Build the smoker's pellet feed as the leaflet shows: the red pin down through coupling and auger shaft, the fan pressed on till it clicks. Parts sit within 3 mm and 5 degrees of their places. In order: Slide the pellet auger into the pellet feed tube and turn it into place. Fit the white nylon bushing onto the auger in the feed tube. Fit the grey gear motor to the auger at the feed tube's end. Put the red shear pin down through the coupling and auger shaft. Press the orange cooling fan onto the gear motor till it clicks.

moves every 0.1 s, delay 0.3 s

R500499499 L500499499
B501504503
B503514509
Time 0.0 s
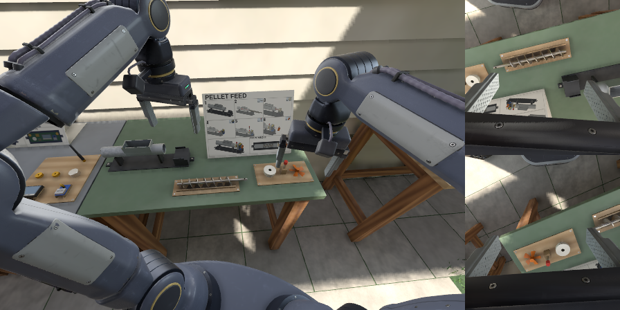C546 R545594320500600500403500523110e577540249 L463576341500600500403500523110e431541273 E514547

B505527518
B507540526
B508551533
B509558538
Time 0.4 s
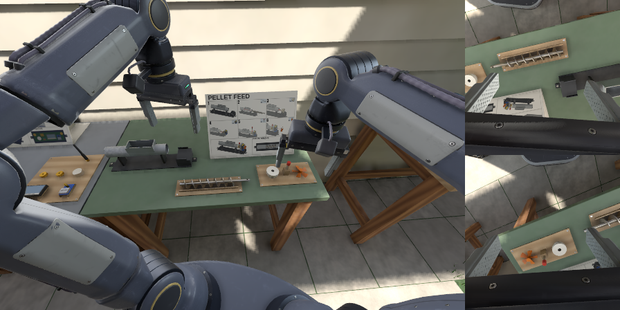C546 R544594321499600500403500523110e576540250 L463576341500600500403500523110e430541274 E514547

B509560540
B509560540
B509558538
B508550533
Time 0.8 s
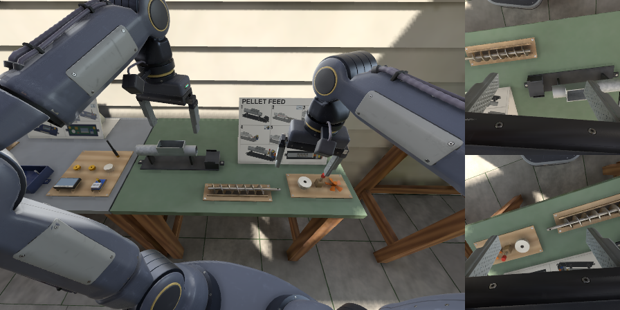C547 R545594320500600500403500523110e577540249 L463576341500600500403500523110e431541273 E514547

B507539526
R504500497 B505528519
B502514510
hold
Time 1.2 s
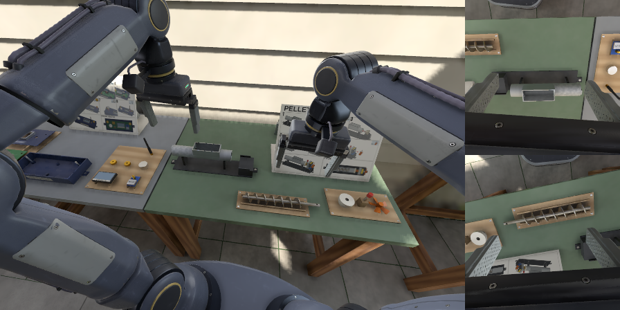C547 R545594320500600500403500523110e578540249 L464576340500600500403500523110e432541273 E514547

hold
hold
hold
hold
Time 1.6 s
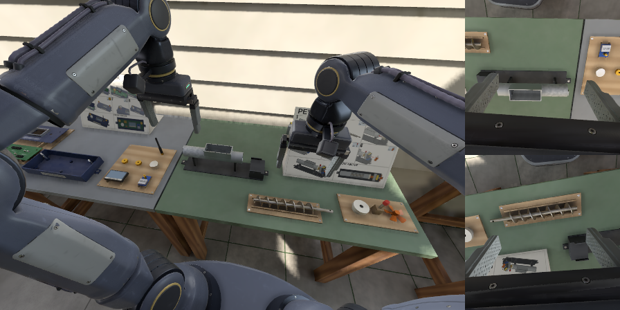C546 R545594320500600500403500523110e577540249 L464576341500600500403500524110e431541273 E514547

hold
hold
R502504499499505501460 L492507495
R503510500498510503460 L483516491
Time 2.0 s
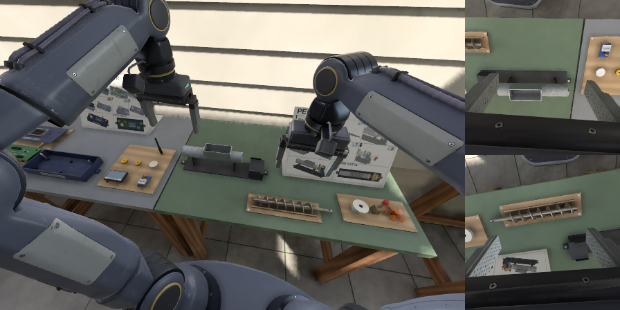C546 R545594320500600500403500523110e577540249 L463576341500600500403500523110e431541273 E514547

R504515500498514504460 L475524486
R505517501498516504460 L471528484
R506518501497517505500 L468530483
R506519502497518505500 L467531483
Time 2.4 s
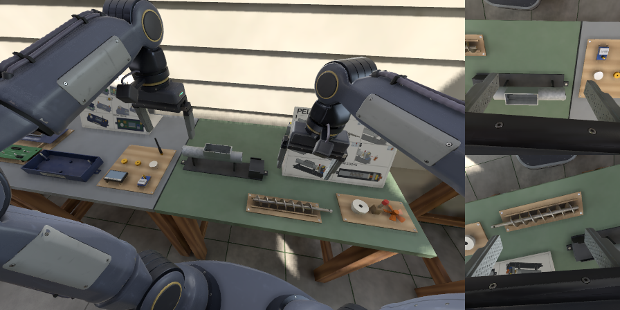C547 R546598321496600498406497535092e577540249 L457583338500600500403500523110e428541267 E514547

R506519501497518505500 L469530484
R506518501497518505500 L471527484
R506518501497518505500 L478521487
R506518501497518505500 L484515491
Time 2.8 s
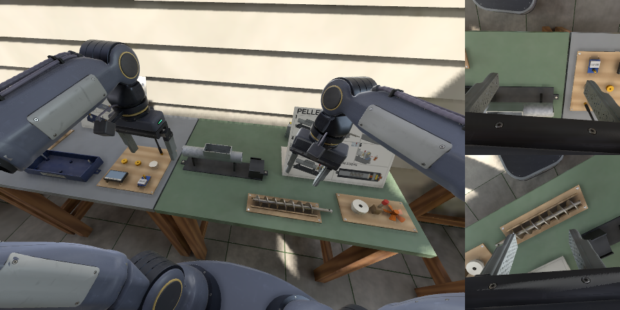C546 R548606322488599495419494559066e578540250 L443596331500600500403500523110e423543256 E514547

R507518502497518505500 L492507495
R506518502497518505500
R506519502497517505500 L500499499
R506519502497517505500
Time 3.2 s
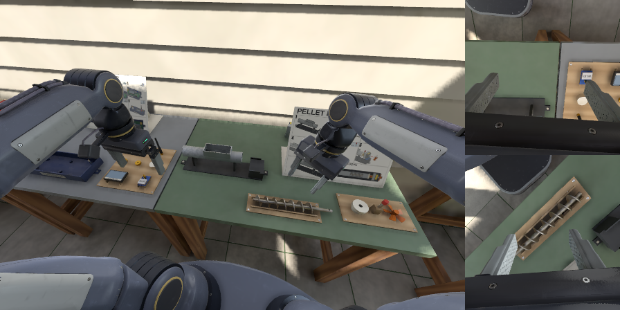C546 R551614323480598494438492578066e579541251 L436603328500600500403500523110e422544250 E514547

R506518502497518505500
R506517502497518505500
R506518503497518505500
R506518503497518505500
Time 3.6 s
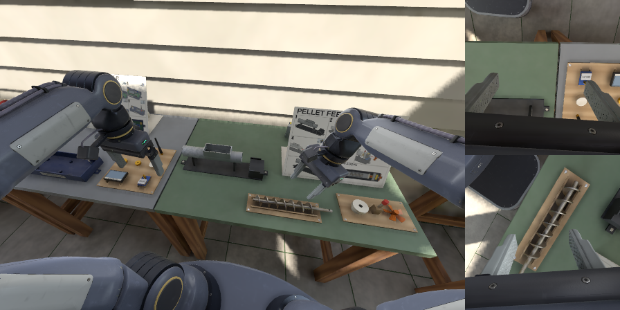C546 R553622324471596496461492592066e580541253 L436603327500600500403500523110e422544250 E514547

R506518502497518505500
R506518502497517504500
R507519503497517504500
R506520503498517505500
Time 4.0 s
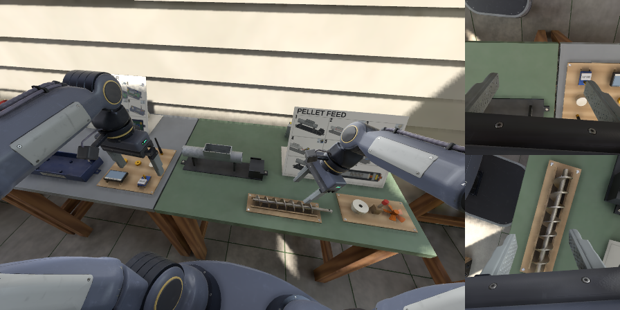C546 R556630326464593500488495599066e581542255 L436603327500600500403500523110e422544250 E514547

R505524502498514504500
R504527500499510502500
R502527500499505501500
R501522499500502501500
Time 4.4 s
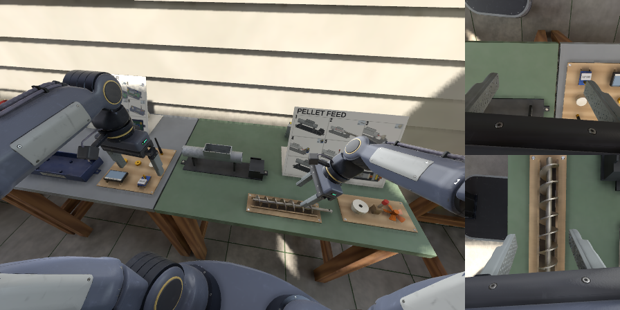C546 R558639327458591505511499599066e582543259 L436603328500600500403500523110e422544250 E514547

R500513499
hold
hold
hold
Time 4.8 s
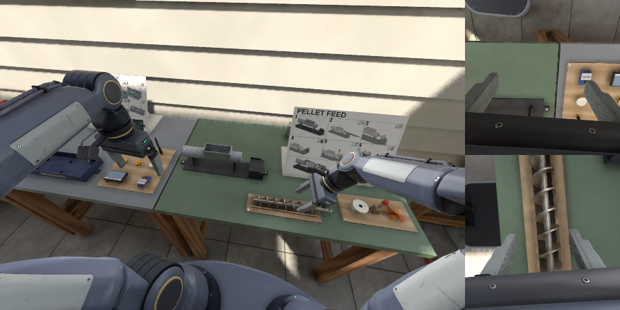C546 R559649327457590507517500599066e582545264 L436603327500600500403500523110e422544250 E514547

hold
hold
R500498499 L500499498
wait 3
R500510499
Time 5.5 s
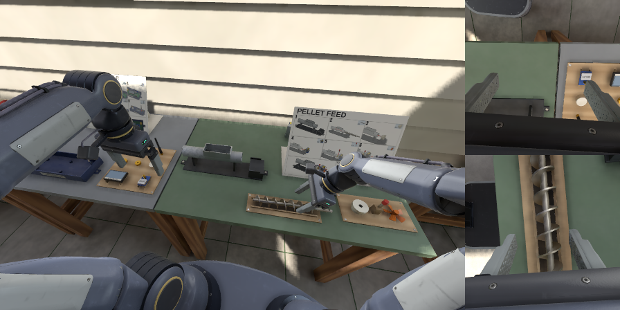C546 R559649328457590507516500599066e582545264 L436603327500600500403500523110e422545250 E514547

R499520499
R499523499500499500500
R500519500
R500518499
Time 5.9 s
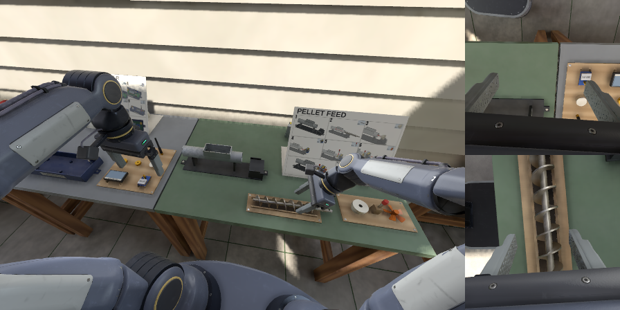C546 R558653328457590507516500599066e583546267 L436603327500600500403500523110e422545250 E514547

R500515499
R500509499
hold
hold
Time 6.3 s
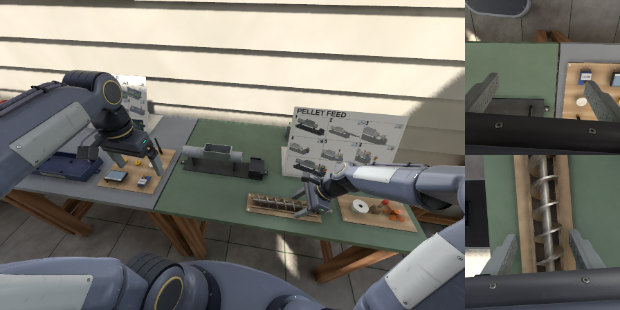C546 R558661328457590507516500599066e584549273 L436603327500600500403500523110e422545250 E514547

R500499499500500499460
R500499499500500500460
R500499499500500500460
R500499499500500500460
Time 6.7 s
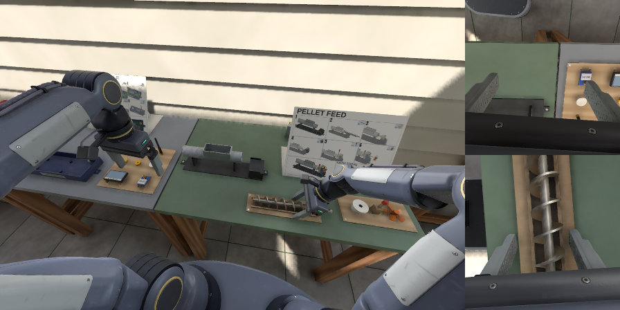C546 R558662328458590507516500599066e584549273 L436603327500600500403500523110e422545250 E514547

R500499499500500500460
R500500499500500500472
hold
hold
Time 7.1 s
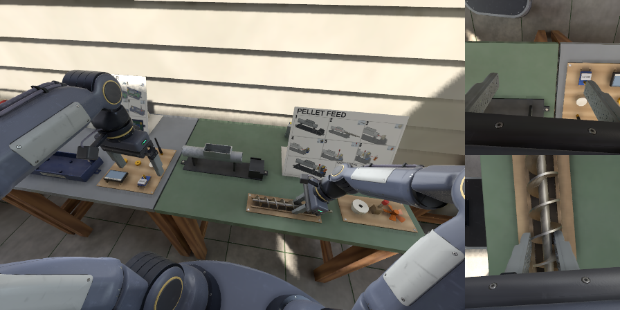C546 R558662328458590506516500599026e584549273 L436603327500600500403500523110e422545250 E514547

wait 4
R500500498
hold
hold
R500488499 L500499498
R499476502
R497470516
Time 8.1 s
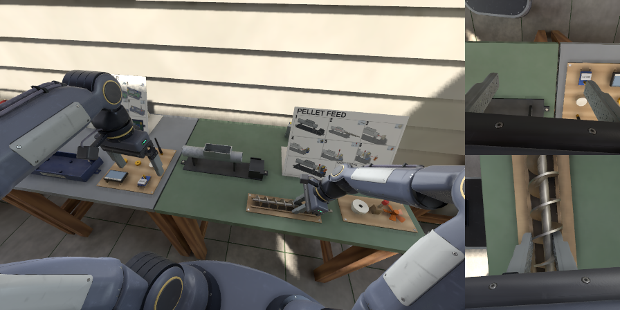C546 R558662328458590507516500599025e584549273 L436603327500600500403500523110e422545250 E514547

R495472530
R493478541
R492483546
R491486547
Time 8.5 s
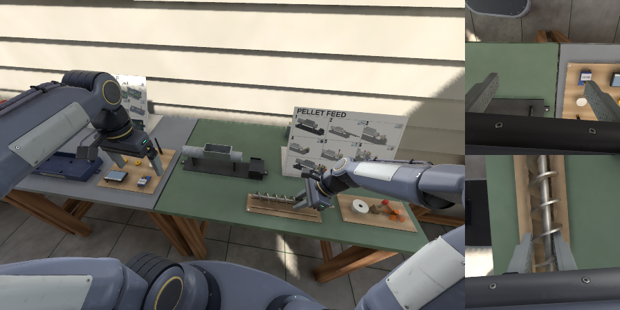C546 R558653332458591506516500599025e581547272 L436603327500600500403500523110e422545250 E514547

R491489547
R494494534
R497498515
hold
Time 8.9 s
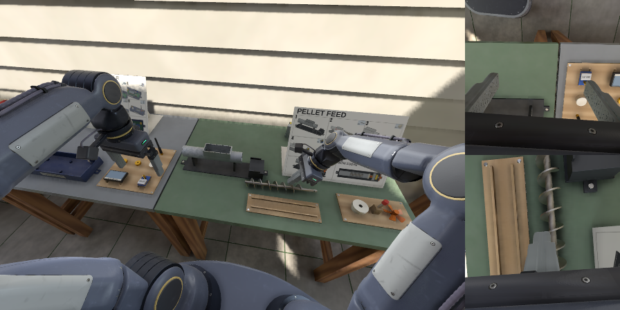C547 R554646352458591506515501599000e577552283 L436603327500600500403500523110e422545250 E514547

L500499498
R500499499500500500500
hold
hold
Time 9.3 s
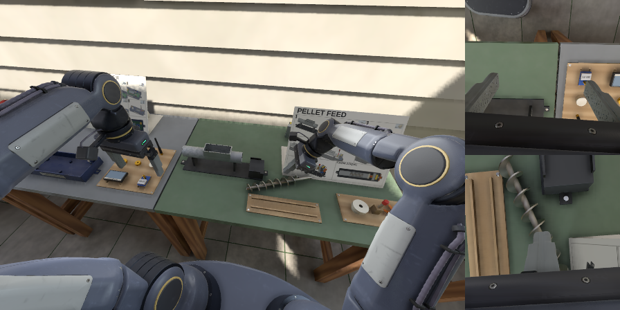C546 R553645358458590506516501599000e576554286 L436603327500600500403500523110e422545250 E514547

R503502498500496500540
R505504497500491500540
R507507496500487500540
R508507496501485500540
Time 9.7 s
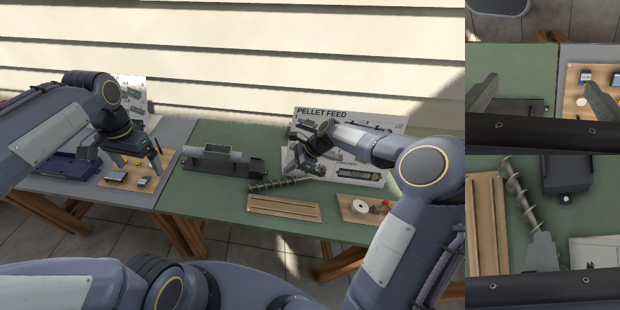C547 R553645358458590506515501599000e577554287 L436603327500600500403500523110e422545250 E514547

R509508496501484500540
R507507496500485501540
R506506496500488501540
R505503497500492500500
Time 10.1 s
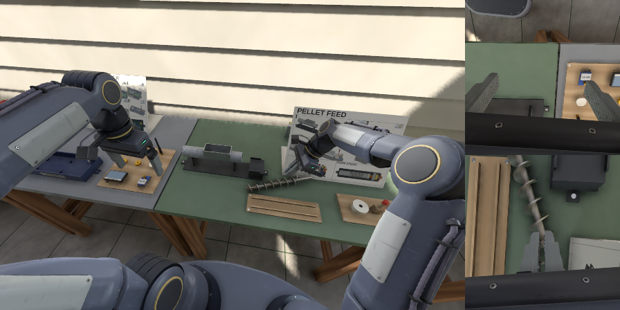C547 R556648357458591498496500600019e579558290 L436603327500600500403500523110e422545250 E514547

R503501498500496500500
R500500499500498500500
hold
hold
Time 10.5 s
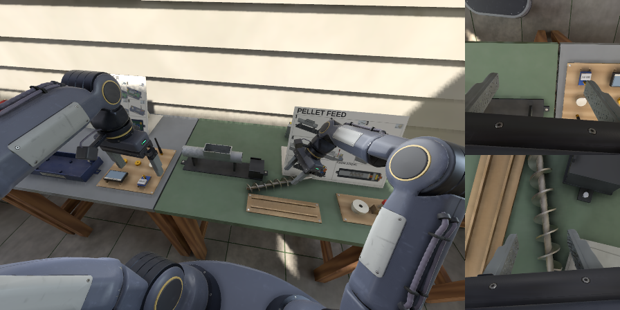C547 R558650356458590491480500598066e580560292 L436603327500600500403500523110e422545250 E514547

R500510499
R500520499
R500523499
R500519499501501499500
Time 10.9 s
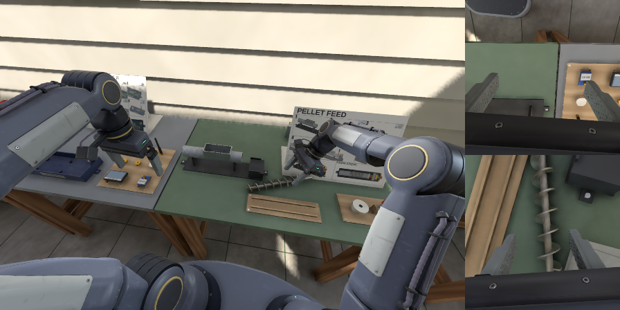C547 R558651356458590491479500598066e580561293 L436603327500600500403500523110e422545250 E514547

R500517498
R500515498
R501509499
hold
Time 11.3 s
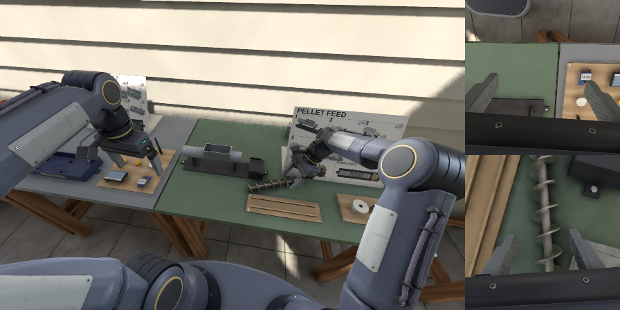C547 R558660356458591491480500598066e580564296 L436603327500600500403500523110e422545250 E514547

hold
R500499499500500500460
R500499500500500500460
R500499500500500500460
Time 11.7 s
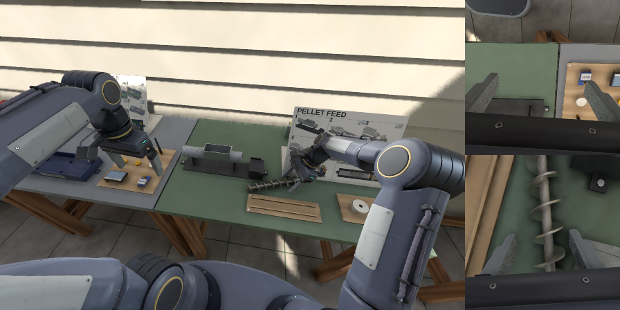C547 R558664356458591492480500598066e581565297 L436603327500600500403500523110e422545250 E514547

R500499499
R500499499500500500460
R500499499500500500460
R500499499500500500471
hold
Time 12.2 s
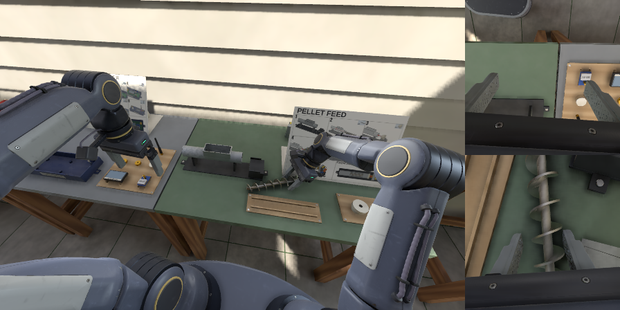C547 R558664356458591491480500598036e581565297 L436603327500600500403500523110e422545250 E514547

hold
hold
hold
hold
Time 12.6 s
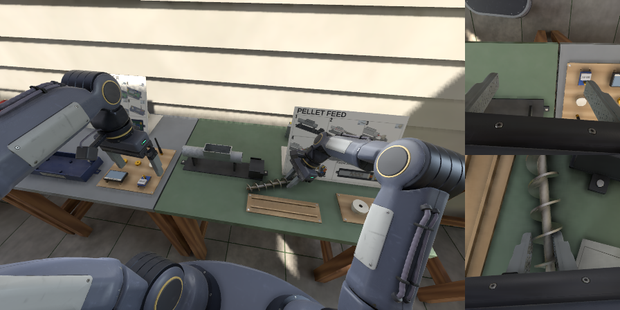C547 R558663356459591491480500598025e580565297 L436603327500600500403500523110e422545250 E514547

hold
hold
R501499499
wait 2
R501486499
R500473500500502500500
R499461500501508501500
R500456501501514501500
R499457504500517501500
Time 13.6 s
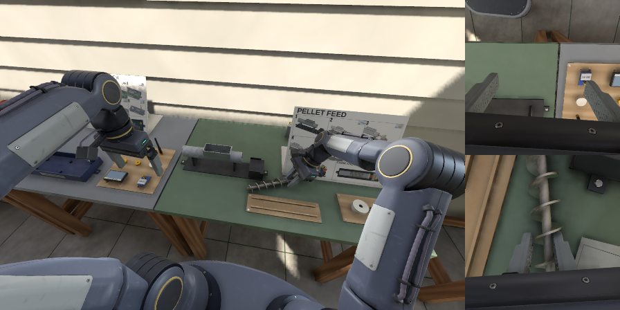C547 R558658356459591492481500598025e580563295 L436603327500600500403500523110e422545249 E514547

R497463509499517500500
R495485516500516500500
R495506520500513501500
R496515520500508501500
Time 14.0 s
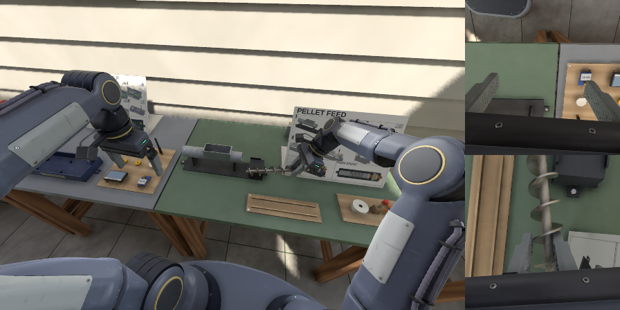C546 R558642359458591502504500600025e578555287 L436603327500600500403500523110e422545250 E514547

R497513516
R498507508
hold
R500498499
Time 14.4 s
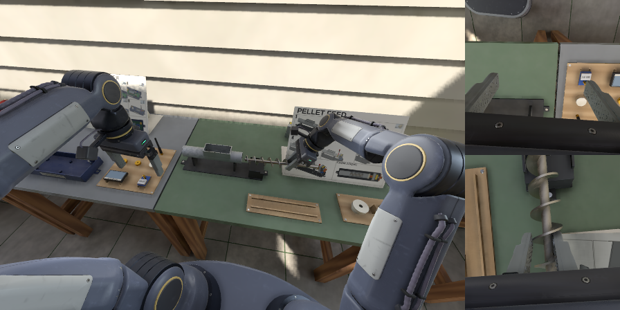C547 R556646367459591506517501599025e576559292 L436603327500600500403500523110e422545249 E514547

hold
hold
R496497500501500502500
R491496501
R489497502
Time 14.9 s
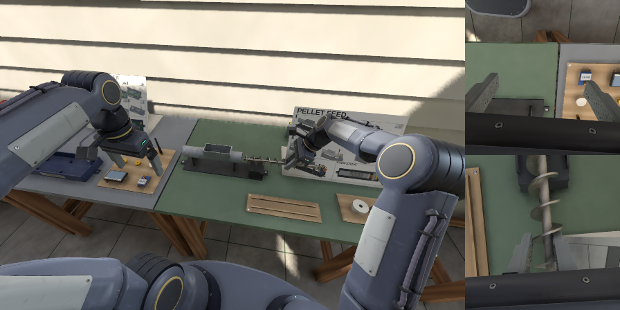C547 R555647368459591507517500599025e576559293 L436603327500600500403500523110e422545250 E514547

R488498502500500501500
R488498501
R489497500
hold
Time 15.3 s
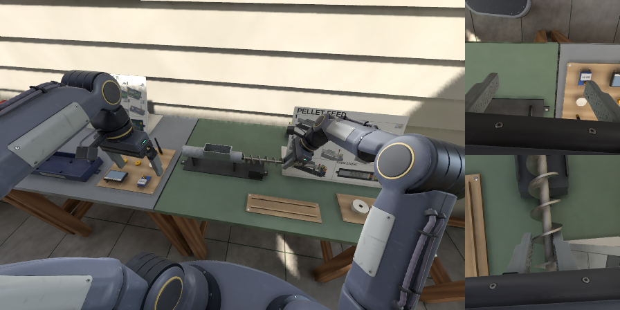C547 R552647369458590507517500599025e574559294 L436603327500600500403500523110e422545250 E514547

R498498499
hold
hold
R488498501
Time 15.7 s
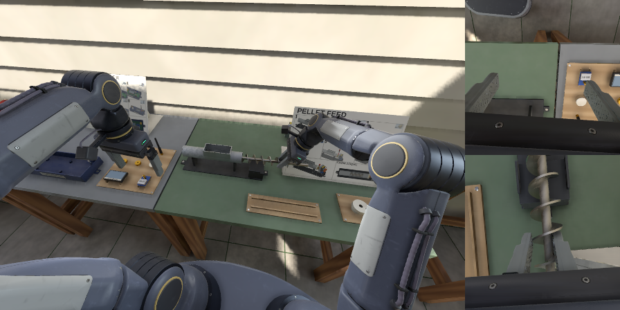C547 R548646369458590507517500599025e573559294 L436603327500600500403500523110e422545250 E514547

R476499503
R469499504
R468499505
R466498505
R464498505
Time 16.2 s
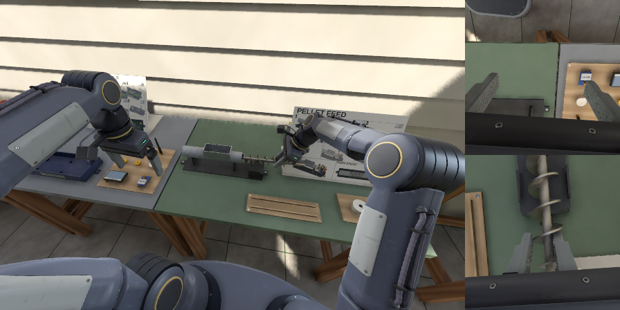C547 R542647370458590507517500599025e569560296 L436603327500600500403500523110e422545250 E514547

R464499505
R465499505
R469499505
R475499504
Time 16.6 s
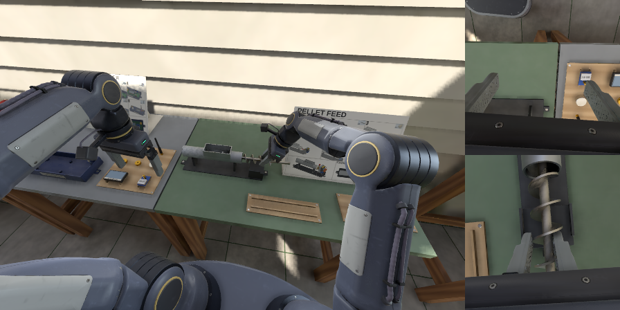C547 R527647373458590507517500599025e561561298 L436603327500600500403500523110e422545250 E514547

R486498502
R496498500
hold
hold
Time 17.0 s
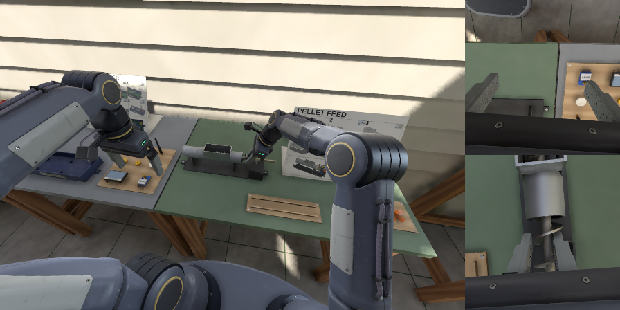C547 R514647375457590507516500599025e556563301 L436603327500600500403500523110e422545250 E514547

hold
hold
R502498499
hold
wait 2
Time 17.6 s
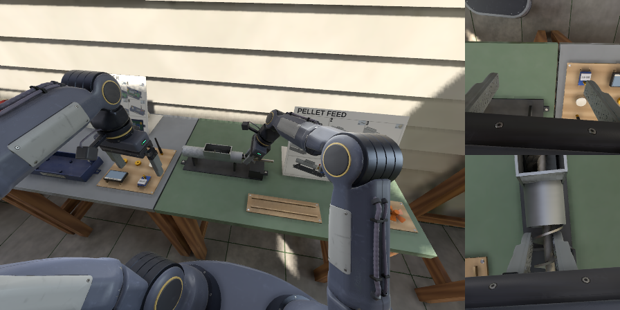C547 R514647375457590507516500599025e556563300 L436603327500600500403500523110e422545250 E514547

R501499499500501500540
R501499499500501500540
R501499499500501500540
R501499499500500500536
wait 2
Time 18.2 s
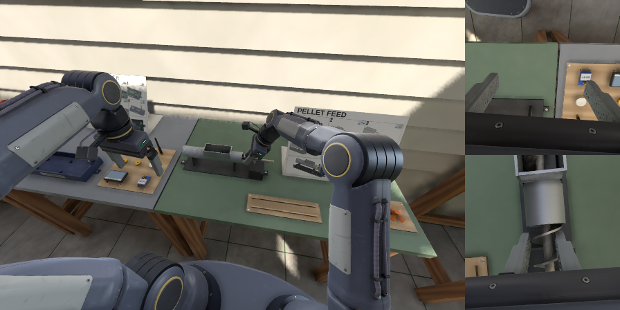C547 R514647375457590507517500599045e556563301 L436603327500600500403500523110e422545250 E514547

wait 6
R500499498
hold
hold
hold
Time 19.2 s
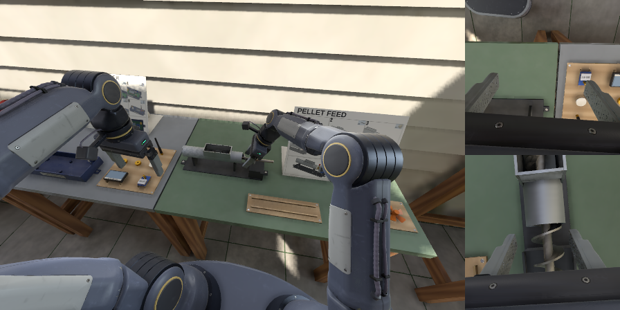C547 R514647375458590507517500599067e556563301 L436603327500600500403500523110e422545250 E514547

R512500501501500497500
R525501501502500494500
R533501499504501490500
R533503496506501487479
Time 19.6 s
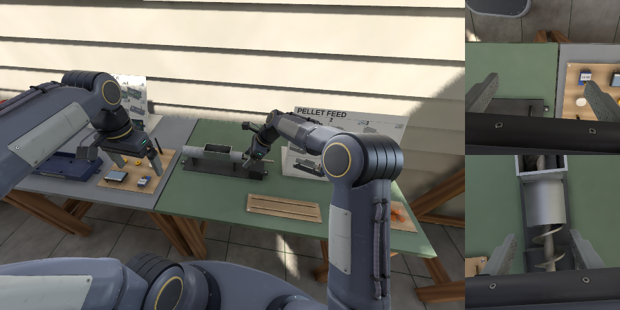C547 R516647375459591507517500599067e556563300 L436603327500600500403500523110e422545250 E514547

R530503495510500488500
R527502496514500491500
R522500497517500494500
R518499497518500496470
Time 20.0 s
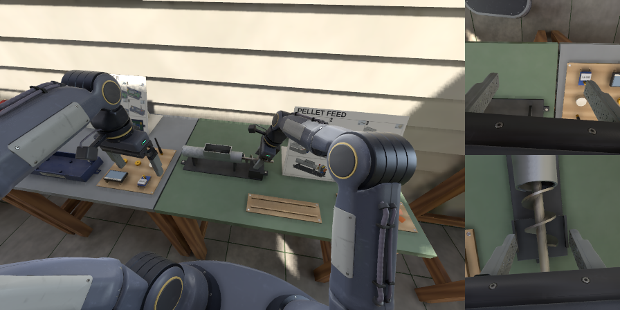C547 R529648375474595516517488598067e556558295 L436603327500600500403500523110e422545250 E514547

R514499498518500497500
R510499499517500497500
R507499500517500497500
R506498500518500497500
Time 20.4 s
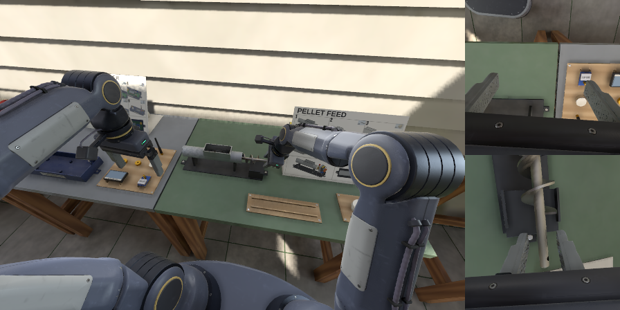C546 R537648374480589540515462591034e559551287 L436603327500600500403500523110e422545250 E514547

R505498500518501498500
R505498500518500497500
R504499500517500497500
R503498500518500497500
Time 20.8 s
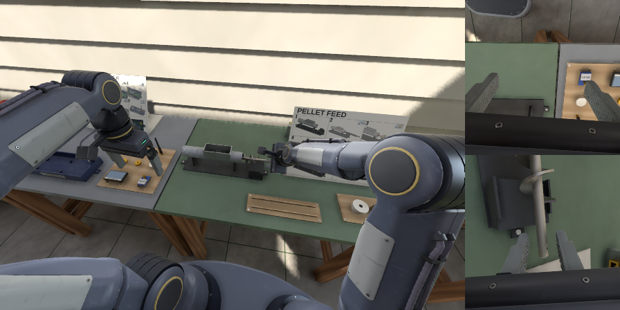C546 R539648374484577562513439578034e561549283 L436603327500600500403500523110e422545250 E514547

R503498500518500497500
R502498500518500497500e494506510
R501497500517500498500
R501497500516500498500
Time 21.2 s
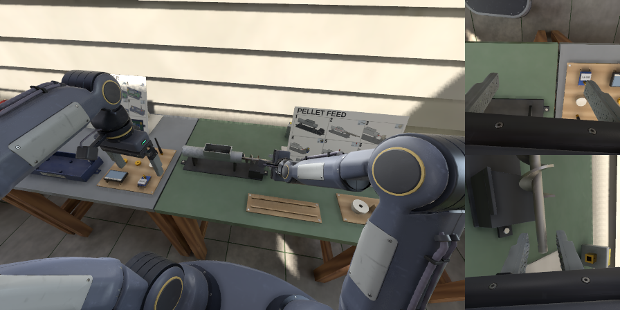C546 R541648375487559580510421560034e561549284 L436603327500600500403500523110e422545250 E514547

R502498500513500498500
R501498499510500498500
hold
hold
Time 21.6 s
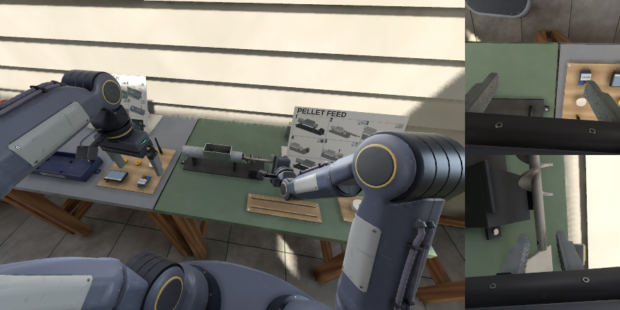C546 R541647375488540591507409541034e559553289 L436603327500600500403500523110e422545250 E514547

hold
R501499499500500500466
hold
hold
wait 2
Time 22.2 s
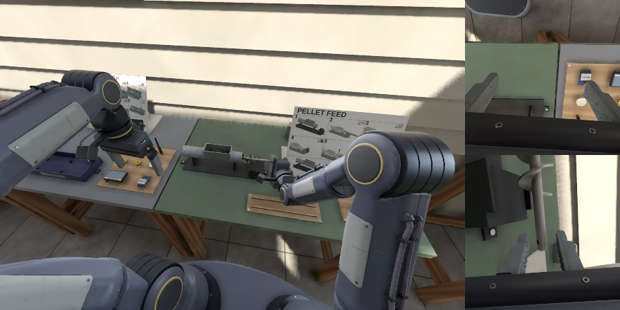C546 R541647375489536593506407537034e558554291 L436603327500600500403500523110e422545250 E514547

hold
R500499499
hold
hold
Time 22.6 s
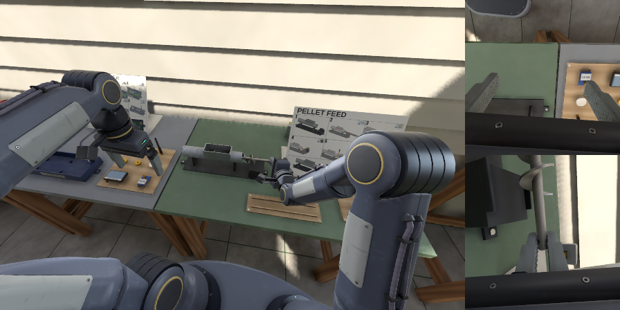C546 R541647375489536592506407537012e558554291 L436603327500600500403500523110e422545250 E514547

hold
R497500500496500501500
R494500500490500502500
R492501500485500503500
R490501500483500504500
R489501499482500504500
R488501500481500504500
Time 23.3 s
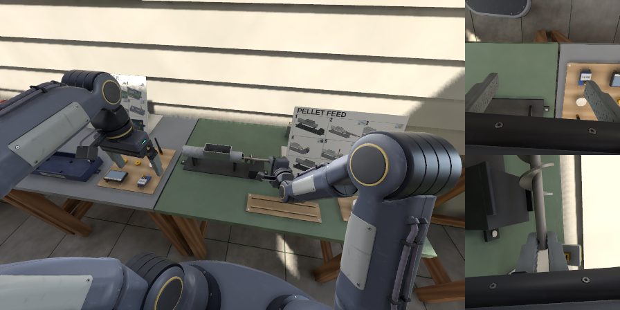C546 R540647375488545588507412546012e558551287 L436603327500600500403500523110e422545250 E514547

R488501500481500504500
R488500500481500504500
R488500499481500504500
R488501498482501504500
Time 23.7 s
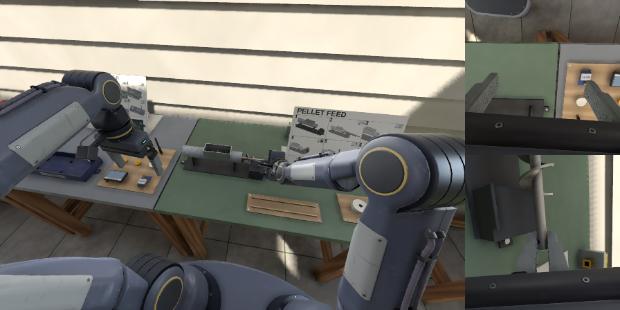C546 R535648376485567573511428568012e556549284 L436603327500600500403500523110e422545250 E514547

R488501499481501503500
R488501499481500503500
R489501499482500504500
R489501499481501504500
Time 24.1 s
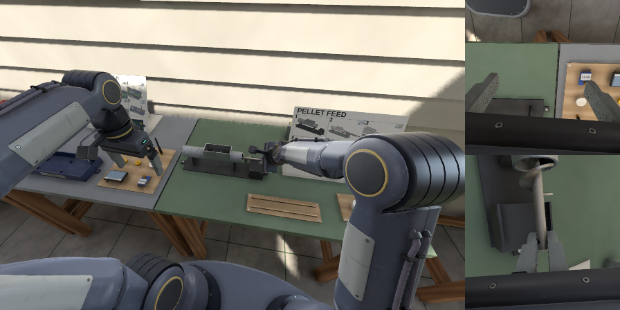C546 R530648376482584551514451586012e551550286 L436603327500600500403500523110e422545250 E514547

R489501499481501504500
R488501499481500503500
R489501499482500503500
R488501498481501503500
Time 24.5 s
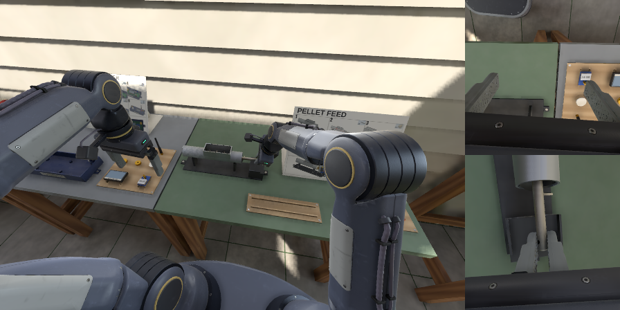C546 R525648376478594526516477596012e548556294 L436603327500600500403500523110e422545250 E514547

R488501498482501503500
R488501499483500503500
R490501499486500503500
R492501499490500502500
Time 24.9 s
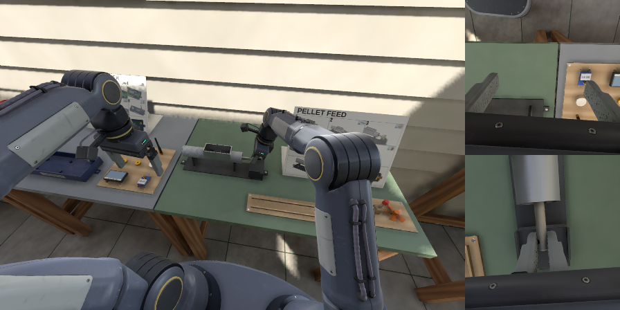C547 R520648375474596499516505599012e545567304 L436603327500600500403500523110e422545250 E514547

R496501499495501501500
hold
hold
R500501499501500500520
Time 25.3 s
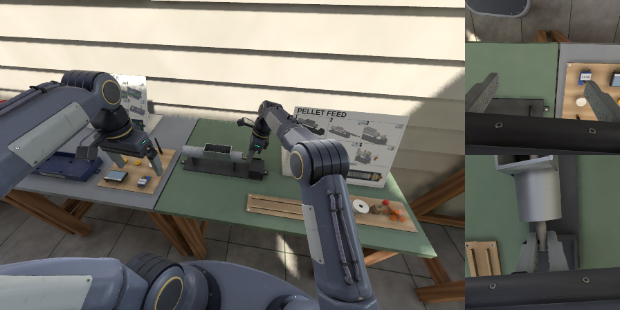C547 R516648375471594482516524596012e545577310 L436603327500600500403500523110e422545249 E514547

hold
hold
hold
hold
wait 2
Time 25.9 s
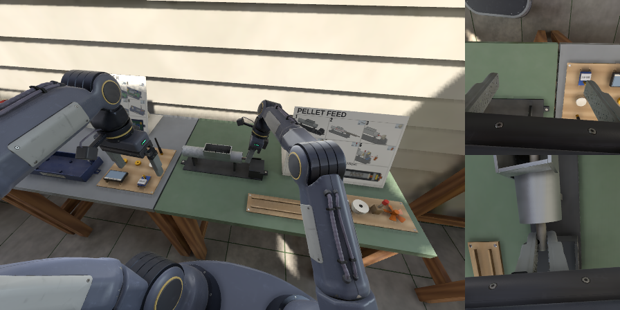C547 R516648375470594481516524596017e544577310 L436603327500600500403500523110e422545250 E514547

R501499499504500499500
R500499500509500499500
R499499501513500498500
R499499501516500497500
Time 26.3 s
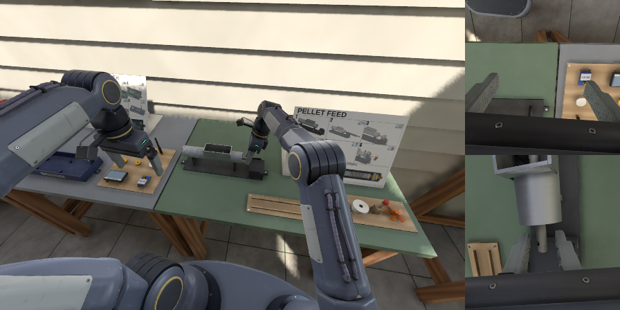C547 R516649375471594482516523596032e544575309 L436603327500600500403500523110e422545249 E514547

R500499501517500497500
R501498501518500497500
R501498501517501497500
R501498501517500497500
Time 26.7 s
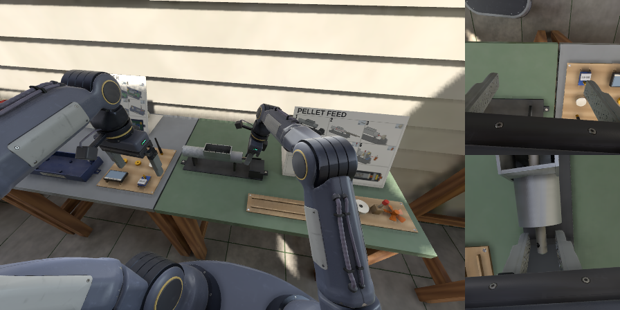C547 R515649376474597501516503599032e543565301 L436603327500600500403500523110e422545250 E514547

R501499500517500497500
R501499500517500497500
R501498501517500497500
R501498501517500497500
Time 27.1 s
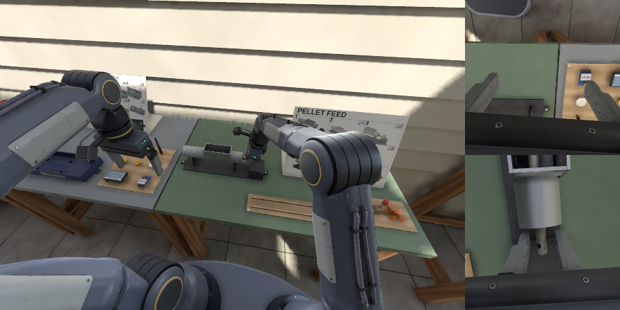C547 R515649377478594525516478596032e542557293 L436603327500600500403500523110e422545250 E514547

R501498501518500497500
R501498500517500497500
R501498500516500498500
R501498501516500498500
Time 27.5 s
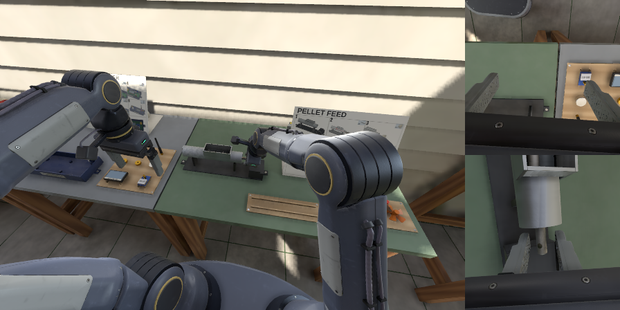C547 R516648378482586548515454587032e540552286 L436603327500600500403500523110e422545250 E514547

R501498500513500498500
R501499499509500498500
R501499499
hold
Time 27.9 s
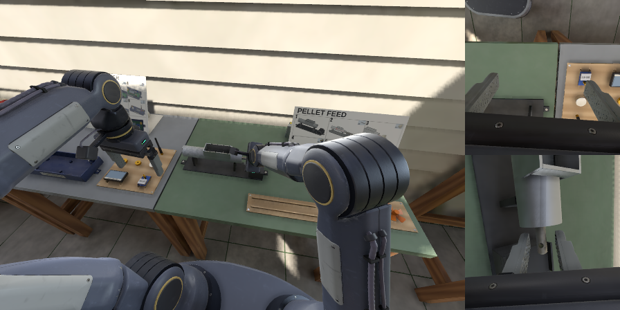C546 R516648379484573567512434574032e537551284 L436603327500600500403500523110e422545250 E514547

hold
hold
R500499499500500500468
hold
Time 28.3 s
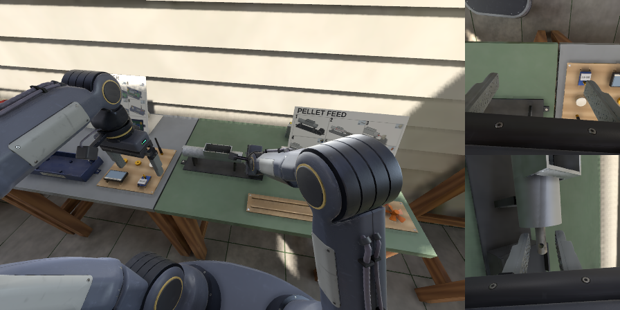C547 R516648379485569571512430571032e536551283 L436603327500600500403500523110e422545250 E514547

hold
hold
hold
hold
R501499499
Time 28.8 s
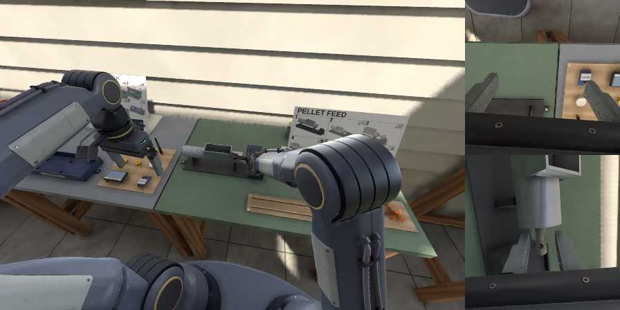C546 R516648379485569571511430571021e536551283 L436603327500600500403500523110e422545250 E514547

hold
R501499499498500501500
R501500498493500502500
R501500498488500502500
R500500498485501503500
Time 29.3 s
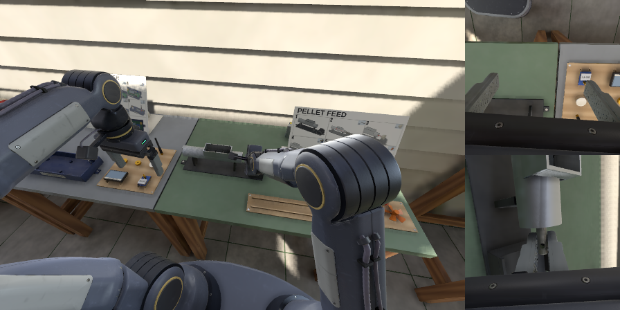C546 R516648379485570570512431572012e536551283 L436603327500600500403500523110e422545250 E514547

R500500498483501504500e512504510
R500500498482500504500
R500500498482500504500
R500500497482500503500
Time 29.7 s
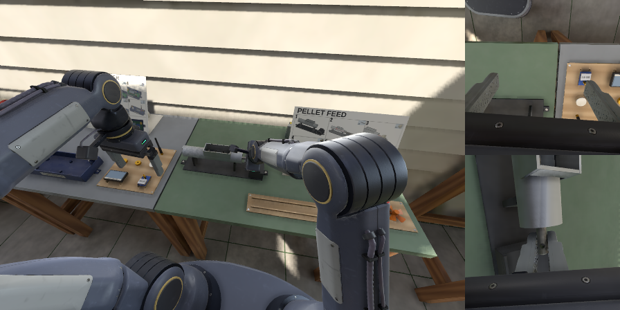C546 R515648378483583553514449585012e540552286 L436603327500600500403500523110e422545250 E514547

R500500497482501503500
R500500497481501503500
R499500497482501503500
R499500497483501504500
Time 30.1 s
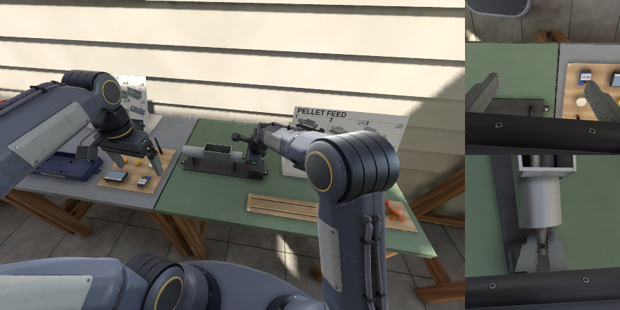C546 R515649377479593529515474595012e543557293 L436603327500600500403500523110e422545250 E514547

R499500498485500503500
R499499498488500503500
R499500498493501502500
hold
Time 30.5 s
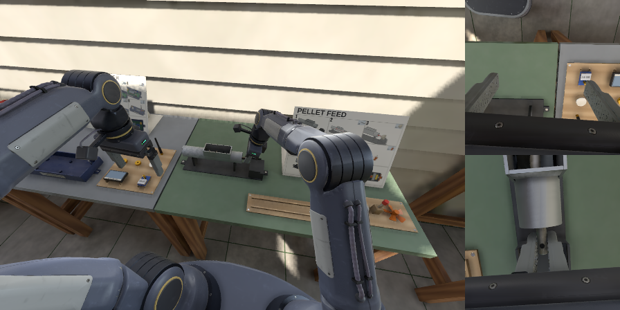C547 R515649376475597504516500599012e544565302 L436603327500600500403500523110e422545250 E514547

hold
R500499500500500500518
hold
hold
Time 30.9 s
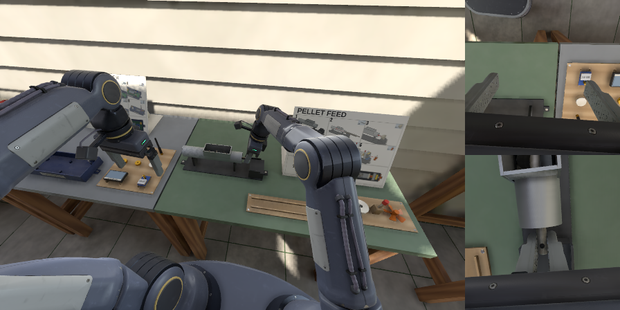C547 R515649376473596498516507598012e544568304 L436603327500600500403500523110e422545250 E514547

hold
hold
hold
hold
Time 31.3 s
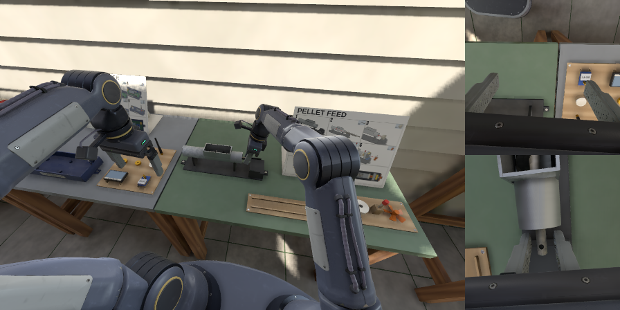C547 R515649376473596497516507598030e544568304 L436603327500600500403500523110e422545250 E514547

hold
R505487498
R511477497501500499540
R523478491502497495540
R534488483502494491540
R543495477503493488540
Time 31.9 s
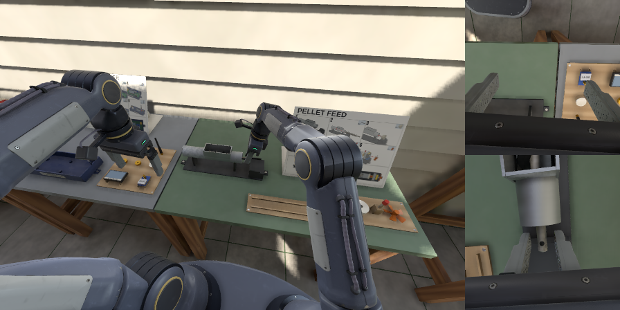C547 R517644376474597498516506598030e545566302 L436603327500600500403500523110e422545249 E514547

R547500474503492486533
R549502473503491485500
R550502473503491485500
R550502473503491485500
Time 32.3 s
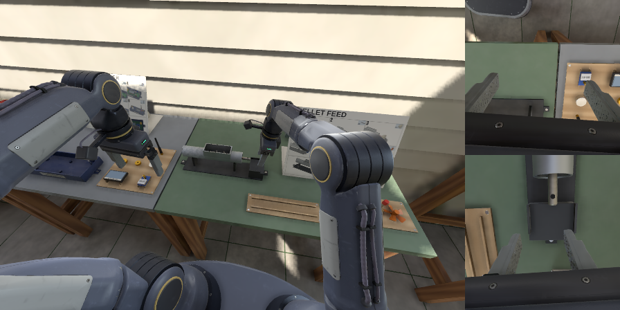C547 R533642368490599500507500600068e548557294 L436603327500600500403500523110e422545250 E514547

R550502472503491485500
R549502473503491485500
R549502474503491485500
R549501474503491485500
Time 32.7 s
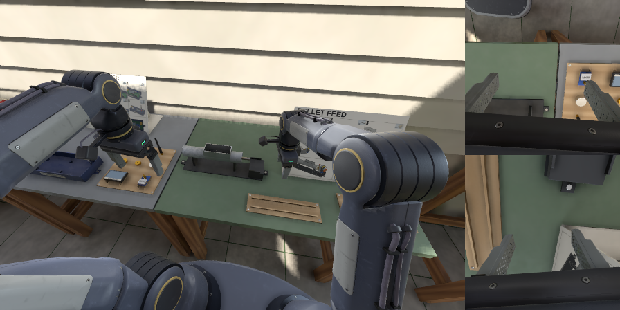C547 R555643357511599505493495600072e551549284 L436603327500600500403500523110e422545250 E514547

R549501474503492485500
R547501474504492485500
R548501474504491485500
R548500474503491485500
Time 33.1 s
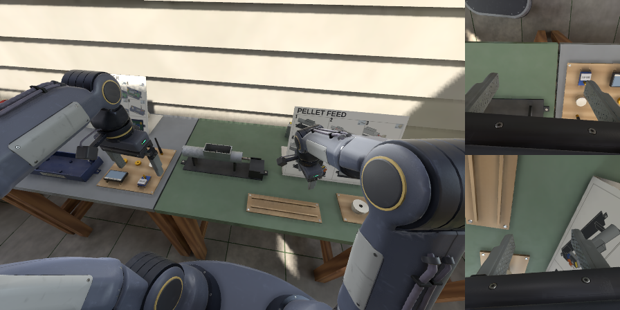C546 R576644346531594513479494597072e553544274 L436603327500600500403500523110e422545250 E514547

R549501474503492485500
R548500475504492485500
R546501475504492485500
R541503478503492486500
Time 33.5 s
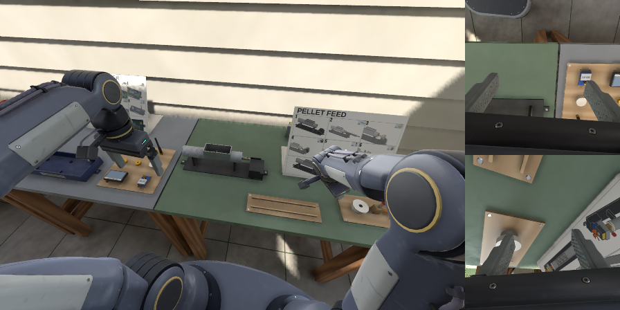C546 R596644336548585523465495593072e553541267 L436603327500600500403500523110e422545250 E514547

R533506482502494489500
R522511487501496493500
R511515493501498496500
R504512498e468532531
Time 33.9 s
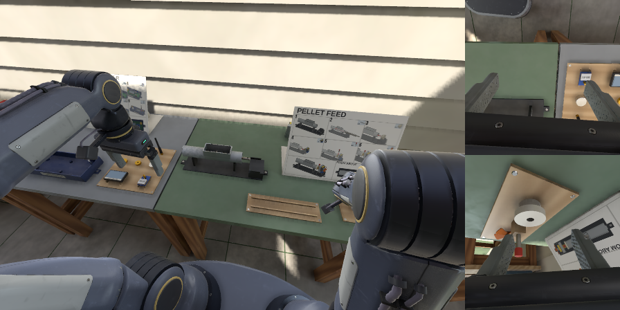C546 R613646327560573533454499589072e538545274 L436603327500600500403500523110e422545250 E514547

Re487514513
hold
hold
hold
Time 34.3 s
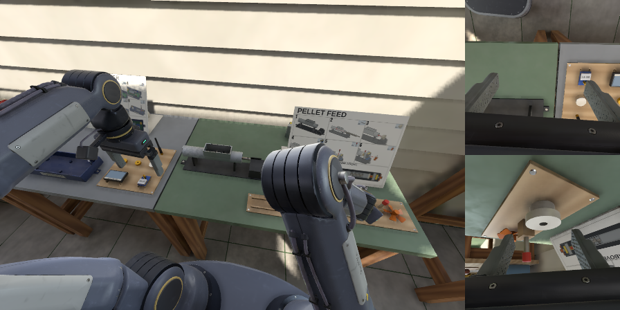C547 R616651325562571534452500588072e525557286 L436603327500600500403500523110e422545250 E514547

hold
R500500499
hold
R500500499
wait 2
R505509503
R511517506
R513520507
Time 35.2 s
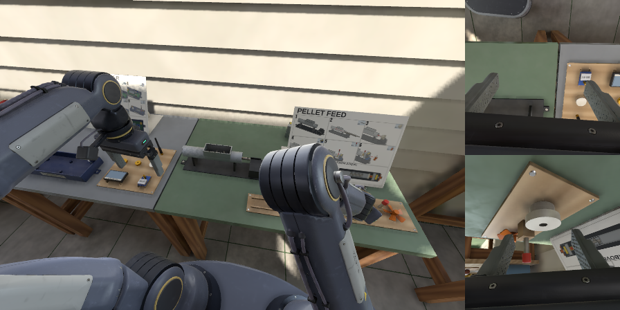C546 R616651325562571534452500588072e525558287 L436603327500600500403500523110e422545250 E514547

R511517506
R509515504e500524521
R508513503e501522517
R505508502e501513510
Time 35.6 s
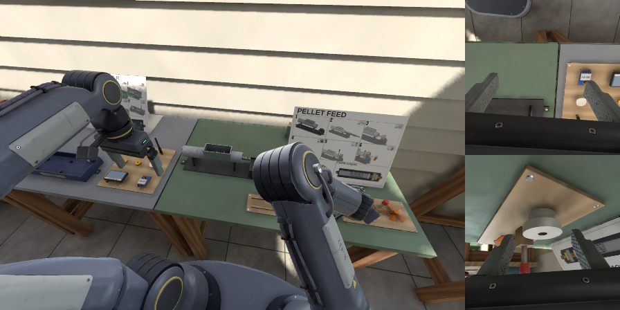C547 R620658328562571534452500588072e524569298 L436603327500600500403500523110e422545250 E514547

Re501504503
hold
R501500499500500500460
R501500499500500500460
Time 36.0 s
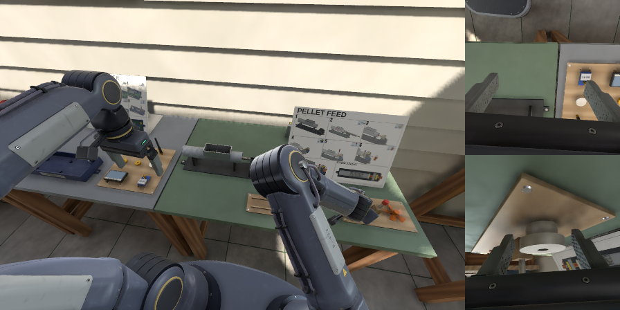C547 R623662329562571534452500588072e524574303 L436603327500600500403500523110e422545250 E514547

R501500499500500500460
R500499499
hold
R500499499500500500460
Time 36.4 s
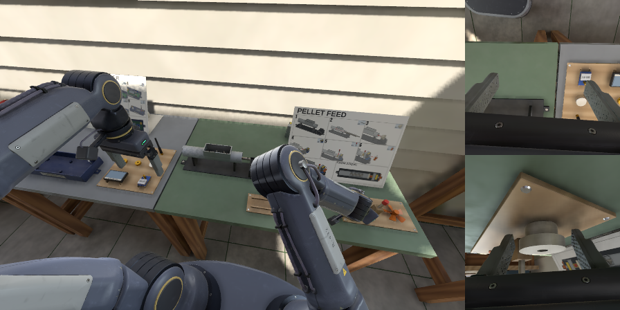C546 R623662329562571534452500588072e524575303 L436603327500600500403500523110e422545250 E514547

R500500499500500500490
R500500499500500500490
R500500499500500500490
hold
hold
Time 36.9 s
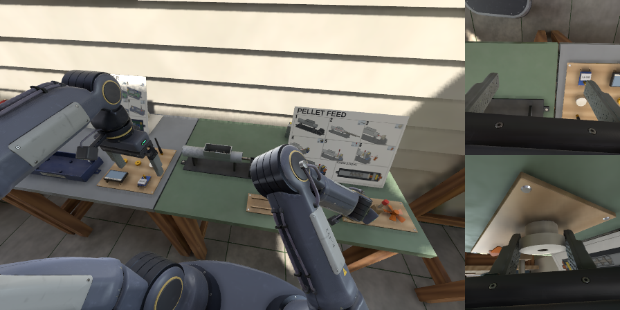C546 R623662330562571534452500588053e524574303 L436603327500600500403500523110e422545250 E514547

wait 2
R499487500500500501500
R496477501500501503500
R490481502499502506500 L501499498
R484492505498503508500
R481494509499503509500
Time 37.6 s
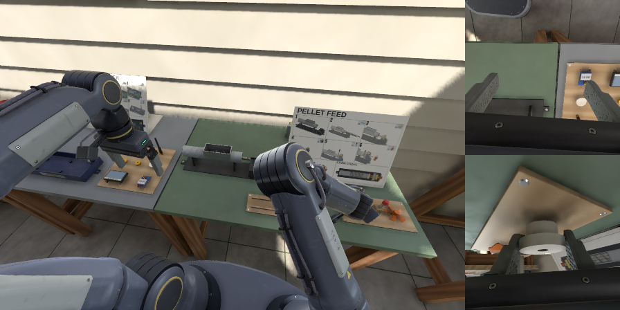C547 R622658330561572534453499588053e529564296 L436603327500600500403500523110e422545250 E514547

R477494511499504512500
R469496511498505515500
R464497513497506517500
R461498514497506518500
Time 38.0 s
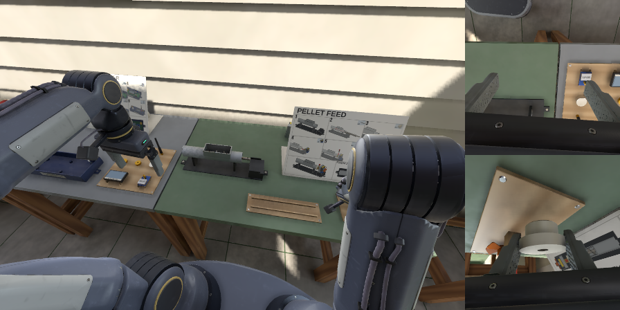C546 R613655334552580529457495590053e557545277 L436603327500600500403500523110e422545250 E514547

R460498515497506519500
R461498515497505519500
R461497515497505519500
R462497515497506518500
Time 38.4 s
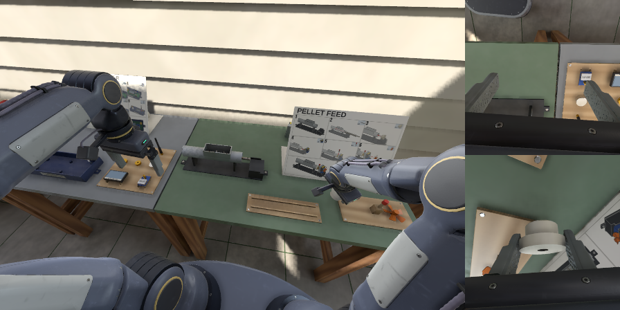C546 R598654340532592521468489594053e570544272 L436603327500600500403500523110e422545250 E514547

R461497515497506518500
R461497515497506518500
R462496515498506518500
R463496515498506518500
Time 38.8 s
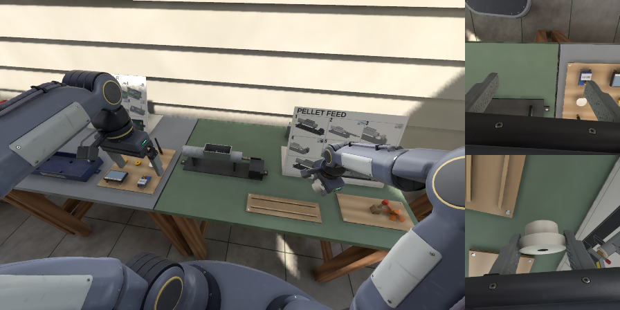C546 R581652347508599515479487597053e574547275 L436603327500600500403500523110e422545250 E514547

R462496515497506518500
R462495515497506518500
R462495515498506518500
R463495515498506518500
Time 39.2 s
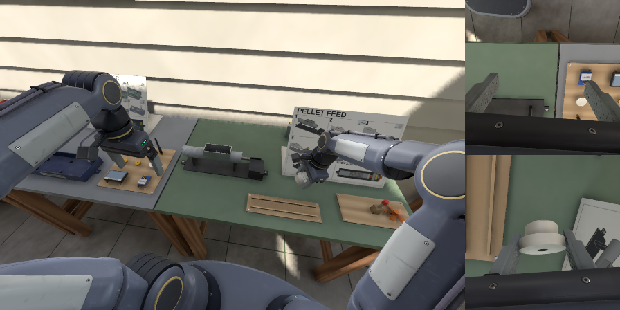C546 R564651353483598511491487599053e576550281 L436603327500600500403500523110e422545250 E514547

R463494516498506518500
R463494516497506518500
R463493516497506518500
R463493516498506518500
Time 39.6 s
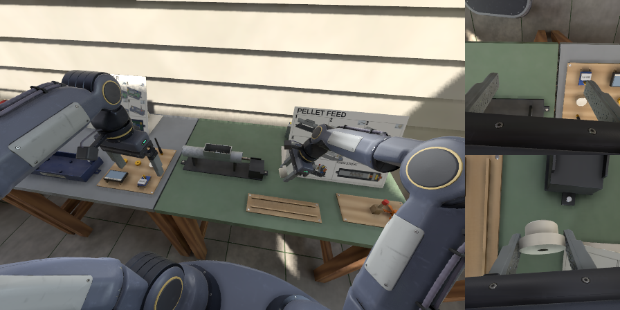C547 R548649360459591510503490599053e578555287 L436603327500600500403500523110e422545250 E514547

R464494516498505517500
R468497517498505515500
R475502518498504511500
R483507517500502506500
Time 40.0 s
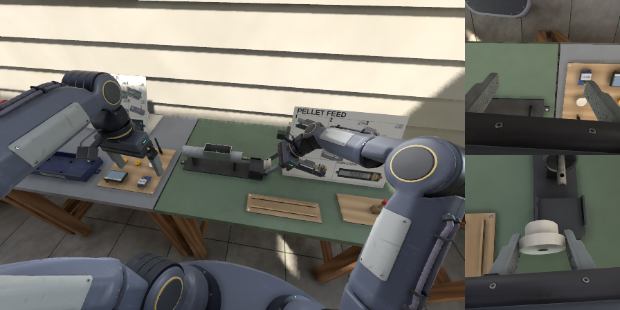C547 R532646368438578511513497599053e580562294 L436603327500600500403500523110e422545250 E514547

R491508512
hold
R500500500500500500500
hold
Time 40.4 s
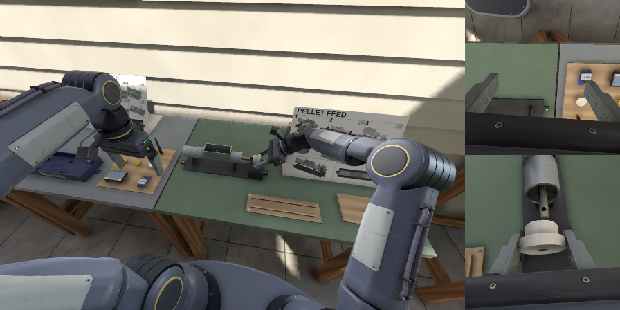C547 R524649375430571512517500599053e579568301 L436603327500600500403500523110e422545250 E514547

R501499499
R498499499
R494498500
R490498500
R489499501
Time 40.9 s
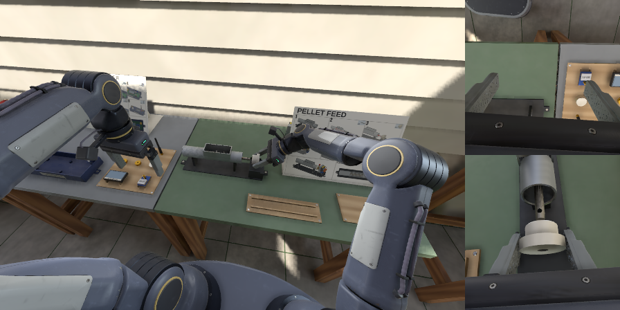C547 R524649375430571512517500599053e579568301 L436603327500600500403500523110e422545250 E514547

R487499501
R484499502
R483499502
R482498502
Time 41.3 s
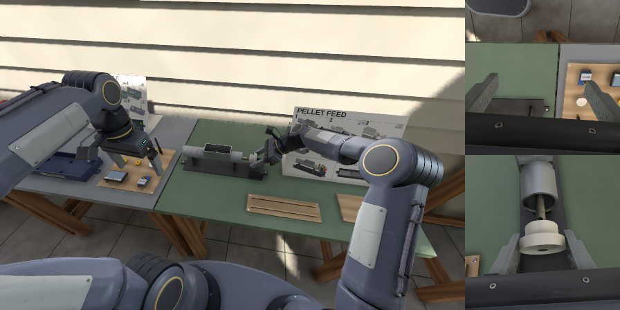C547 R520649376431571512517500599053e576569302 L436603327500600500403500523110e422545250 E514547

R483498502
R484498502
R489499501
R495498499
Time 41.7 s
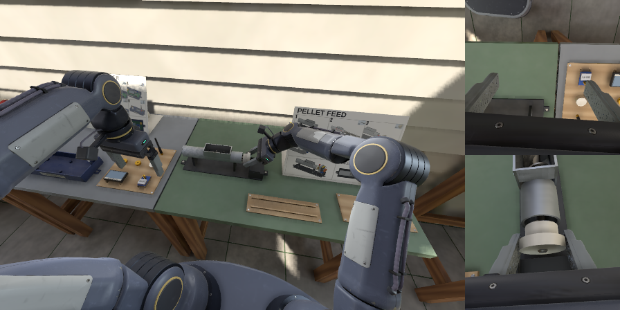C547 R512648377431571511517500599053e572569304 L436603327500600500403500523110e422545250 E514547

R498498499
hold
R498498499500500501519
hold
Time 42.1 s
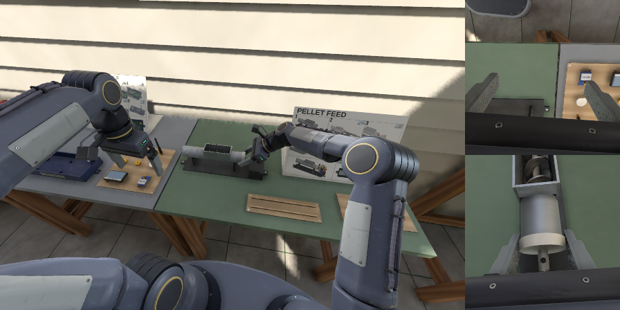C547 R509649377431571512517500599053e570570305 L436603327500600500403500523110e422545250 E514547

hold
hold
R500500499
hold
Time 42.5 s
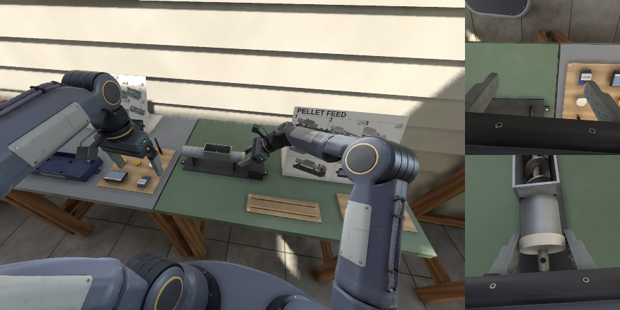C547 R508648377430571511516501599061e570570305 L436603327500600500403500523110e422545250 E514547

hold
hold
hold
hold
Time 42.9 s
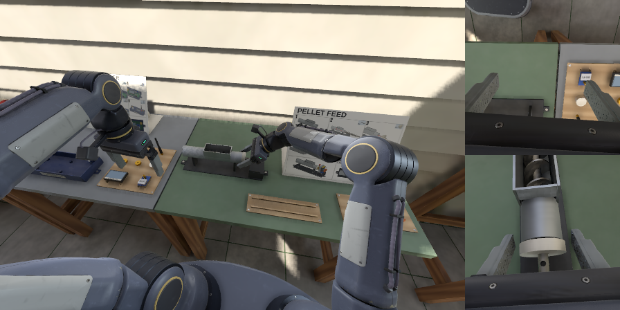C547 R508648378430571511517501599072e570570305 L436603327500600500403500523110e422545250 E514547

hold
R501498498
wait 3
R507488498
R515477495500500498500
R523473490500500495500
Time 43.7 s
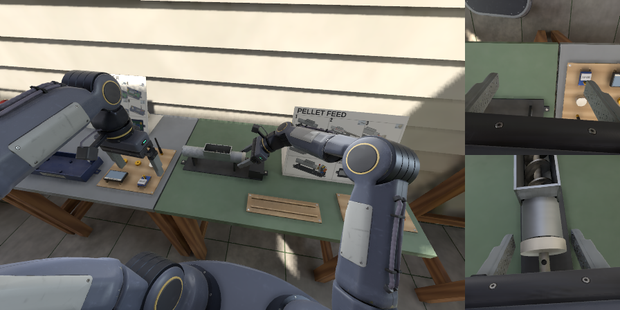C547 R508648377430571511517501599072e571570304 L436603327500600500403500523110e422545250 E514547

R527476484499500491500
R532481478497500486500
R533484474497500482500
R534486472497500480500
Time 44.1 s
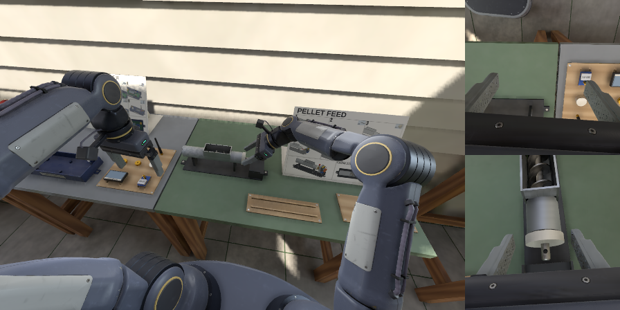C547 R515640375434574511517500599072e572562297 L436603327500600500403500523110e422545250 E514547

R535486472496500480500
R534487474496500481500
R532487475497499482500
R526489479497499485500
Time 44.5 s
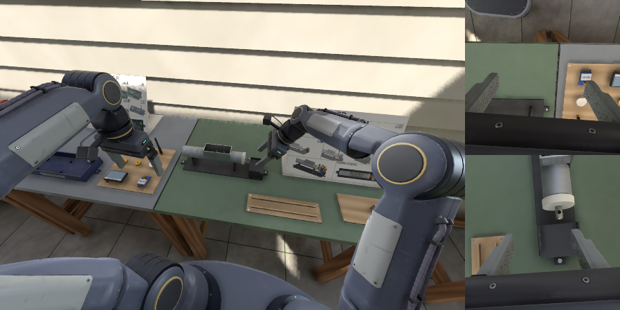C546 R529633364455589508517499599072e569552286 L436603327500600500403500523110e422545250 E514547

R519492484498500489500
R511496492
R504498496499500498500
hold
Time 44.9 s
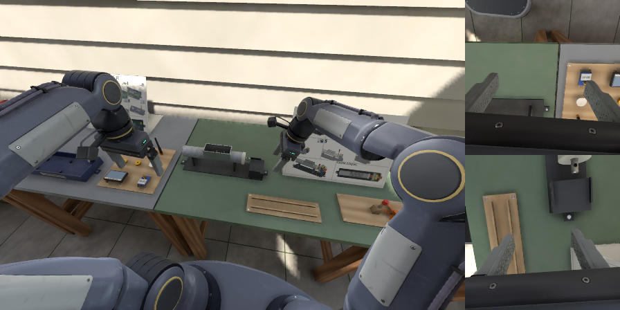C546 R541628355476597504516500599072e567547278 L436603327500600500403500523110e422545250 E514547

hold
hold
hold
R500500499
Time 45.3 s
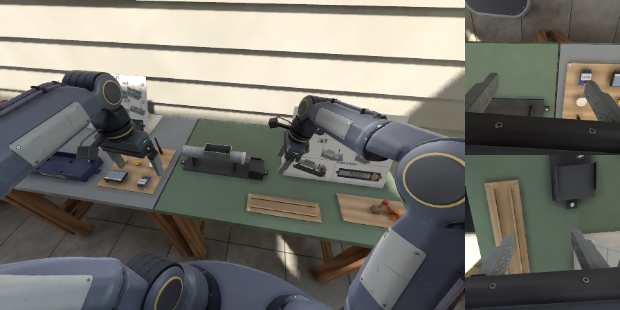C547 R543627354480598503517500599072e566546278 L436603327500600500403500523110e422545250 E514547

hold
R500500499
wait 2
R500497499 L500497499
R500491499e503492500 L500491499e500492500
R500483499e503483500 L501483499e500483500
R501476499e501478500 L501476499e500477500
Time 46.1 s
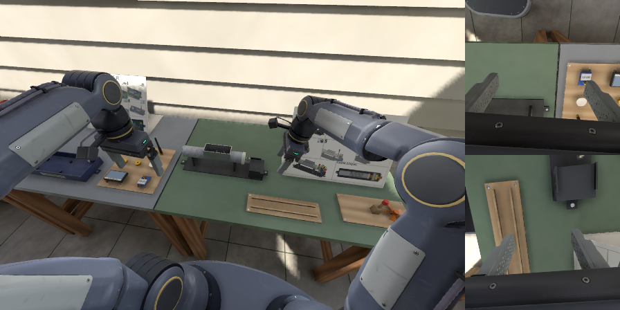C546 R543628354480598503516500599072e566547278 L436603327500600500403500523110e422545250 E514547

R501473498e500478499 L501473498e500478501
R500474499e500478499 L500474499e500478500
R500477499e500479500 L500477499e500478500
R501479499e500479501 L500479499e500478500
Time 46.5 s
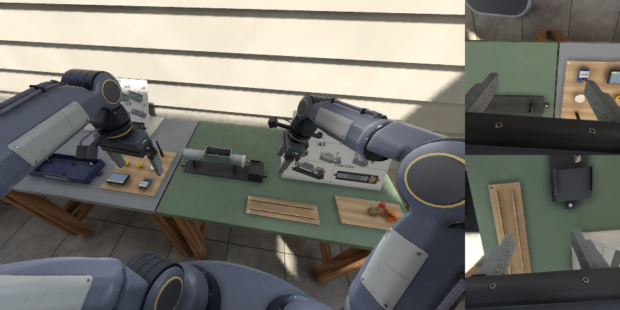C546 R543627354480598503516500599072e567545278 L436602327500600500403500523110e422543250 E514547

R501484499e500480501 L501484498e500479500
R501492499e500487502 L501492498e500486500
hold
hold
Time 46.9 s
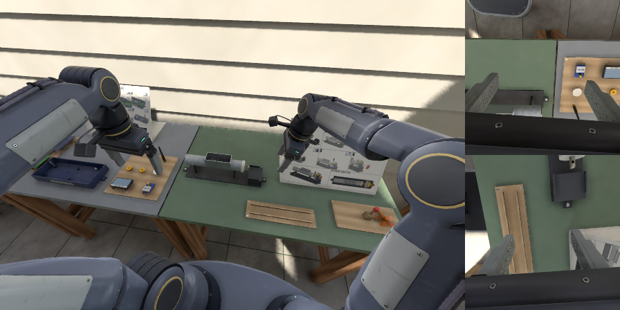C546 R543626354480598503516500599072e567545278 L436602327500600500403500523110e422544250 E514547

hold
hold
R500499498
B501499506
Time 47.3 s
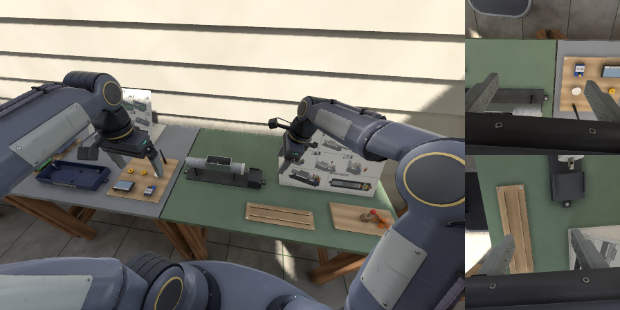C547 R543628354480598503516500599072e567547278 L436603327500600500403500523110e422545250 E514547

B504497518
B508496532
B511494545
B513493554
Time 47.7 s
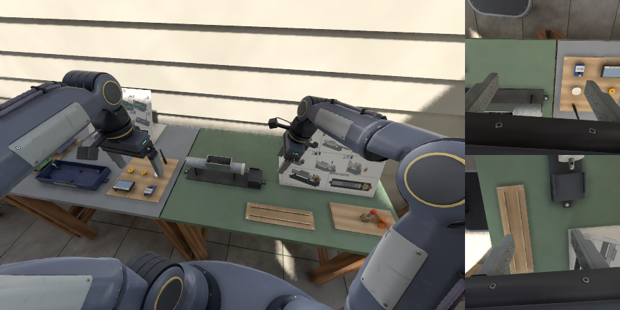C546 R543628354480598503516500599072e567547279 L436603327500600500403500523110e422545250 E514547

B515492564
B516491571
B517490574
B517490575
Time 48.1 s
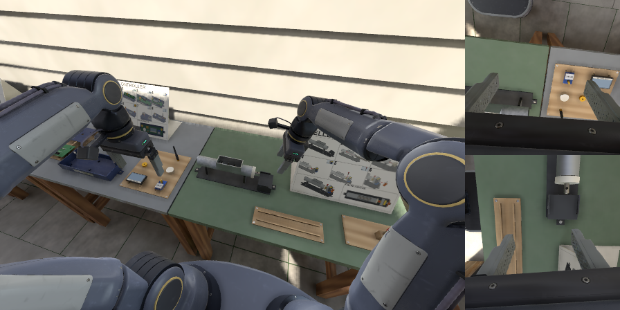C546 R543628354480598503516500599072e566547281 L436603327500600500403500523110e422545249 E514547

B517491574
B517491571
B515492563
B512493554
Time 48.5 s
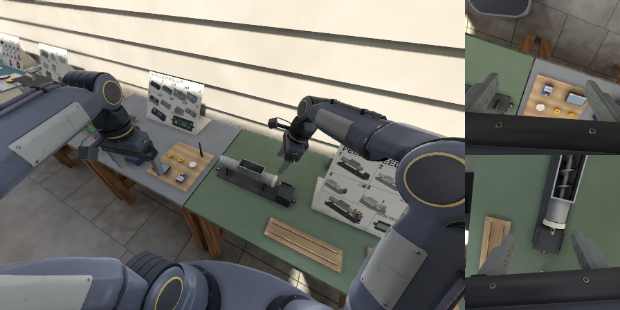C546 R543628354480598503516500599072e566547281 L436603327500600500403500523110e422545248 E514547

B510494543
B507496529
B503498515
hold
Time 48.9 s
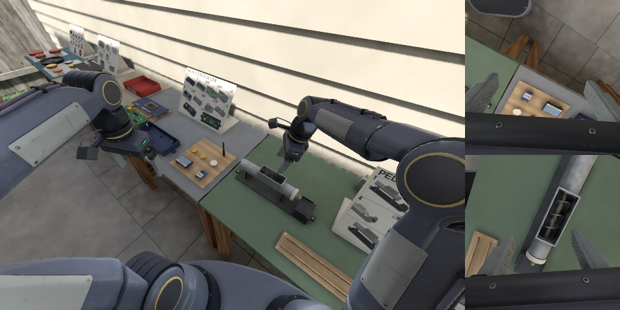C547 R543628354480598503516500599072e567547279 L436603327500600500403500523110e422545249 E514547

hold
hold
hold
E497500
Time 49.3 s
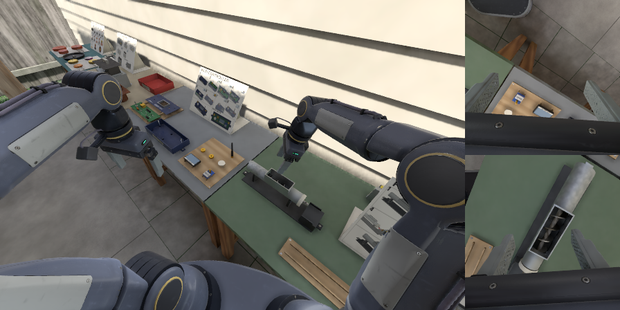C546 R543628354480598503516500599072e567547278 L436603327500600500403500523110e422545250 E514547

E482503
E455507
E421512
E390517
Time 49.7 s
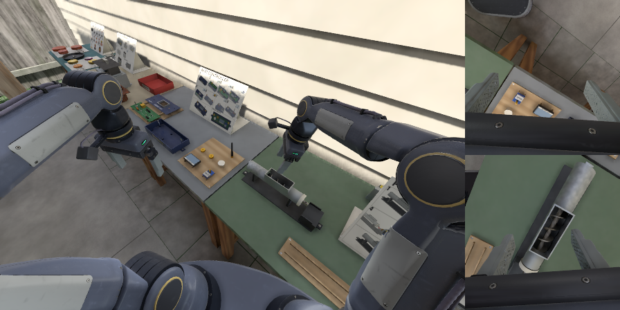C547 R542628354480598503516500599072e567547278 L435603327500600500403500523110e422545249 E513547

E367520
E354522
E354523
E365521
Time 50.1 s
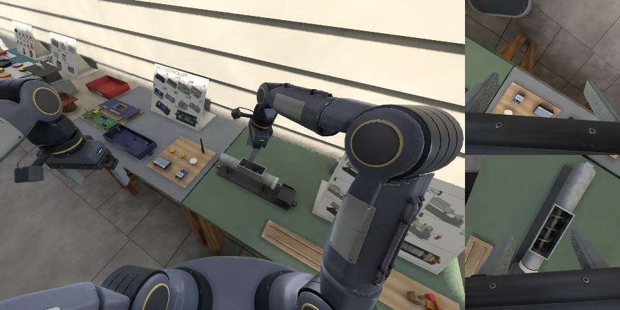C550 R498627361480598496482500598072e546546298 L407602300500600500401500489110e420544222 E494550

E388517
E421512
hold
hold
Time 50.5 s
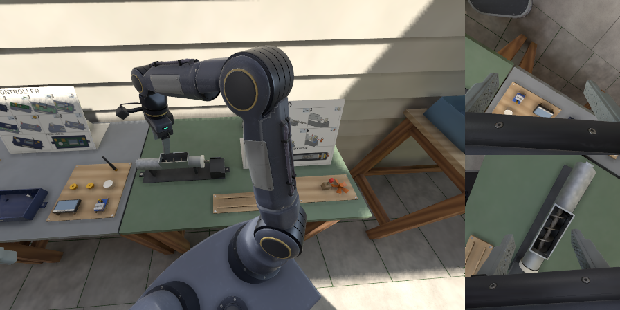C555 R423625337486598485429500570072e499544313 L384600234500600500425500434110e439542178 E459555

hold
hold
hold
hold
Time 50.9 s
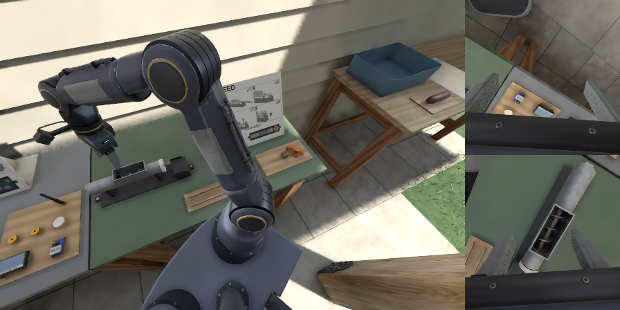C557 R403624319489598483416500554072e482543311 L385600210500600500440500420110e451541167 E447557

hold
R505502512501497500520
R508505526501494500500
R511508540502491500500
R513509547502489500500
R514510550502488500500
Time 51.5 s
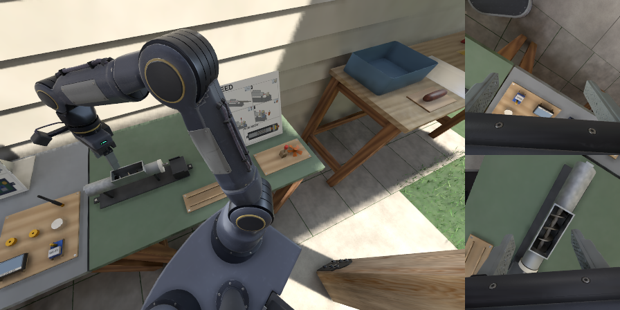C557 R404625322490598483414500551072e482544313 L385600210500600500440500420110e451541167 E447557

R514510550503488500500
R514511551503488499500
R514510551503488499500
R513510549503488500500
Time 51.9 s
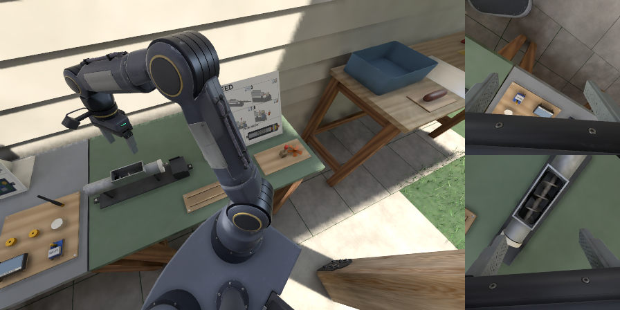C557 R408629342492598484407499537092e481548321 L385599210500600500440500420110e451541167 E447557

R513510549503488500500
R514511550503488500500
R514510549503488500500
R515510549503488500500
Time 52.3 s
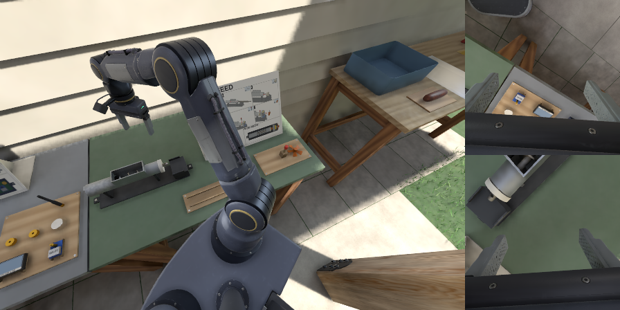C557 R414634364496599487402498519092e478555330 L385599210500600500440500420110e451541167 E447557

R516511550503488500500
R519511548503489500500
R521511546502489499500
R525511545503489499500
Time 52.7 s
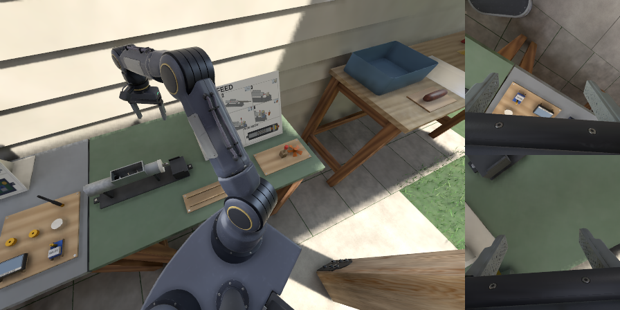C557 R419639385498599490400498501092e476565340 L385599210500600500440500420110e451541167 E447557

R528512543503489500500
R530512540503490500500
R533512537502491500500
R534511529502493500500
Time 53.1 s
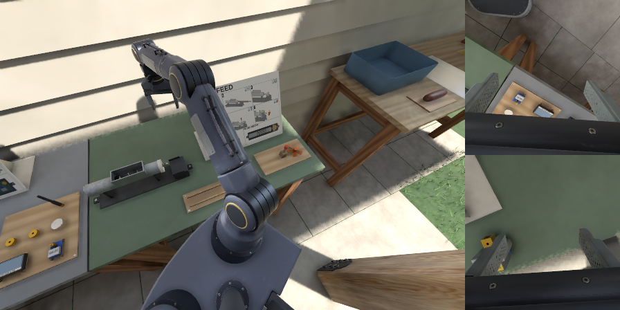C557 R429644405500600493401499485092e477575349 L386599210500600500440500420110e451541166 E447557

R535511522501495500500
R535513517501497500500
R533516514
R522518508501499500500
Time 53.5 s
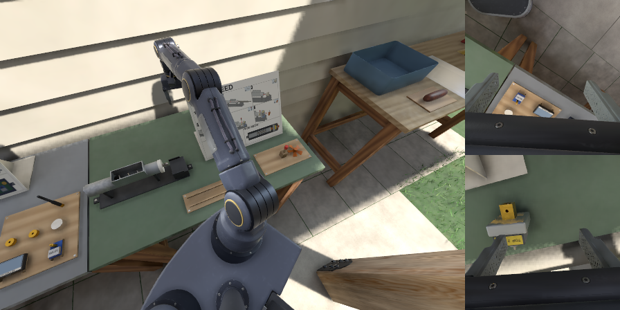C557 R443649420501600496404500472092e482582355 L386599210500600500440500420110e451541166 E447557

R510518503
R503511500
hold
hold
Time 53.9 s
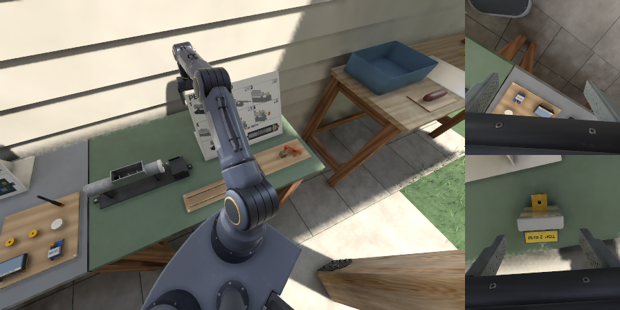C557 R454657425501600496405500470092e487584358 L385599210500600500440500420110e451541166 E447557

hold
hold
hold
R499499499
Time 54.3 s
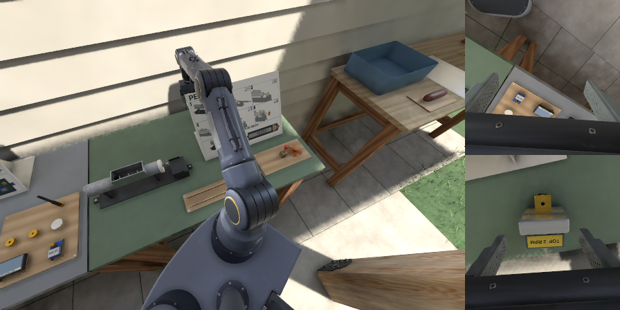C557 R454659425501600497405500470092e487584358 L385599210500600500440500420110e451541166 E447557

R499498499
hold
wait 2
R501507496498501499500
R501514493497503499500
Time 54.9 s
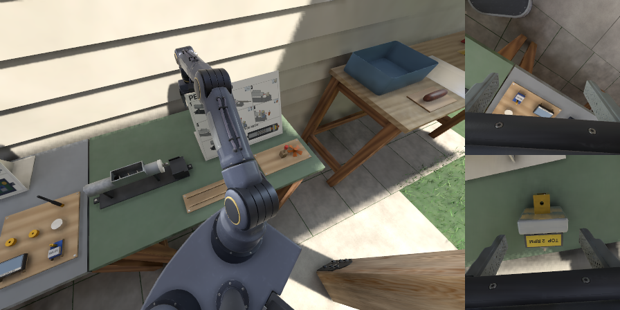C557 R454658425501600497405500470092e487584358 L385599210500600500440500420110e451541166 E447557

R501517494497503499500
R501515496
R501514497
R501511497
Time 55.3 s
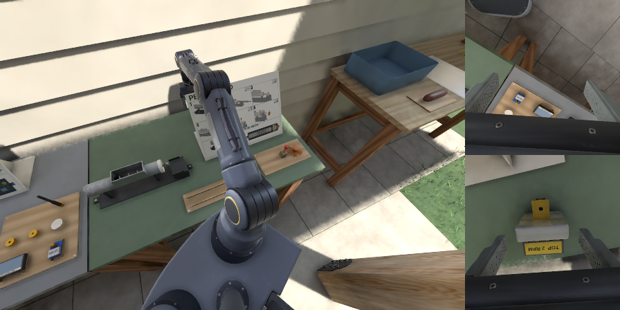C557 R454663423502600493404500473092e486587359 L385599210500600500440500420110e451541166 E447557

R501507498
hold
hold
R500498499500500500460
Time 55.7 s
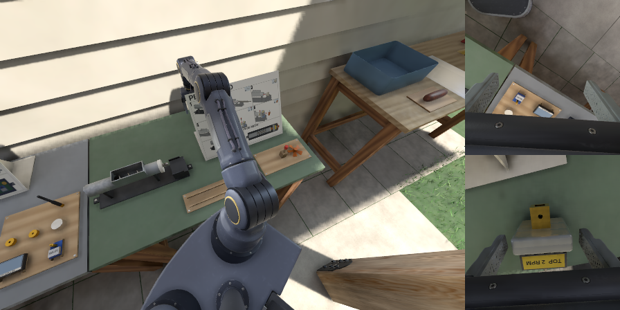C557 R454668423502600493404500473092e486588359 L385599210500600500440500420110e451541166 E447557

R500498499500500500460
R500499499500500500460
R501500499500500500460
R500499499500500500460
R500499499500500500490
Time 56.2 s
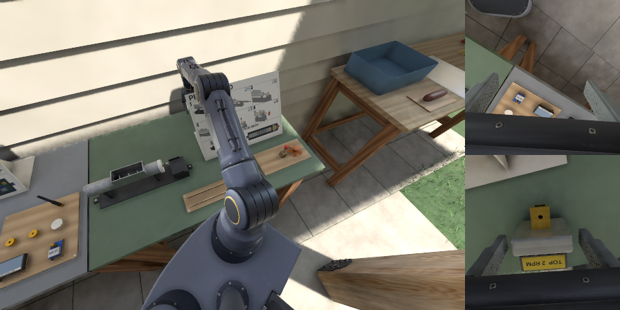C557 R454668423502600493404500473077e486588359 L385599210500600500440500420110e451541166 E447557

R500499499500500500490
R500499499500500500490
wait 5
R497488500
R492477500500501500500
R479470495501502501500
R469471485501504500500
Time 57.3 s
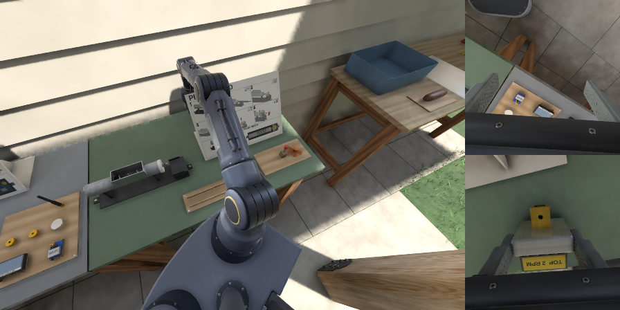C557 R454668423502600492404500473070e485589359 L385599210500600500440500420110e451541166 E447557

R461473476500507500500
R461475472500510500500
R467479469501513500500
R474481467501516500500
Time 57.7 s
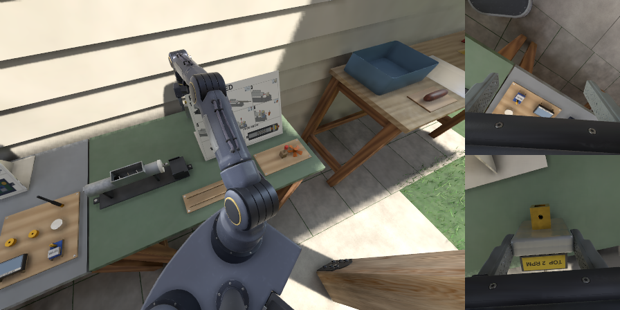C557 R444658419502600492403501477070e480585355 L386599210500600500440500420110e451541166 E447557

R480483465500518501500
R485485466500519501500
R489486467500518500500
R492487466500518500500
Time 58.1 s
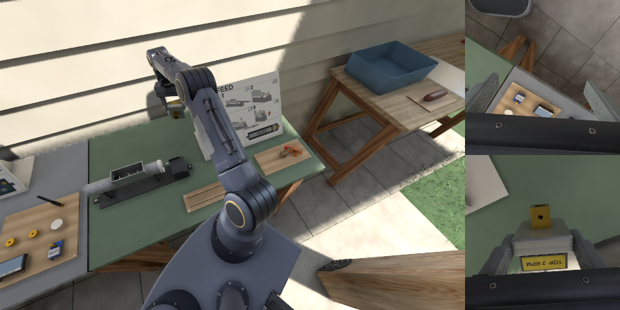C557 R430651406501600492400501498070e476575348 L386599210500600500440500420110e451541166 E447557

R497490466501518500500
R502491464501518500500
R508492464500518500500
R512493462500519500500
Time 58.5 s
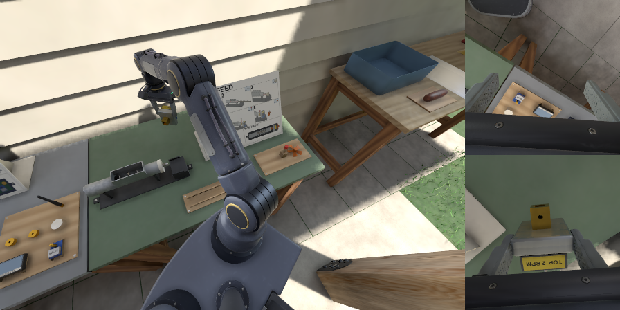C557 R426647392498600493403500526070e478563339 L386599210500600500440500420110e451541166 E447557

R516496462500518499500
R518497461500518499500
R520497461500518500500
R521497461500518500500
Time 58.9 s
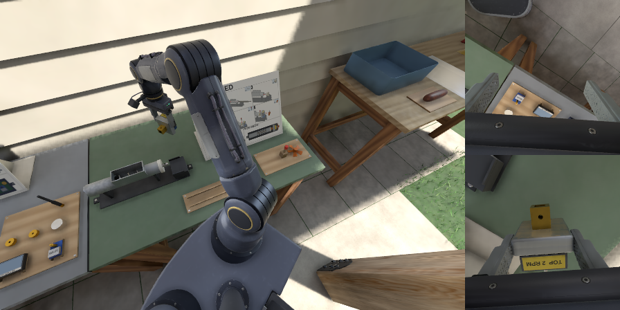C557 R429645376496600494414500551070e484552329 L386599210500600500440500420110e451541166 E447557

R526501460500517500500
R530505461500515500500
R532509465499512499500
R529512472499509499500
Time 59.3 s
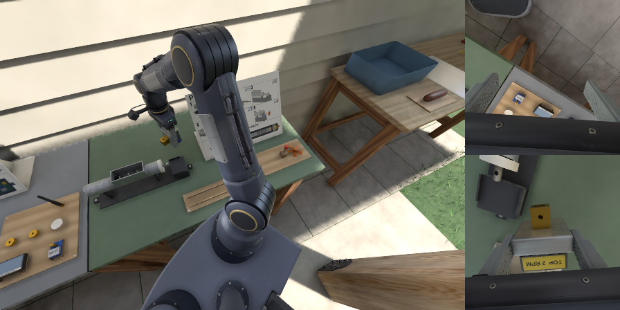C557 R437646360495600496431500572070e493543320 L386599210500600500440500420110e451541167 E447557

R519516484500506499500
R508517494
R501510499
R501501500500500500500
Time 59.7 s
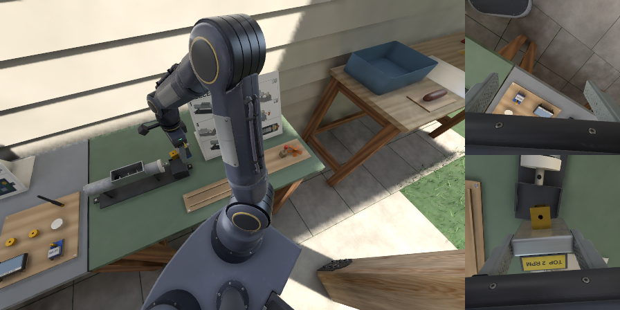C557 R449652347495600496444500583070e499540316 L385599210500600500440500420110e451541167 E447557

hold
hold
hold
R500497499
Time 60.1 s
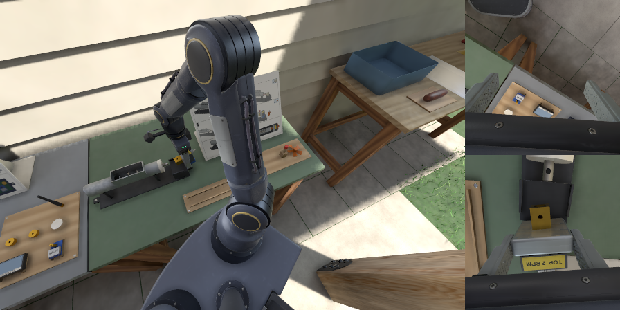C557 R450656346495600496445501583070e498541317 L385599210500600500440500420110e451541167 E447557

R498497499
R495498497
R494498497500502500500
R496498499500505500500
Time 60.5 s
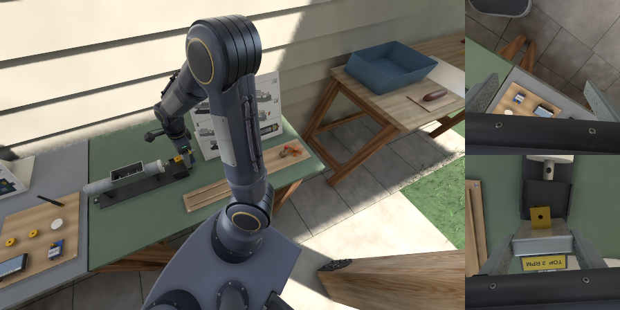C557 R450656346495600496445501583070e497541317 L385599210500600500440500420110e451541167 E447557

R497497500500509500500
R496497498500513500500
R495498496501511500500
R493499494
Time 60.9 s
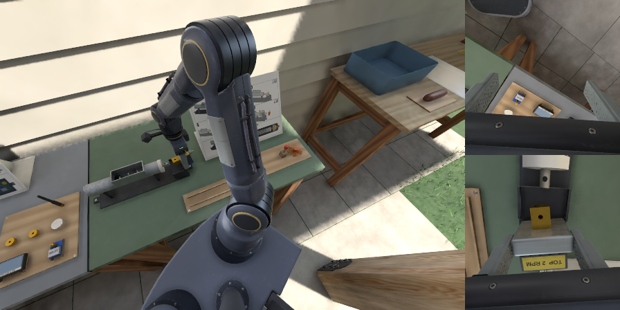C557 R448656345495600496451501587070e495541317 L385599210500600500440500420110e451541167 E447557

R491498494
R490497494e495502502
R490497495e495502502
R491497495500500501500e495502500
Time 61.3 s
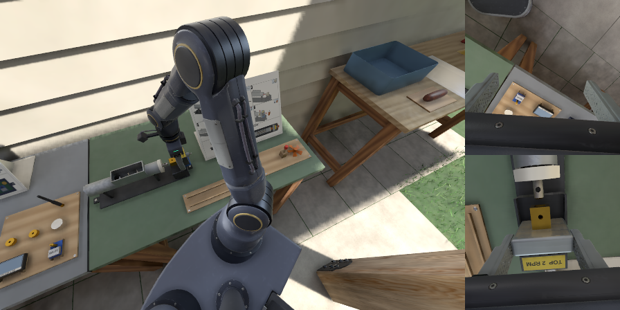C557 R444657344494600497460500592070e492541315 L385599210500600500440500420110e451541167 E447557

R490497494
R489497494499500501500
R492497496
R497497498500500501500
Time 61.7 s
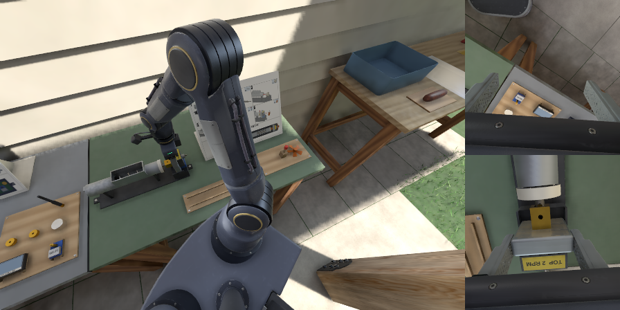C557 R440657341494600497460500591070e490542315 L385600210500600500440500420110e451541167 E447557

hold
hold
R499499498500500501520
hold
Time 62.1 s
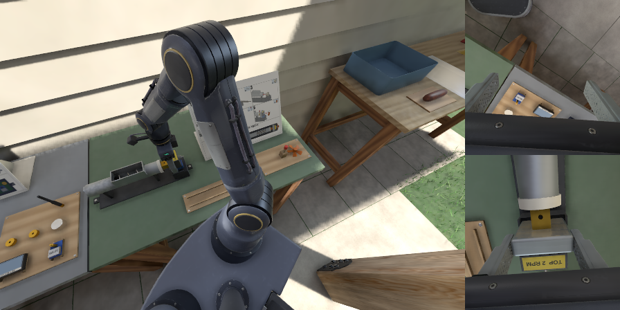C557 R438657341494600497460500592070e489542315 L385600210500600500440500420110e451541167 E447557

hold
hold
hold
hold
hold
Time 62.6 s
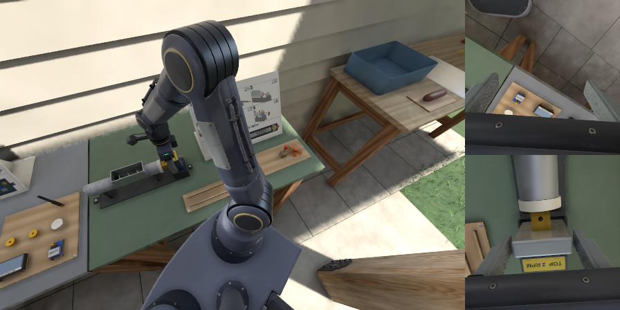C557 R437657341493600497460500592090e489542315 L385600210500600500440500420110e451541167 E447557

hold
R501499500
hold
hold
hold
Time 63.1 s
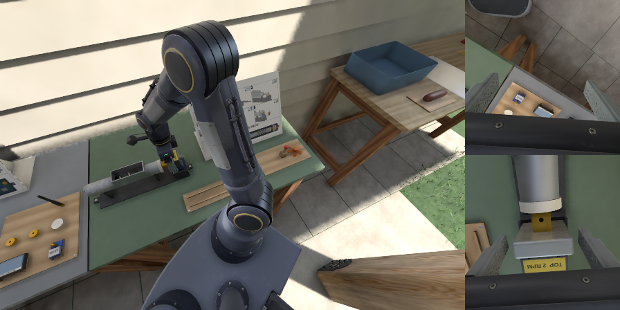C557 R437657341493600497460500592090e489542315 L385600210500600500440500420110e451541167 E447557

hold
R502500500
hold
R502500500
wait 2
R502486500
R504474501500500500460
R509467502500500500460
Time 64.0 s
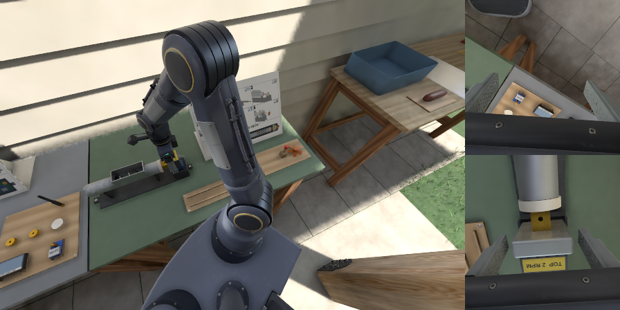C557 R438657341493600497460500592090e489542316 L385600210500600500440500420110e451541167 E447557

R517470503500500500460
R530480505500500499500
R543491507500500499460
R551498508500500499473
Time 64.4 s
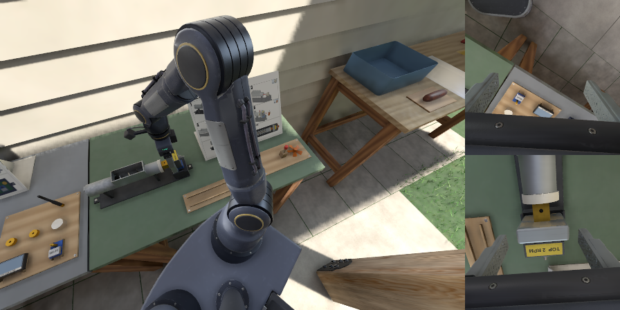C557 R440647341493600497460500592089e499538313 L385600210500600500440500420110e451541167 E447557

R552502508
R553503508501500499500
R554503509501500498500
R553502509
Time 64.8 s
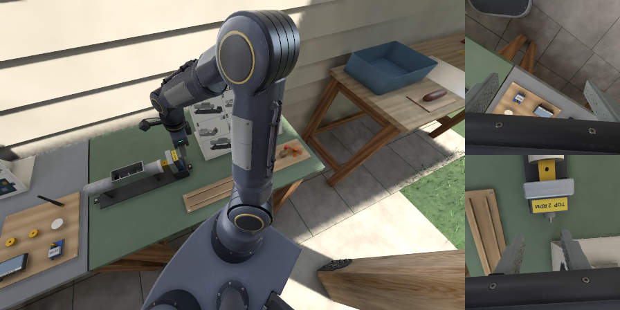C557 R458643344494600497460500592040e515537311 L385600210500600500440500420110e451541167 E447557

R552502508
R552503508500500499500
R553503508501500498500
R552503508
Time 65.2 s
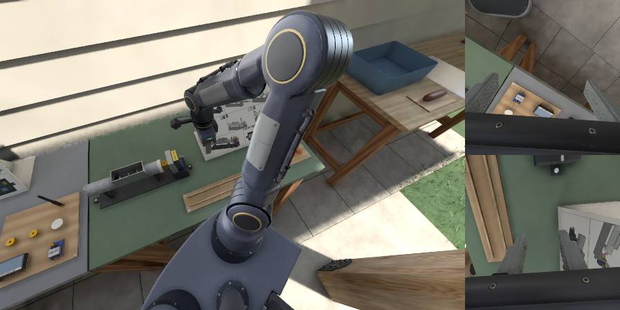C557 R480644348495600498460500592040e531538308 L385600210500600500440500420110e451541167 E447557

R552502508
R553502509500500499500
R553503509500500498500
R552503509501500498500e510503491
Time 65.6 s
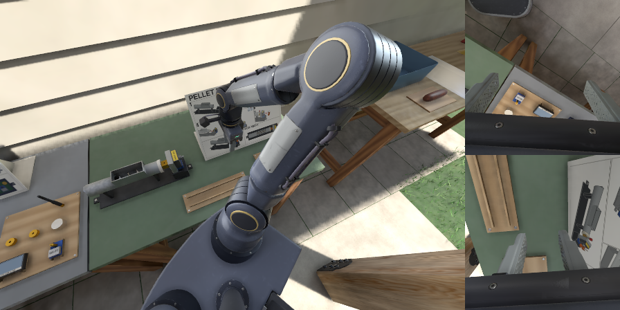C557 R502646352496600498460500592040e542540302 L385600210500600500440500420110e450541167 E447557

R553503509e509503493
R553502509e506502497
R552502509500500498500e502501501
R552503509
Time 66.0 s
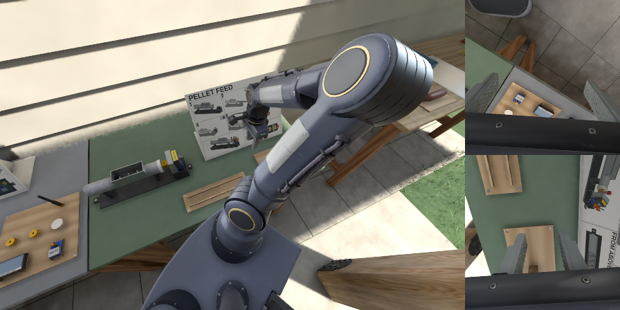C557 R525647356497600499460500592040e546541297 L385600210500600500440500420110e450541167 E447557

R551504509501500498500
R545507508e512507507
R534512506
R520518504
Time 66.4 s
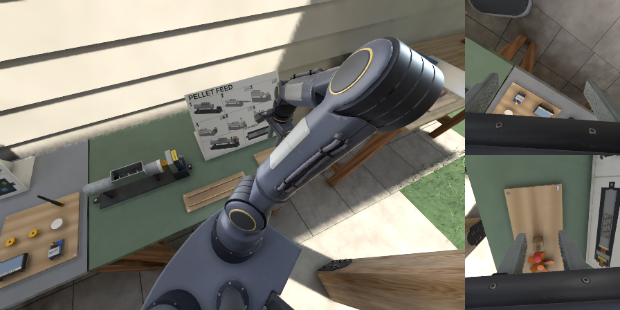C557 R547648359499600499460500592040e548542299 L385599210500600500440500420110e450541167 E447557

R507519501
R501512500
hold
hold
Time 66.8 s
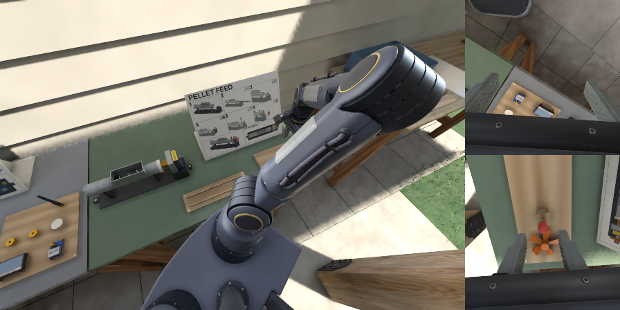C557 R559655362499600500460500591040e555547302 L385599210500600500440500420110e450541167 E447557

hold
hold
hold
R499500500
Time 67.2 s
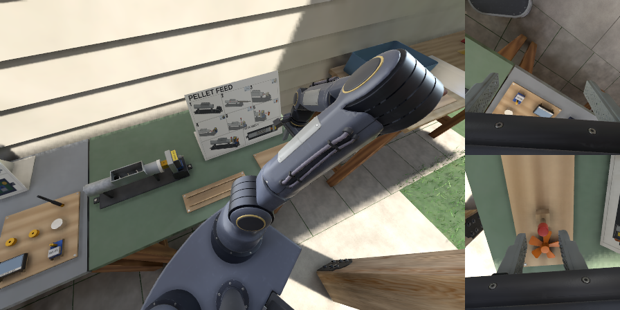C557 R559657362500600500460500592040e556547303 L385599210500600500440500420110e450541167 E447557

hold
R499499500
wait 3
R500507500
R500515500
R499517500
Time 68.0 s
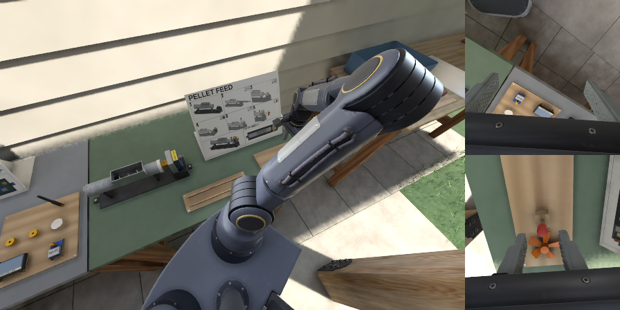C557 R559656362500600500460500592040e556547303 L385599210500600500440500420110e450541167 E447557

R499514499
R499512499
R500511499
R500507500
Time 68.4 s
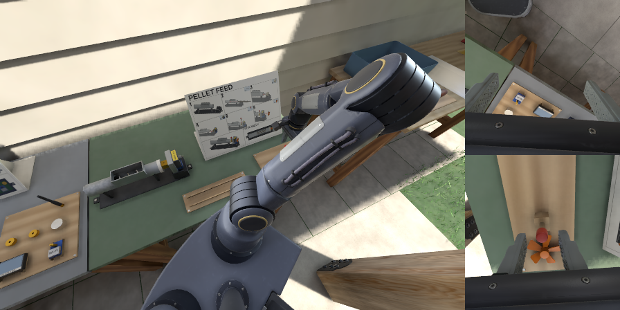C557 R559662362500600500460500592040e560550305 L385599210500600500440500420110e450541167 E447557

hold
hold
R500499499500500499460
hold
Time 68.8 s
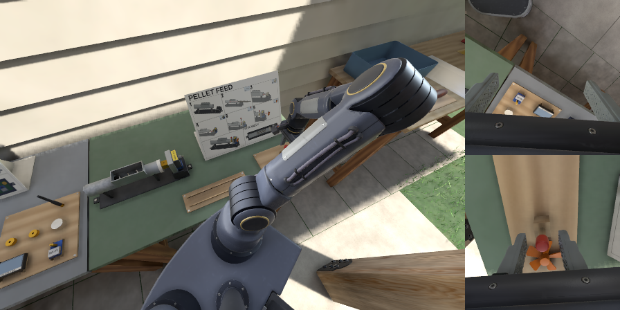C557 R559666362500600500460500592040e562552307 L385599210500600500440500420110e450541167 E447557

R500499499500500500500
hold
hold
R499500500
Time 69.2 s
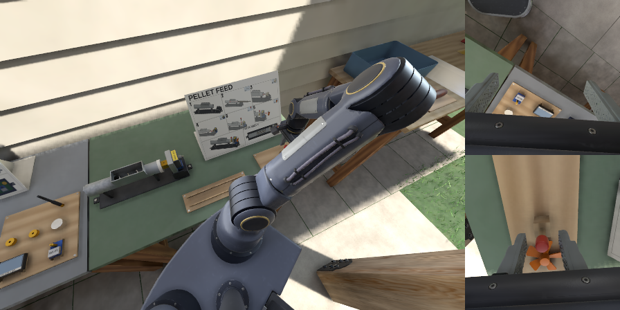C557 R559666362500600500460500592034e561552307 L385599210500600500440500420110e450541167 E447557

hold
hold
hold
R500486500
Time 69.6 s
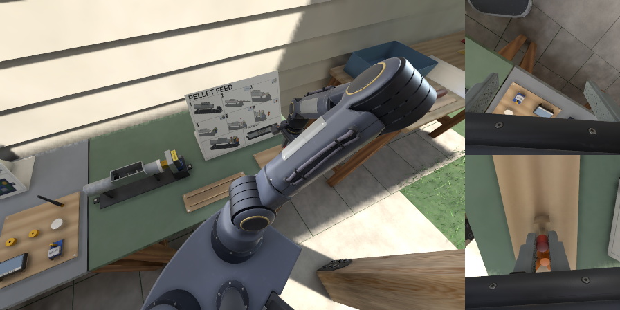C557 R559666362500600500460500592014e562552307 L385599210500600500440500420110e450541167 E447557

R500472500
R500462500
R499459499
R496458499e472481484
R492459498e486489478
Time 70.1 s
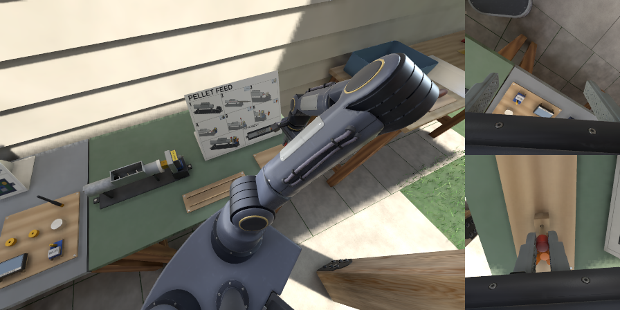C557 R559658362500600500460500592014e555546303 L385599210500600500440500420110e450541167 E447557

R481465496e499496474
R465475492e504499476
R452485490e504500483
R446492490e503500490
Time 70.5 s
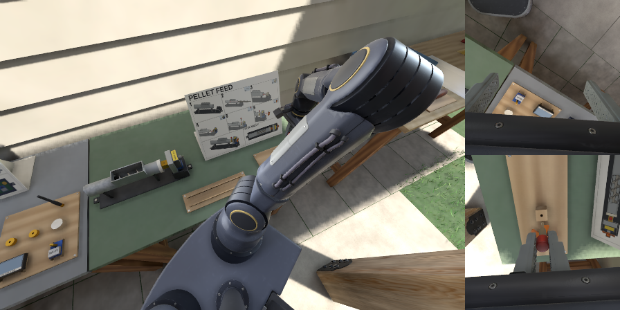C557 R557641362500600500460500592014e548541294 L385599210500600500440500420110e450541167 E447557

R444496490
R445498490
R446498489
R445498489
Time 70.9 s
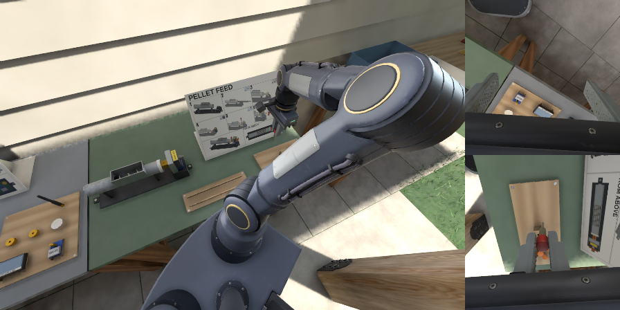C557 R536635358501600500460500592014e549541290 L385599210500600500440500420110e450541167 E447557

R444498489
R444498490
R445498490
R445498490
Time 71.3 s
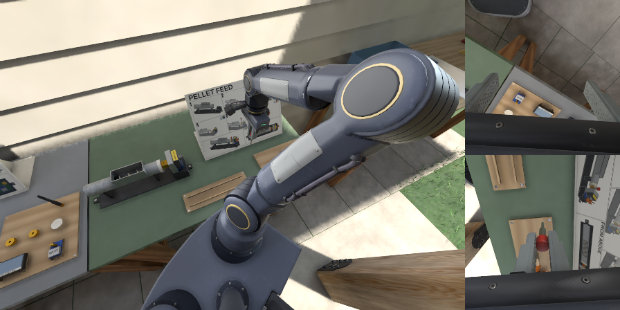C557 R513634353501600500460500592014e546540294 L385599210500600500440500420110e450541167 E447557

R445498490
R445498490
R445498490
R445497490
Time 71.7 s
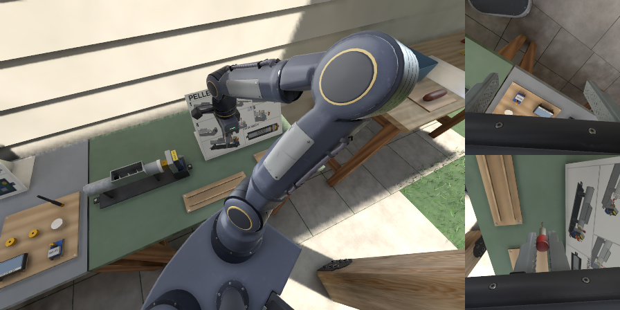C557 R489634349501600500460500592014e537538303 L385599210500600500440500420110e451541167 E447557

R446497490
R446498490
R445498490e457501511
R445498490
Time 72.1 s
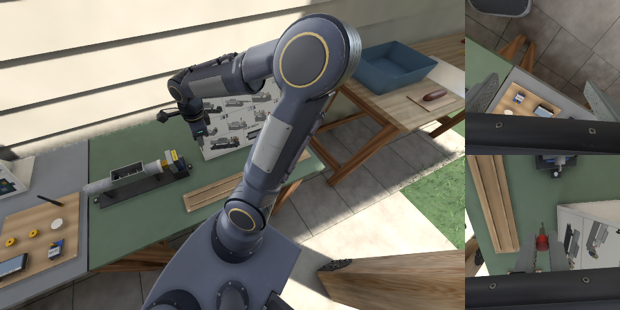C557 R466633345501600500460501592014e523538311 L385599210500600500440500420110e451541167 E447557

R450500490
R458506492
R471513494
R486519497
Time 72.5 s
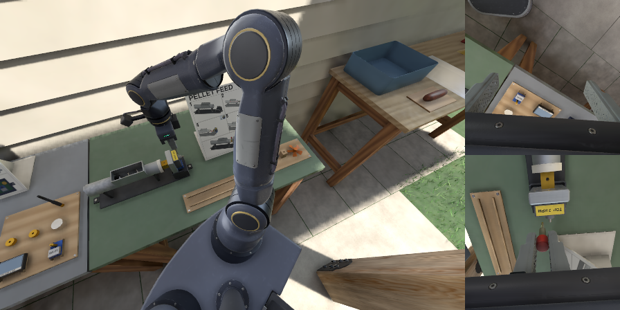C557 R442632340501600500460501592014e505539316 L385599210500600500440500420110e451541167 E447557

R497516499
R502508501
hold
hold
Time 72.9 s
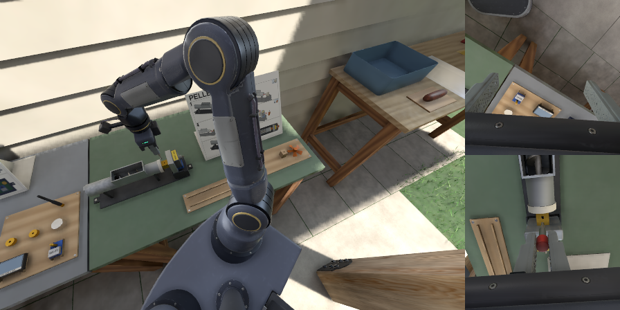C557 R431639338501600500460501592014e496541317 L385599210500600500440500420110e451541167 E447557

R501499499
R501502499
R501506499
R502509500
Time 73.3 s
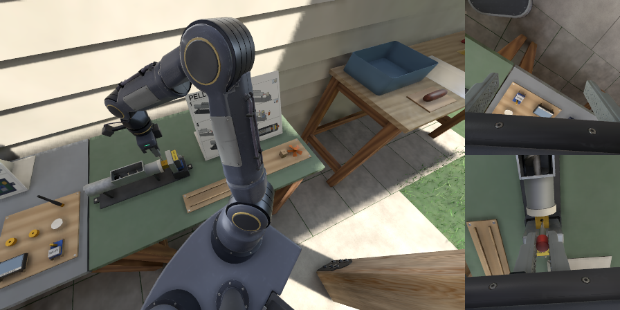C557 R431640338500600500460500592014e495541317 L385599210500600500440500420110e451541167 E447557

R502509500
R501509499
R501508499
R501506500
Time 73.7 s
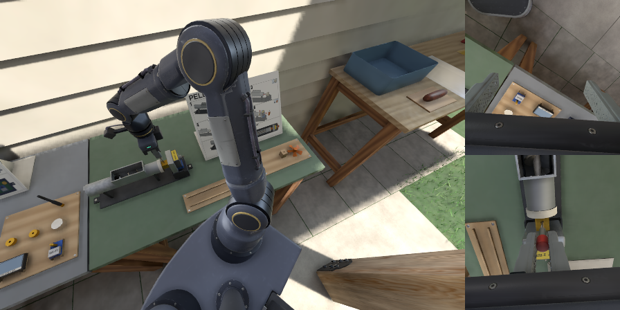C557 R432644338500600500460500592014e494542318 L385599210500600500440500420110e451541167 E447557

hold
R501500499
hold
hold
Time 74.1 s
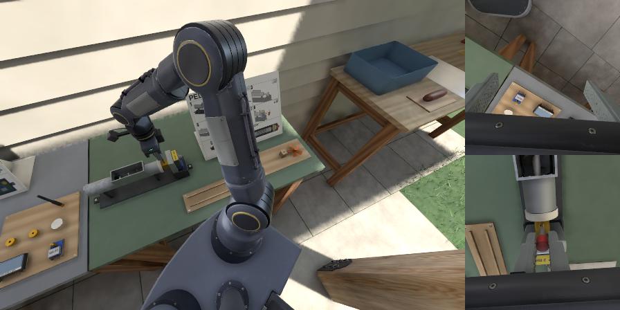C557 R432646338500600500460501592014e492542318 L385599210500600500440500420110e451541167 E447557

hold
hold
hold
R502500499
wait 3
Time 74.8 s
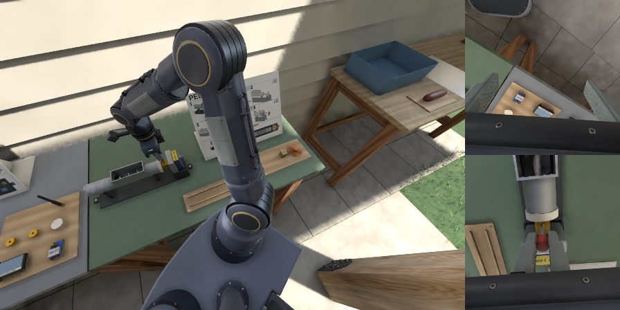C557 R432646338500600500460500592014e492542318 L385599210500600500440500420110e451541167 E447557

R501504500
R501509499
R501512499
R501511500
R501506500
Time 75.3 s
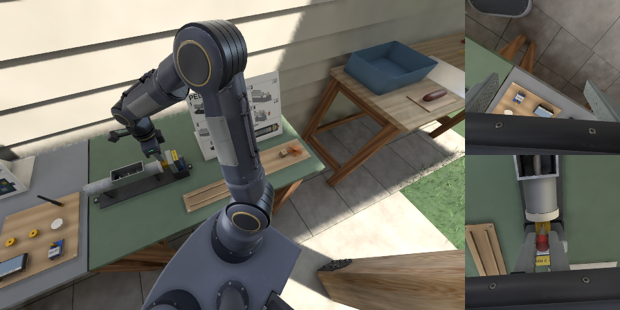C557 R432648338500600500460500592014e491543319 L385599210500600500440500420110e451541167 E447557

hold
hold
R501500499500500500518
hold
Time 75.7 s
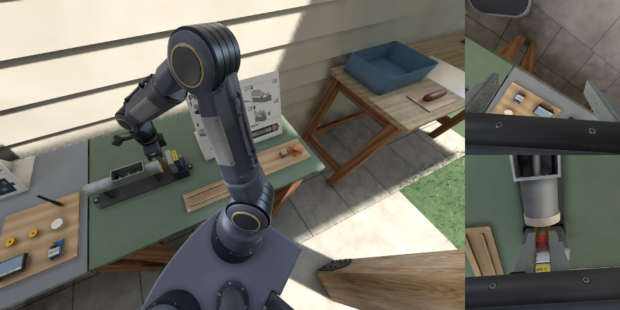C557 R432651338500600500460500592014e490543319 L385599210500600500440500420110e451541167 E447557

hold
hold
hold
hold
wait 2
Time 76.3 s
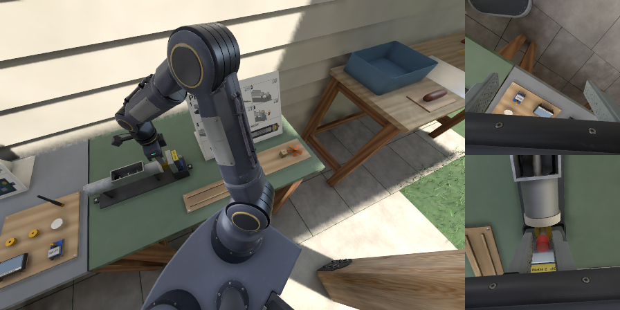C557 R432652338500600500460500592032e490544319 L385599210500600500440500420110e451541167 E447557

R504487501
R510477503501499500506
R526480505502495499500
R541492507502491498500
R549501509503488498500
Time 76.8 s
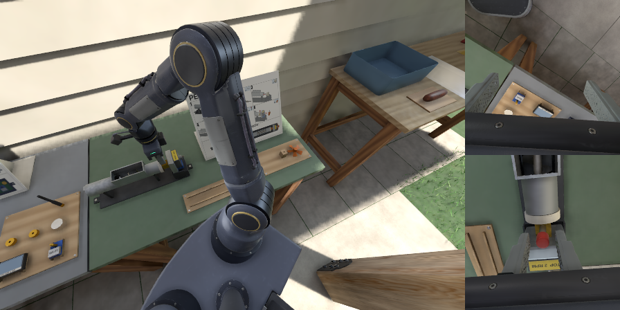C557 R433647338500600500459500591032e494542318 L385600210500600500440500420110e451541167 E447557

R554504510503487498500
R554505509503487498500
R554506509504488498500
R555506509504488497500
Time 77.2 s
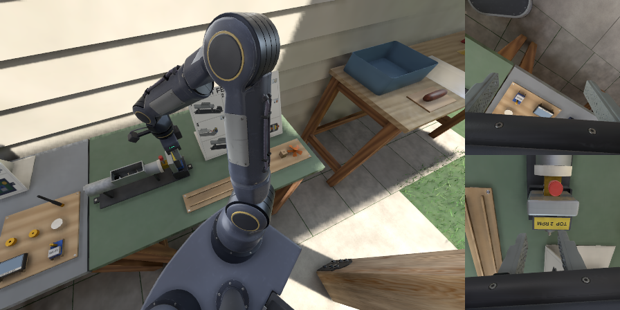C557 R453646342502600504445497583038e508539316 L385599210500600500440500420110e451541167 E447557

R555505509503487497500
R554505509503487498500
R553506509504487498500
R553506509504488497500
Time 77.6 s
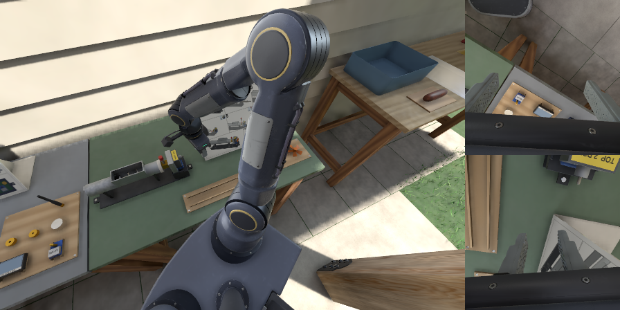C557 R476648346504599510430496571038e524538311 L385599210500600500440500420110e451541167 E447557

R554505509504488497500
R554505509503487497500
R554505509503487497500
R553505510504487498500
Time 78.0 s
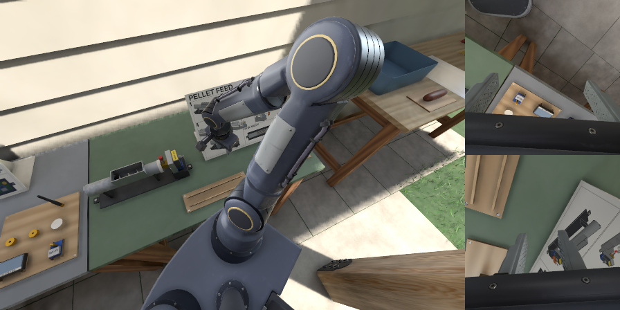C557 R498651350504599516418494557038e536538303 L385599210500600500440500420110e451541167 E447557

R552505510504487498500
R553505510504488497500
R553505510503488497500
R553505510503487497500e516506492
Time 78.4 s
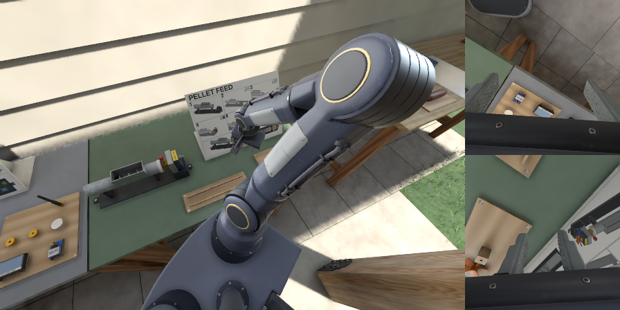C557 R521654354503598522408494539038e544539294 L385599210500600500440500420110e450541167 E447557

R552505510504487497500e524511492
R552505510504487498500
R553505510504487498500
R554505510504487497500
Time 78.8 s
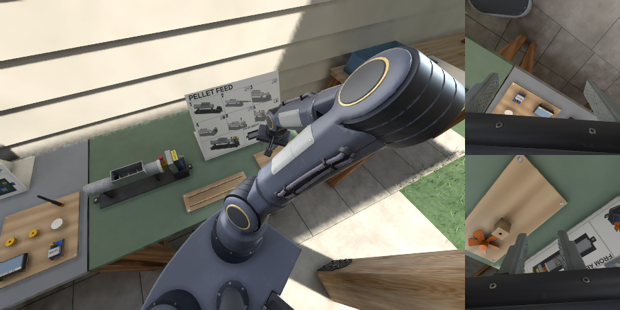C557 R543656358502596527402496521038e551542290 L385599210500600500440500420110e450541167 E447557

R552506509503488497500
R544510508502490497500
R536514507502492498500
R519518504502495499500
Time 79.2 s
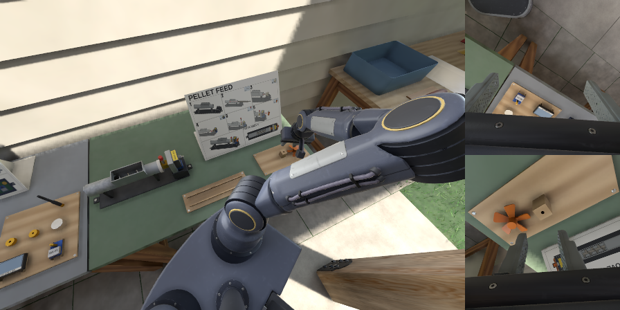C557 R565658363499595532400498502038e568554283 L385599210500600500440500420110e450541167 E447557

R507519502501498499500
R501512501
hold
hold
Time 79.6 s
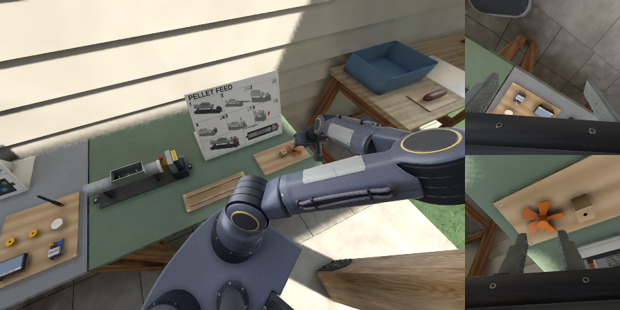C557 R575666364497594534400499494038e577563283 L385599210500600500440500420110e450541167 E447557

hold
hold
hold
R499500500
R498500501
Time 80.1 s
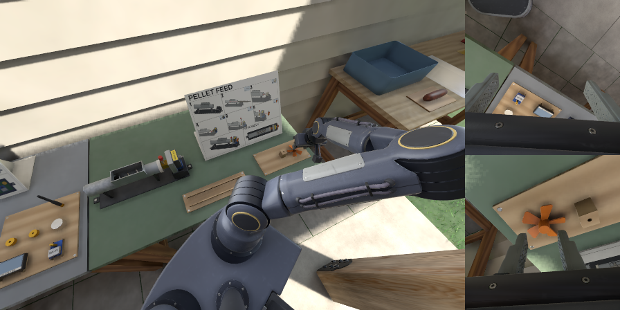C557 R575667365498594534400500494038e577563283 L385599210500600500440500420110e450541167 E447557

hold
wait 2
R499506503
R499513506500499500500
R499516507
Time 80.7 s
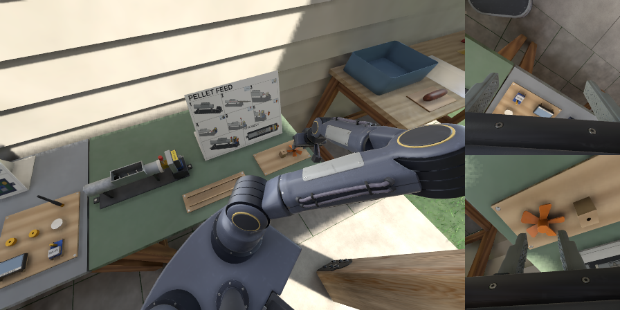C557 R575667365498594534400500494038e577563284 L385599210500600500440500420110e450541167 E447557

R499515506
R499513505
R499511504
R500506503
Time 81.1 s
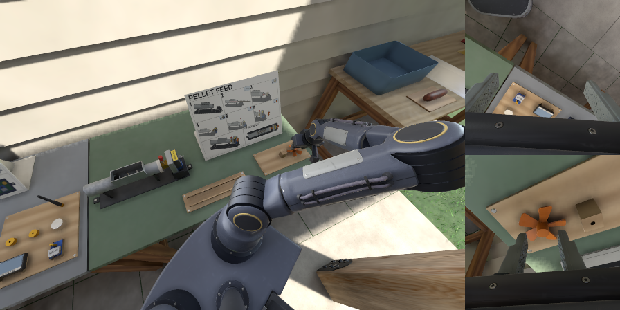C557 R575673367497594534400500493038e579566289 L385599210500600500440500420110e450541167 E447557

hold
R500499499
R499499499500500500462
hold
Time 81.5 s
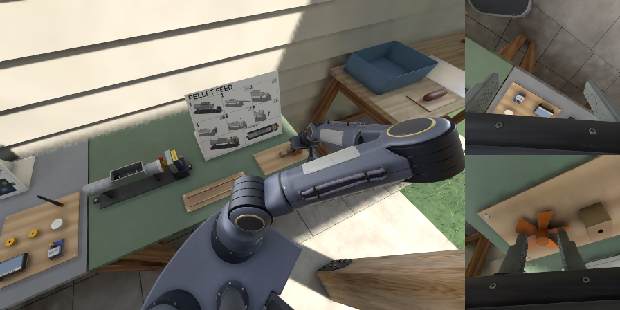C557 R574677369497594534400500493038e580568292 L385599210500600500440500420110e450541167 E447557

hold
hold
hold
hold
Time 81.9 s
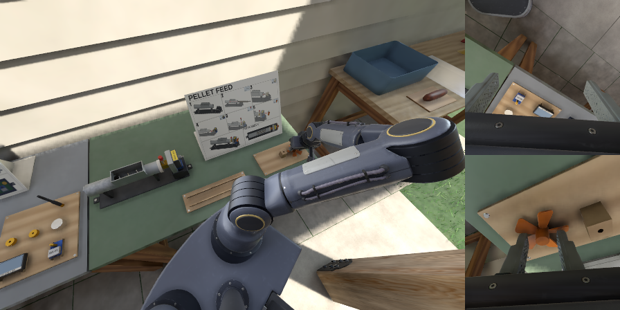C557 R574676369497594534400500493021e580567292 L385599210500600500440500420110e450541167 E447557

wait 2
R499486500
R497473499499500501500e496493484
R489468496495501506500
R479470495492503511500
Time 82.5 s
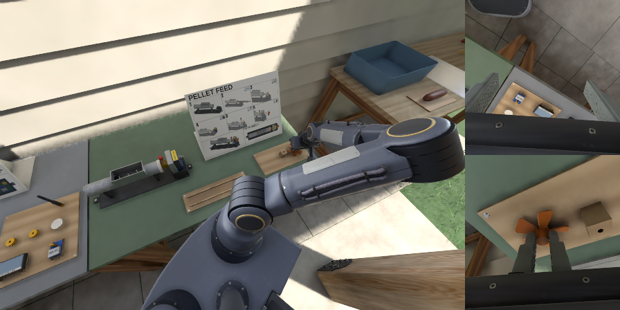C557 R574676369497594534400500493016e580566291 L385599210500600500440500420110e450541167 E447557

R468479493491503514500
R458489491490503515500
R454495490489503516500
R452497490489504516500
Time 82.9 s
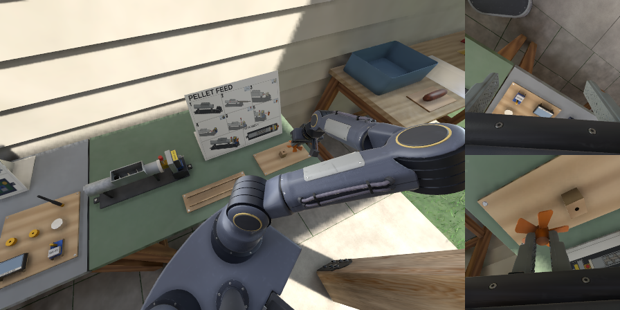C557 R568663367488596527401489497016e579565286 L385599210500600500440500420110e450541167 E447557

R452498490490504516500
R452498490490503515500
R451498490489503515500
R451497490489504516500
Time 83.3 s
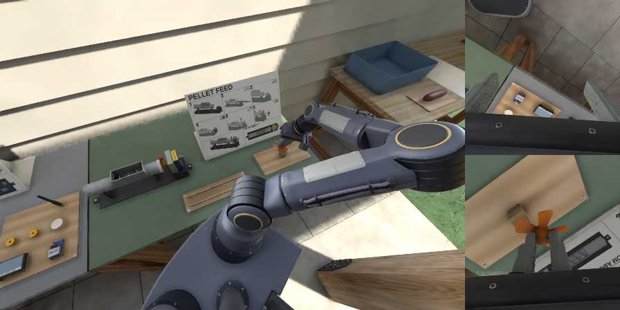C557 R549661363468594514406467505016e580567289 L385599210500600500440500420110e450541167 E447557

R452497490490504516500
R453497490490504516500
R453496491490503515500
R453496491489503515500
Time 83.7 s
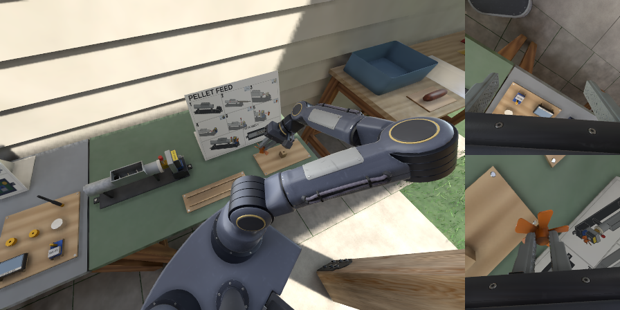C557 R528660359448585502416448517016e583572295 L385599210500600500440500420110e450541167 E447557

R453496490489504515500e510526517
R453495490490504516500e510530517
R454495491490504516500
R453495491490504516500
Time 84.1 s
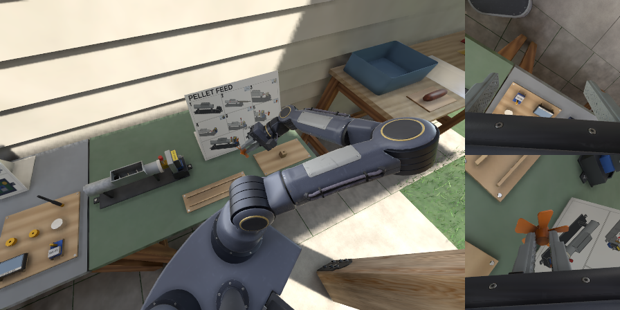C557 R508659355430571492431435531016e586580303 L385599210500600500440500420110e450541167 E447557

R454495491490504515500
R454495492490504515500
R455495492490503515500
R455496492490503515500
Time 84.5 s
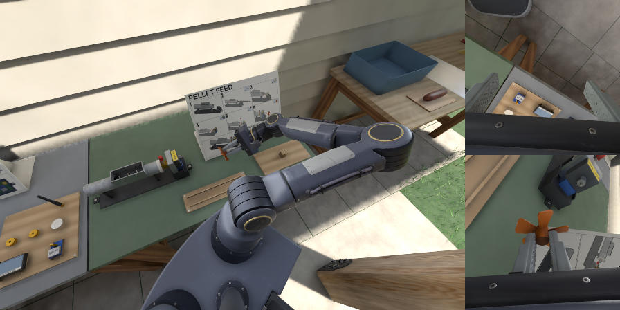C557 R487657351415551487449426545016e589594312 L385599210500600500440500420110e450541167 E447557

R458498496492503512500
R462501500494503508500
R471505504497502504500
R479506505
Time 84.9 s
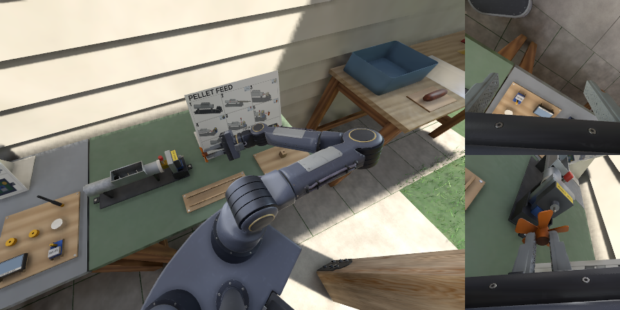C557 R468656347405529485468425558016e587612323 L385599210500600500440500420110e450541167 E447557

R488504504
R496501501500500500500
R500500500
hold
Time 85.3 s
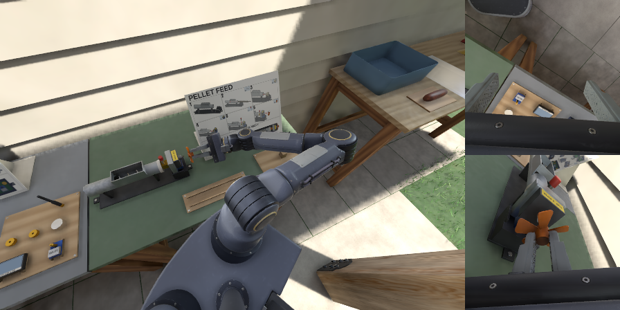C557 R457657349404523486473426562016e582619332 L385599210500600500440500420110e450541167 E447557

hold
R498500498
R495499496501500500500
R493499496
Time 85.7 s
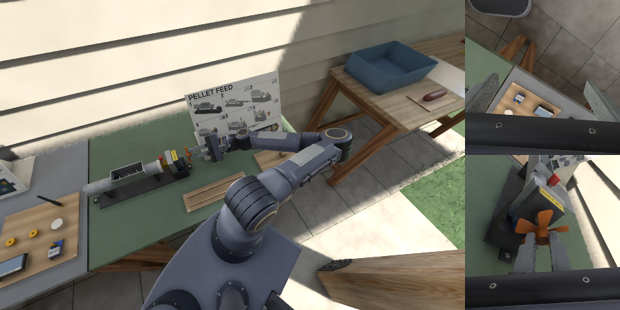C557 R456658349404523486473426562016e582619332 L385599210500600500440500420110e450541167 E447557

R494500497
R495500497
R495499497
hold
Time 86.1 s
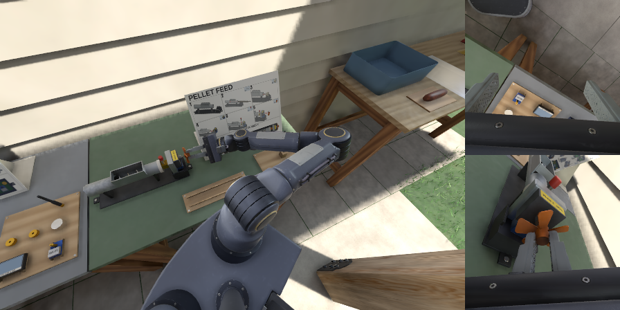C557 R454658348404523486473426561016e581620334 L385599210500600500440500420110e450541167 E447557

R499499498
hold
hold
R495499497
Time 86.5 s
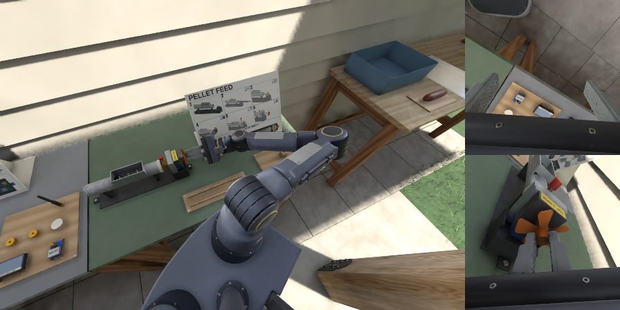C557 R452658348404523487473426561016e580620335 L385599210500600500440500420110e450541167 E447557

R491499495
R489499494
R487499493
R487499493
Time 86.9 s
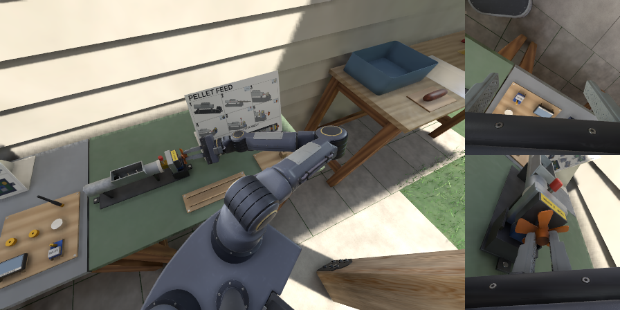C557 R451658347404524487473426561016e579620336 L385599210500600500440500420110e450541167 E447557

R488499493
hold
hold
R493499495
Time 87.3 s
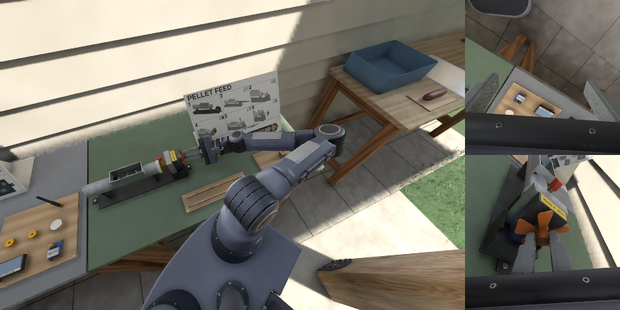C557 R450658347404524488474426562017e578620336 L385599210500600500440500420110e449541167 E447557

R496499497
R499499498
R502499499
hold
R501499499500499501500
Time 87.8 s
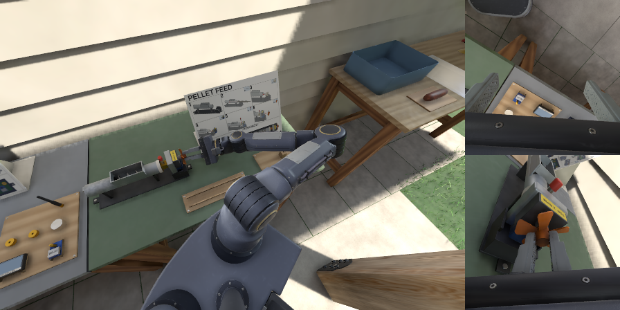C557 R451658347404524487474426561017e579620336 L385599210500600500440500420110e450541167 E447557

hold
hold
R502499499500500500510
hold
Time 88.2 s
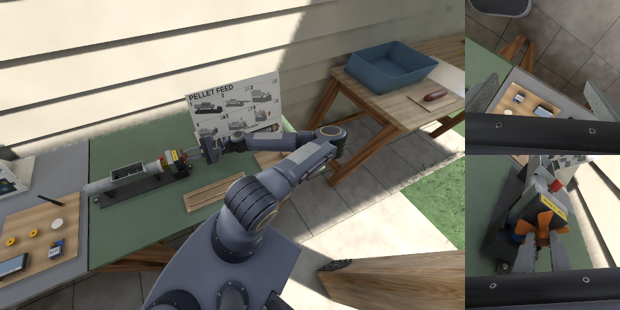C557 R451658347404523487474426561017e580621336 L385599210500600500440500420110e450541167 E447557

hold
R501499500
hold
hold
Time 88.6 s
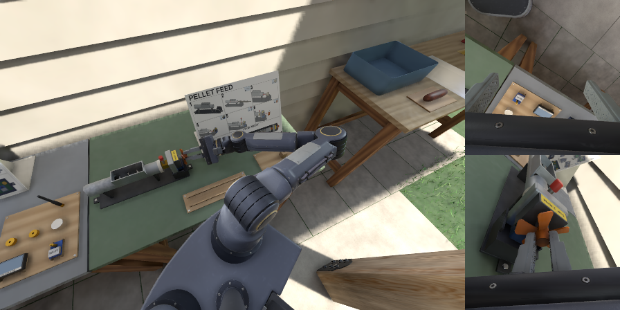C557 R451658347404523487474426562017e580621336 L385599210500600500440500420110e451541167 E447557

R505498500
R514495501
R521489502
R523482503
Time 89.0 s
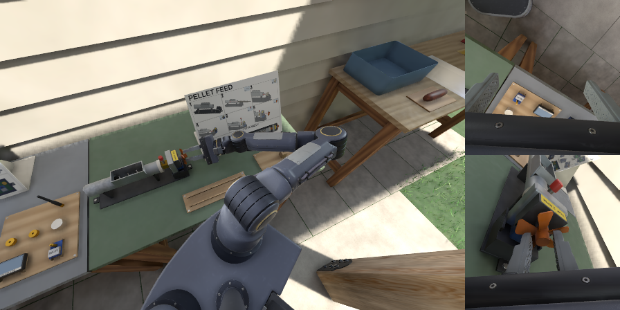C557 R452658347404523486474426561027e580620335 L385599210500600500440500420110e450541167 E447557

R522476503
R522471503
R520473502
R515479501e506488483
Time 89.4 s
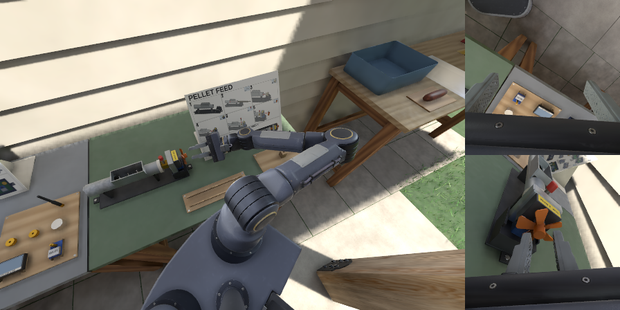C557 R460652348404523487474426562027e586613326 L385599210500600500440500420110e450541167 E447557

R509486501
hold
hold
hold
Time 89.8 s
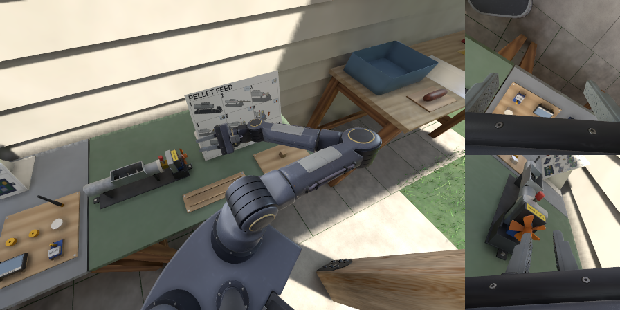C557 R468642349404523487473426561027e589605319 L385599210500600500440500420110e450541167 E447557

hold
hold
R500500499
hold
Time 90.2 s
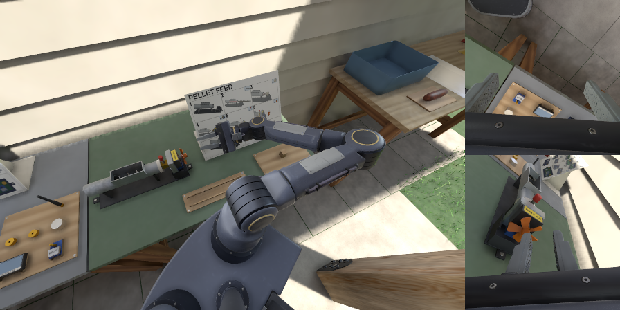C557 R468641350404523486474426561027e589606319 L385599210500600500440500420110e450541167 E447557

hold
hold
hold
hold
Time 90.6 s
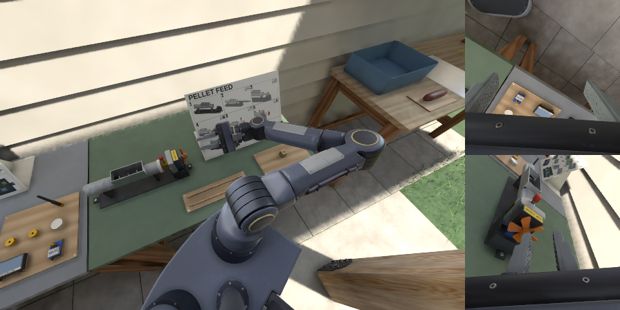C557 R468641349404523486474426561027e589606319 L385599210500600500440500420110e450541167 E447557

hold
hold
hold
hold
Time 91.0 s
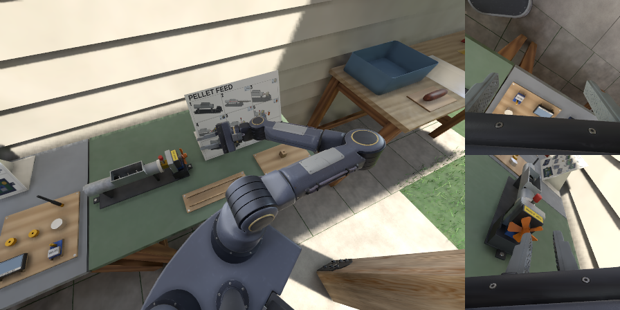C557 R468641349404523486474426561027e589606319 L385599210500600500440500420110e450541167 E447557

done
